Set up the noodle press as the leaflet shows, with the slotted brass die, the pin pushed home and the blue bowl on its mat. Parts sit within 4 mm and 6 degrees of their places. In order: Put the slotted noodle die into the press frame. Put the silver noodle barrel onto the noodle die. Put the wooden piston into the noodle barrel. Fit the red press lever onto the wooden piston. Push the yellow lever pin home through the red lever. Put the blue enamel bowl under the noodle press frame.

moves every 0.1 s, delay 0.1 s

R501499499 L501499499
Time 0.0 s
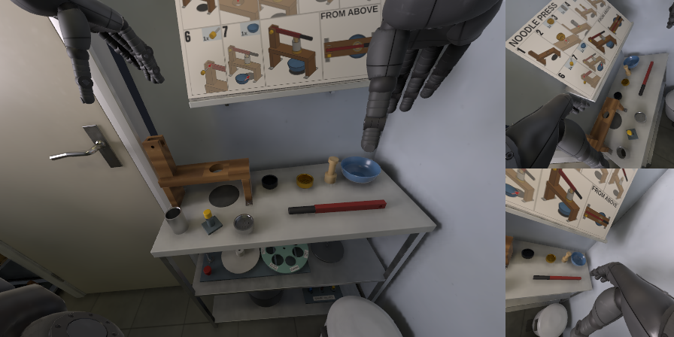C536 R534524309500600500554500584096t515488623i521606624m504606625r487607622l472604602e579496238 L444511335500600500446500416096t515512623i521394624m504394625r487393622l472396602e383514282 E534527

hold
Ri501500500r500489501l500498501
Ri502500500m501500500r500458494l502476507
Ri502500500m502500500r502437467l506446496
Rm502500500r503449447l507439468
Rr502476456l505461455
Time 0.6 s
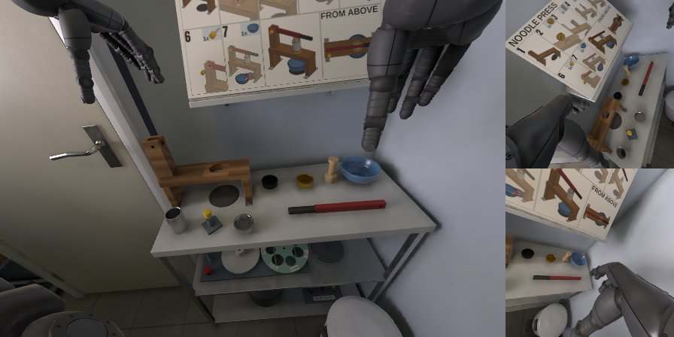C536 R534525309500600500554500584096t515488623i523605624m505606625r488550603l476563606e579496238 L444511336500600500446500416096t515512623i521394624m504394625r487393622l472396602e382514282 E534527

Rr501496479l501489465
Rl500501484
Ri501498501r500501495
R503503496501502500500t500506501i500491501m500494500r500501496l501500497
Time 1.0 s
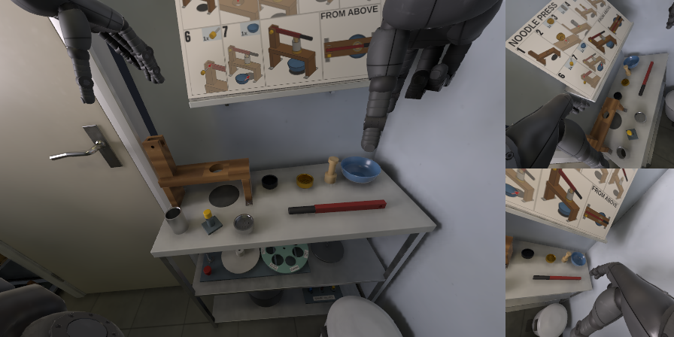C536 R534525309500600500554500584096t515488623i523606624m506606625r490539570l478539562e579496238 L444511336500600500446500416096t515512623i521394624m504394625r487393622l472396602e382514282 E534527

R506509492501505500500t500511501i500486501m500488500
R511517486502509501500t500511501i500488500m500488500
R516524482502513501500t500506500i500497500m500490500l500500499
R520529478503516501500t500506500i500498500m500495500
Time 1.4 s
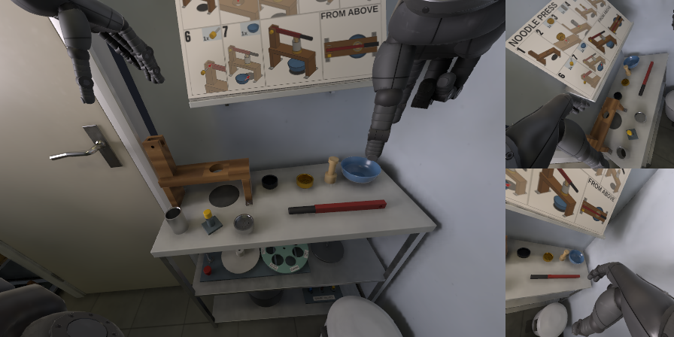C536 R536529305499600502561499579079t515499624i523591625m506594625r490540566l479539560e584497235 L444511336500600500446500416096t515512623i521394624m504394625r487393622l472396602e383513282 E534527

R520530477503518501500t500506501i500497500m500498500
R520531476503520501500t500518501i500490500m500493500r500500498l500500498
R519530477503520501500t500505500i500499500m500498500r500500499l501500500
R517528478503520501500t500497499i500503500m500501500r500500501l500500501
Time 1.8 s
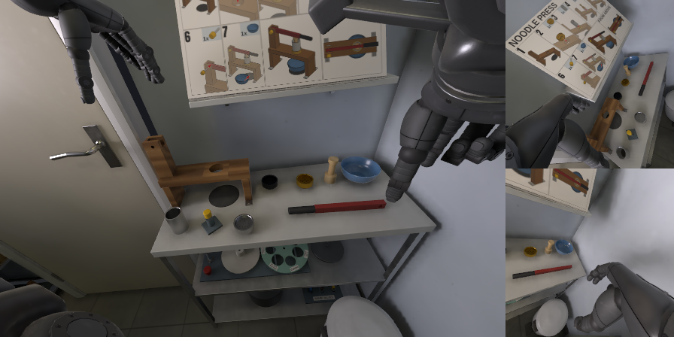C536 R544542297499600507579497561061t515511625i523586626m506588625r490540565l479539559e589498231 L444511336500600500446500416096t515512623i521394624m504394625r487393622l472396602e382514282 E534527

R516526479503520501500t500491499m500503500r500500501l500500501e504499494
R515524480503520500500
R515522481504520500500e499497495
R514522481503520500500e495491492
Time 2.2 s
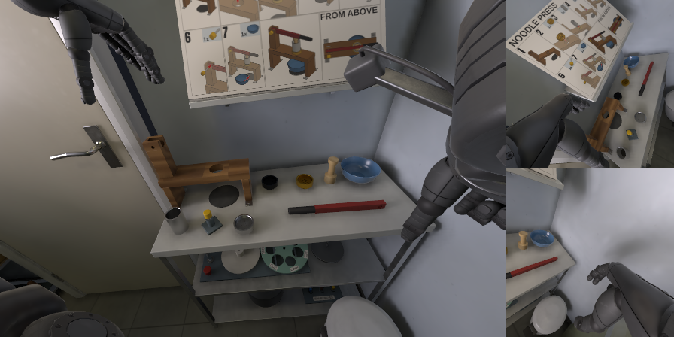C536 R550553289501599511593495537071t515504624i523590626m506590625r490540566l479539560e591498229 L444511336500600500446500416096t515512623i521394624m504394625r487393622l472396602e382514282 E534527

R514521481503520501500e494491493
R513519482503520501500e496495497
R513519482504520501500
R513518483503520500500
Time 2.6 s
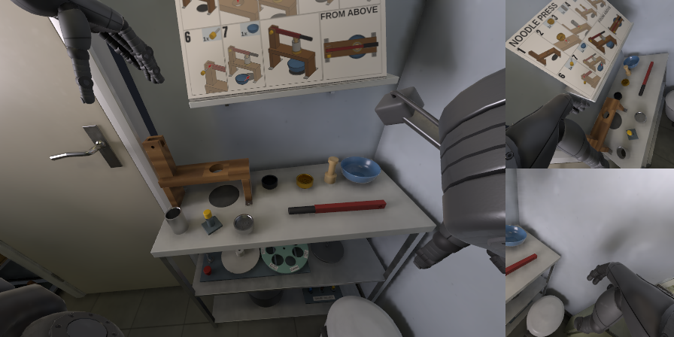C536 R556561282503599516599495510072t515503624i523590626m506590625r490540566l479539560e589496227 L444511336500600500446500416096t515512623i521394624m504394625r487393622l472396602e383514282 E534527

R512517483503520500500
R511517483503520500500
R512517483504520500500
R512516483504520500500
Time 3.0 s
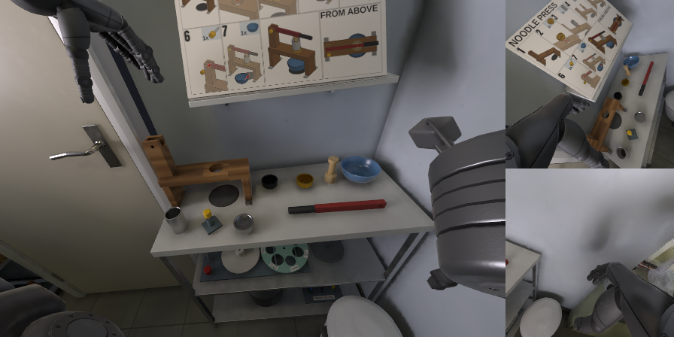C536 R560568276508598519598495482072t515503624i523590626m506590625r490540566l479539560e590497228 L444511336500600500446500416096t515512623i521394624m504394625r487393622l472396602e382513282 E534527

R512516482503520500500
R512516482503520501500e502501500
R512516483503520501500
R512515483504519500500
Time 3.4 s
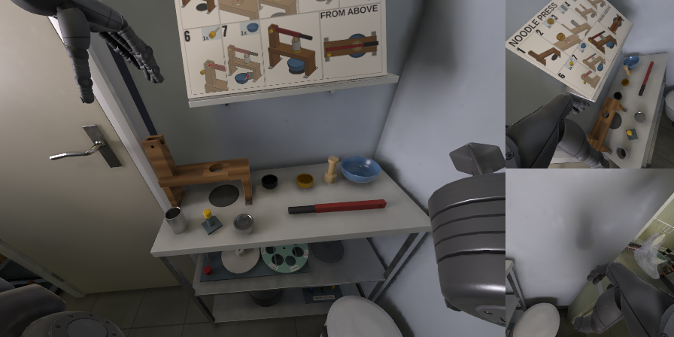C536 R565575269513597521589497455072t515503624i523590626m506590625r490540566l479539560e591498228 L444511336500600500446500416096t515512623i521394624m504394625r487393622l472396602e382514282 E534527

R511514484503517500500
R510511487502514500500
R507507490502510500500
R504504494501506500500
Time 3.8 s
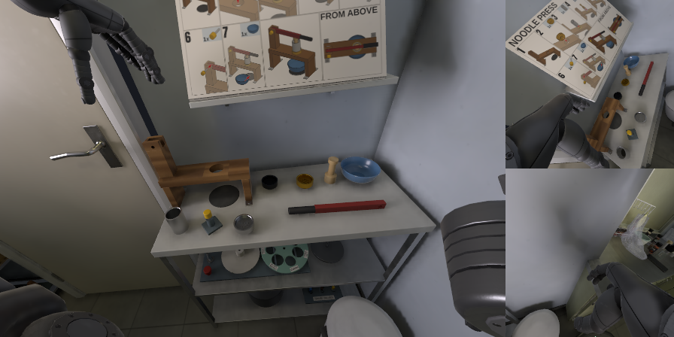C536 R569580264518596521577499437072t515503624i523590626m506590625r490540566l479539560e593500228 L444511336500600500446500416096t515512623i521394624m504394625r487393622l472396602e382514282 E534527

hold
R501500499
hold
hold
hold
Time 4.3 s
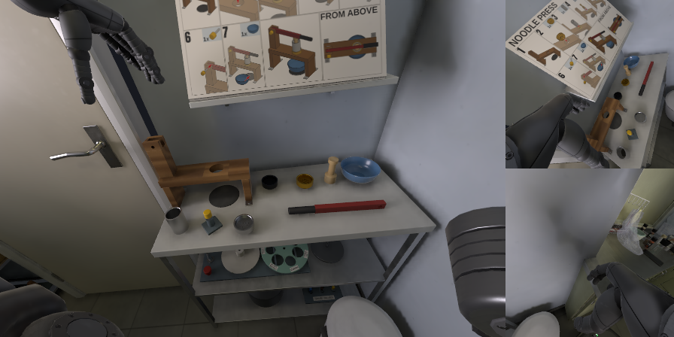C536 R570581263519596521575500434072t515503624i523590626m506590625r490540566l479539560e594500228 L444511336500600500446500416096t515512623i521394624m504394625r487393622l472396602e382514282 E534527

hold
hold
R501499499
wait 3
B500502504
R500499499 B501507515
L499499499 B502513529
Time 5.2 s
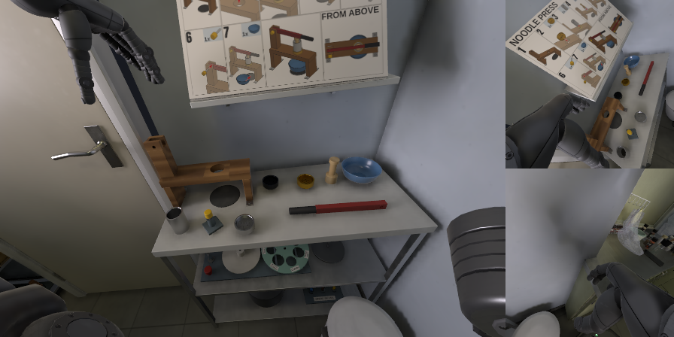C536 R570581263518596521575500434072t515503624i523590626m506590625r490540566l479539560e593500228 L444511336500600500446500416096t515512623i521394624m504394625r487393622l472396602e382514282 E534527

B503520542
B504525553
B505529563
B505532569
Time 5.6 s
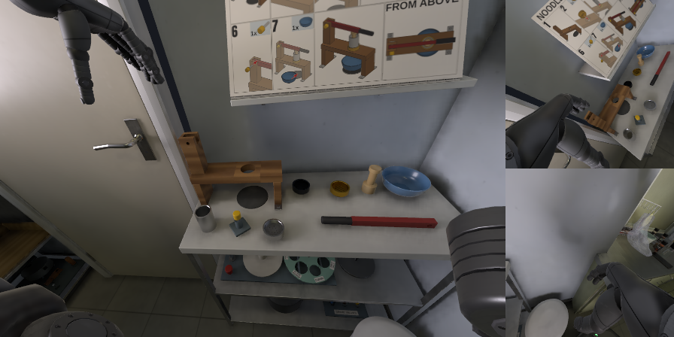C536 R570581263519596521575500434072t515503624i523590626m506590625r490540566l479539560e593500228 L443511336500600500446500416096t515512623i521394624m504394625r487393622l472396602e382514282 E534527

B504533571
B504534572
B504532569
B504530564
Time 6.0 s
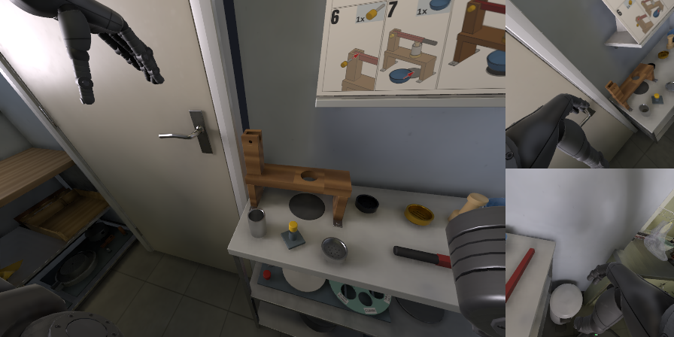C536 R570581263519596521575500434072t515503624i523590626m506590625r490540566l479539560e594500227 L443511336500600500446500416096t515512623i521394624m504394625r487393622l472396602e382514282 E534527

B503525555
B503520543
B502514531
B501507516
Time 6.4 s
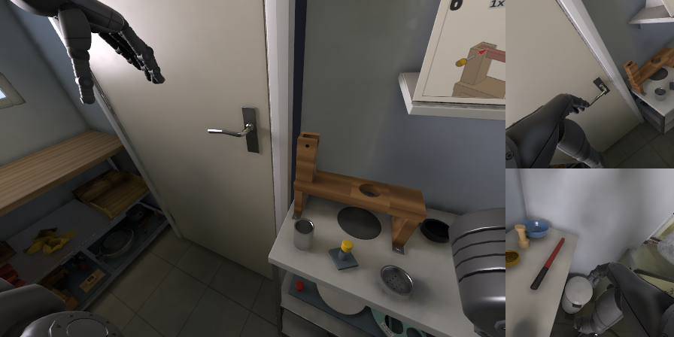C536 R571581263519596521575500434072t515503624i523590626m506590625r490540566l479539560e595500227 L444511335500600500446500416096t515512623i521394624m504394625r487393622l472396602e383513281 E534527

hold
hold
hold
hold
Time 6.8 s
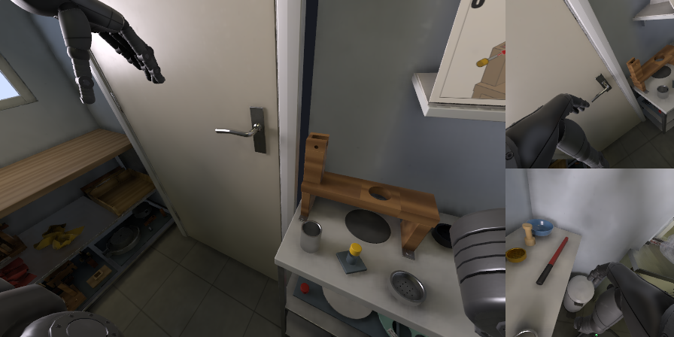C536 R570581263519596521575500434072t515503624i523590626m506590625r490540566l479539560e594500228 L444511335500600500446500416096t515512623i521394624m504394625r487393622l472396602e382514282 E534527

hold
L500499499 E492501
E469504
E436508
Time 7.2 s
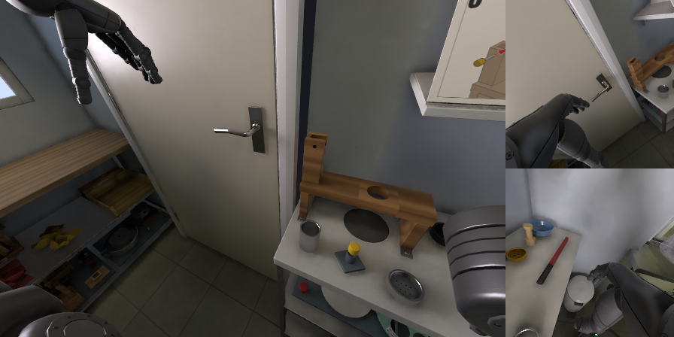C537 R569581266518596522578500437072t515503624i523590626m506590625r490540566l479539560e594500231 L440511333500600500449500414096t515512623i521394624m504394625r487393622l472396602e380514277 E531528

E405512
E385515
E383515
E398513
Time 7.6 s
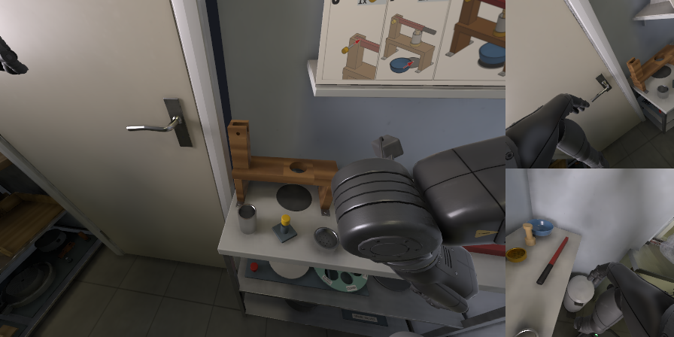C542 R547580293507596527597500476072t515503624i523590626m506590625r490540566l479539560e584499272 L401510299500600500490500400096t515512623i521394624m504394625r487393622l472396602e371512224 E506531

E429509
hold
hold
hold
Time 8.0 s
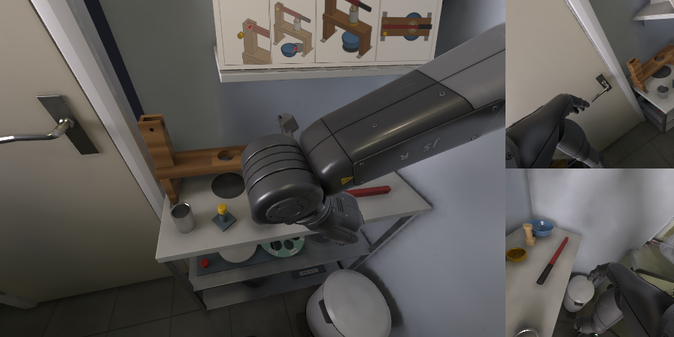C543 R531579303500596528600500499072t515503624i523590626m506590625r490540566l479539560e571498292 L387509275500600500514500401096t515512623i521394624m504394625r487393622l472396602e376512194 E492533

hold
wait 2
R502500501 L502500500
R504502508 L504505503500499499500
R507505517 L508511507501498497500
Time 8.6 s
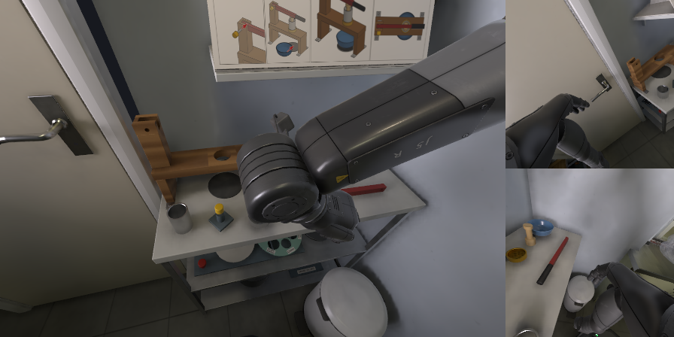C543 R531580305500596528600500500072t515503624i523590626m506590625r490540566l479539560e572499293 L388510275501600500515500401096t515512623i521394624m504394625r487393622l472396602e376512194 E492533

R511508530 L513520511501497495500
R513511540 L517527515502496493500
R516512548500499500500e514516508 L520534518502494491500
R517512553e512515507 L522538520503493489500
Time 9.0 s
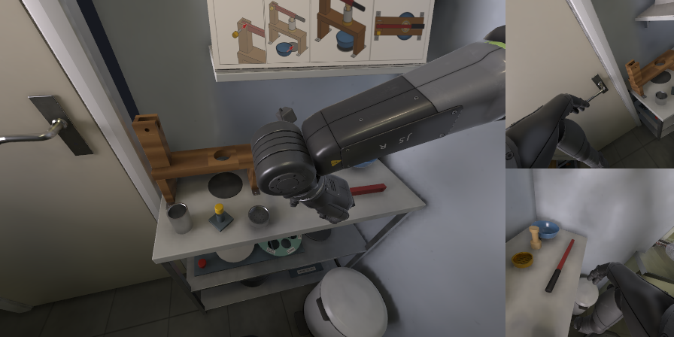C543 R535584319500596528600500500072t515503624i523590626m506590625r490540566l479539560e577505296 L394521281510599503521500402096t515512623i521394624m504394625r487393622l472396602e373518195 E492533

R517512555 L523540521503492487500
R516512555500500500500 L523541521503492486500
R516513555 L523541520503491486500
R516514555 L523540520503491486500
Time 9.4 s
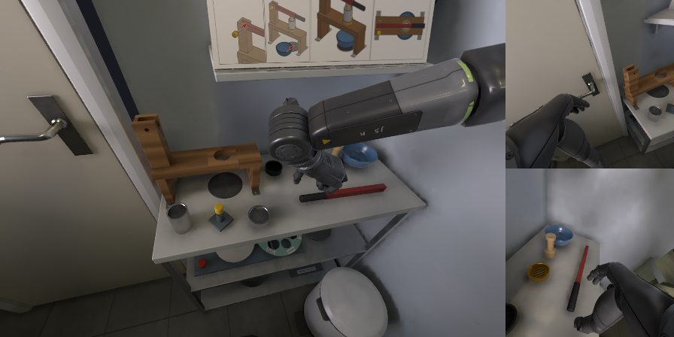C543 R541589341500596527600500501072t515503624i523590626m506590625r490540566l479539560e580511299 L403537289527596509532500405096t515512623i521394624m504394625r487393622l472396602e368527198 E492533

R516515555500500500500 L524540520503492487500
R515515554 L523540520503493488500
R514515550e494527515 L521536517503493490500
R512514544500500500500 L519531515502494492500
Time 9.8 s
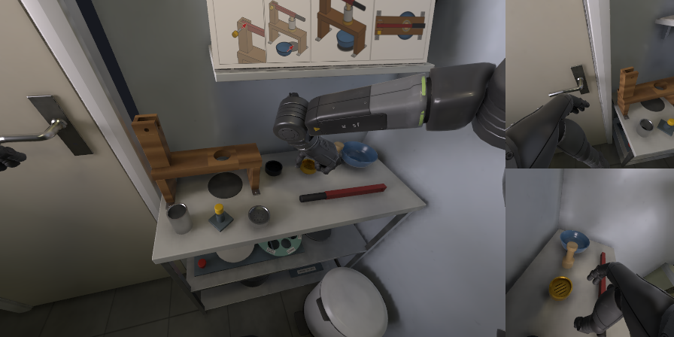C543 R547595362500597526600500500072t515503624i523590626m506590625r490540566l479539560e578520304 L412553298541590516541497409096t515512623i521394624m504394625r487393622l472396602e365536203 E492533

R510512534 L515523511502496494500
R506507524 L511515507501498496500
R503503512 L506507503
R501500503 L502502500
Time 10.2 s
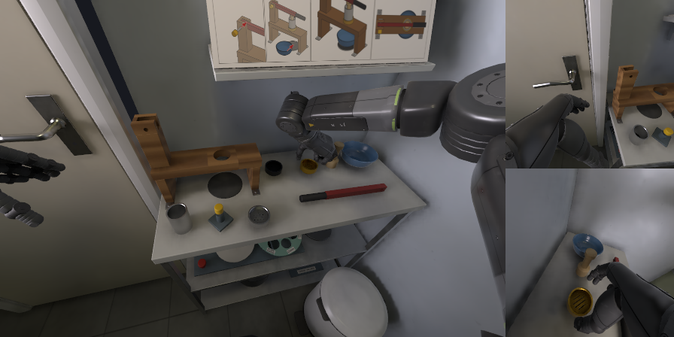C544 R549599373500597525600500500072t515503624i523590626m506590625r490540566l479539560e575526307 L417560301546587518544495410096t515512623i521394624m504394625r487393622l472396602e364536204 E492533

hold
hold
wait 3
L502498499
L502497499
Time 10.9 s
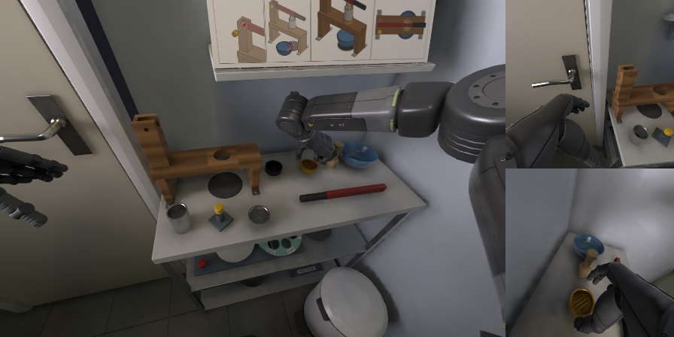C544 R549599373500597526600500500072t515503624i523590626m506590625r490540566l479539560e575526307 L417560301546587519544495410096t515512623i521394624m504394625r487393622l472396602e364536204 E492533

hold
hold
hold
R501503500500497500500
R501506500500495501500e506507501
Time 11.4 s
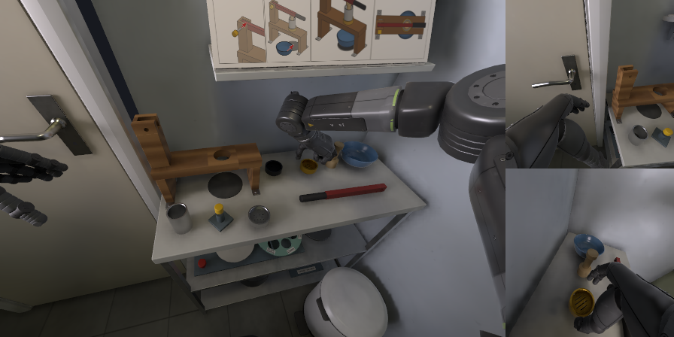C544 R549599373500597526600500501072t515503624i523590626m506590625r490540566l479539560e575526307 L417560301546587519544495410096t515512623i521394624m504394625r487393622l472396602e364535204 E492533

R501511499500494501500e511514501
R501514499500495501500t500504500i500498500m500497500
R501514499t500506500i500496500m500495500
R501513499t500506500 L501500498
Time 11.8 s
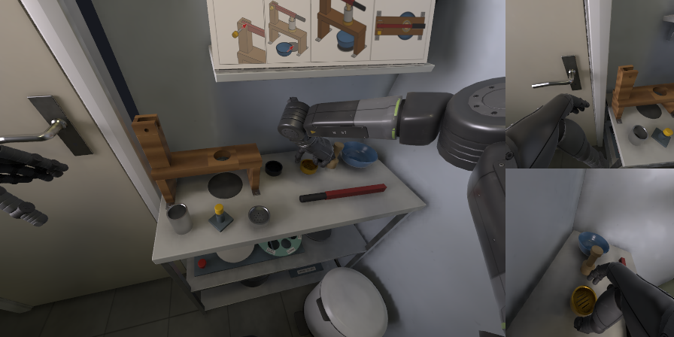C543 R549604373497597526600501508069t515505624i523589626m506589625r490540566l479539560e578531308 L417560302546587519544496410096t515512623i521394624m504394625r487393622l472396602e364536205 E492533

R501507500t500505500i500496500m500495500
Rt500505500i500496500m500495500
R501500499t500505500i500496500m500495500
Rt500504500i500496500m501500500
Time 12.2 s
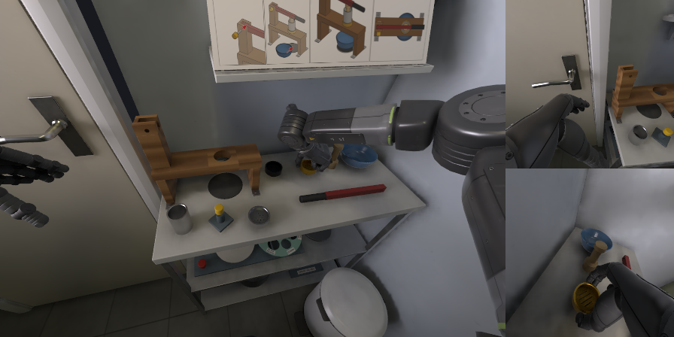C543 R549607373497597526600501508057t515511624i523584626m506583625r490540566l479539560e578532309 L417560302546587519544495410096t515512623i521394624m504394625r487393622l472396602e364536205 E492533

Rt500499500i500495500
hold
Rt500504500i500499500m500497500
Rt500512499i500497499m499494499r500501498l500500498
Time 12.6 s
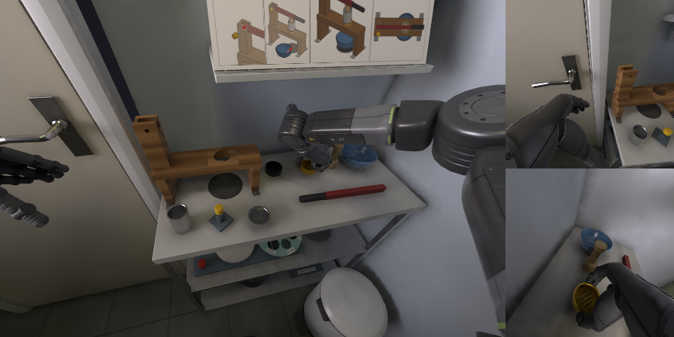C543 R549607373497597526600501508055t515511624i524581626m507582626r490540566l479539560e578532309 L417560302546587519544495410096t515512623i521394624m504394625r487393622l472396602e364536205 E492533

Rt501518498i500494499m499492498r500500497l501500497
Rr500500497
Rt501517498i499492500m500491499r500500497l501501497
Rm500491499r500500497
Rr500500497l500500498
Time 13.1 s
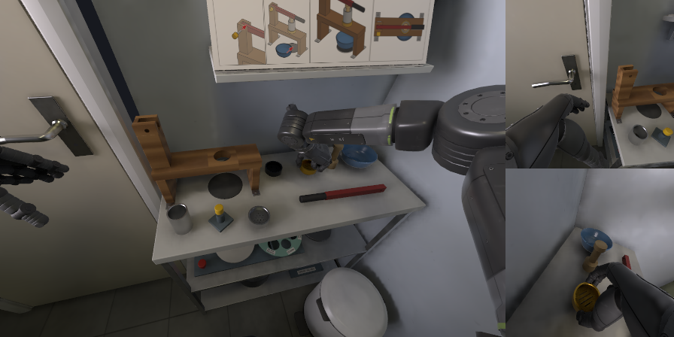C543 R549607373497597526600501508053t515514624i524581625m506582625r490540562l479540556e578532309 L417560302546587519544495410096t515512623i521394624m504394625r487393622l472396602e364536205 E492533

Rr500500497l500500498
R501498499
R501491499r500501497l500501498
R499483496501499500500
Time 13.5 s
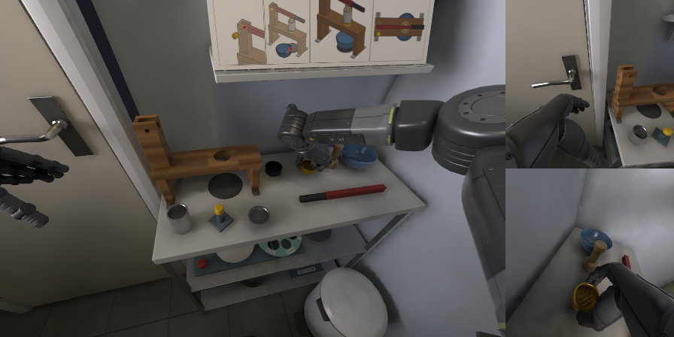C543 R549607373497597525600501508053t515513624i524581626m506582625r490540559l479540554e578532308 L417560302546587519544495410096t515512623i521394624m504394625r487393622l472396602e364536205 E492533

R492479485504495499500
R484479472507490498500r499501499l500501498
R477478463508487497500
R472475459508486497500
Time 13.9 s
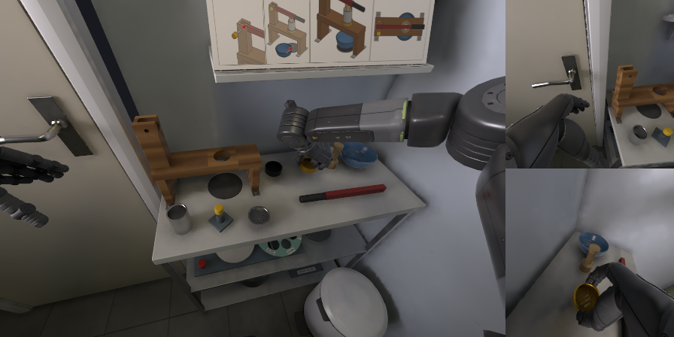C543 R545600366497595531599498517053t515514624i524581626m506582626r490541557l478541552e581525305 L417560301546587519544495410096t515512623i521394624m504394625r487393622l472396602e364536204 E492533

R468473459508485497500t500517498r500501499
R466471460507485497500
R465470464506486497500e485475493
R464469467504487497500
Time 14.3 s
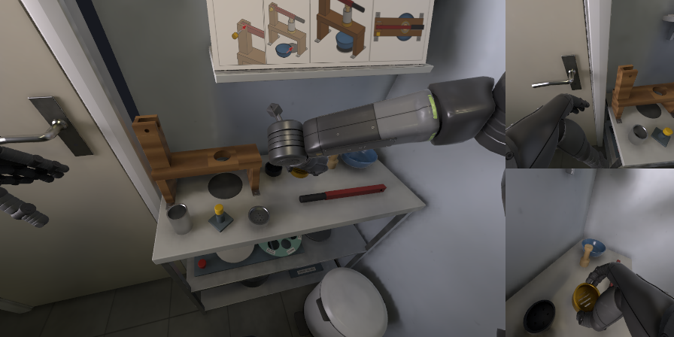C543 R532589351493591540593491536053t515514624i523581626m506582626r490542556l478541551e579516302 L417560302546587519544495410096t515512623i521394624m504394625r487393622l472396602e364536205 E492533

R462469470503487497500
R459469473502487497500
R457469479500487497500
R454470484499487497500
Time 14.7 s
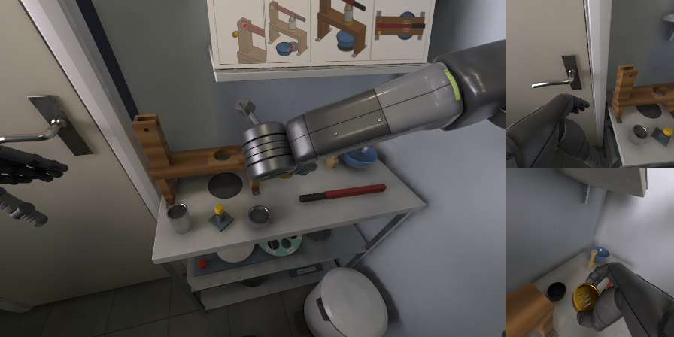C543 R516577340490590543584485551053t514514624i523581626m506582626r490542556l478541551e569508300 L417560301546587519544495410096t515512623i521394624m504394625r487393622l472396602e364536205 E492533

R451474493497487498500
R449480503494487499500
R450489517491488500500
R454499527490489501500t502517498i499492499r500501500
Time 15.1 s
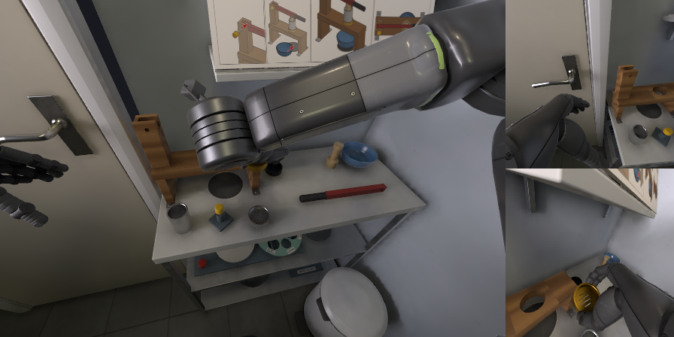C543 R496568338486593535574486566053t514513624i523581626m506582626r490542556l478541551e557506301 L417560302546587519544495410096t515512623i521394624m504394625r487393622l472396602e365535205 E492533

R463508533490491501500
R473512532491493502500e479519511
R483512527493496502500e484515508
R490509520496497502500
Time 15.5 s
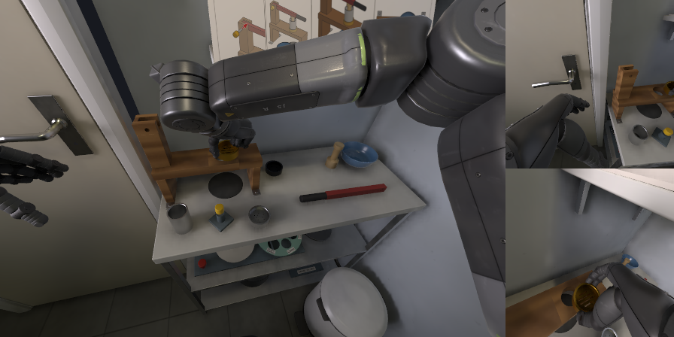C543 R481572350482596520566497575053t515513624i523581626m506582626r490543556l478541551e549513304 L417560301546587519544495411096t515512623i521394624m504394625r487393622l472396602e365535204 E492533

R496505510
hold
hold
hold
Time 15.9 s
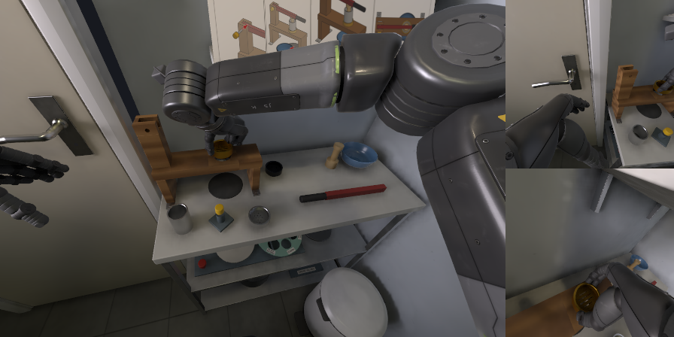C543 R479574354480597517564500577053t515513624i523581626m506582626r490543556l478541551e548515305 L417560301546587519544495410096t515512623i521394624m504394625r487393622l472396602e365536205 E492533

hold
hold
hold
R502498499
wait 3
R501500499499499499500
R501501500498498499500
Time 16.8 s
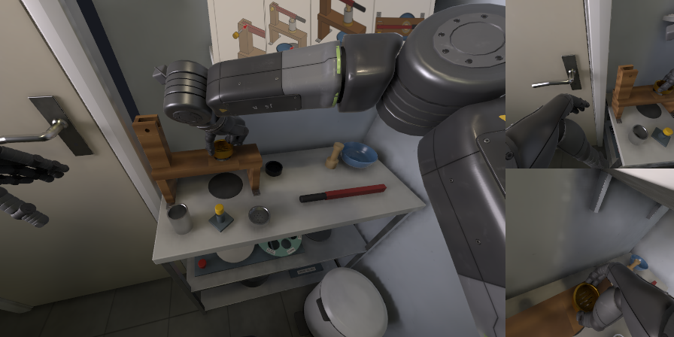C543 R479574354480597517564500577053t515513624i523581626m506582626r490543556l478541551e548515305 L417560302546587519544495410096t515512623i521394624m504394625r487393622l472396602e365536205 E492533

R501503500
R501503500500499500500
R501503499
R501503499
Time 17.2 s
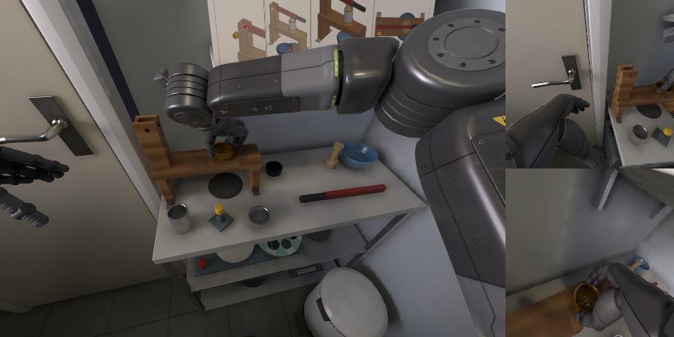C543 R479576354481597515562500578053t515513624i523581626m506582626r490543556l478541551e548516306 L417560302546587519544495410096t515512623i521394624m504394625r487393622l472396602e365535205 E492533

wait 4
R501500499
hold
hold
R501502499t501529494i499486498m500485497r500500501l500500501
R501504499t503544486i498478496m500478494
R501506499t504548483i498476495m500476492
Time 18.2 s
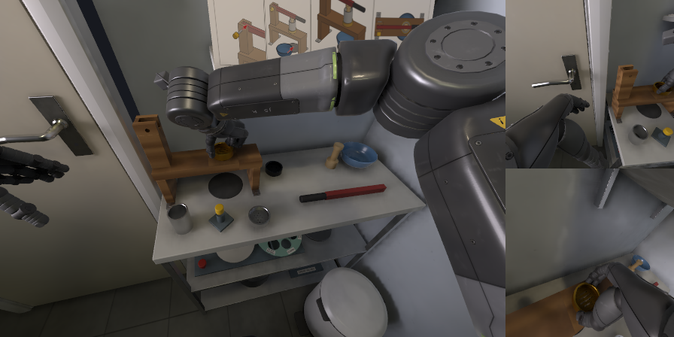C543 R479577354481597516562500578052t515514624i523580625m506581625r490543557l478541551e548516306 L417560302546587519544495410096t515512623i521394624m504394625r487393622l472396602e365535205 E492533

R501508499t504548482i498475494m499475492r500500499
R502509499t504548482i498474494
R502510499l501500499
R502511499
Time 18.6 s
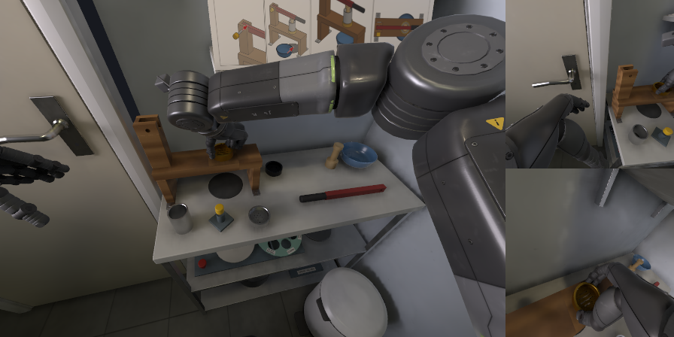C543 R479578354480597516562500578051t516515624i524580625m506581625r490543556l478541552e548517307 L417561302546587519544495410096t515512623i521394624m504394625r487393622l472396602e365535205 E492533

R502512499
hold
hold
hold
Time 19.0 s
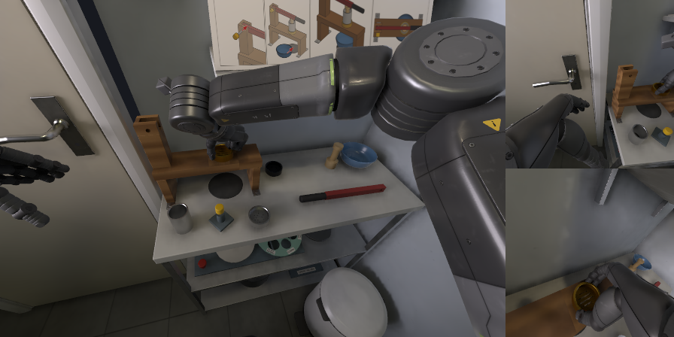C543 R479579354480597517562499578051t517515624i524580625m506581625r490543556l479541551e548517307 L417561302546587519544496410096t515512623i521394624m504394625r487393622l472396602e365535205 E492533

R501509499
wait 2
R501505499
R501501499t501548482
R501498499
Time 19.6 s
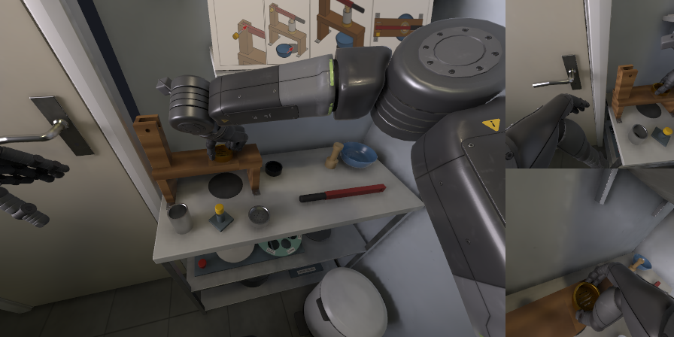C543 R479579354480597516563500578051t517515624i524580625m506581625r490543556l478541551e548517307 L417560302546587519544496410096t515512623i521394624m504394625r487393622l472396602e365535205 E492533

R501495499
R502494499
hold
hold
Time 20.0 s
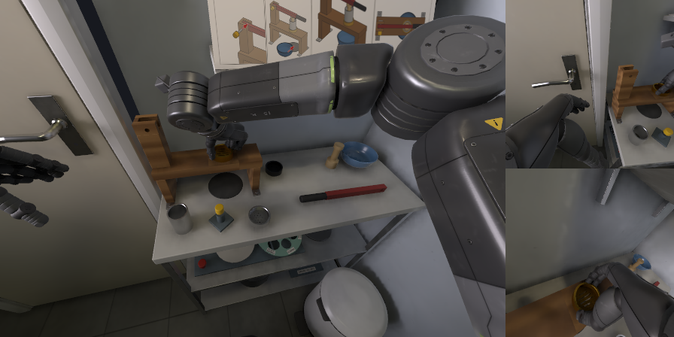C543 R479578354481597515563500578051t516514625i524580625m506581625r490543556l478541551e548517306 L417560301546587519544495410096t515512623i521394624m504394625r487393622l472396602e365535204 E492533

hold
R502500499
R502504499
R502505499
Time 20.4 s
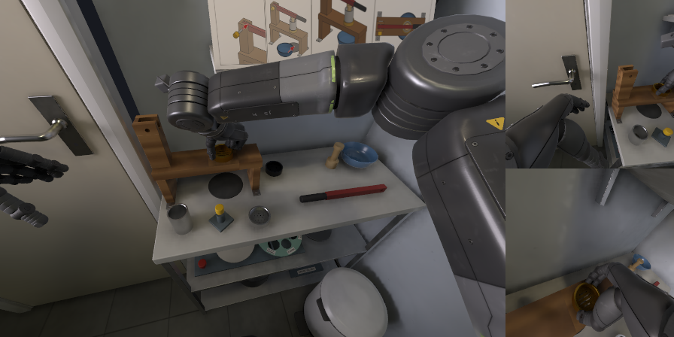C543 R479578354481597516563500578051t515515624i524580625m506581625r490543556l478541551e548517306 L417560301546587519544496410096t515512623i521394624m504394625r487393622l472396602e365535204 E492533

Rt501538489i498481497m500481495
R502502500t500513498i499493499m500493499
R502500499t500499500i500501500m500501500
R502499499t500499500
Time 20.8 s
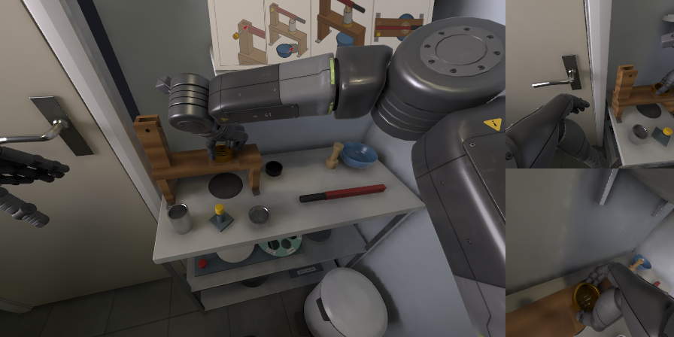C543 R479579354481597516563500578052t515513624i524580625m506581625r490543556l479541551e548517307 L417561302546587519544495410096t515512623i521394624m504394625r487393622l472396602e365535205 E492533

Rt500499500i500502500m500502500
Ri500503500m500503500
R501498499t500496499i500506500m500506500r500499501l500499501
R502491498t499489499i500510500m500510500r500498504l501497503
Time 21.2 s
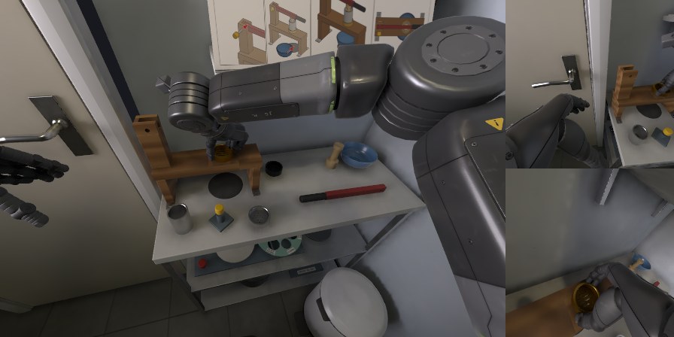C543 R479578354481597516563500578060t516510624i524584625m506585625r490543556l478541551e548517306 L417560302546587519544496410096t515512623i521394624m504394625r487393622l472396602e365535205 E492533

R503484495i500509500m500509500r500499504l500498505
R499480486502498501500t500495500i500504500m500504500r500499507
R493480475504496501500t500506501i500496500m500496500r500499507l500500506
R486482463505493500500m500495500
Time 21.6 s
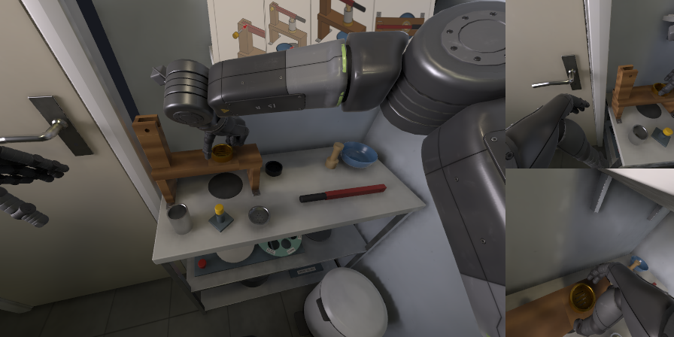C543 R478572349480596517560498580074t515502624i524591625m506592625r490540564l478539556e549513304 L417560301546587519544495410096t515512623i521394624m504394625r487393622l472396602e365536205 E492533

R481486455506491500500i500495500m500495500
R477497451506489501500t500504500m500498500
R476509452505488501500t501516499i499492500m500493499r500500498l500501499
R476523457502488502500t500502500i500498500m500498500r499500500l501500500e480502498
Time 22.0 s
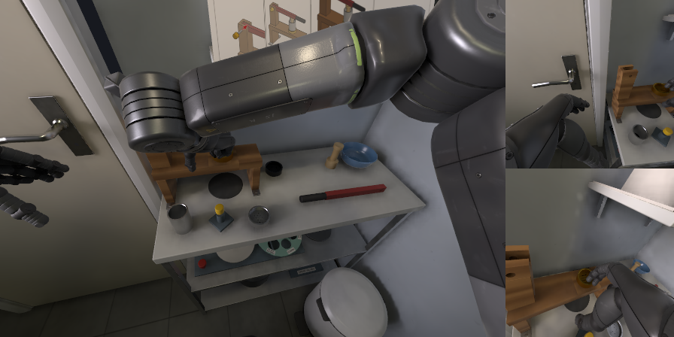C543 R469570331476595522549492587059t515512625i524585625m506586625r490540566l479539559e545508301 L417560302546587519544495410096t515512623i521394624m504394625r487393622l472396602e365535205 E492533

R477533464500488502500t500497500i500501500e478508501
R479537472497489503500r500500501l500500501
R482535479495490503500
R487529486495492503500
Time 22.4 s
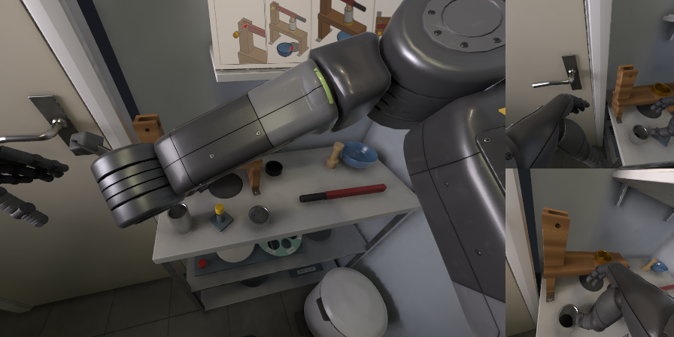C543 R460584319470594516535495593061t515509625i524585625m506585625r490540566l479539560e538513303 L417560302546587519544495410096t515512623i521394624m504394625r487393622l472396602e365535205 E492533

R491520491496494502500t500499500
R496510495497496501500
hold
hold
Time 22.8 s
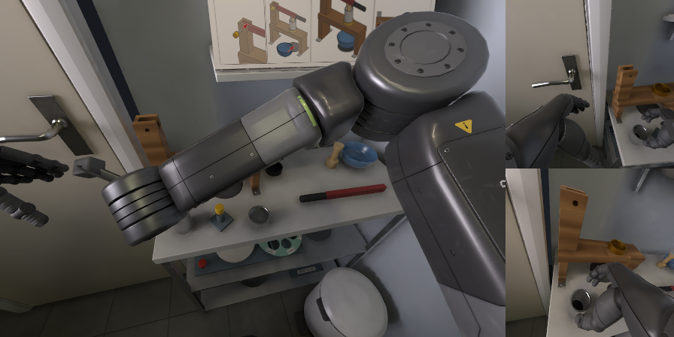C543 R458590316468594510529500596062t515508625i524585625m506585625r490540566l478539560e537516304 L417560302546587519544495410096t515512623i521394624m504394625r487393622l472396602e365535205 E492533

hold
hold
R500507500500501501500e498511505
R498515500e497523510
R498520501501500501500e496532512
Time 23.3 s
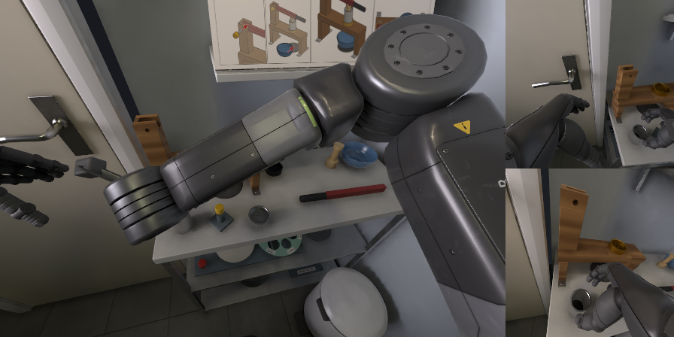C543 R457592317468594510530500595062t515508625i524585625m506585625r490540566l478539560e537521307 L417561302546587519544496410096t515512623i521394624m504394625r487393622l472396602e365535205 E492533

R497520501t500502500i500497500m500497500e497531511
R498517501t500505500i500495500m500495500e497530509
R498515499i500495500m500495500e498529508
R499509499t500504500i500495500m500495500e499519505
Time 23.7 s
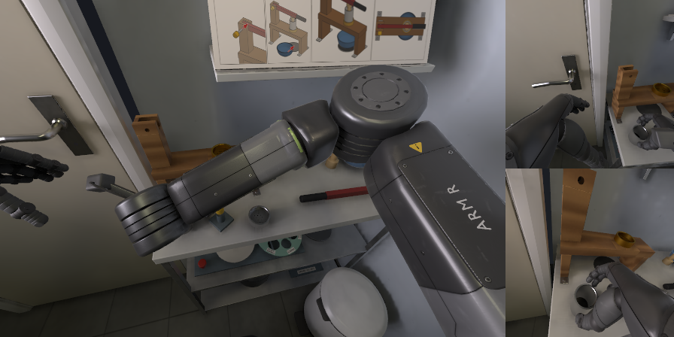C543 R456599317467594510530500596056t515511625i524582625m506582625r490540566l478539560e536533310 L417560301546587519544496411096t515512623i521394624m504394625r487393622l472396602e365535205 E492533

Rt500504500i500495500m500495500
Rt500504500i500495500m500495500
Rt500504500i500495500m500495500
Rt500504500i500495500m500499500
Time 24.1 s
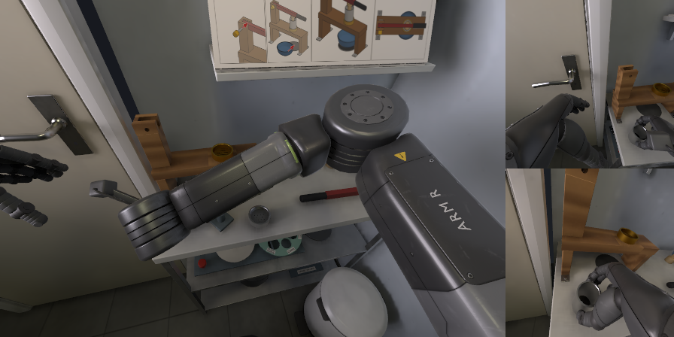C543 R456601317467594510530500595046t515515625i524576625m506576626r490540566l478539560e536534311 L417560301546587519544496410096t515512623i521394624m504394625r487393622l472396602e365535205 E492533

Ri500499499m500498499
Rt500510498i499496499m500495498r500500498l501500498
Rt501516497i499493499m500492498r500500497
Rt501517497i499492499m500492498l501500497
Rt501518497i499491499m500490498r500500497
Rr500500497l501500497
Rr500500497
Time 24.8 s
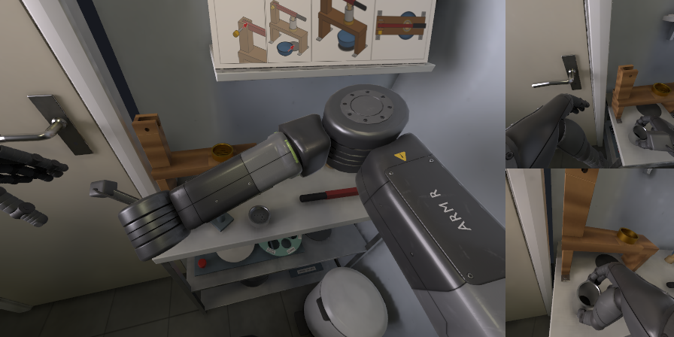C543 R456601317467594510530500596043t515517624i524574625m506575625r490540562l479539556e536534311 L417560301546587519544495410096t515512623i521394624m504394625r487393622l472396602e365535205 E492533

Rr500500497l500500498
R501494500r500500497l500500498
R501486500500501500500
R502474501500504501500r500501498l500501498
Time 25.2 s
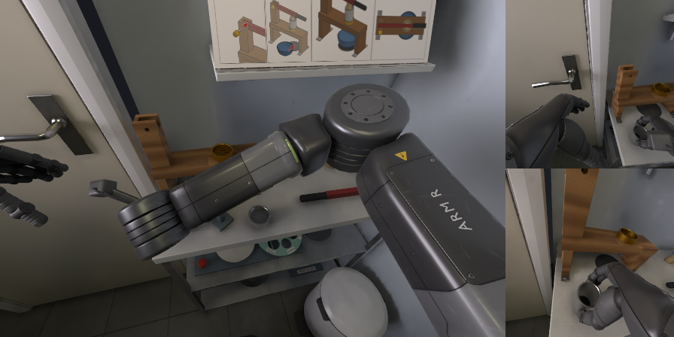C544 R456599317467594510530500595043t515517624i523574625m506575625r490540559l479539553e536533310 L417560301546587519544495410096t515512623i521394624m504394625r487393622l472396602e365535204 E492533

R503463503500509501500e499494498
R504453507500514501500e497492497
R506447511500517501500t502518497r499501499l500501499
R508443516501518501500e495470489
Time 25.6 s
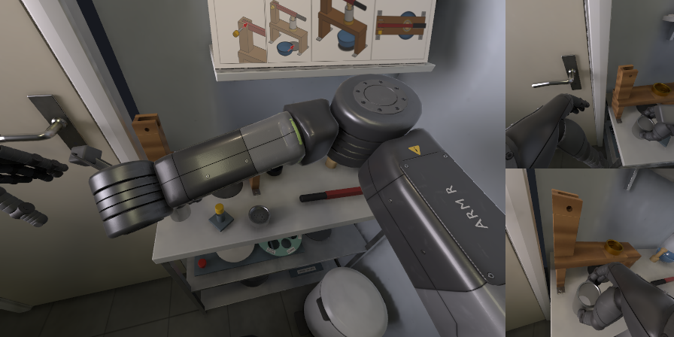C544 R457582320468594516546500589043t515517624i523574625m506575626r490541557l479541552e536528309 L417560301546587519544495410096t515512623i521394624m504394625r487393622l472396602e365535204 E492533

R511444521500518500500
R515450526500518500500r500501499l500501499
R521459533500519500500e501479491
R526471539500520500500e503479491
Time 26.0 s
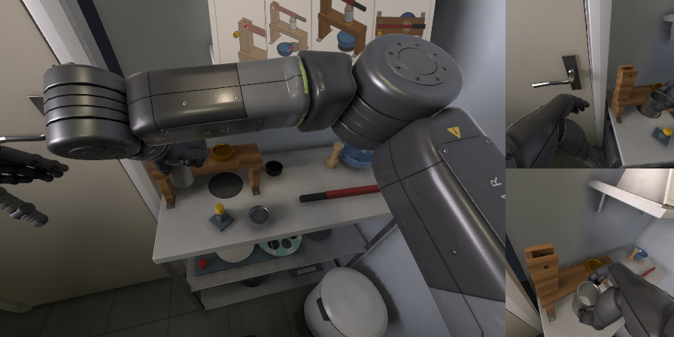C543 R462563331473594523567500575043t515517624i523574625m506575626r490542556l478542551e537518305 L417560301546587519544495410096t515512623i521394624m504394625r487393622l472396602e365535205 E492533

R531483542500521500500e504478490
R532495540500520500500e504484492
R531505536500517500500e503495498
R526509529500513499500
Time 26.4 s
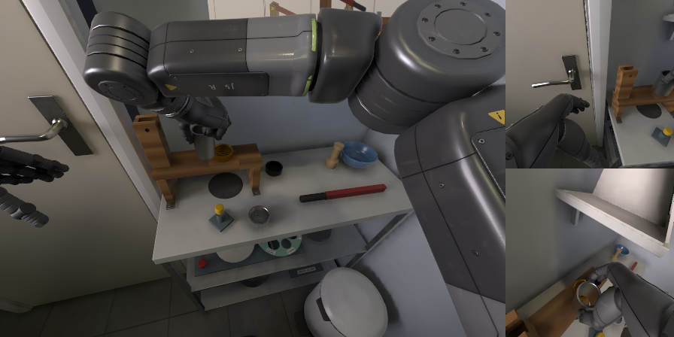C543 R474561347481594529584501554043t515517624i523574625m506575626r490542556l478542551e539512303 L417560301546587519544495410096t515512623i521394624m504394625r487393622l472396602e365535205 E492533

R519508520500509499500
R511506511500505500500
R505502504
hold
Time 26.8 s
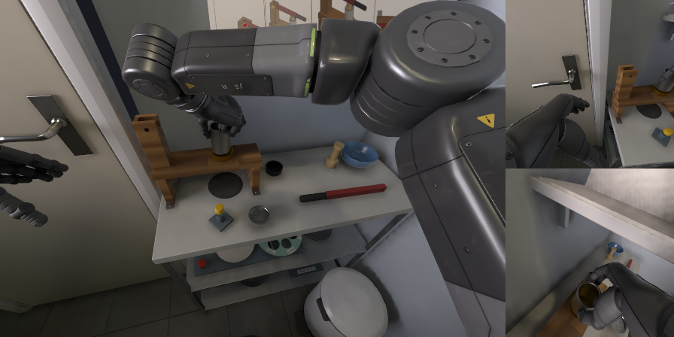C543 R479564353483594530588501547043t515517624i523574625m506575626r490542556l478542551e540514304 L417560301546587519544495410096t515512623i521394624m504394625r487393622l472396602e365535204 E492533

hold
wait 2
R502498499500500499500
R503499499
R502500499
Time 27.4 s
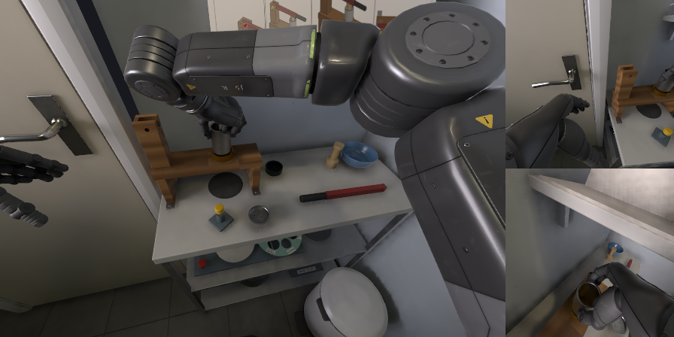C543 R480564353484594530588500547043t515517624i523574625m506575626r490542556l478542551e540515304 L417560301546587519544495410096t515512623i521394624m504394625r487393622l472396602e365535204 E492533

R502502499
R501503499
R501503499
hold
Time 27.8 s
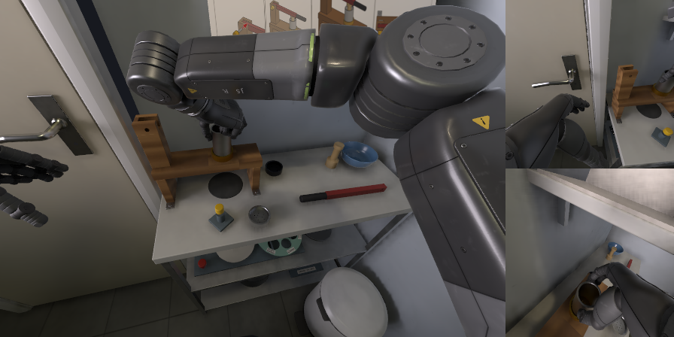C543 R480566354484594530588500547043t515517624i523574625m506575625r490542556l478542551e540515304 L417560301546587519544495410096t515512623i521394624m504394625r487393622l472396602e365535204 E492533

hold
hold
hold
hold
R501503499t503530492i499486497m499485495r500501501l501499501
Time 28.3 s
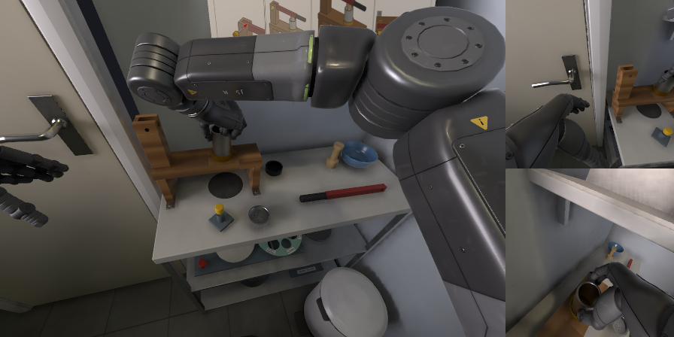C543 R480566354484594530588500547043t515517624i524574625m506575625r490542556l478542551e539515304 L417560301546587519544495410096t515512623i521394624m504394625r487393622l472396602e365535205 E492533

R501505499t505544484i498478494m499478492
R502507499t505546481i498476493m499477491r500501500
R502507500t505547481i497475493m500475491
R501509500t504547481l500501499
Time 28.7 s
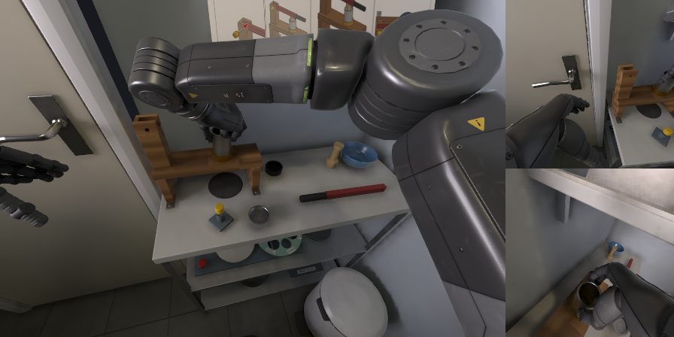C543 R480567354484594530588500547041t517518624i524574625m505574625r490543557l479541552e540516305 L417560302546587519544495410096t515512623i521394624m504394625r487393622l472396602e365535205 E492533

R501510500
R501510499t503547480m499476491
R502510499
R502509499
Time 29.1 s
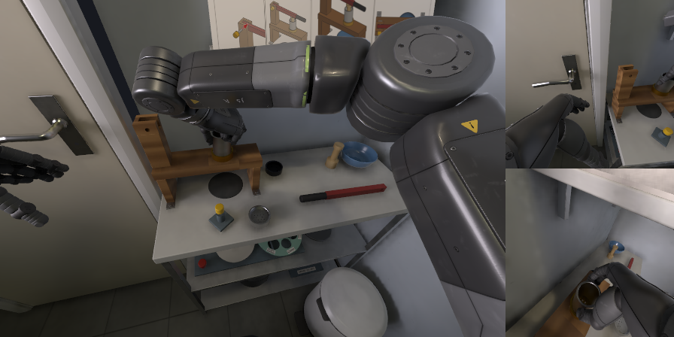C543 R480569354484594531588500547041t517518624i524573625m507573625r490543556l478542551e540517306 L417560302546587519544496410096t515512623i521394624m504394625r487393622l472396602e365535205 E492533

hold
hold
hold
hold
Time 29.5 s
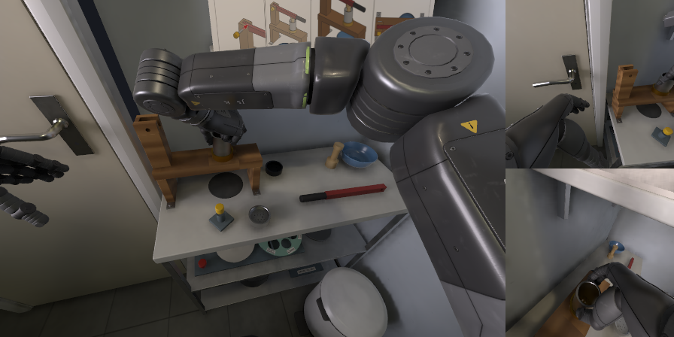C543 R480569354484594531588499547041t518518624i524573625m507573625r490543556l478542551e540517306 L417560302546587519544496410096t515512623i521394624m504394625r487393622l472396602e365535205 E492533

R502505500
R502501500
R502497500
R502494499
R502494499
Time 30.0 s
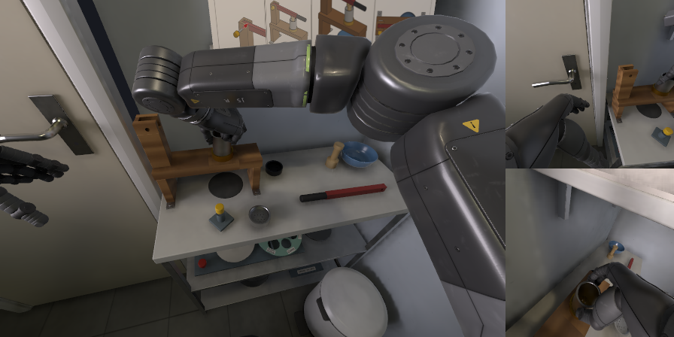C543 R480569353485594530588500547041t518517624i523573625m506573625r490543556l478542551e540517305 L417560301546587519544495410096t515512623i521394624m504394625r487393622l472396602e365535205 E492533

hold
hold
hold
hold
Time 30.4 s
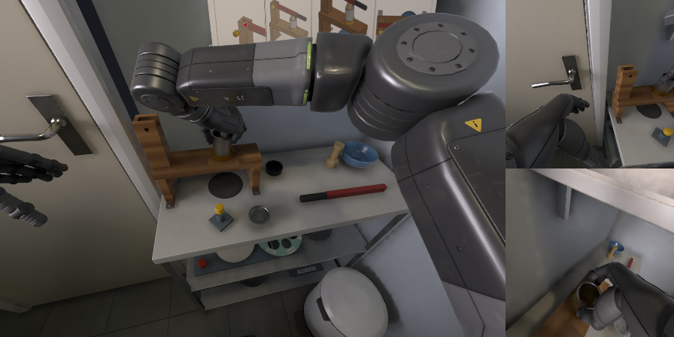C544 R480568353484594530588500547041t517518624i523573625m506573625r490543556l478542551e540516305 L417560301546587519544496410096t515512623i521394624m504394625r487393622l472396602e365535204 E492533

R501500499
R501504499
R502505499
Rt503537488i498481495m499481493
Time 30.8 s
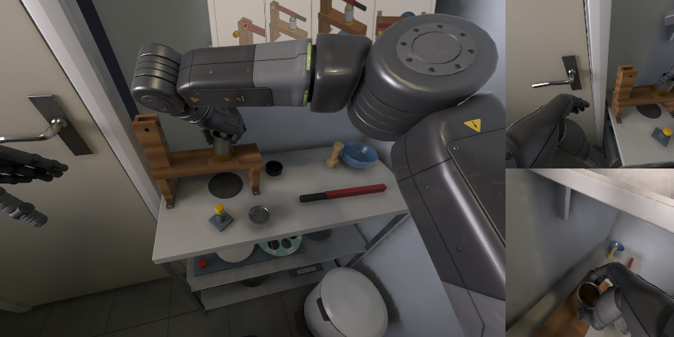C543 R480569354484594530589500547041t517518624i523573625m506574625r490543556l478542551e540517305 L417560301546587519544496410096t515512623i521394624m504394625r487393622l472396602e365535205 E492533

R501501499t500513498i499493499m500493498
R501499499t499500500i500501500m500501500
Rt499499500
Rt500499500i500502500m500502500
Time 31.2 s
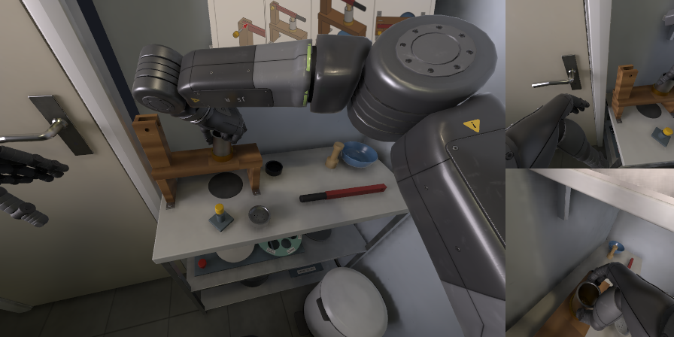C543 R480569354484594530588500547044t517515625i524575626m506575626r490543556l478542551e540517305 L417560301546587519544495410096t515512623i521394624m504394625r487393622l472396602e365535205 E492533

R501499498t500499500i500502500m500502500
R501498498t500495499i500505500m500505500r500499501l500499501
R503494493t499491499i500510500m500510500r500498504
R505490487t499493500i500510500l501498505
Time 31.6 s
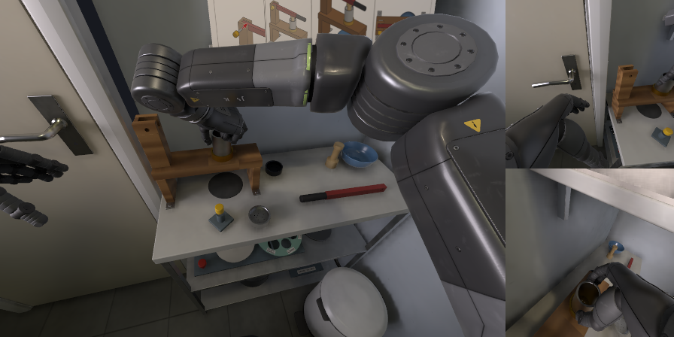C543 R480568353484594530588500547055t516511624i524581626m506581626r490542558l478541552e540516305 L417560301546587519544495410096t515512623i521394624m504394625r487393622l472396602e365535204 E492533

R506486482i500505500m500505500r500498504l500499503
R508485481t499500501r500499505l501498506e507485493
R513488479502501501500t499501500i500499500e512478489
R521493479505502502500r500501503l501499504
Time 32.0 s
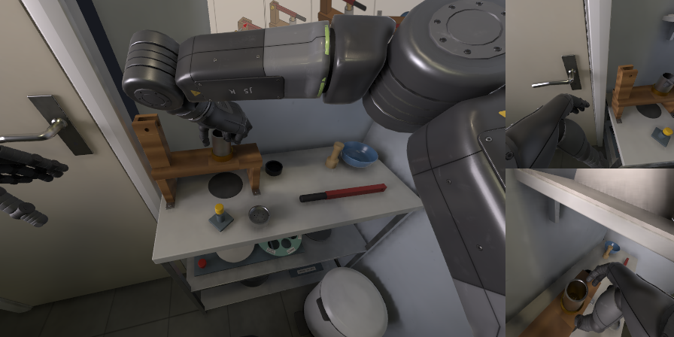C543 R483563345484594531589500546064t515507625i524586626m506586626r490540564l479539558e544510302 L417560301546587519544495410096t515512623i521394624m504394625r487393622l472396602e365535204 E492533

R533497480510503504500t500501500r500500502
R544499481513504505500t500502500i500498500m500497500r500500502
R552500487516505506500t500505500i500496500m500495500e543481485
R555500494516506506500i500496500m500495500e542482483
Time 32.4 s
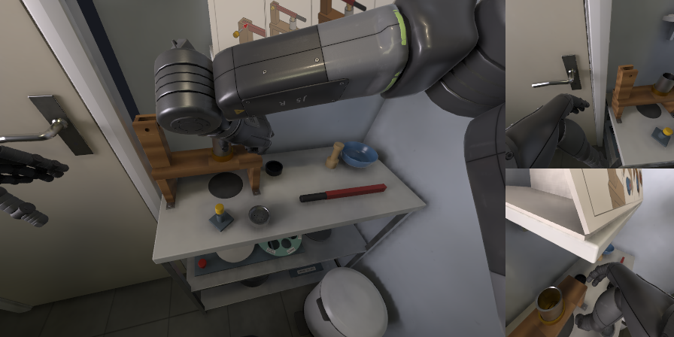C543 R498562339480586548591498542059t515509624i524584626m506583626r490540566l479539559e559504299 L417560301546587519544495410096t515512623i521394624m504394625r487393622l472396602e365535204 E492533

R555501502516507505500t500505500i500495500m500495500e541491487
R554502508516508505500t500504500i500495500m500496500e540501492
R553505515515508505500t500504500i500496500
R552505519515509504500t500504500m500497499
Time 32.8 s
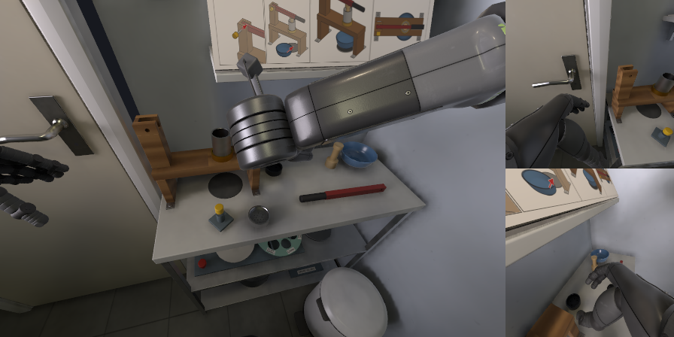C543 R520563343480571567595497532048t515515624i524578626m506578626r490540566l479539560e576503295 L417560302546587519544495410096t515512623i521394624m504394625r487393622l472396602e365536205 E492533

R550507521515509504500t501515498i499493499m500492498r500500498l500501498
R548509523515510503500t500502500i500498500m500498500r499500500l500501500
R547511525515510503500t500497500i500501500m500502501l500500501
R547513526515511503500t499493501r500500501
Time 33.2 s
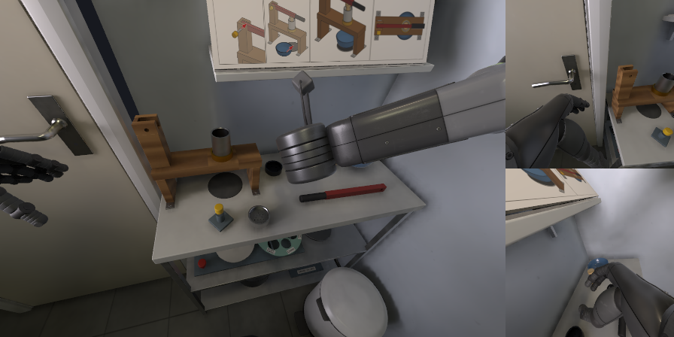C543 R539566354486555582598497519039t515520624i523575625m506575625r490540566l479539559e588510295 L417560302546587519544496410096t515512623i521394624m504394625r487393622l472396602e364536205 E492533

R545516526515511503500
R544520526515511502500
R542523526516511502500
R540525524515512502500
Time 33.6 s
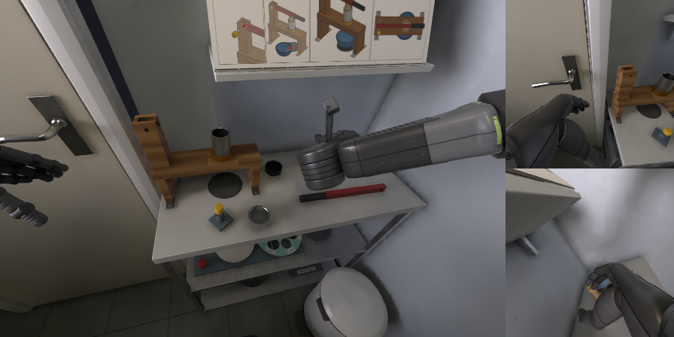C543 R556573365498536593600498503045t515517625i523577625m506577626r490540566l479539560e593519297 L417560302546587519544496410096t515512623i521394624m504394625r487393622l472396602e364536205 E492533

R535526521514511501500
R529525516512510500500
R522520511510507500500
R515514507507505500500
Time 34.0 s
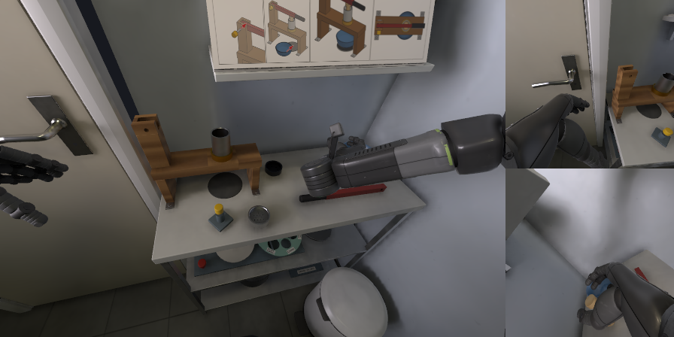C543 R569583372510520597599499490045t515517625i523577625m506577626r490540566l479539560e592530302 L417560301546587519544495411096t515512623i521394624m504394625r487393622l472396602e364536204 E492533

R508506503
R503502500
hold
hold
hold
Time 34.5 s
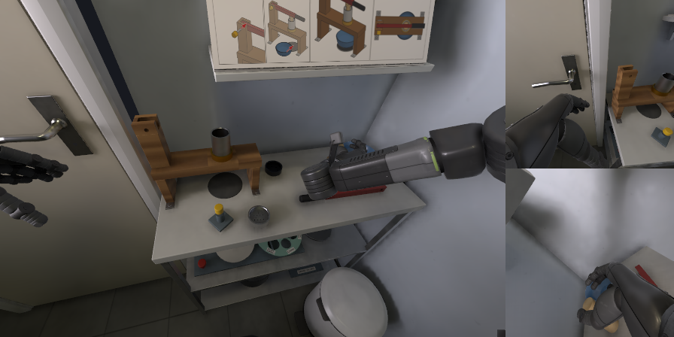C543 R571585373512517598599500487045t515517625i523577625m506577626r490540566l479539560e592532303 L417560301546587519544495410096t515512623i521394624m504394625r487393622l472396602e364536205 E492533

hold
hold
R500499500
hold
R500499499
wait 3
R501505503
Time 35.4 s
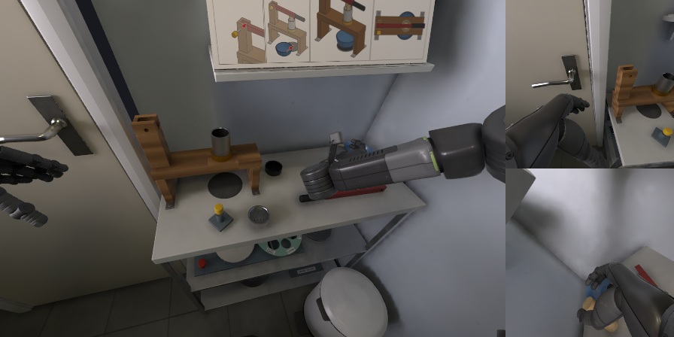C543 R571585373512517598599500487045t515517625i523577625m506577626r490540566l479539560e592532303 L417560301546587519544495410096t515512623i521394624m504394625r487393622l472396602e364536205 E492533

R502510507500501501500
R502514509
R502514509t500505500i500497500m500496500
R502513508t500507500i500495500m500494500
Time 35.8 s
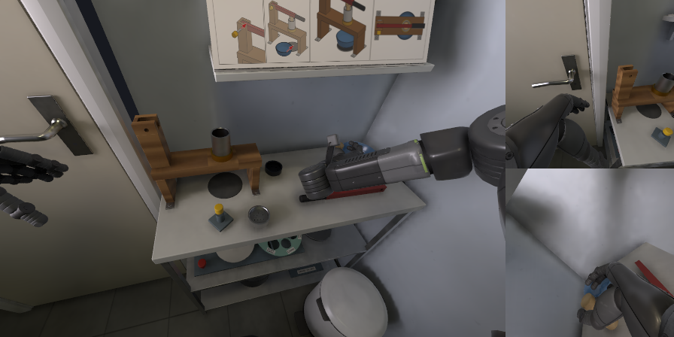C543 R571590377513517598599500487044t515518625i523576625m506576626r490540566l479539560e590535305 L417560301546587519544495410096t515512623i521394624m504394625r487393622l472396602e364536204 E492533

R502510507i500495500
R501506504t500505500i500495500m500494500
R501502501t500505500i500495500m500494500
Ri500495500m500494500
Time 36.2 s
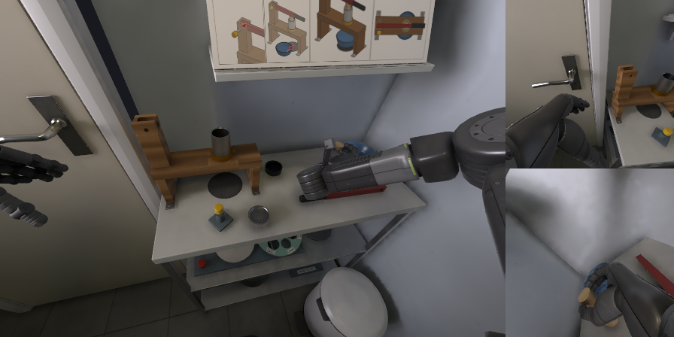C543 R571593379513517598599500487029t515525625i523570626m506568626r490540566l479539560e589538306 L417560301546587519544495410096t515512623i521394624m504394625r487393622l472396602e364536204 E492533

Rt500502500i500499500m500494500
Rt500500499m500494500
Rt500503499i500498499m500499499
Rt501509498i500495499m500497498r500500499l500500499
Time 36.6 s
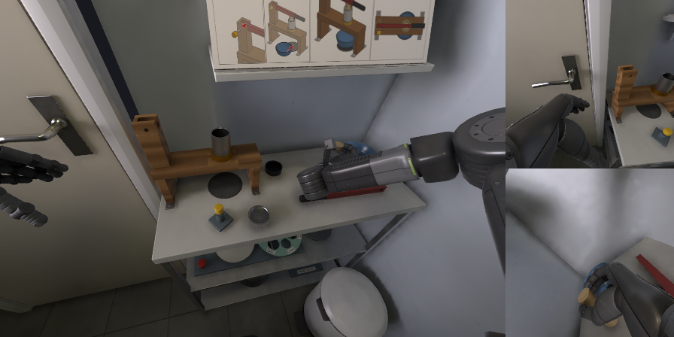C543 R572593379513517598599500487027t515524625i524569625m506563626r490540566l479539560e589538306 L417560301546587519544495410096t515512623i521394624m504394625r487393622l472396602e364536204 E492533

Rt501515497i499493499m500496498r500500497l500500497
Rt501517496i499492498m500493497l501500497
Rr500500497
Rr500500497l501501497
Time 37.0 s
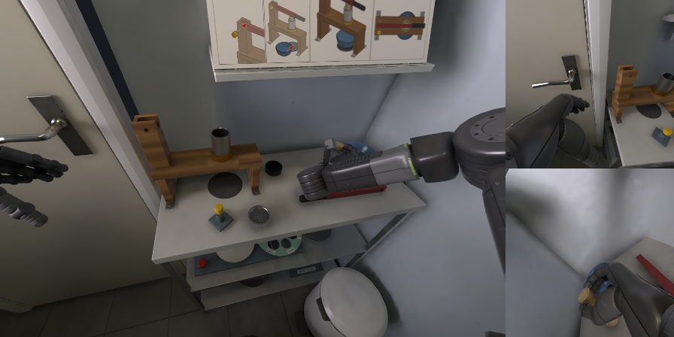C543 R572593379513517598599500487024t515526624i524568625m506564625r490540563l479539557e589538306 L417560301546587519544495410096t515512623i521394624m504394625r487393622l472396602e364536204 E492533

hold
Rr500500497l500500498
R500494499r500500497l500500498
R500486499500499500500
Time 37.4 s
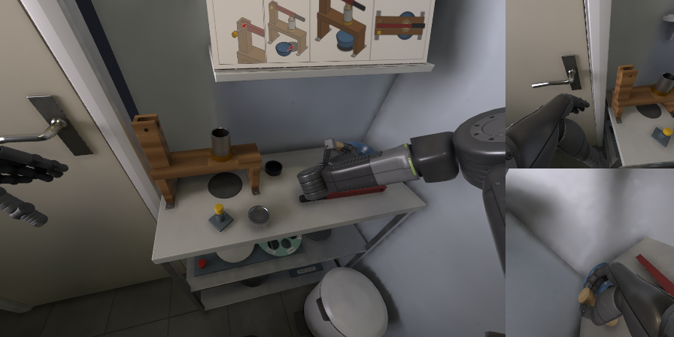C543 R572592379513517598599500487024t515526624i524568625m506564625r490540560l479540554e589537305 L417560301546587519544495410096t515512623i521394624m504394625r487393622l472396602e364536204 E492533

R494477498500497502500t502516496r500501497l500501498
R485470496501494504500
R475464492502492506500
R469459488502490507500r499501499l500501499e504474489 Le500499499
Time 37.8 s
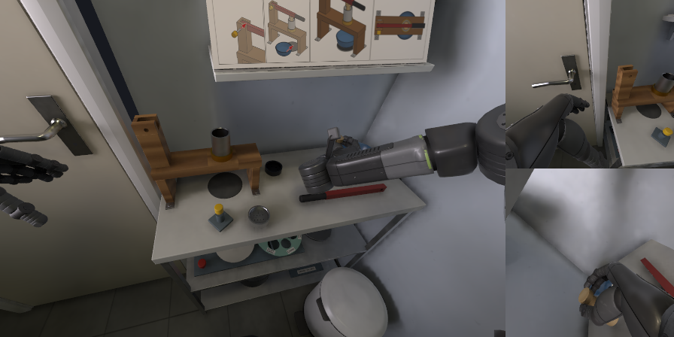C543 R566582378506517598600505493024t515526624i524568625m506564625r490541557l479541552e591531303 L417560301546587519544495410096t515512623i521394624m504394625r487393622l472396602e364536204 E492533

R464457484501489507500
R463458482501489506500
R462461480502490505500r500502499
R461463478502490504500
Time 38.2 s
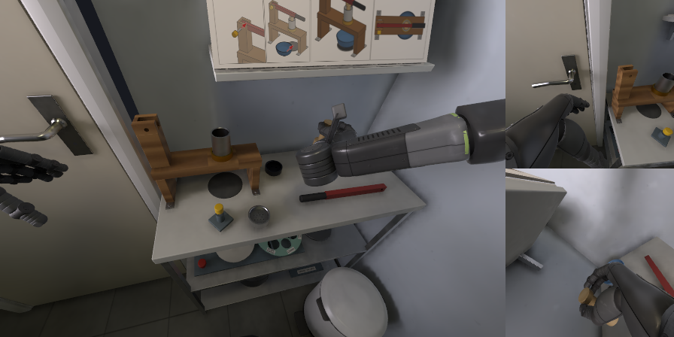C543 R551565371490515598599514508024t515526624i524568625m506564625r490542556l478541551e592521298 L417560301546587519544495410096t515512623i521394624m504394625r487393622l472396602e364535204 E492533

R459464477502491503500
R459466477502491502500e486480497
R457468476502491501500e480479498
R457470476502492501500e477480499
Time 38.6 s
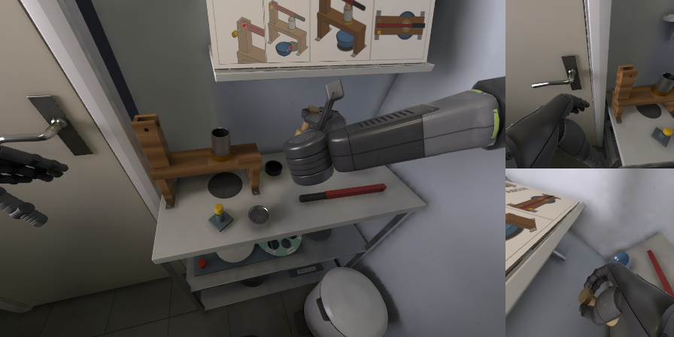C543 R533552362477512597596516521024t515526624i524568625m506564625r490543556l478541551e587513297 L417560301546587519544495410096t515512623i521394624m504394625r487393622l472396602e364535204 E492533

R455473477502492500500e473482501
R453475478501492499500e469483501
R450478480501493497500e460477498
R448482482501493496500e453476495
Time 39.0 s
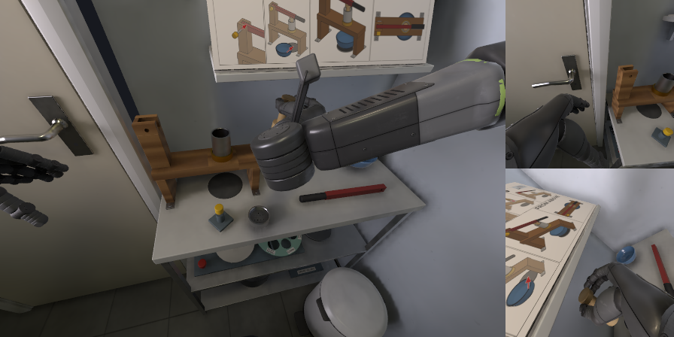C543 R514542353467511594594515531024t515526624i524568625m506564625r490543556l478541551e574505297 L417560302546587518544495410096t515512623i521394624m504394625r487393622l472396602e364535205 E492533

R446485487501494495500e449480495
R445492492500495494500
R448497498500496493500t503516496
R455503504500497493500
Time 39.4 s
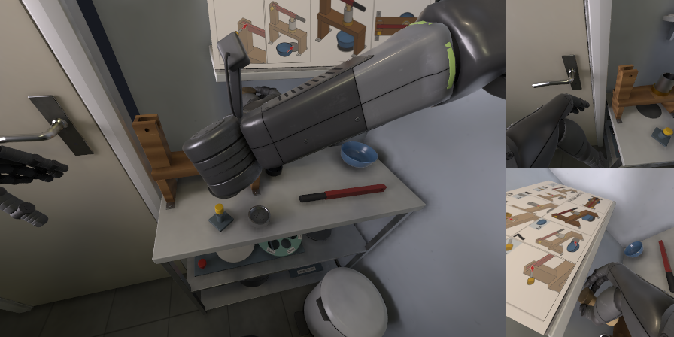C543 R491539350462514591593507537024t515526624i524568625m506564625r490543556l478541551e554500297 L417560302546587519544495410096t515512623i521394624m504394625r487393622l472396602e365535205 E492533

R465506507500498494500
R476506507500499495500
R486504505500499497500
hold
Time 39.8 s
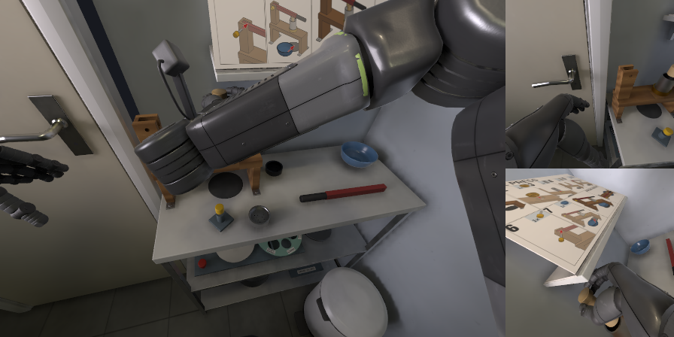C543 R480542352462517591592500539024t515526625i524568625m506564625r490543556l478541551e543503297 L417560301546587519544495410096t515512623i521394624m504394625r487393622l472396602e365535204 E492533

hold
R502498499500500500500
hold
hold
R501499499
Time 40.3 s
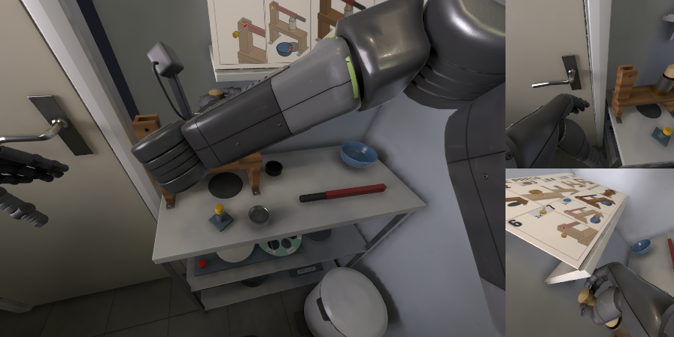C543 R480542352461517591592500539024t515526625i524568625m506564625r490543556l478541551e543503297 L417560301546587519544495410096t515512623i521394624m504394625r487393622l472396602e365535204 E492533

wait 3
R502500500499500501500
R502502502498500501500
R502504502
R502505500
R501506499
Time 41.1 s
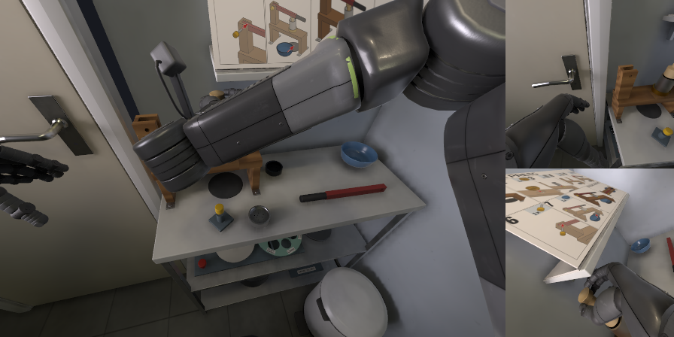C543 R480543353461518590592501539024t515526625i524568625m506564625r490543556l478541551e543504298 L417560301546587519544495410096t515512623i521394624m504394625r487393622l472396602e365535204 E492533

R501505499
R501503499
hold
hold
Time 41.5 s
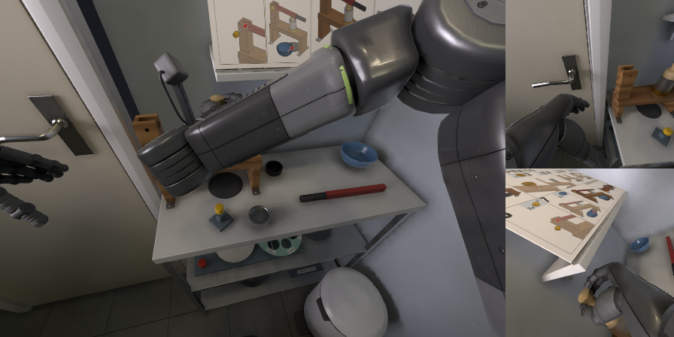C543 R480545353461518590592501539024t515526625i524568625m506564625r490543556l478541551e543505299 L417560301546587519544495410096t515512623i521394624m504394625r487393622l472396602e365535204 E492533

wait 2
R501505499
R501511499
R501518499i499492498m500494498
R501521499
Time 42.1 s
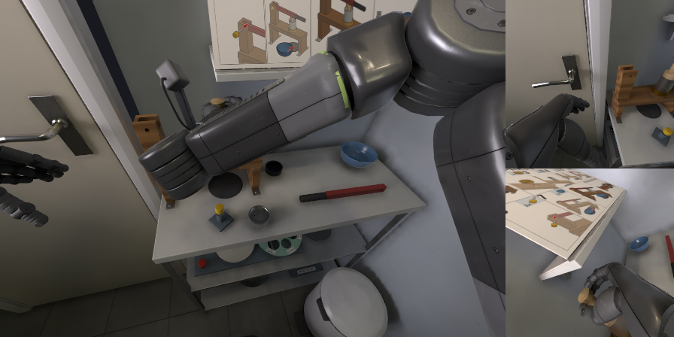C543 R480548353461518590592501539024t516526625i524568625m506564625r490543556l478541551e542507300 L417560301546587519544495410096t515512623i521394624m504394625r487393622l472396602e365535204 E492533

R502523499
R502521499
R502518499
R501513499
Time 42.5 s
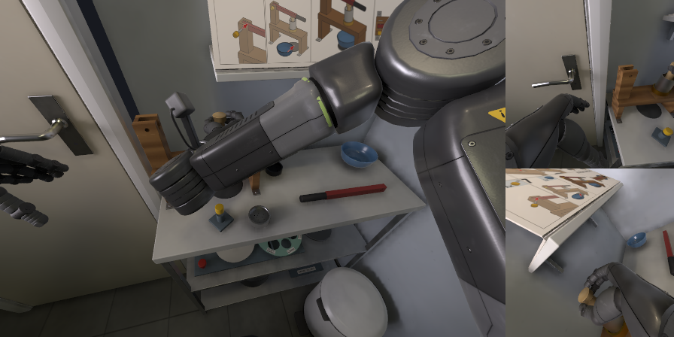C543 R480558353461518590592501539024t516526625i524568625m507563625r490543556l478541551e539512302 L417560301546587519544495410096t515512623i521394624m504394625r487393622l472396602e365535204 E492533

R501508499
R501505500
hold
hold
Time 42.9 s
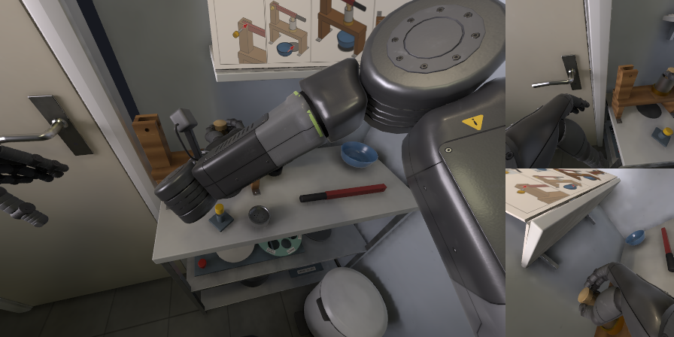C543 R480561353461518590592501539024t516526625i524568625m507563625r490543556l478541551e538513303 L417560301546587519544495410096t515512623i521394624m504394625r487393622l472396602e365535204 E492533

Rt500516496m499495498
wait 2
Rt500508498i500496499m500497499
Rt501500500i500499500m501500500
Rt500499500i500501500m500501500
Rt500499500i500502500m500502500
Rt500498500i500503500m500503500
Rt500498500i500503500m500503500
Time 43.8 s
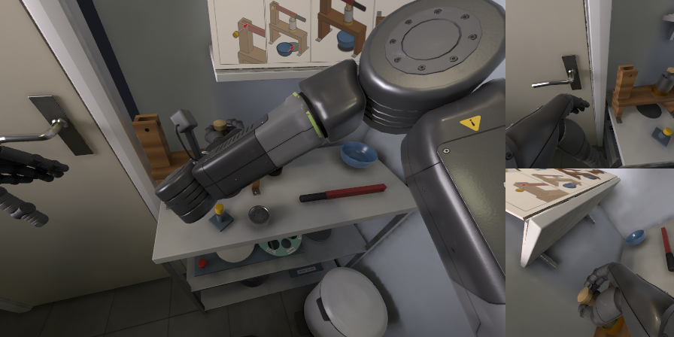C543 R480561353461518590592501539029t517524625i524570625m506565625r490543556l478541551e538513303 L417560302546587519544495410096t515512623i521394624m504394625r487393622l472396602e365535205 E492533

Rt499492500i500508500m500513500r500498503l500499502
Rm500515500r500497504l501498505
Rt499495500i500503500m500515500r500498506
Rm500507500l500499502
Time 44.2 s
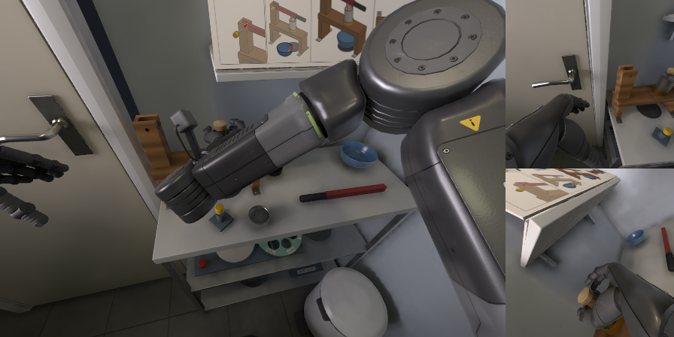C543 R480561353461518590592501539047t516517625i524577625m507579625r490540560l479539555e538513303 L417560301546587519544495410096t515512623i521394624m504394625r487393622l472396602e365535204 E492533

Rm500499500r500500502l500500502
Rm500496501r500500502
R502496496r500500502
R504490491m500498500r500500502l500500502
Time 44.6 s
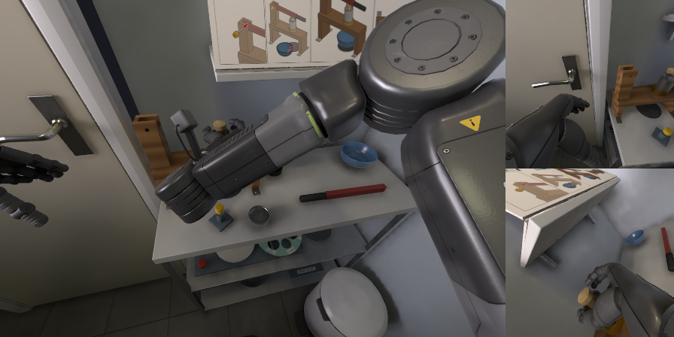C543 R480561353461518590592501539046t515516625i524576625m507578626r490540563l478539557e539513303 L417560301546587519544495410096t515512623i521394624m504394625r487393622l472396602e365535204 E492533

R506486486499501501500r500500502
R507485482496503503500r500500502
R510488479492505505500l501500501e506489494
R513491476489507507500e506483490
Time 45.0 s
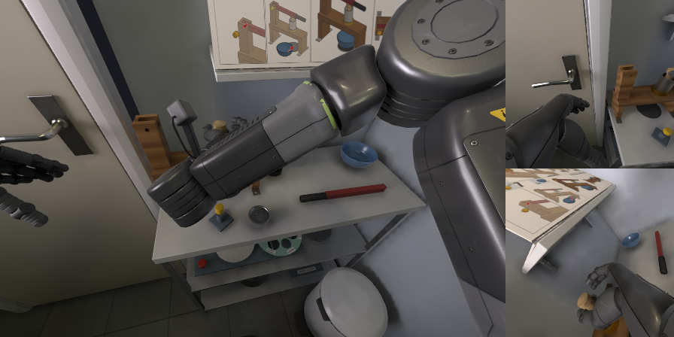C543 R483556347464522591593507536046t515516625i524576625m507577625r490540566l478539559e541509301 L417560301546587519544495410096t515512623i521394624m504394625r487393622l472396602e365535204 E492533

R516493472487509508500e506477485
R519496470485510509500e508476484
R522499470484510509500e513479486
R525501471484510509500e517481487
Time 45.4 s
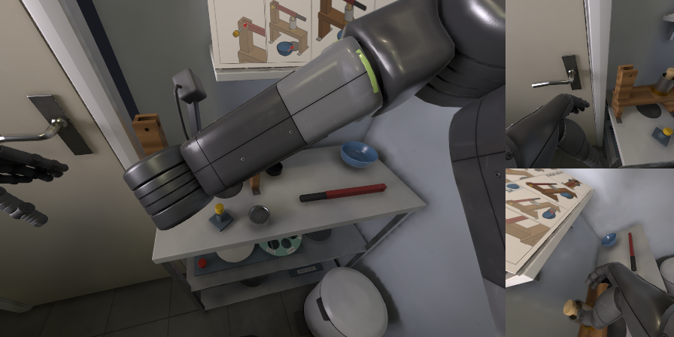C543 R490556335472536589595523521046t515516625i524576625m507577625r490540566l479539559e546500296 L417560302546587519544496410096t515512623i521394624m504394625r487393622l472396602e365535205 E492533

R528505471484510509500t500506500i500495500m500495500e522489492
R532509472484510509500
R535514474484510508500t500506500i500495500m500495500
R540518476484510508500t500505500i500496500m500495500e535497496
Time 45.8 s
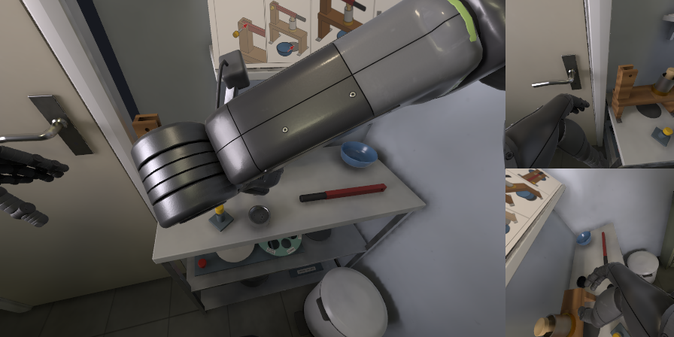C543 R502559324478552583593537501035t515522625i524572625m507572625r490540566l479539559e557498294 L417560301546587519544495410096t515512623i521394624m504394625r487393622l472396602e365535205 E492533

R543523479484510509500t500504499i499498500m500498500e539499494
R545526483484510509500t500508498i499496499m500496499r500500498l500500498e546508498
R547530488483510509500t500502500i500499500m500499500r500499500l500500501e552521503
R547531494483510508500t500505499i500497499m500497499r500500499l500500499
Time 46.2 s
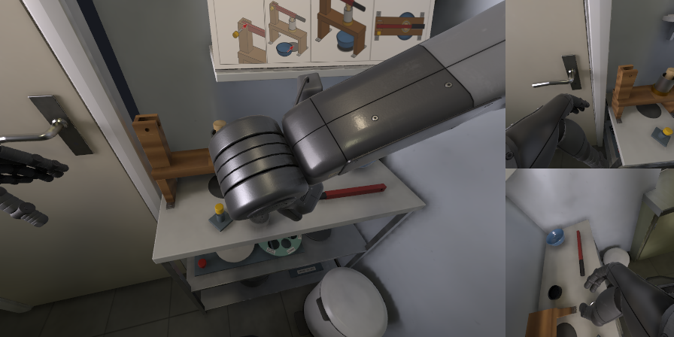C543 R520570317482567572587546480025t515528624i523568625m506568625r490540565l479539558e575501294 L417560302546587519544495410096t515512623i521394624m504394625r487393622l472396602e365535205 E492533

R545530499484510508500t500497501i500501501m500500501r500500501l500500501
R544529503484510508500
R541527507484510508500
R538525510484510508500
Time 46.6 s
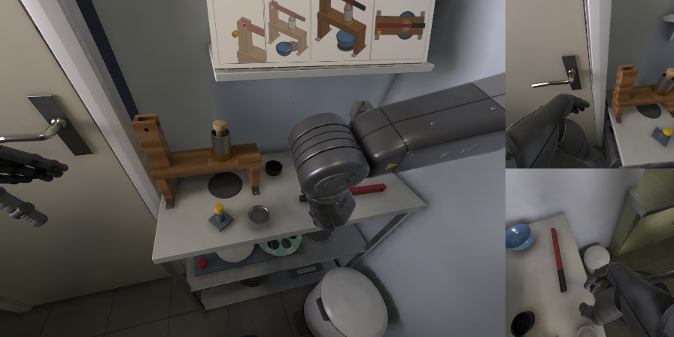C543 R536583317482579558577548458028t515526625i523569626m507568626r490540566l479539559e596514292 L417560302546587519544496410096t515512623i521394624m504394625r487393622l472396602e364535205 E492533

R536523513484510508500
R534520515484510508500
R531518517484510508500
R528516517484510507500
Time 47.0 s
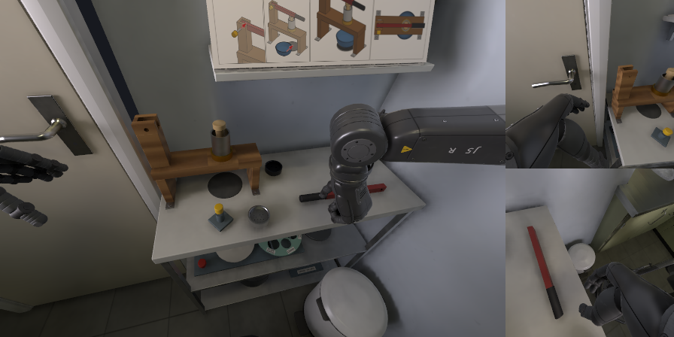C543 R550592323480589541564544437028t515526625i523569626m507568626r490540566l479539559e609526287 L417560302546587519544496410096t515512623i521394624m504394625r487393622l472396602e364535205 E492533

R526514518484510507500
R525512519484510508500
R523510520485511508500
R521508520485510508500
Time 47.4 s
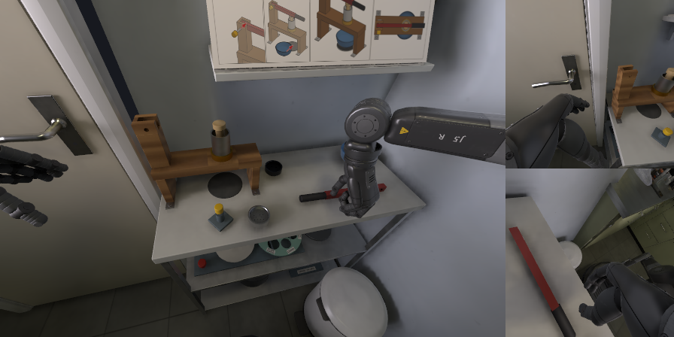C543 R559598330474594524550534420028t515526625i523569626m507568626r490540566l479539559e612532287 L417560301546587519544496410096t515512623i521394624m504394625r487393622l472396602e364535204 E492533

R520507520485510508500
R519506520484510507500e489506513
R517505520484510507500e485504515
R516504521485510508500
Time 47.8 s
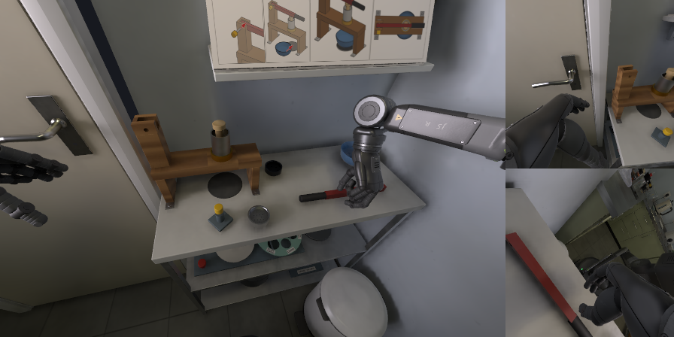C543 R567601337466594507535519408028t515526625i523569626m507568626r490540566l479539559e608535292 L417560302546587519544496411096t515512623i521394624m504394625r487393622l472396602e364535204 E492533

R515504520486510508500
R514503518487510507500
R512501515489508505500
R508500511492506504500
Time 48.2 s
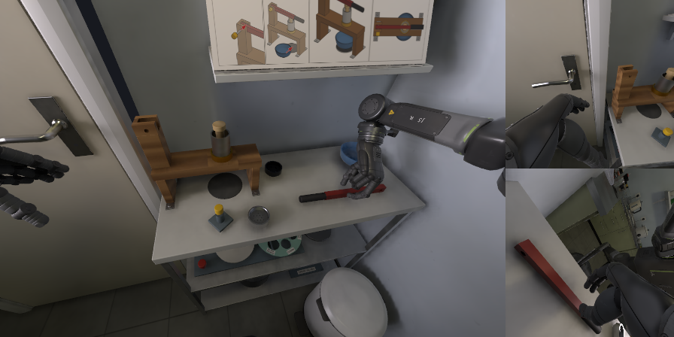C543 R572602344457590494521504402028t515526625i523569626m507568626r490540566l479539559e601541299 L417560302546587519544496411096t515512623i521394624m504394625r487393622l472396602e364535204 E492533

R504500506495503502500
R502499502
hold
hold
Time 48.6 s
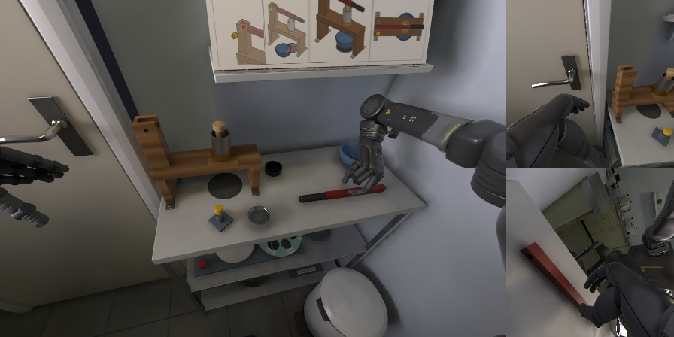C543 R573602346455589491519500402028t515526625i523569626m507568626r490540566l479539559e598543302 L417560302546587519544495410096t515512623i521394624m504394625r487393622l472396602e364536204 E492533

hold
hold
R500505500
R500511500
R500515500
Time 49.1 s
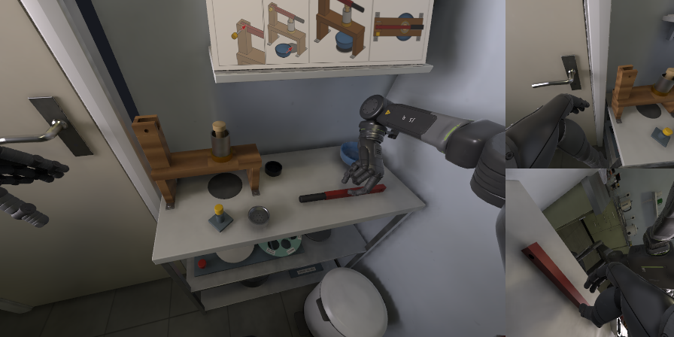C543 R573604346456589491519500402028t515526625i523569626m507568626r490540566l479539559e597544302 L417560302546587519544496410096t515512623i521394624m504394625r487393622l472396602e364535205 E492533

R500514500t500504500i500496500m500496500
R500512499t500506500i500493500m500494500
R500511499m500494500
R500506499t500505500i500493500m500494500
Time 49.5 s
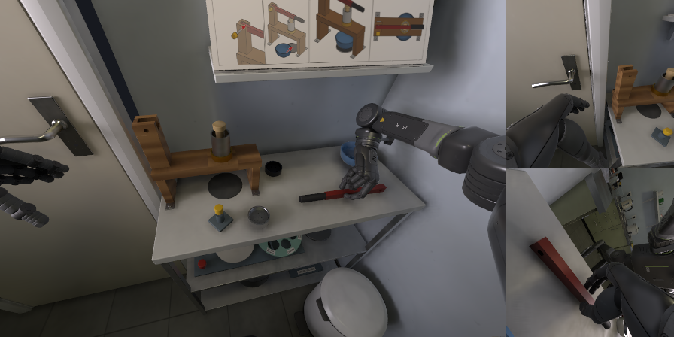C543 R573610346456589491519500402018t516530625i523563626m507563626r490540566l479539559e597547302 L417560302546587519544495410096t515512623i521394624m504394625r487393622l472396602e364535204 E492533

Rt499505500i500493500m500494500
Rt499505500i500493500m500494500
Rt500502499i500496499m500498499
Rt501511496i499494497m499495497r500500499l500500499
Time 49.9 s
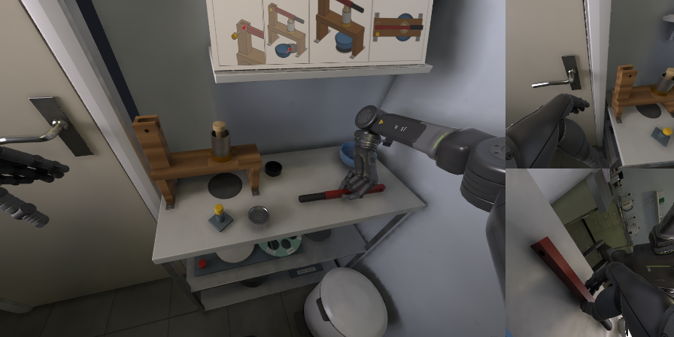C543 R573610347456589491519500402013t515531625i524559627m507559627r490540566l479539559e597547303 L417560302546587519544496410096t515512623i521394624m504394625r487393622l472396602e364535205 E492533

Rt502519493i498491496m499492495r500500497l501500497
Rt502524491i498489495m499490495
Rt502522492r500500497
Ri498488496r500500497l501500498
Rl500500498
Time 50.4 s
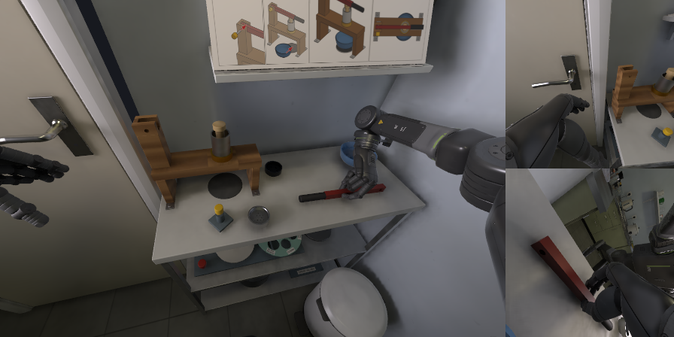C543 R573610347456589491519500402011t515533624i523559626m506559625r490540561l479539556e597547303 L417560302546587519544496410096t515512623i521394624m504394625r487393622l472396602e364535205 E492533

Rr500500497l500500498
Rr500500497l500500498
hold
R500497499r500501498l500501498
R500490499
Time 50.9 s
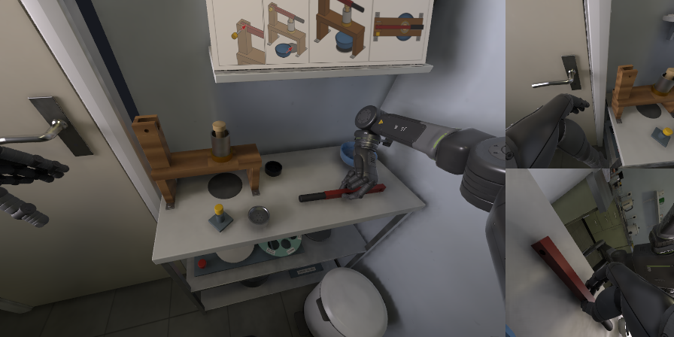C543 R573610347456589491519500402011t515533624i523559626m506559625r490540558l479540553e597547303 L417560302546587519544495410096t515512623i521394624m504394625r487393622l472396602e364535205 E492533

R500484499t502519493i499490496m500491496r500501498l500501498e501490498
R500481499t502521493i499489496r499501499l500501499e501489497
R500484499t502522492m499490496l500501499e500492499
Rm499490495r499502499
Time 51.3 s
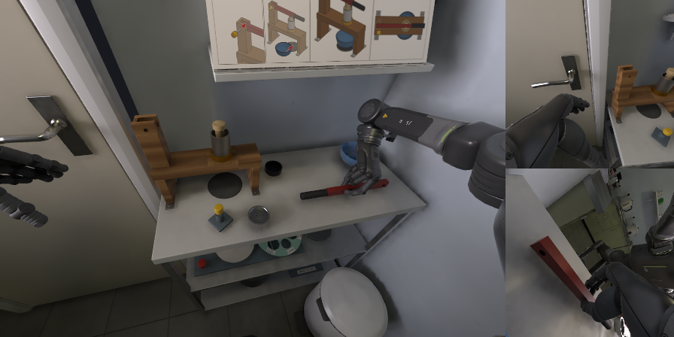C543 R573604346456589491519500402011t515533624i524559626m507559626r490541557l478541551e597543302 L417560301546587519544496410096t515512623i521394624m504394625r487393622l472396602e364535204 E492533

hold
hold
hold
hold
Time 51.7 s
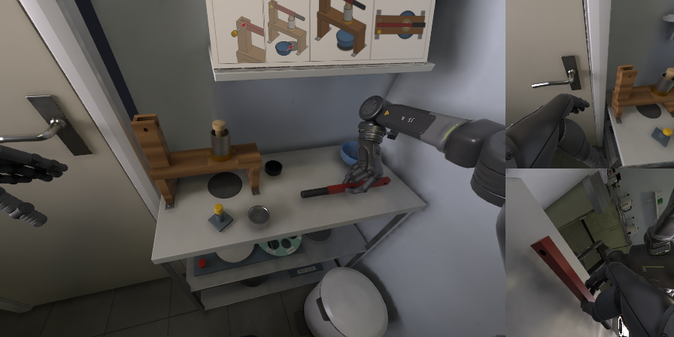C544 R573604346456589491519500402011t515533624i524559626m507559625r490543556l478541551e597543302 L417560301546587519544495410096t515512623i521394624m504394625r487393622l472396602e364535204 E492533

R497499496502498502500
R493501493504495503500
R487501489505491504500
R483501486506488504500
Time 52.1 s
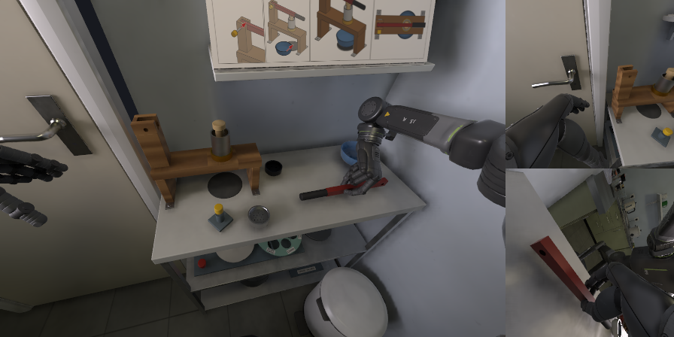C544 R570605344453588492525505403011t515533624i524559626m507559625r490543556l478541551e600542300 L417560301546587519544495410096t515512623i521394624m504394625r487393622l472396602e364535204 E492533

R479500484507485505500
R477498483508483504500
R475496484508481504500
R475494484508481503500
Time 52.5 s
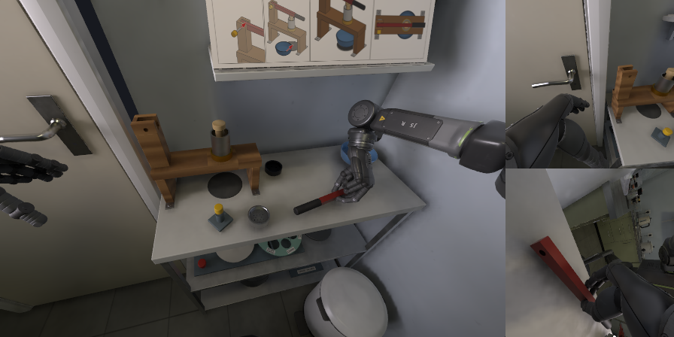C544 R561605338451586490546516412011t515533624i524559626m507559625r490543556l478541551e603540297 L417560301546587519544495410096t515512623i521394624m504394625r487393622l472396602e364535204 E492533

R475493485507481502500
R475491486507481501500e494488502
R475491486506481500500t503522492i497488496
R476489487506481500500
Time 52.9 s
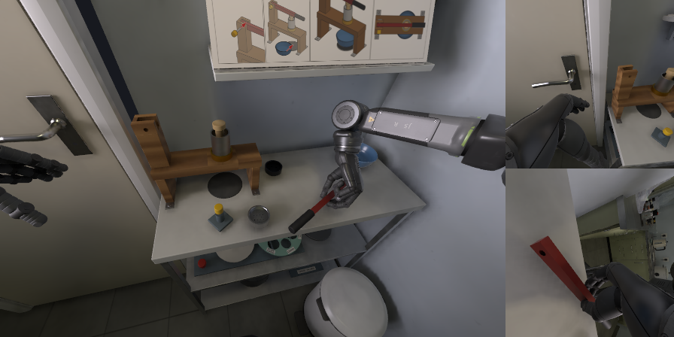C544 R551602332452587486566525429011t515533624i524559626m507559625r490543556l478541551e601536297 L417560301546587519544495410096t515512623i521394624m504394625r487393622l472396602e364535204 E492533

R476488487507481499500
R476487488507481499500
R475487488506481498500
R475487488506481498500
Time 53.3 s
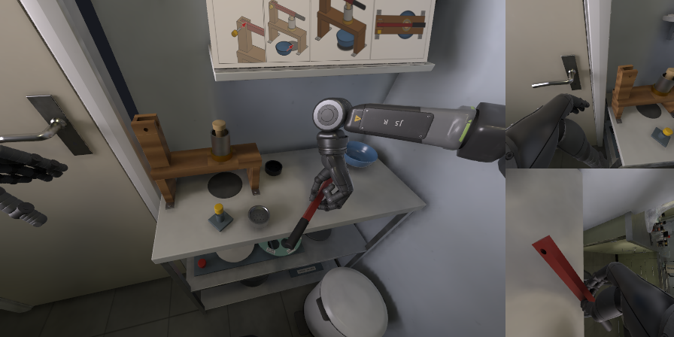C544 R541598327458589482583529452011t516533624i523559626m507559625r490543556l478541551e597531299 L417560301546587519544495410096t515512623i521394624m504394625r487393622l472396602e364535204 E492533

R475486488506481498500
R476486489507482498500e481484505
R476485490507482497500
R477485490506481496500
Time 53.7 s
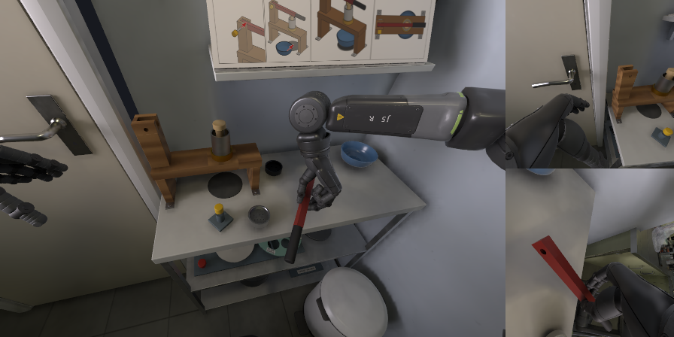C544 R531593323467592481593529477011t516533624i523559626m507559625r490543556l478541551e590526302 L417560301546587519544496410096t515512623i521394624m504394625r487393622l472396602e364535204 E492533

R476484490506481496500
R476484491506482496500
R476483491506481496500e471480502
R477483491506481495500e468473498
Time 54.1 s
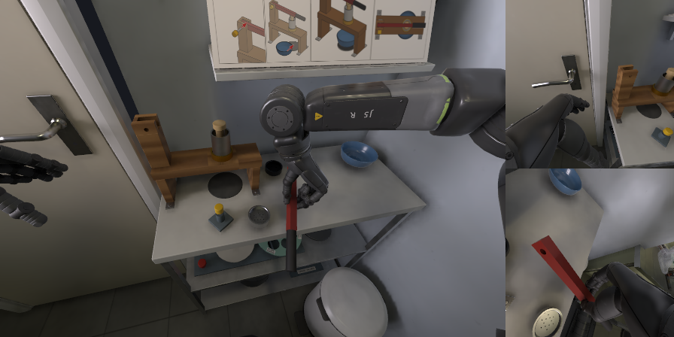C544 R522588319478596481597524505011t516533624i523559626m507559625r490543556l478541551e580519303 L417560301546587519544495410096t515512623i521394624m504394625r487393622l472396602e364535204 E492533

R477483492506481495500e468473496
R477483492506482495500e470480497
R477484493506482495500e469477493
R477483494505482495500e469475490
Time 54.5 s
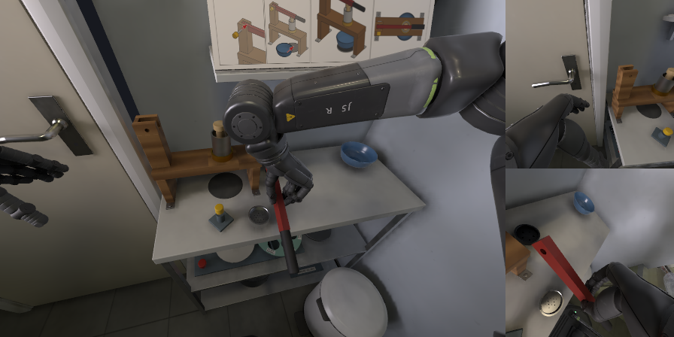C543 R513582317490598485594515531011t516533624i523559626m507559625r490543556l478541551e567510302 L417560302546587519544495410096t515512623i521394624m504394625r487393622l472396602e365535204 E492533

R478482494505481495500e470479490
R477482494505481495500e473485492
R478482495506481494500
R478482496505482494500
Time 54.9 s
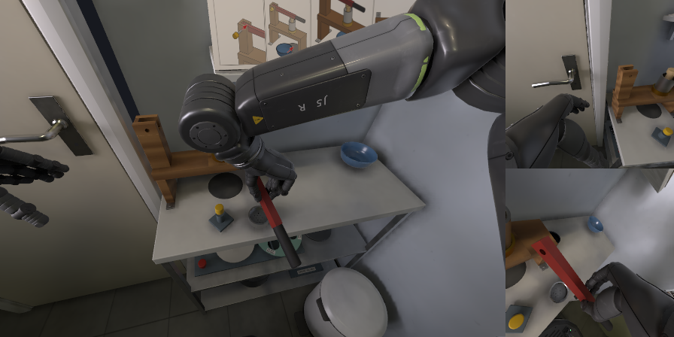C543 R504576315501600491583505555011t516533624i523559626m507559625r490543556l478541551e556503298 L417560302546587519544495410096t515512623i521394624m504394625r487393622l472396602e365535205 E492533

R478482496505482494500
R478482497505482494500
R478482498504482493500
R478481499504482493500
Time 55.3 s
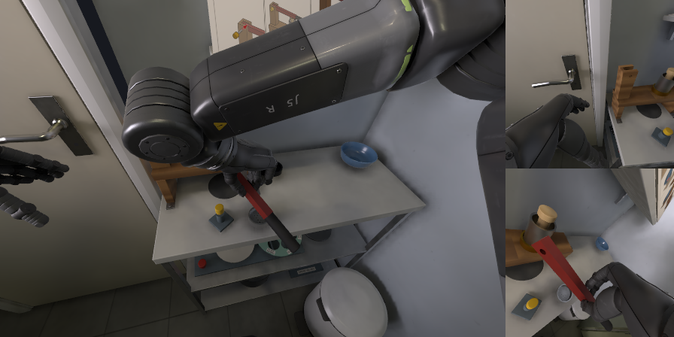C543 R495569315511599498567494574011t516533624i523559626m507559625r490543556l478541551e548499295 L417560302546587519544495410096t515512623i521394624m504394625r487393622l472396602e365535205 E492533

R479481499504481493500
R479481501504481493500
R480482502503481493500
R479482503502482493500
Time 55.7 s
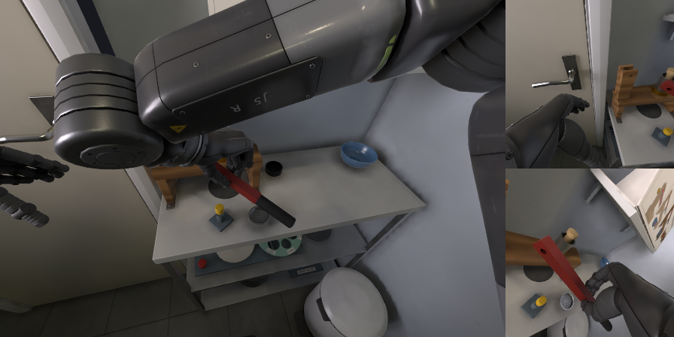C543 R486562316521598507544484588011t516533624i523559626m507559625r490543556l478541551e541497292 L417560302546587519544495410096t515512623i521394624m504394625r487393622l472396602e365535205 E492533

R480481506502482493500e489502499
R481481508502481492500e492509506
R481482511501481492500e493509506
R482483514500482492500e492506503
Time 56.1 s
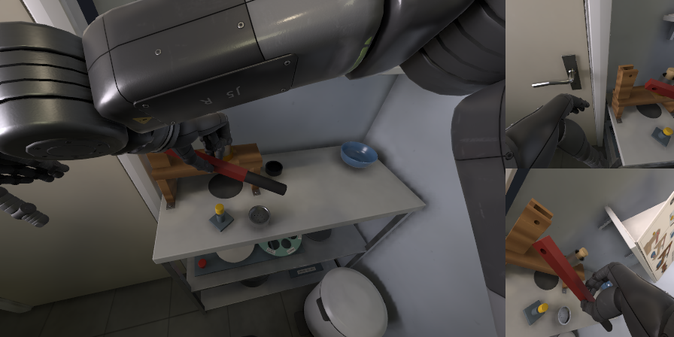C543 R478555319529595516518479596011t516533624i523559626m507559625r490543556l478541551e538499293 L417560302546587519544495410096t515512623i521394624m504394625r487393622l472396602e365535205 E492533

R483482518499482492500e494505503
R484482522497482492500e495506504
R486484531495483491500e494513509
R489486539494485490500e493518512
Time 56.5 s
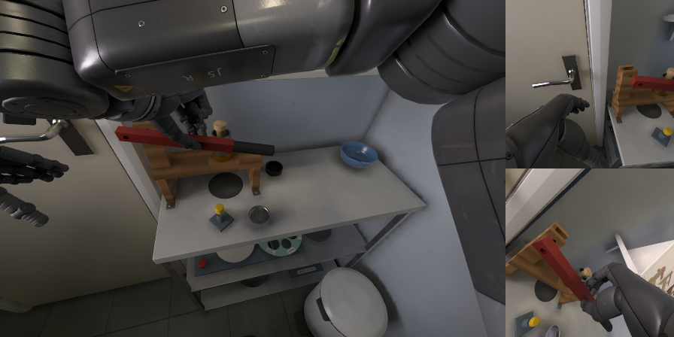C543 R471548329536591519492482598011t516533624i523559626m507559625r490543556l478541551e536502295 L417560302546587519544496410096t515512623i521394624m504394625r487393622l472396602e365535205 E492533

R495490543493489491500
R499493541493493493500
R502496535494496494500e490516507
R503498529495498495500e488519508
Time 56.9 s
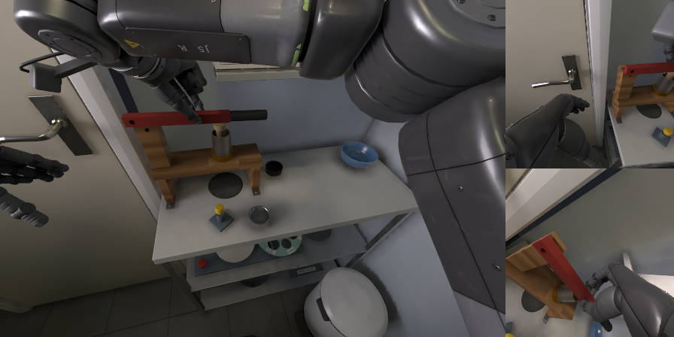C543 R470546345543589515479494598011t516533624i523559626m507559625r490543556l478541551e533508298 L417560301546587519544495410096t515512623i521394624m504394625r487393622l472396602e365535204 E492533

R504500523496500496500
R504499517498501498500
R503498510499500499500
hold
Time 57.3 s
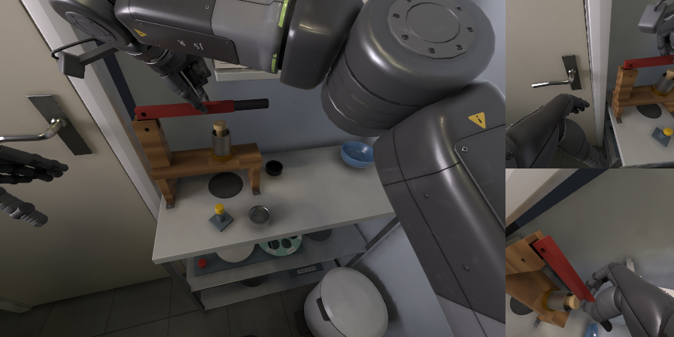C544 R471546352547588511479499598011t516533624i523559626m507559625r490543556l478541551e529512299 L417560301546587519544495410096t515512623i521394624m504394625r487393622l472396602e365535204 E492533

hold
hold
hold
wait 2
R502498498
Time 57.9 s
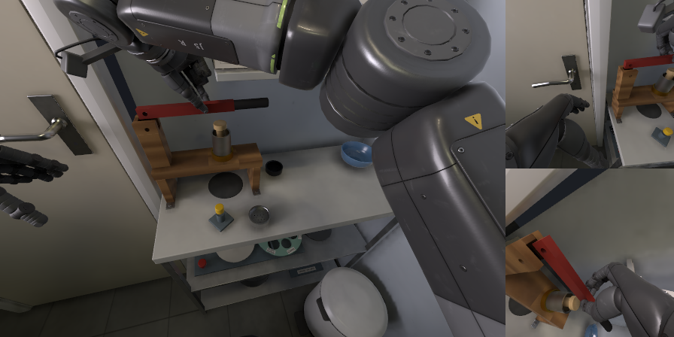C544 R471546353547588511479499598011t516533624i523559626m507559625r490543556l478541551e529512300 L417560301546587519544495410096t515512623i521394624m504394625r487393622l472396602e365535204 E492533

hold
hold
hold
R502498498501499502500
R502499498502497503500
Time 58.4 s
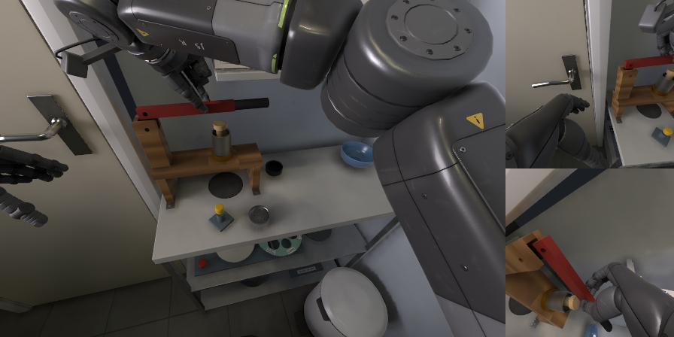C543 R471546352546588511479499598011t516533624i523559626m507559625r490543556l478541551e530512300 L417560301546587519544495410096t515512623i521394624m504394625r487393622l472396602e365535204 E492533

R503498498502497503500t501522492m499491496
hold
hold
hold
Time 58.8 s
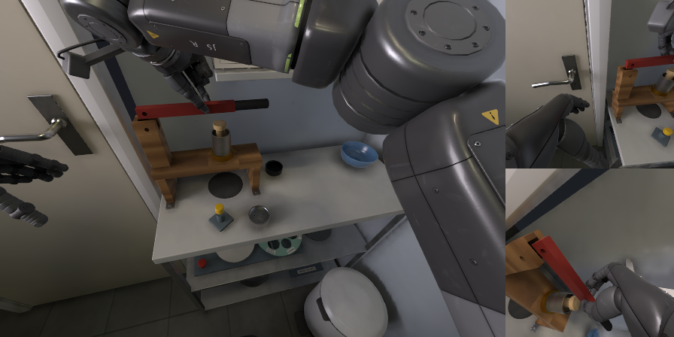C543 R472546352544589514476496597011t515533624i523559626m506559626r490543556l478541551e533512301 L417560301546587519544495410096t515512623i521394624m504394625r487393622l472396602e365535204 E492533

hold
hold
hold
R501499499501501500500
R500500499501501499500
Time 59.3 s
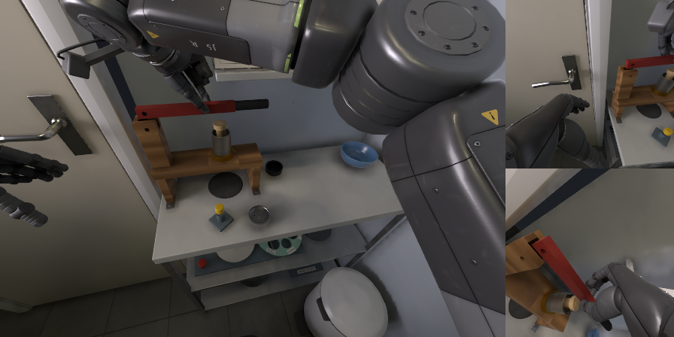C543 R472546352544589514477496597011t515533624i523559626m506559626r490543556l478541551e533512300 L417560301546587519544495410096t515512623i521394624m504394625r487393622l472396602e365535204 E492533

hold
hold
hold
hold
hold
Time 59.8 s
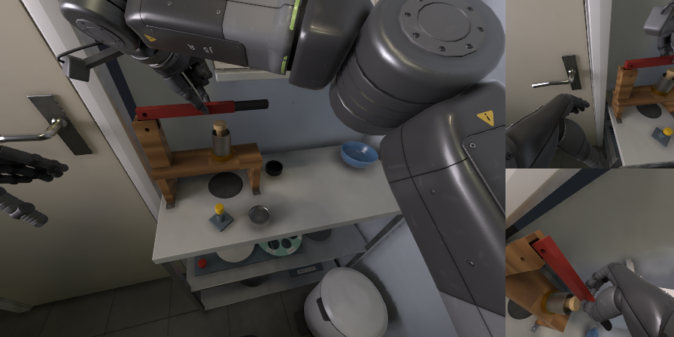C543 R471546352545588514477496597011t515533624i523559626m506559626r490543556l478541551e532512300 L417560301546587519544495410096t515512623i521394624m504394625r487393622l472396602e365535204 E492533

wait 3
R501499498501500501500
R501501498
R501503499
R502504499
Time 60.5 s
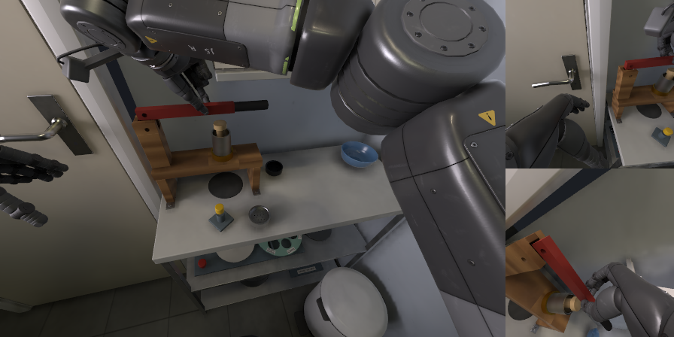C543 R471547352544589515477495597011t515533624i523559626m506559626r490543556l478541551e533512301 L417560301546587519544495410096t515512623i521394624m504394625r487393622l472396602e365535204 E492533

R502504499
hold
hold
R501498499
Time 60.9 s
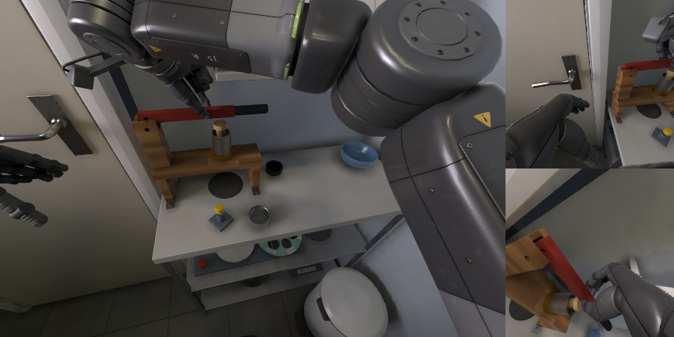C544 R471549352544589515477495597011t515533624i523559626m506559626r490543556l478541551e533513301 L417560301546587519544495410096t515512623i521394624m504394625r487393622l472396602e365535204 E492533

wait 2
R500502499
R500505499499501499500
R500507499
R500507499
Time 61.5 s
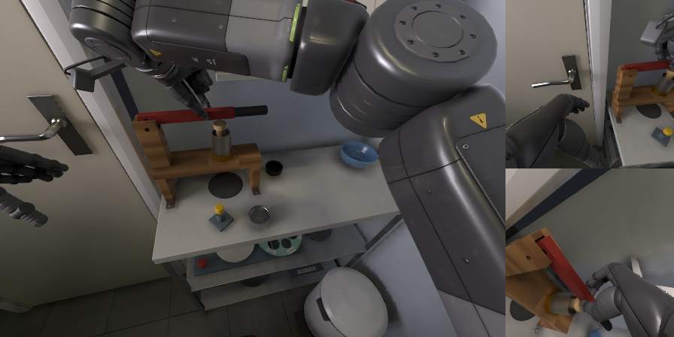C543 R471551352545588514478496597011t515533624i523559626m506559626r490543556l478541551e532514301 L417560301546587519544495410096t515512623i521394624m504394625r487393622l472396602e365535204 E492533

R500506498
R500504498
hold
hold
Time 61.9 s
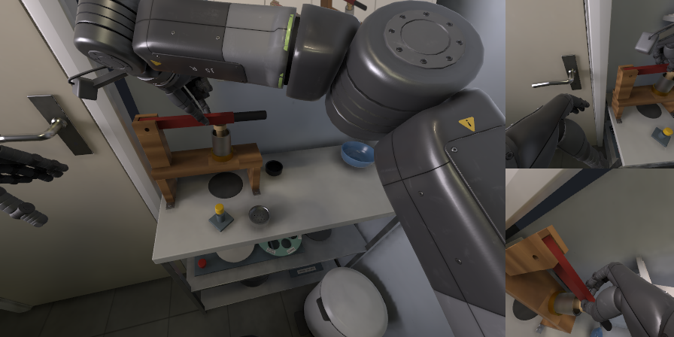C544 R471554352545588514478496597011t515533624i523559626m506559626r490543556l478541551e532515302 L417560301546587519544495410096t515512623i521394624m504394625r487393622l472396602e365535204 E492533

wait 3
R501499499t501511497i499493498m500495498
Rt501500500i500499500m500499500
Rt500499500i500501500m500501500
Rt500499500i500502500m500502500
Rt500499500i500502500m500502500
Rt500498500i500503500m500503500
Rt500492499i500508499m500507499r500500503l500500502
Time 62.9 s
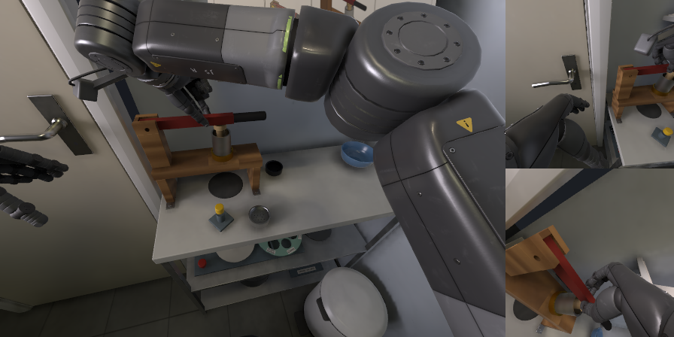C543 R470554352545588514478496597017t515530625i523562626m506562626r490543556l478541551e532515302 L417560301546587519544495410096t515512623i521394624m504394625r487393622l472396602e365535204 E492533

Rt500493499r500499504l500499503
Rt500496500r500498507l501498506
Ri500501500
R501494499r500501503l500500503
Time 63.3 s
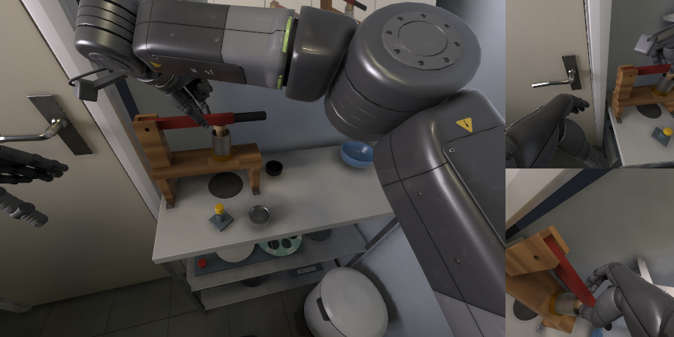C543 R470554352545588514478496597029t515524624i523569625m506568625r490541563l479539557e532515302 L417560301546587519544495410096t515512623i521394624m504394625r487393622l472396602e365535204 E492533

R500486499t500501500r500500502l500500502
R497479496500501502500t500498500i500503500m500503500r500500502
R492475491501502504500r500499502
R489476482501505507500l501500501
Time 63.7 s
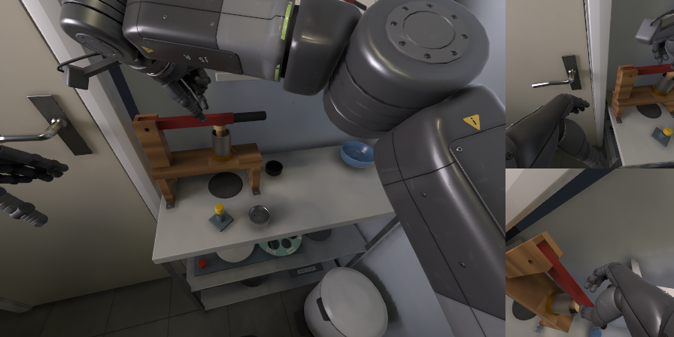C543 R469547351543589513479495598032t515523624i523571626m506571625r490541565l478539558e530512300 L417560301546587519544495410096t515512623i521394624m504394625r487393622l472396602e365535204 E492533

R486480471501509511500r500499501
R490493462501513513500
R498509459501515514500
R509525461500516513500e515496503
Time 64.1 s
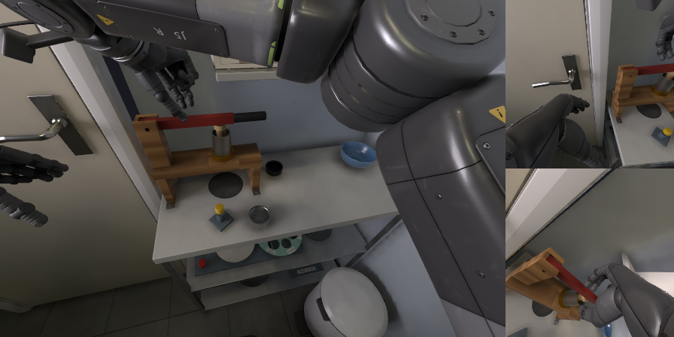C543 R464545337530595509496491600034t515523624i523571626m506571625r490540566l479539559e530509298 L417560301546587519544495410096t515512623i521394624m504394625r487393622l472396602e365535205 E492533

R516538465500516512500e518500506
R520545471499517511500e516508510
R521551476499518510500e514510510
R521552482499518509500e511508508
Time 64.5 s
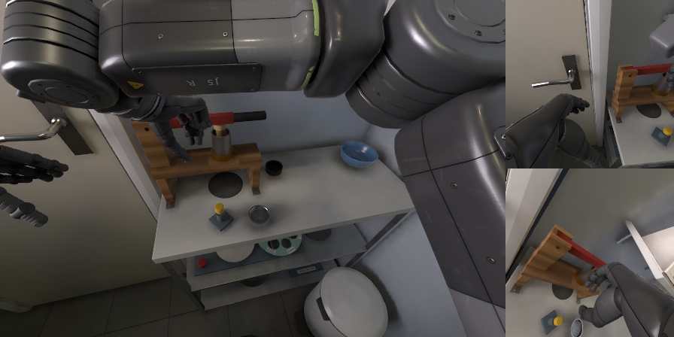C544 R470562325516599504520493598034t515523624i523571626m506571625r490540566l479539559e537510301 L417560301546587519544495410096t515512623i521394624m504394625r487393622l472396602e365535204 E492533

R521552486499518509500e508512509
R520550490499518509500
R518545495499517508500
R514536499500515506500
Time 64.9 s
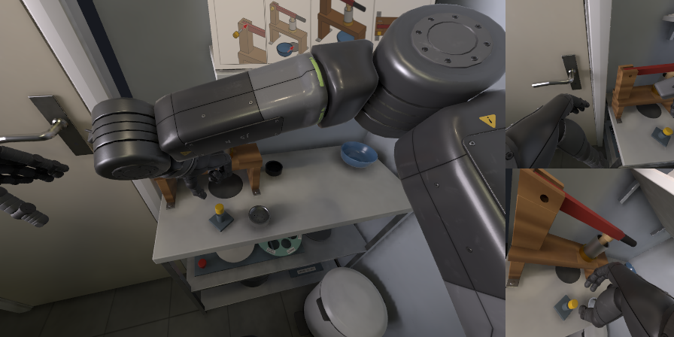C543 R477583321504600501543498590034t515523624i523571626m506571625r490540566l479539559e541517306 L417560302546587519544495410096t515512623i521394624m504394625r487393622l472396602e365535205 E492533

R510526500500511504500
R506515500500507503500
R503506499
hold
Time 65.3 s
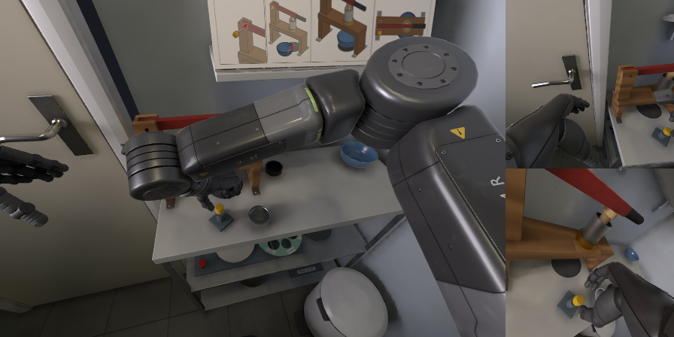C543 R479590321500600500553500585034t515523624i523571626m506571625r490540566l479539559e542521308 L417560301546587519544495410096t515512623i521394624m504394625r487393622l472396602e365535204 E492533

hold
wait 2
R501504500
R501509500
R501513500
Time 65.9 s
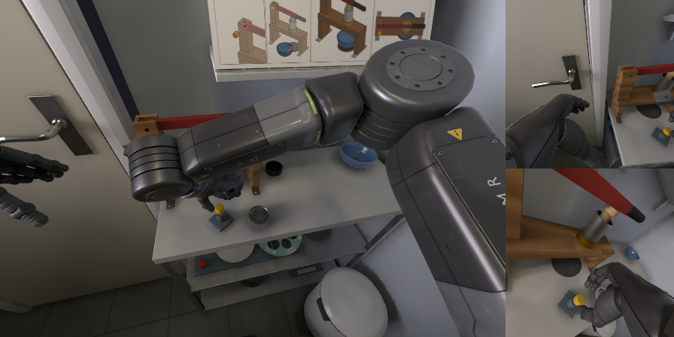C543 R479592322500600500553500585034t515523624i523571626m506571625r490540566l479539559e541522308 L417560301546587519544495410096t515512623i521394624m504394625r487393622l472396602e365535204 E492533

R501513500t500503500i500497500m500498500
R501512499t500505500i500495500m500495500
R501510499t500505500i500495500
Rt500505500i500494500m500495500
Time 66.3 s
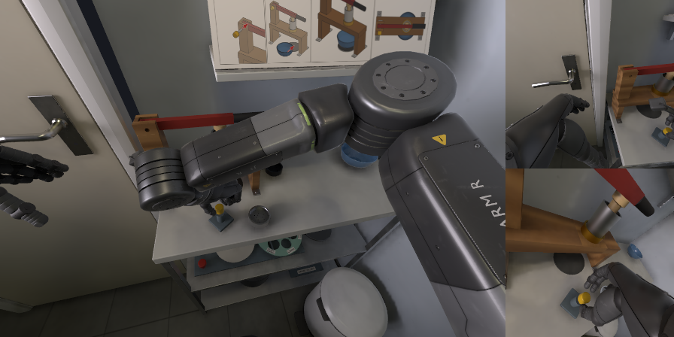C543 R479597322500600500553500585026t515527624i523567626m506567625r490540566l479539559e540525309 L417560301546587519544495410096t515512623i521394624m504394625r487393622l472396602e365535204 E492533

R501501499500500500500t500504500i500494500m500495500
Rt500504500i500494500m500495500
Rt500504500i500494500m500495500
Rt500499500i500498500m500495500
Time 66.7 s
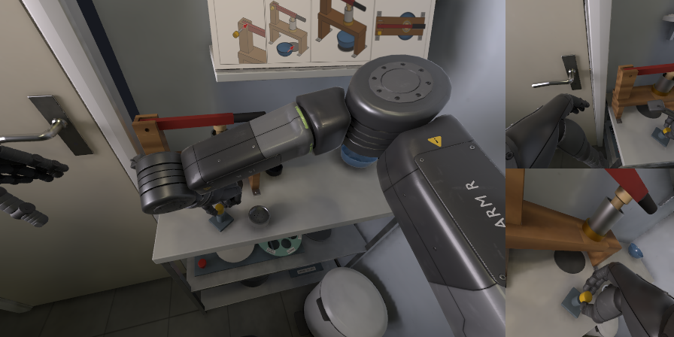C543 R479598321500600500553500585017t515530625i524561626m506562625r490540566l479539559e540526309 L417560301546587519544495410096t515512623i521394624m504394625r487393622l472396602e365535204 E492533

Rt500504499i500498499m500499499
Rt501511497i499495498m500497498r500500498l500500499
Rt502518494i499493497m500495497r500500497l500500497
Rt501513496i499494498m500495498
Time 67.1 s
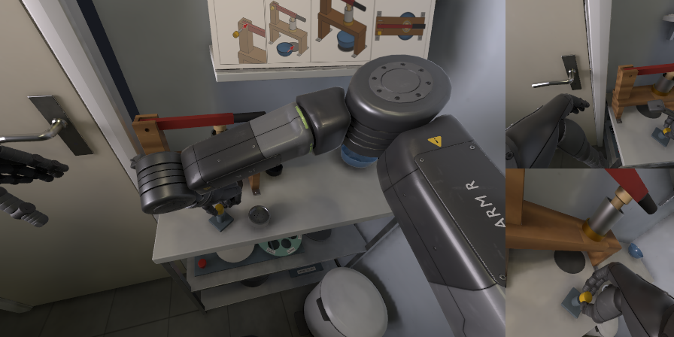C543 R479598321500600500553500585014t515532624i524560625m506561625r490540564l479540558e540526309 L417560301546587519544495410096t515512623i521394624m504394625r487393622l472396602e365535204 E492533

Ri499493498r500500497l501501497
Rt501512497m499494498r500500497
Rl501501498
Rr500500497l500500498
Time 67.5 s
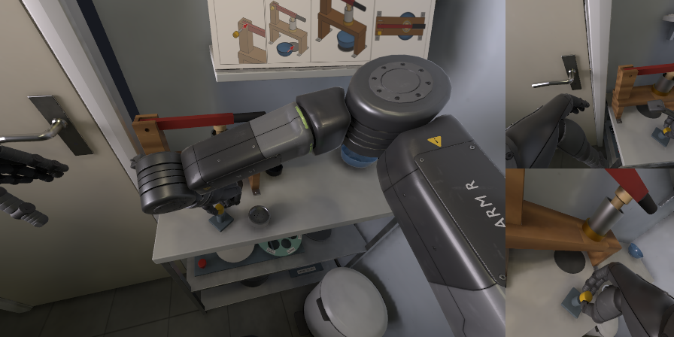C543 R479598321500600500553500585014t515532624i524560626m506561625r490540561l479540555e540526309 L417560301546587519544495410096t515512623i521394624m504394625r487393622l472396602e365535204 E492533

R501494500t502513496l500500498
R501486500i498492498r500501497l500500498
R501478499t502514496l500501498
R501474499500501501500i498492497m500494497r500501498
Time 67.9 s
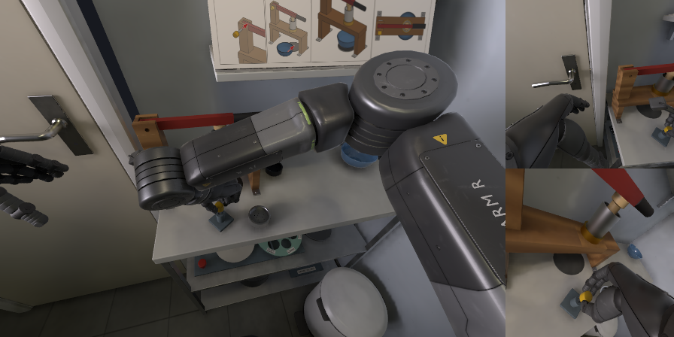C543 R479594322500600500553500585014t515532624i524560626m506561625r490541558l478541552e541523308 L417560301546587519544495410096t515512623i521394624m504394625r487393622l472396602e365535204 E492533

R501474498500503503500i499491497r500501499l500501499
R501478498501507507500m500493497r500501499
R500481497501511511500t501515495r500501499
R500482496501513514500r500501499
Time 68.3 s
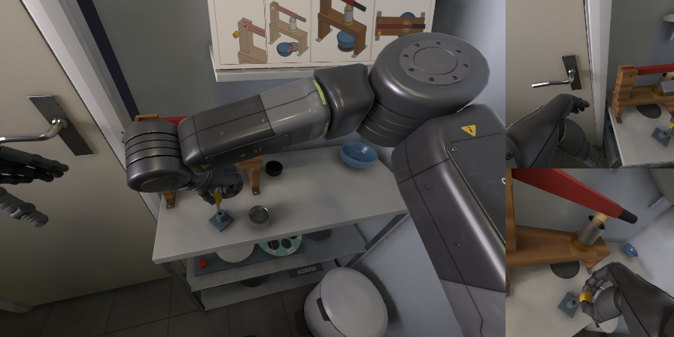C543 R479585321491600501560504580013t515532624i524560626m506561625r490542557l478542551e544520307 L417560301546587519544495410096t515512623i521394624m504394625r487393622l472396602e365535204 E492533

R499481495501514515500t502516495r499501499
R499481495501514515500i498491497r499501499
R498483494501514514500
R498485494501514514500
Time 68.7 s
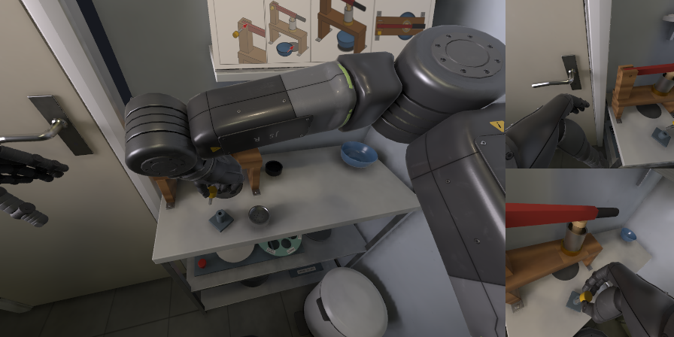C543 R477578320472596506572517567013t515532624i524560626m506561625r490543556l478542551e549518307 L417560301546587519544495410096t515512623i521394624m504394625r487393622l472396602e365535204 E492533

R497485493501514515500
R498486493501514515500
R497487493502514515500
R497488492502514515500
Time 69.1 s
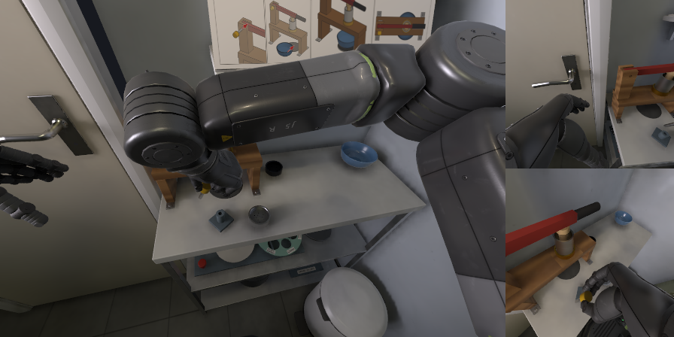C543 R475572317455588515579531552013t515532624i524560626m506561625r489543556l478542551e552517307 L417560301546587519544495410096t515512623i521394624m504394625r487393622l472396602e365535204 E492533

R496489492501514515500
R496489493501514515500
R496490493501514515500e503496498
R495491492501514515500
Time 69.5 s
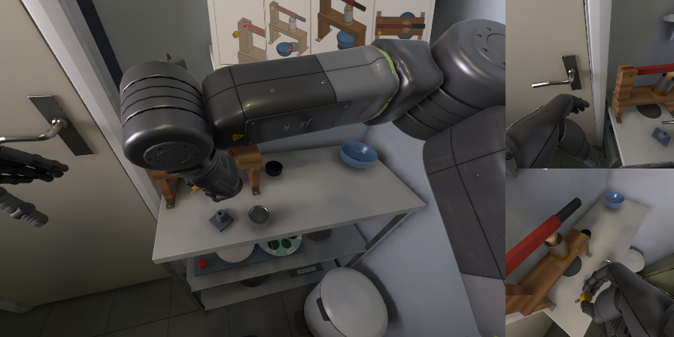C543 R472568315442577527580547537013t515532624i524560626m506561625r489543556l478542551e554517307 L417560302546587519544495410096t515512623i521394624m504394625r487393622l472396602e365535204 E492533

R495492492501514515500
R494493493502514515500
R494494493502514515500
R493494493501514515500
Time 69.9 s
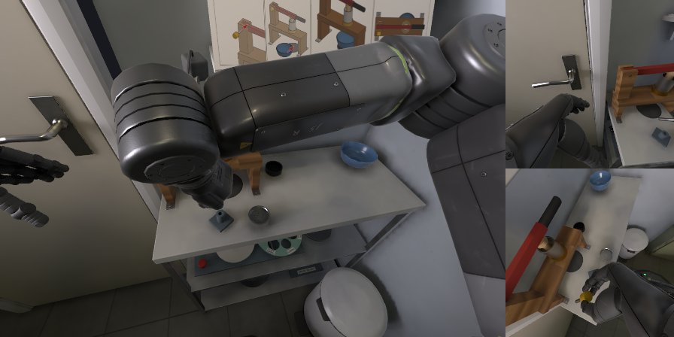C543 R469565313434564541575562523013t515532624i524560626m506561625r489543556l478542551e554516306 L417560302546587519544495410096t515512623i521394624m504394625r487393622l472396602e365535205 E492533

R493494494501514515500
R493495495501514515500
R492495495501514515500t502516495i498490496
R492496496501514515500
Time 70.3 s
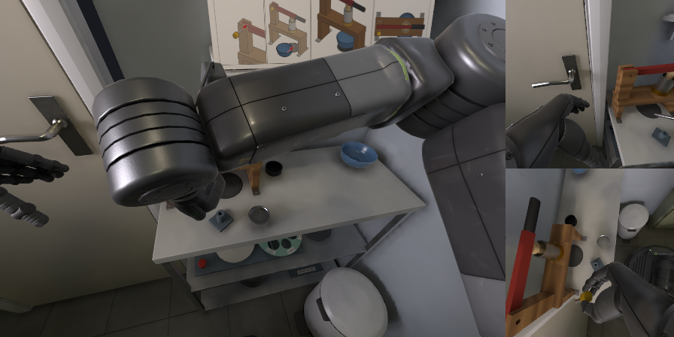C543 R466563312432549554564576510013t515532624i524560626m506561625r489543556l478542551e552516306 L417560302546587519544495410096t515512623i521394624m504394625r487393622l472396602e365535205 E492533

R491496497502514515500
R491496498502514515500
R490496499501514515500
R490497500501514515500
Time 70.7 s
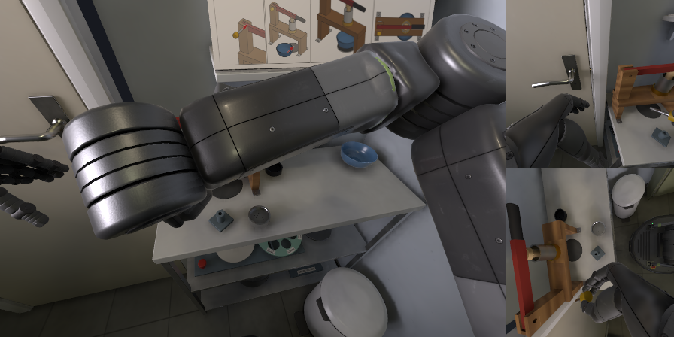C543 R462561312436534568548588501013t515532624i524560625m506561625r489543556l478542551e548516306 L417560302546587519544495410096t515512623i521394624m504394625r487393622l472396602e365535205 E492533

R489497501501514515500
R489497502502514515500
R489496503502514515500
R488496505501514515500e485499497
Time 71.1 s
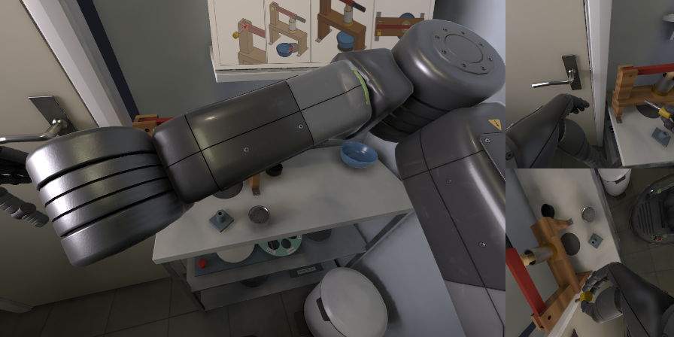C543 R457560313445520581528596495013t515532624i524560625m506561625r489543556l478542551e542518306 L417560302546587519544495410096t515512623i521394624m504394625r487393622l472396602e365535205 E492533

R487496507501514515500e485501498
R487496508501513515500
R487496510502514515500
R486496512502514515500
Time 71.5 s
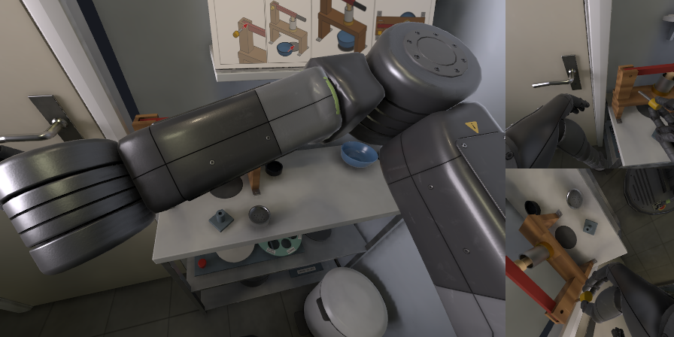C543 R452558317458509590507600493013t515532624i524560625m506561625r489543556l478542551e536519305 L417560302546587519544496410096t515512623i521394624m504394625r487393622l472396602e365535205 E492533

R486495513501513514500
R487495513501512513500
R490496511501510511500
R493496509501507508500
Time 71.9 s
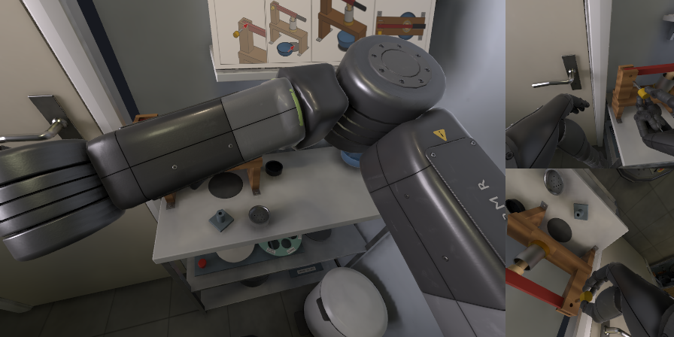C543 R447556323474502596488599495013t515532624i524560625m506561625r489543556l478542551e530521305 L417560301546587519544495410096t515512623i521394624m504394625r487393622l472396602e365535204 E492533

R496497505501504505500
R499498502
hold
R501499499500500500500
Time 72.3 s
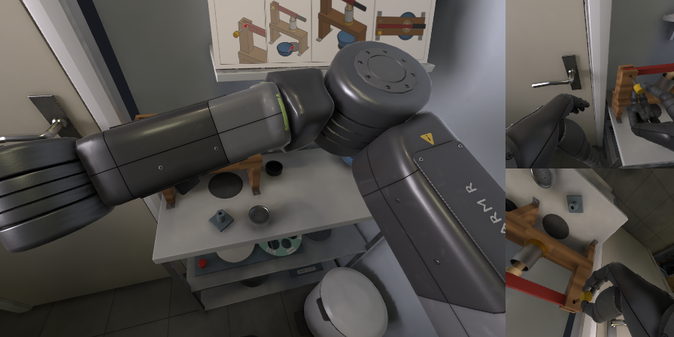C543 R446556325477500597483599496013t515532624i524560625m506561625r489543556l478542551e529522305 L417560301546587519544495410096t515512623i521394624m504394625r487393622l472396602e365535204 E492533

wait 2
R501498500499501500500
R501497502
R500498504
R500498505
R500499505
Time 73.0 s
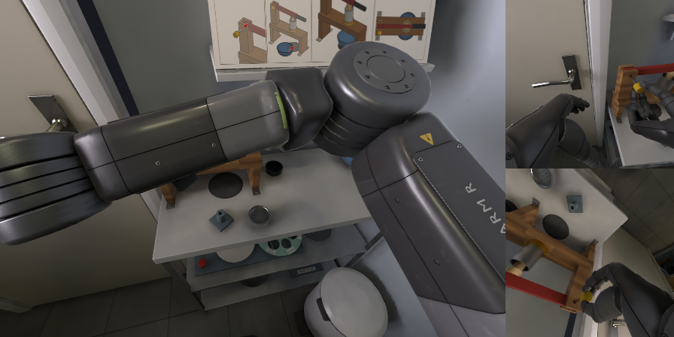C543 R446556326478501598483598495013t515532624i524560625m506561625r489543556l478542551e529522305 L417560301546587519544495410096t515512623i521394624m504394625r487393622l472396602e365535205 E492533

R500499505
R500499505
R500498506
hold
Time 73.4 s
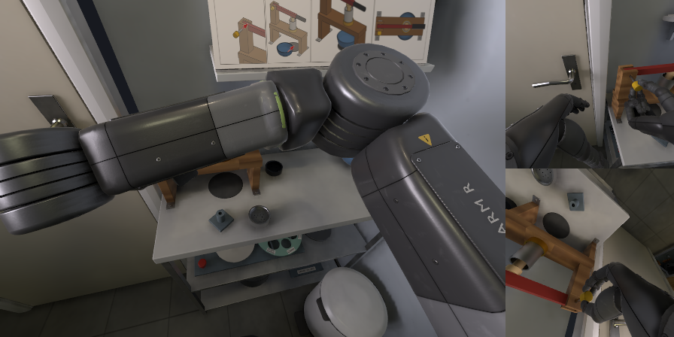C543 R445556328478501598483598495013t515532624i524559625m506561625r489543556l478542551e529522305 L417560302546587519544496410096t515512623i521394624m504394625r487393622l472396602e365535205 E492533

hold
hold
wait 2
R500499506t503520493i497488496m500492497
R500499508t503521492
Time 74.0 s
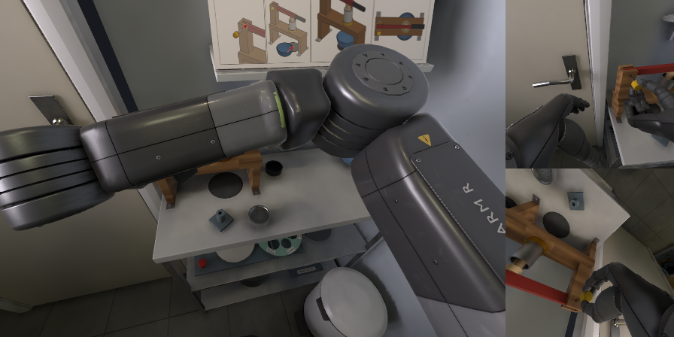C543 R445555328478501598483598495013t515532624i524559625m506561625r489543556l478542551e529523305 L417560302546587519544496410096t515512623i521394624m504394625r487393622l472396602e365535205 E492533

R500499510m500491496
R500499511i498487495
R500499512
R500499512
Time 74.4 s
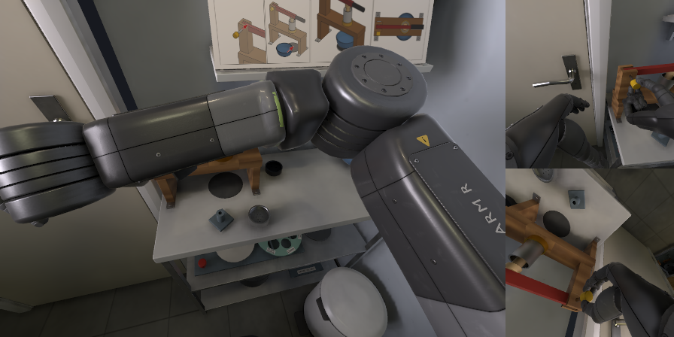C543 R444556330478501598484599495013t515532624i523559625m506561624r489543556l478542551e529523306 L417560302546587519544496410096t515512623i521394624m504394625r487393622l472396602e365535205 E492533

R500499511
hold
hold
hold
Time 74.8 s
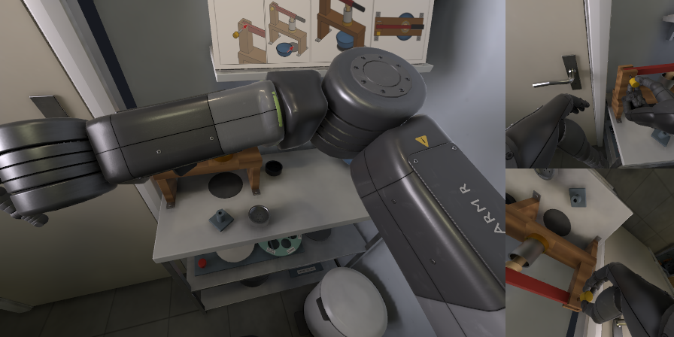C543 R444556331478501598483598495013t515532624i524559625m506561624r489543556l478542551e529523306 L417560302546587519544496410096t515512623i521394624m504394625r487393622l472396602e365535205 E492533

hold
R500499509t503525491i497486495m500490496
R500499511
R500499513t503526490i498485494
R500499513
R499499513
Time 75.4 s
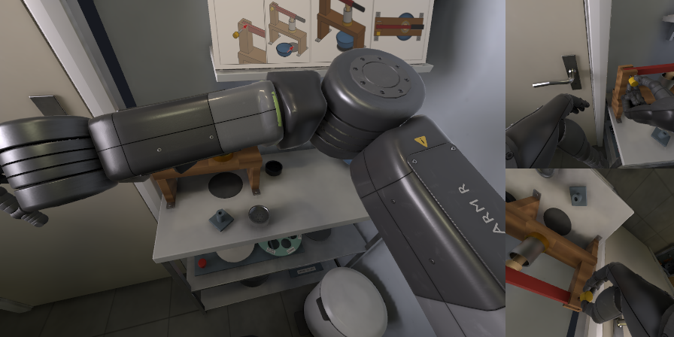C543 R444556333478501598484599495013t515532624i524559625m506561625r489543556l478542551e529524306 L417560302546587519544496410096t515512623i521394624m504394625r487393622l472396602e365535205 E492533

R499499513
R499499513
R500499513
R500499513
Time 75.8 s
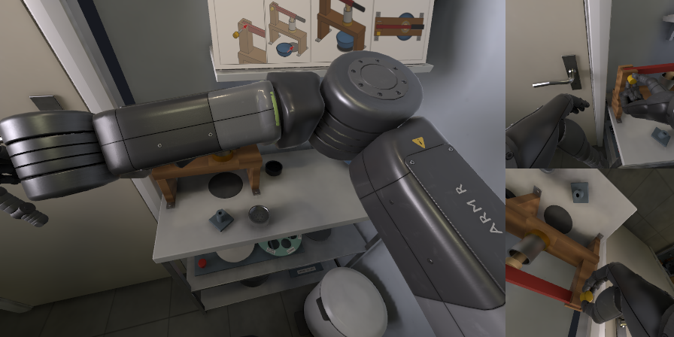C543 R443556335478501598483598495012t514532624i525559625m507561625r489543556l478542551e529524306 L417560302546587519544496410096t515512623i521394624m504394625r487393622l472396602e365535205 E492533

R499499513
R500499511
hold
hold
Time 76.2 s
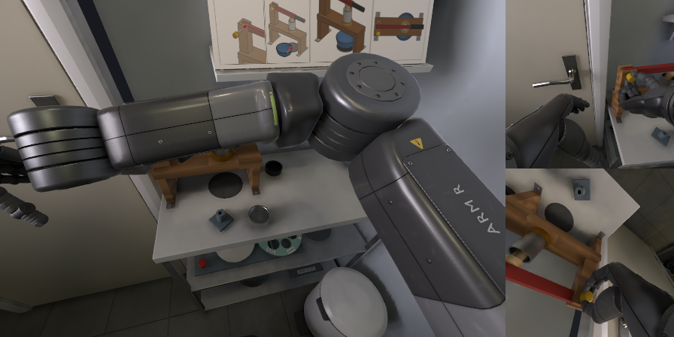C543 R443556337478501598483599495012t514533624i525559625m507561625r489543556l478542551e529525306 L417560302546587519544496410096t515512623i521394624m504394625r487393622l472396602e365535205 E492533

Rt505526490i496485494m499489495
hold
R500499508
hold
hold
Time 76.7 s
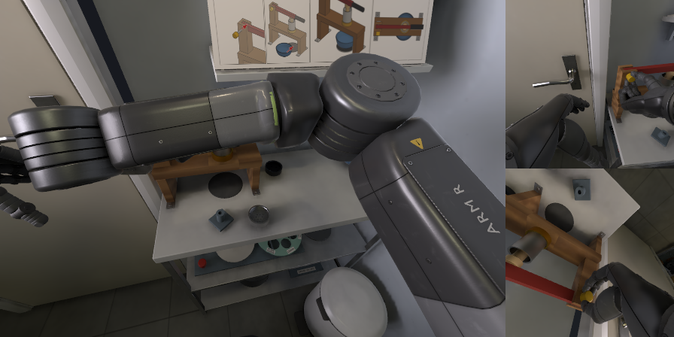C543 R443556337478501598484599495012t514532624i524559625m506561624r489543556l478542551e529525306 L417560302546587519544496410096t515512623i521394624m504394625r487393622l472396602e365535205 E492533

R501499505
R502499501
R502499498
R502498496
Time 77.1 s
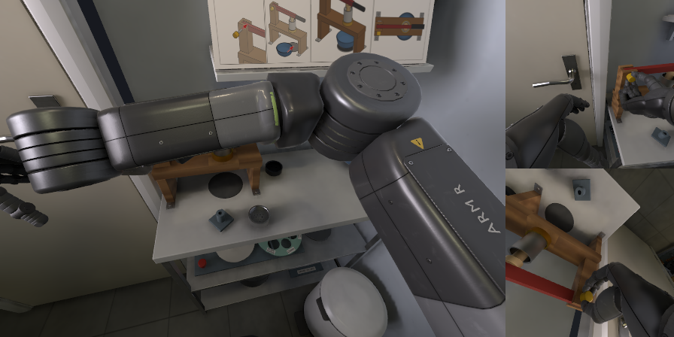C543 R443556336478501598483599495012t514532624i524559625m506561624r489543556l478542551e529524306 L417560302546587519544495410096t515512623i521394624m504394625r487393622l472396602e365535205 E492533

R502498496
R502498496
hold
hold
R501499502
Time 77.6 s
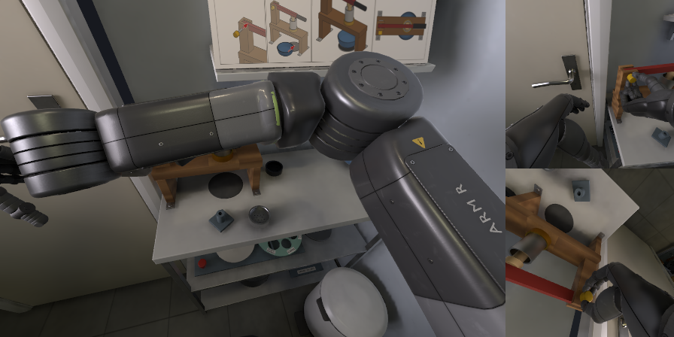C543 R444556335478501598483598495012t515532624i524559625m506561625r489543556l478542551e529524305 L417560301546587519544495410096t515512623i521394624m504394625r487393622l472396602e365535204 E492533

R500499506
R500499506
Rt504520493i497488496m500492497
R501499501t501507498i499496499m500497499
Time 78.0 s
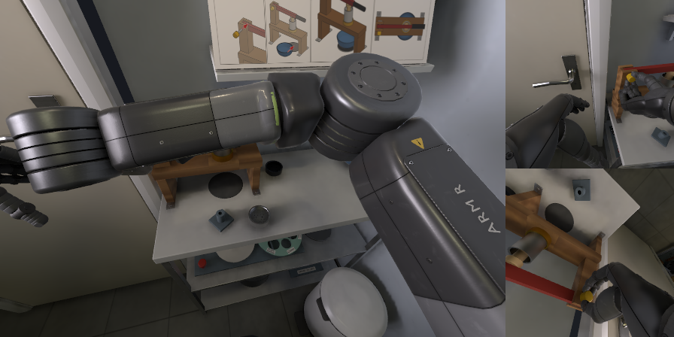C543 R443556337478501598483598495012t515533624i524559625m506561625r489543556l478542551e529525306 L417560302546587519544496410096t515512623i521394624m504394625r487393622l472396602e365535205 E492533

R501499499t500499500i500501500m500501500e498496498
R502499499t500499500m500501500
Rt500499500i500502500m500502500
Rt500498500i500502500m500502500
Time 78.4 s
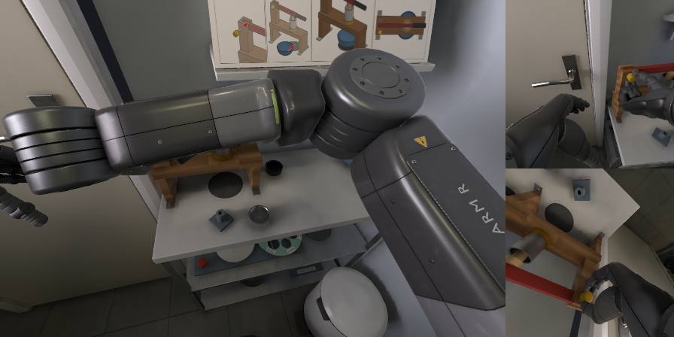C544 R443555336478501598483598495016t514530624i524561625m506562625r489543556l478542551e529523305 L417560301546587519544495410096t515512623i521394624m504394625r487393622l472396602e365535204 E492533

R501499498t500495500i500507500m500506500r500499501l500499501
R503499491t501492500i500510500m500510500r501497503l500500503
R506499484i500508500m500507500r500498506l501498505
R514501481498501499500m500503500l501499503
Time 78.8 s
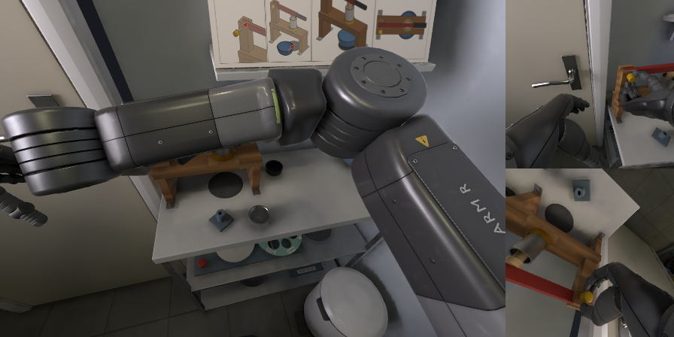C544 R444555334478501598483598495031t515524624i524569625m506570625r490540558l478541553e529523305 L417560301546587519544495410096t515512623i521394624m504394625r487393622l472396602e365535204 E492533

R524504482496502498500t500499500r500500503l501498504
R537507485494502498500i499500500r500500502
R547510487493502498500r500500502l501499503
R552512490493502497500r500500502l500500502
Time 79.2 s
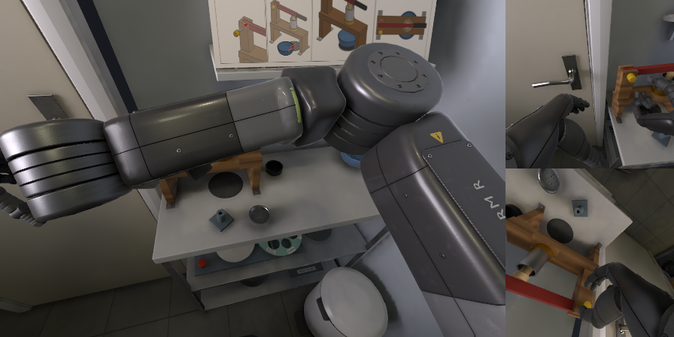C543 R455558328480507598486598490034t515522624i524571625m506572625r490540563l479539558e539523308 L417560301546587519544495410096t515512623i521394624m504394625r487393622l472396602e365535204 E492533

R554513494494502497500t500502500i500497500m500498500r500500503e542503507
R554513498494502497500t500504500i500495500m500496500l500500501e545504505
R555513501494503498500t500504500m500496500e550505503
R555514504494503498500t500501500i500499500m500500501
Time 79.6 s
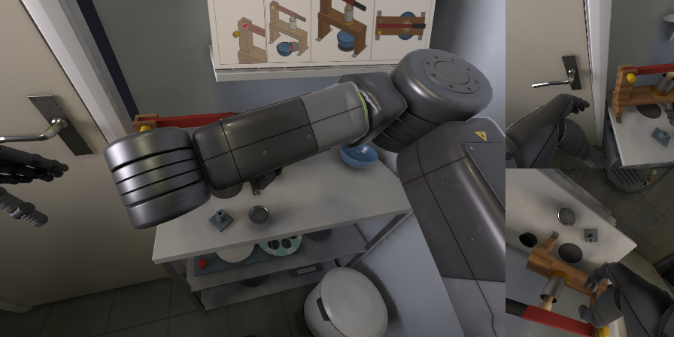C543 R476564326483516597489598482029t515525624i523568625m506569625r490540566l479539559e557525310 L417560301546587519544495410096t515512623i521394624m504394625r487393622l472396602e365535204 E492533

R555514507494502498500t500507499i500497499m500497499r500500499l500500499
R554514509495502498500t500501500i500499500m500498500r500501500l501500500
R554513510495502498500t500505499i500497499m500497499
R554513512495502498500t501513497i499493499m500493498r500501498l500501498e555512484
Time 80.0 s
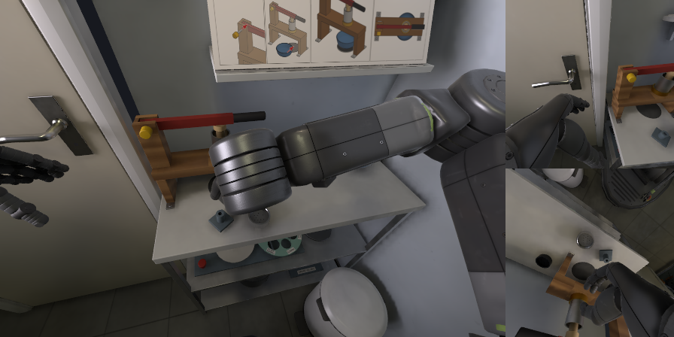C543 R497570329486524596491596475022t515529624i523566625m506566625r490540565l479539559e579531308 L417560302546587519544495410096t515512623i521394624m504394625r487393622l472396602e365535205 E492533

R553513513495502498500t500499501i500501501m500500501r500500501l500500501
R553512515495502498500m500502501l500500501
R553512515495501498500i501505501
R553512517495501499500
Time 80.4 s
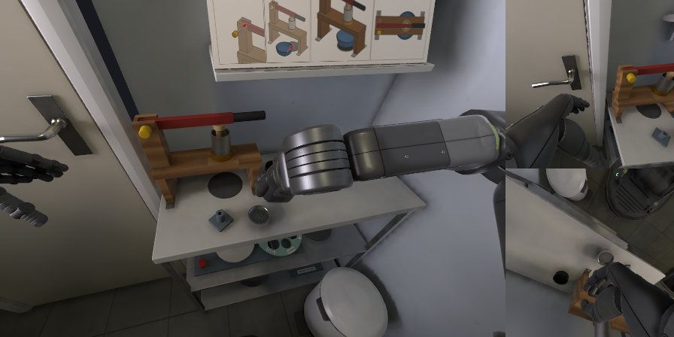C543 R518576335489531594493595468021t515530624i523565626m506565625r490540566l479539560e600536299 L417560302546587519544495410096t515512623i521394624m504394625r487393622l472396602e364535204 E492533

R552512518495502499500e542514468
R552512519494502498500t500499500e536510468
R551511519494502498500
R551511520494502498500
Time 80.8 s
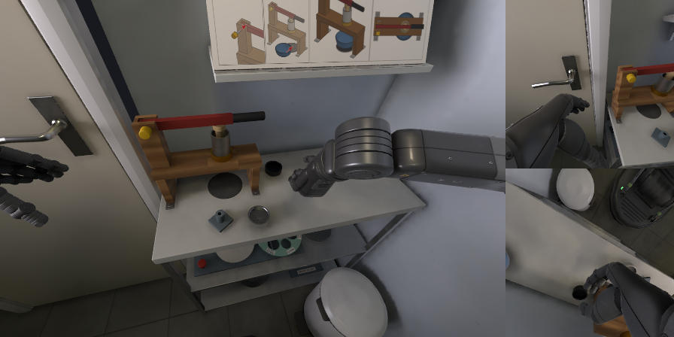C543 R539582342491538592494592461024t515528625i524567626m506566625r490540566l479539560e615542286 L417560302546587519544496410096t515512623i521394624m504394625r487393622l472396602e364536205 E492533

R551510521494502498500
R551510522494502498500
R550509523493502498500
R550509523492502498500
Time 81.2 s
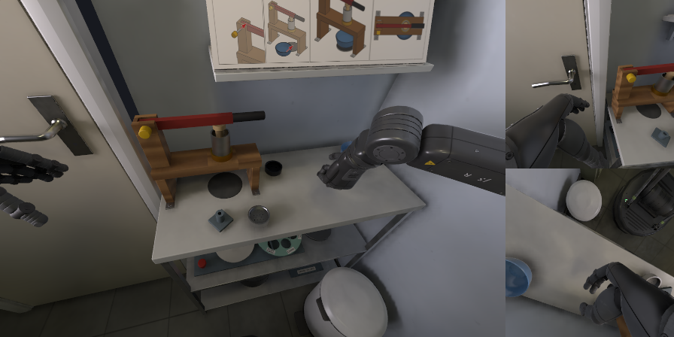C543 R559586351494546588495588453024t515527625i524567626m506566625r490540566l479539560e623546277 L417560302546587519544496410096t515512623i521394624m504394625r487393622l472396602e364535205 E492533

R550509523492502498500e505500492
R549509524491502497500
R548507525491502497500
R544506523491503497500
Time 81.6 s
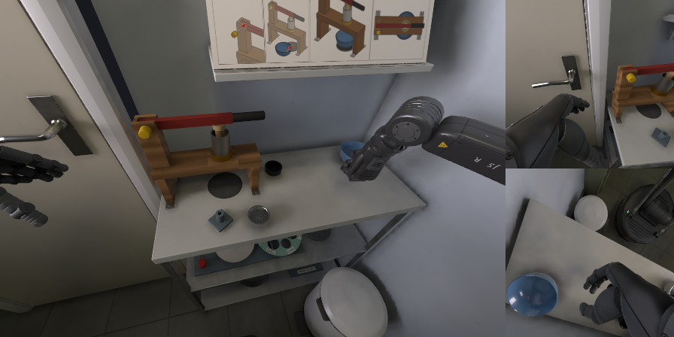C543 R579591361498557582497582443024t515527625i524567626m506566625r490540566l479539560e623546276 L417560302546587519544496410096t515512623i521394624m504394625r487393622l472396602e364535205 E492533

R539504520491503498500
R529502516493502498500
R520501511495501498500
R511500505
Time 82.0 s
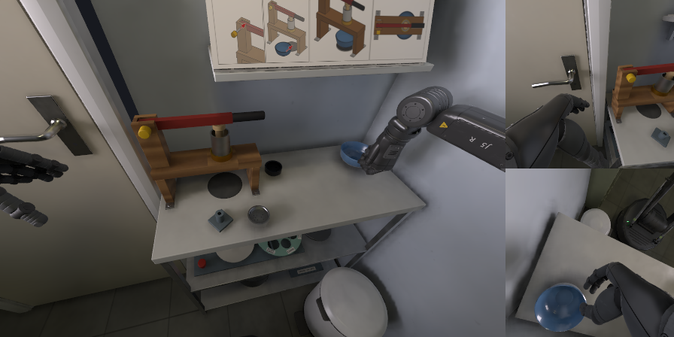C543 R593593368502566575497575434024t515527625i524567626m506566625r490540566l479539560e620546280 L417560302546587519544496410096t515512623i521394624m504394625r487393622l472396602e364535204 E492533

hold
hold
hold
hold
hold
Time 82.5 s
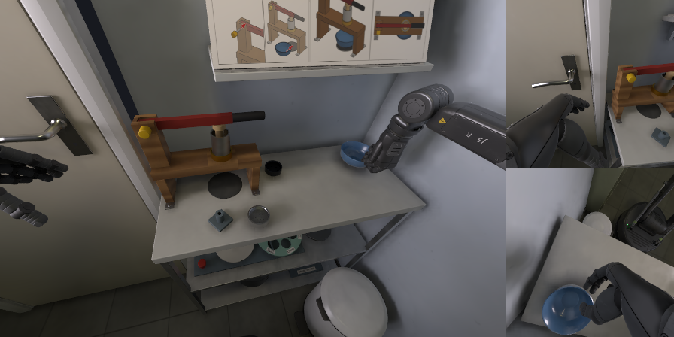C543 R595593369503567574497574433024t515527625i524567626m506566625r490540566l479539560e620546281 L417560302546587519544495410096t515512623i521394624m504394625r487393622l472396602e364535204 E492533

hold
R499499500
hold
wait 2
R499507500
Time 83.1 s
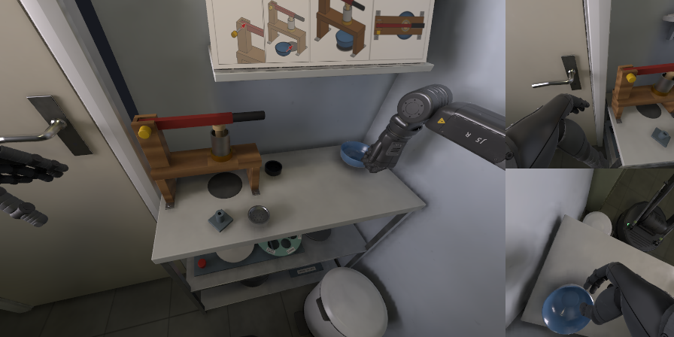C543 R595593369503567574497575433024t515527625i524567626m506566625r490540566l479539560e620546281 L417560302546587519544495410096t515512623i521394624m504394625r487393622l472396602e364535204 E492533

R499515502499500500500
R500519503
R500518503t500504500i500496500m500497500
R500517503t500506500i500494500m500495500
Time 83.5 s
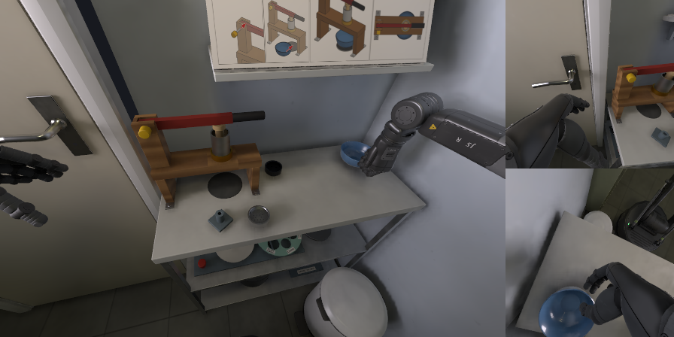C543 R595600371503567574497574433023t515528625i524566626m506566625r490540566l479539560e619548282 L417560301546587519544495410096t515512623i521394624m504394625r487393622l472396602e364535204 E492533

R500515502i500494500m500495500
R500509501t500505500i500494500m500495500
Rt500505500i500494500m500495500
Rt500505500i500494500m500495500
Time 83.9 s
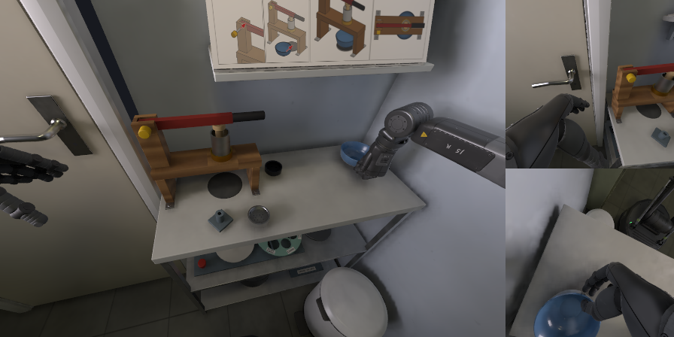C543 R595605372503567574497574433009t515535625i524558626m506559625r490540566l479539560e619549283 L417560302546587519544495410096t515512623i521394624m504394625r487393622l472396602e364535204 E492533

Rt500505500i500493500m500495500
Rt500500499i500498500m500495500
R500499499t500499499i499499499m500495500
Rt500507498i499494498m500498499r500500499l500500499
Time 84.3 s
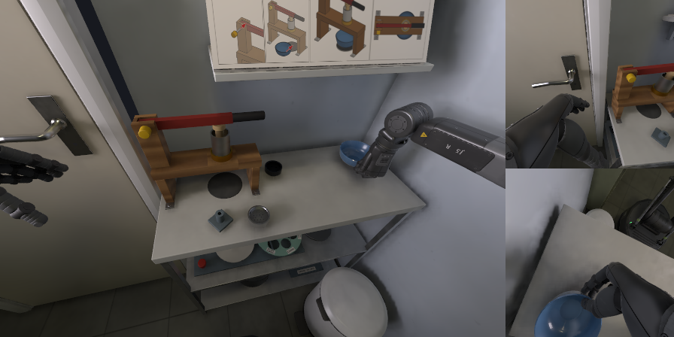C543 R595605371503568574497574433005t515534625i524555626m506554626r490540566l479539560e619549283 L417560302546587519544495410096t515512623i521394624m504394625r487393622l472396602e364535204 E492533

Rt501517495i498492497m500497497r500500497l500500498
Rt502524492i498489496m499494495l501500497
Ri497488496m499491495r500500497
Ri497489496r500500497l501501497
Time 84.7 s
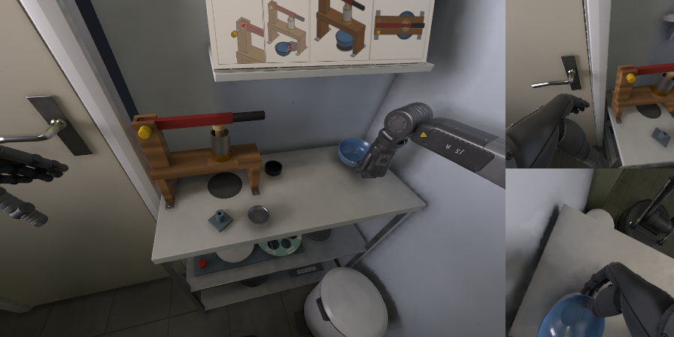C543 R595605371503568574497574432000t515540624i525553626m506555625r490540563l479539557e619549283 L417560301546587519544496410096t515512623i521394624m504394625r487393622l472396602e364535204 E492533

Rm500489495r500500497
Rr500500497l500500498
Rm499490495r500500497l500500498
hold
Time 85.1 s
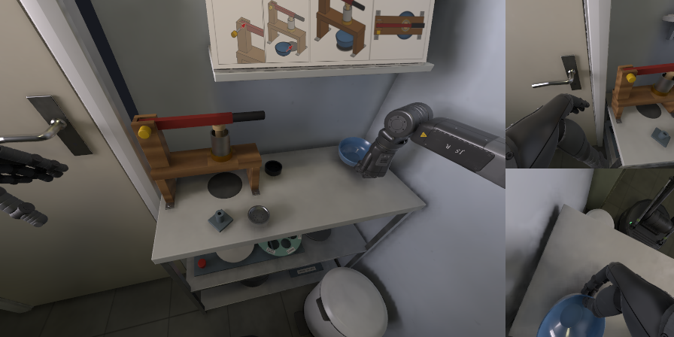C543 R595605371503568574497574432000t515540624i524552626m507554625r490540560l479540554e619549283 L417560301546587519544496410096t515512623i521394624m504394625r487393622l472396602e364535204 E492533

R500494499r500501497l500501498
R500486499
R496482495500500500500
R489482487498500500500r499501499l500501498e501490498
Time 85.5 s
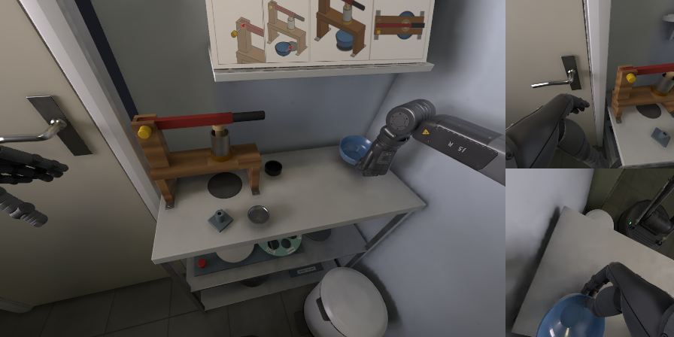C543 R594601371503568574497574432000t514540624i524552626m506554625r490541557l479541552e619548283 L417560301546587519544495410096t515512623i521394624m504394625r487393622l472396602e364535204 E492533

R479485477496500500500
R470487468494500500500
R464489463492499500500t504519492r500501499
R461489461492499501500
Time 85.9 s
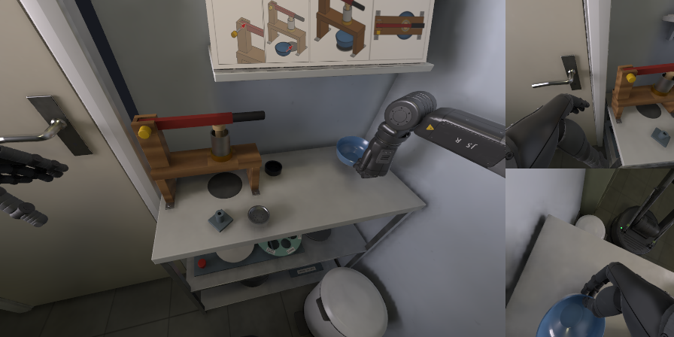C543 R584596360503573568498568427000t515540624i524552626m506554625r490542556l478542551e620545281 L417560301546587519544495410096t515512623i521394624m504394625r487393622l472396602e364535204 E492533

R461488461492499501500
R460488460492499501500
R460489461493498501500
R459490462493498501500
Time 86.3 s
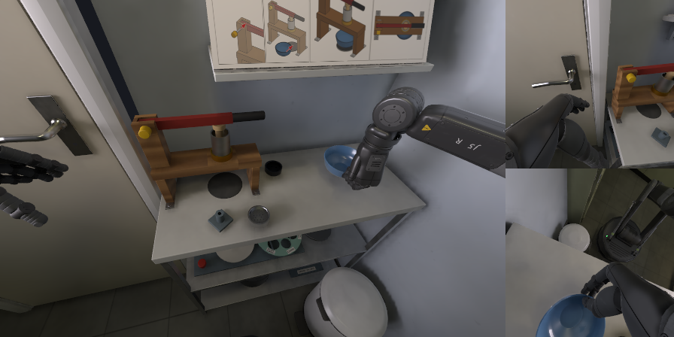C543 R568592344501580560499560420000t515540624i524552626m506554625r490542556l478542551e618544283 L417560302546587519544495410096t515512623i521394624m504394625r487393622l472396602e364535204 E492533

R459490462493498501500e490492511
R458490463494498501500e487489513
R457491464495497501500e486489514
R455491465495497501500
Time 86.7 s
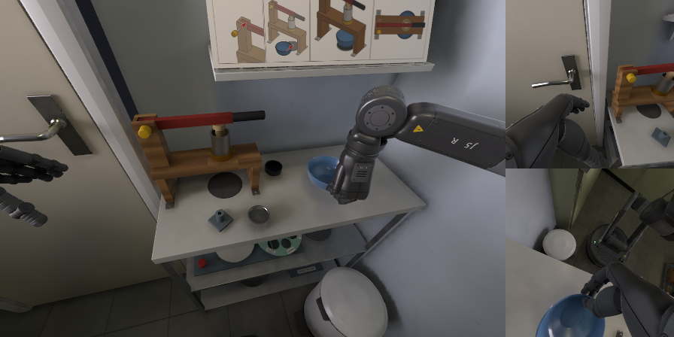C543 R552589329499584553501554416000t515539624i524552626m506554625r490542556l478542551e614540287 L417560302546587519544496410096t515512623i521394624m504394625r487393622l472396602e364535204 E492533

R454493466495497501500
R454493469496497501500
R453495471497497501500
R451496474497496502500
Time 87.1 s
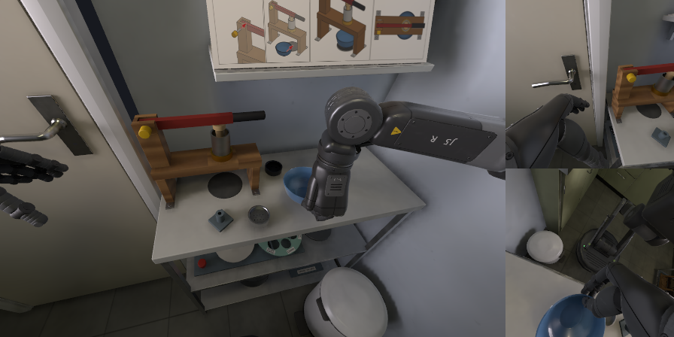C543 R533587316496587549504549413000t515539624i524552626m506554625r490542556l478542551e603536296 L417560301546587519544495410096t515512623i521394624m504394625r487393622l472396602e364535204 E492533

R449498478498496502500e459488524
R447501484500496501500
R447504492502495501500
R447508501504494502500
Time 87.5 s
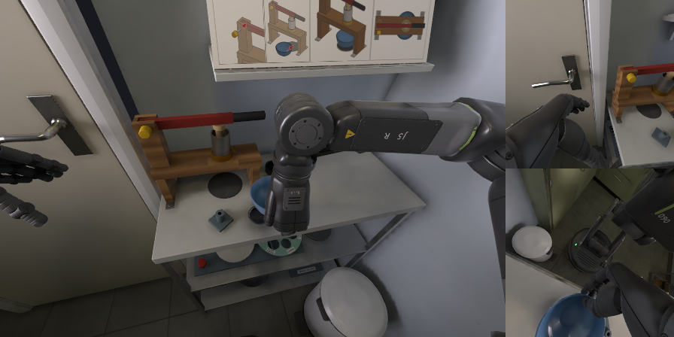C543 R512588310493588547509548413000t515539624i524552626m506554625r490542556l478542551e585533306 L417560301546587519544496410096t515512623i521394624m504394625r487393622l472396602e365535204 E492533

R452511509506495502500
R460513516507496501500
R468513520507496501500
R475513522506497500500
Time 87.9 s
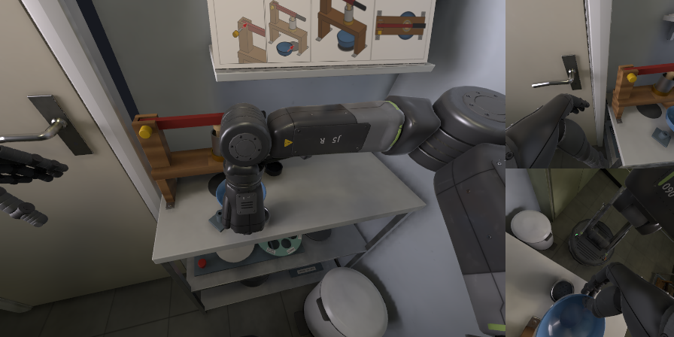C543 R494593316489584554513555417000t515539624i524552626m506554625r490542556l478542551e569534311 L417560301546587519544495410096t515512623i521394624m504394625r487393622l472396602e365535204 E492533

R480513524506497500500
R482513526507497500500
R485512525506498501500
R489509520505499501500
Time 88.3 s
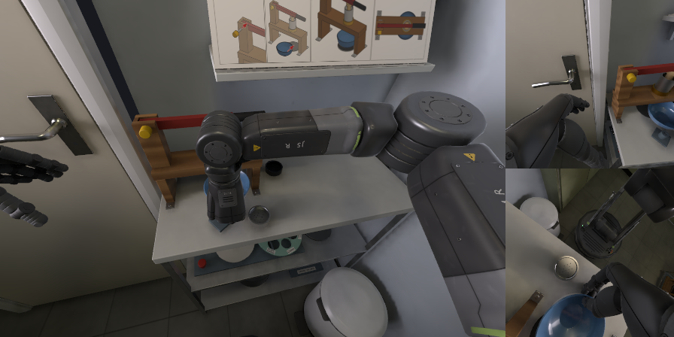C543 R486598326487579559516561422000t515539624i524552626m506554625r490542556l478542551e561537313 L417560301546587519544495410096t515512623i521394624m504394625r487393622l472396602e365535204 E492533

R493505513504499500500
hold
hold
hold
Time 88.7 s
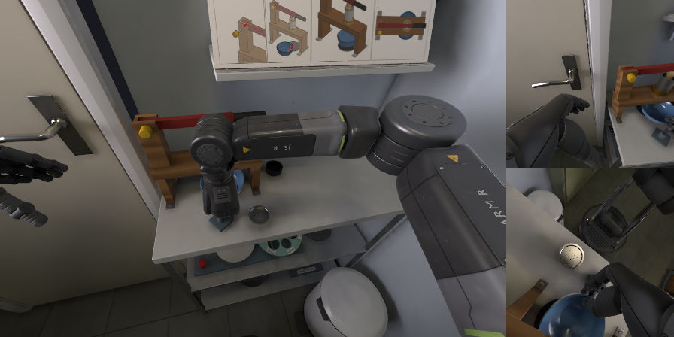C543 R484600329487578562517563424000t515539624i524552626m506554625r490542556l478542551e558538313 L417560301546587519544495410096t515512623i521394624m504394625r487393622l472396602e365535204 E492533

hold
hold
R501499500
R501499501500500501500
R501500507500500502500
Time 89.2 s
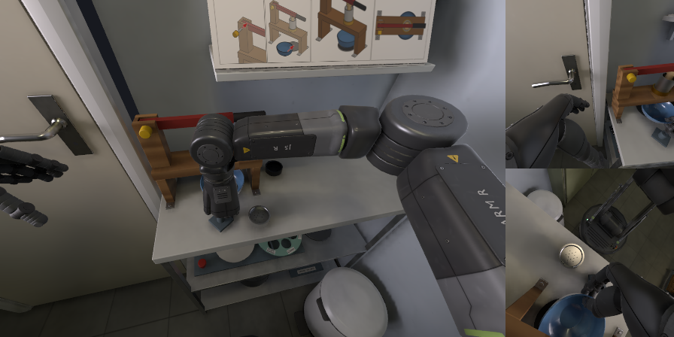C543 R484600330486577562517563424000t515539624i524552626m506554625r490542556l478542551e559538313 L417560301546587519544495410096t515512623i521394624m504394625r487393622l472396602e365535204 E492533

R501502514499500503500
R501504520498500503500
R501505522498500503500
R501505517
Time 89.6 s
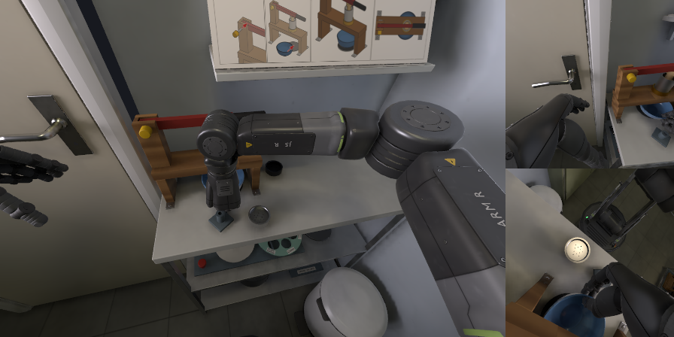C543 R484602337484579560515562423000t515539624i524552626m506554625r490542556l478542551e559541314 L417560301546587519544495410096t515512623i521394624m504394625r487393622l472396602e365535204 E492533

R501506510
hold
hold
hold
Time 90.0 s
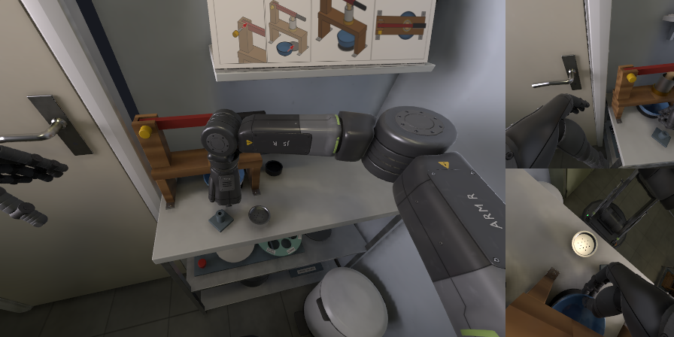C543 R484604339483579560514562423000t515539624i524552626m506554625r490542556l478542551e559542314 L417560301546587519544495410096t515512623i521394624m504394625r487393622l472396602e365535204 E492533

hold
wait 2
R501499499t502514495i498493497m500492496
Rt501505499i499498499m500497499
Rt500499500i500501500m500501500
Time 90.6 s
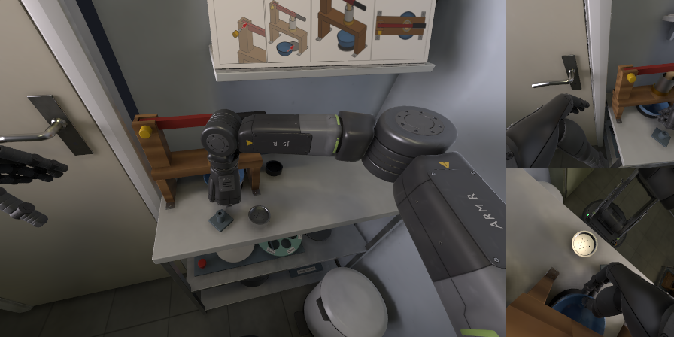C543 R484604339483578560514562423000t515539624i524553626m506554625r490542556l478542551e559542314 L417560301546587519544495410096t515512623i521394624m504394625r487393622l472396602e365535204 E492533

Rt500499500i500501500
Rt500499500i500502500m500502500
Rt500499500i500502500m500503500
Rt500495499i500507500m500506500r500499501l500499501
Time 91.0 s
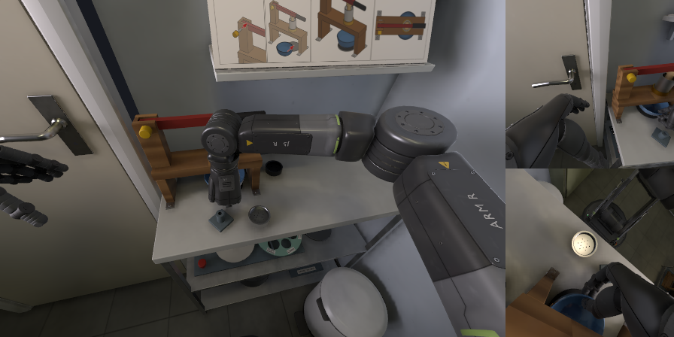C543 R484604339483578560514562423004t515536625i524555626m506556625r490542556l478542551e559542314 L417560301546587519544495410096t515512623i521394624m504394625r487393622l472396602e365535204 E492533

Rt501488499i500512499m500511500r500497503
Rt501488499m500508500r500498506l501498505
Rt500495500l501499504
hold
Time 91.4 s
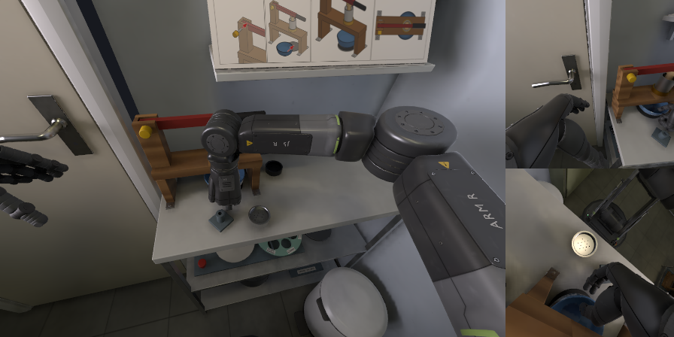C543 R484604339483578560514562423026t515525624i524566625m506566625r490540561l479540555e559542314 L417560301546587519544495410096t515512623i521394624m504394625r487393622l472396602e365535204 E492533

Rr500500502l501499503
R501498499r500500502
R501492498r500500502l500499503
R502485495t500497500i500504500m500504500r500500502
R503480490t500491500i500509500m500510500r500500502
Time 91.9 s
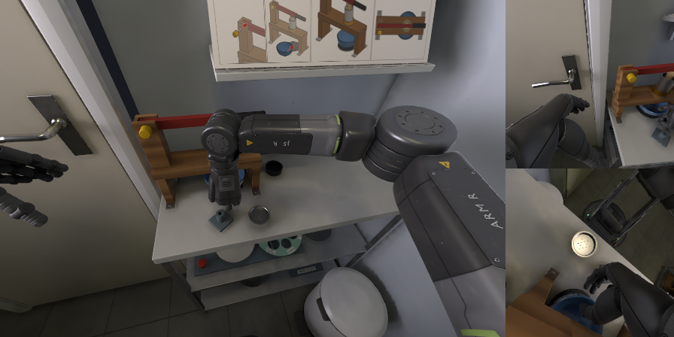C543 R484602339483578560514562423025t515527624i524567625m506566625r490540564l479538558e560541314 L417560301546587519544495410096t515512623i521394624m504394625r487393622l472396602e365535204 E492533

R504479485t500488500i500512500m500513500l500501501e505485497
R505478479
R507478472
R508479467
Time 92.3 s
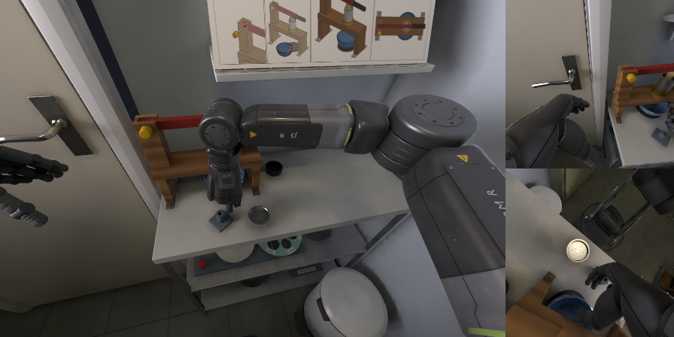C543 R485594333483578560514562423048t515516624i524579625m506579625r490540566l478539559e562535313 L417560301546587519544495410096t515512623i521394624m504394625r487393622l472396602e365535204 E492533

R509480467
R507483473
R505488481499500500500
R503493490
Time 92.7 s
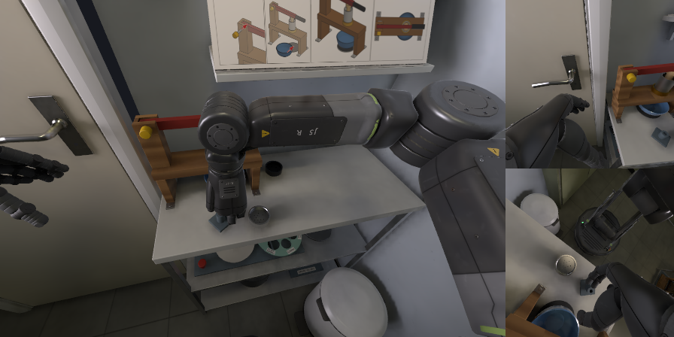C543 R488587321483578560514562423050t515514624i524579625m506580625r490540566l478539559e565531311 L417560302546587519544495410096t515512623i521394624m504394625r487393622l472396602e365535205 E492533

hold
hold
R501499499
hold
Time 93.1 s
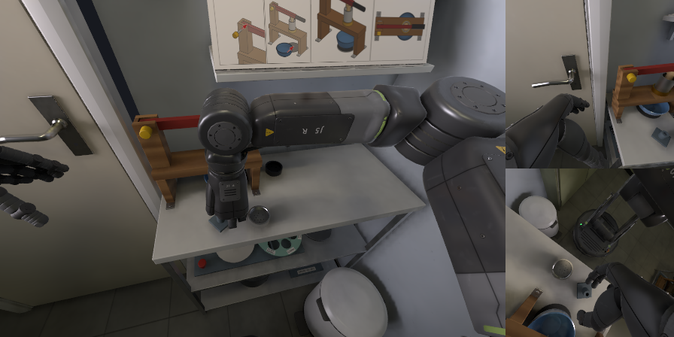C543 R488586320483579559514562423050t515514624i524579625m506580625r490540566l478539559e566531311 L417560302546587519544495410096t515512623i521394624m504394625r487393622l472396602e365535204 E492533

hold
hold
hold
hold
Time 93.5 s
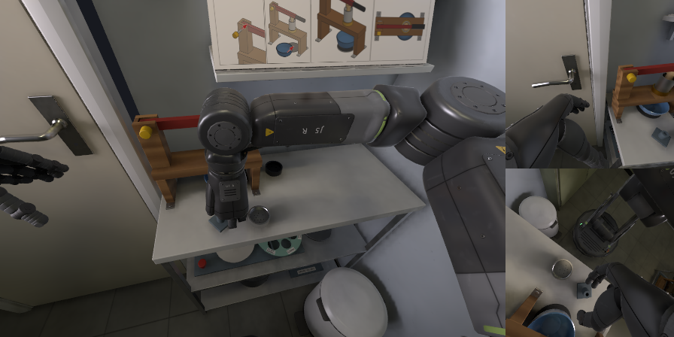C543 R488586320483579559514562423050t515514624i524579625m506580625r490540566l478539559e566531311 L417560302546587519544495410096t515512623i521394624m504394625r487393622l472396602e365535204 E492533

hold
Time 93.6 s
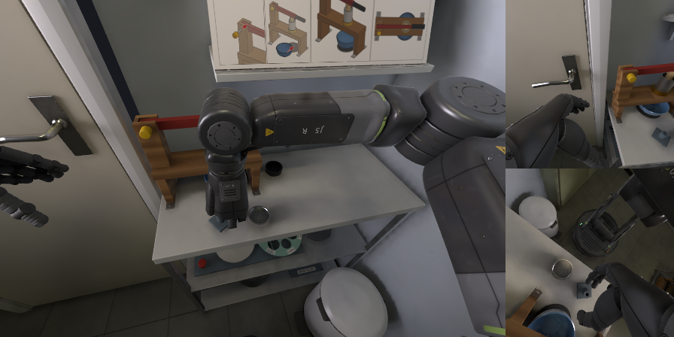C543 R488586320483579559514562423050t515514624i524579625m506580625r490540566l478539559e566531311 L417560302546587519544495410096t515512623i521394624m504394625r487393622l472396602e365535204 E492533

hold
hold
hold
hold
hold
hold
hold
R501499499
done
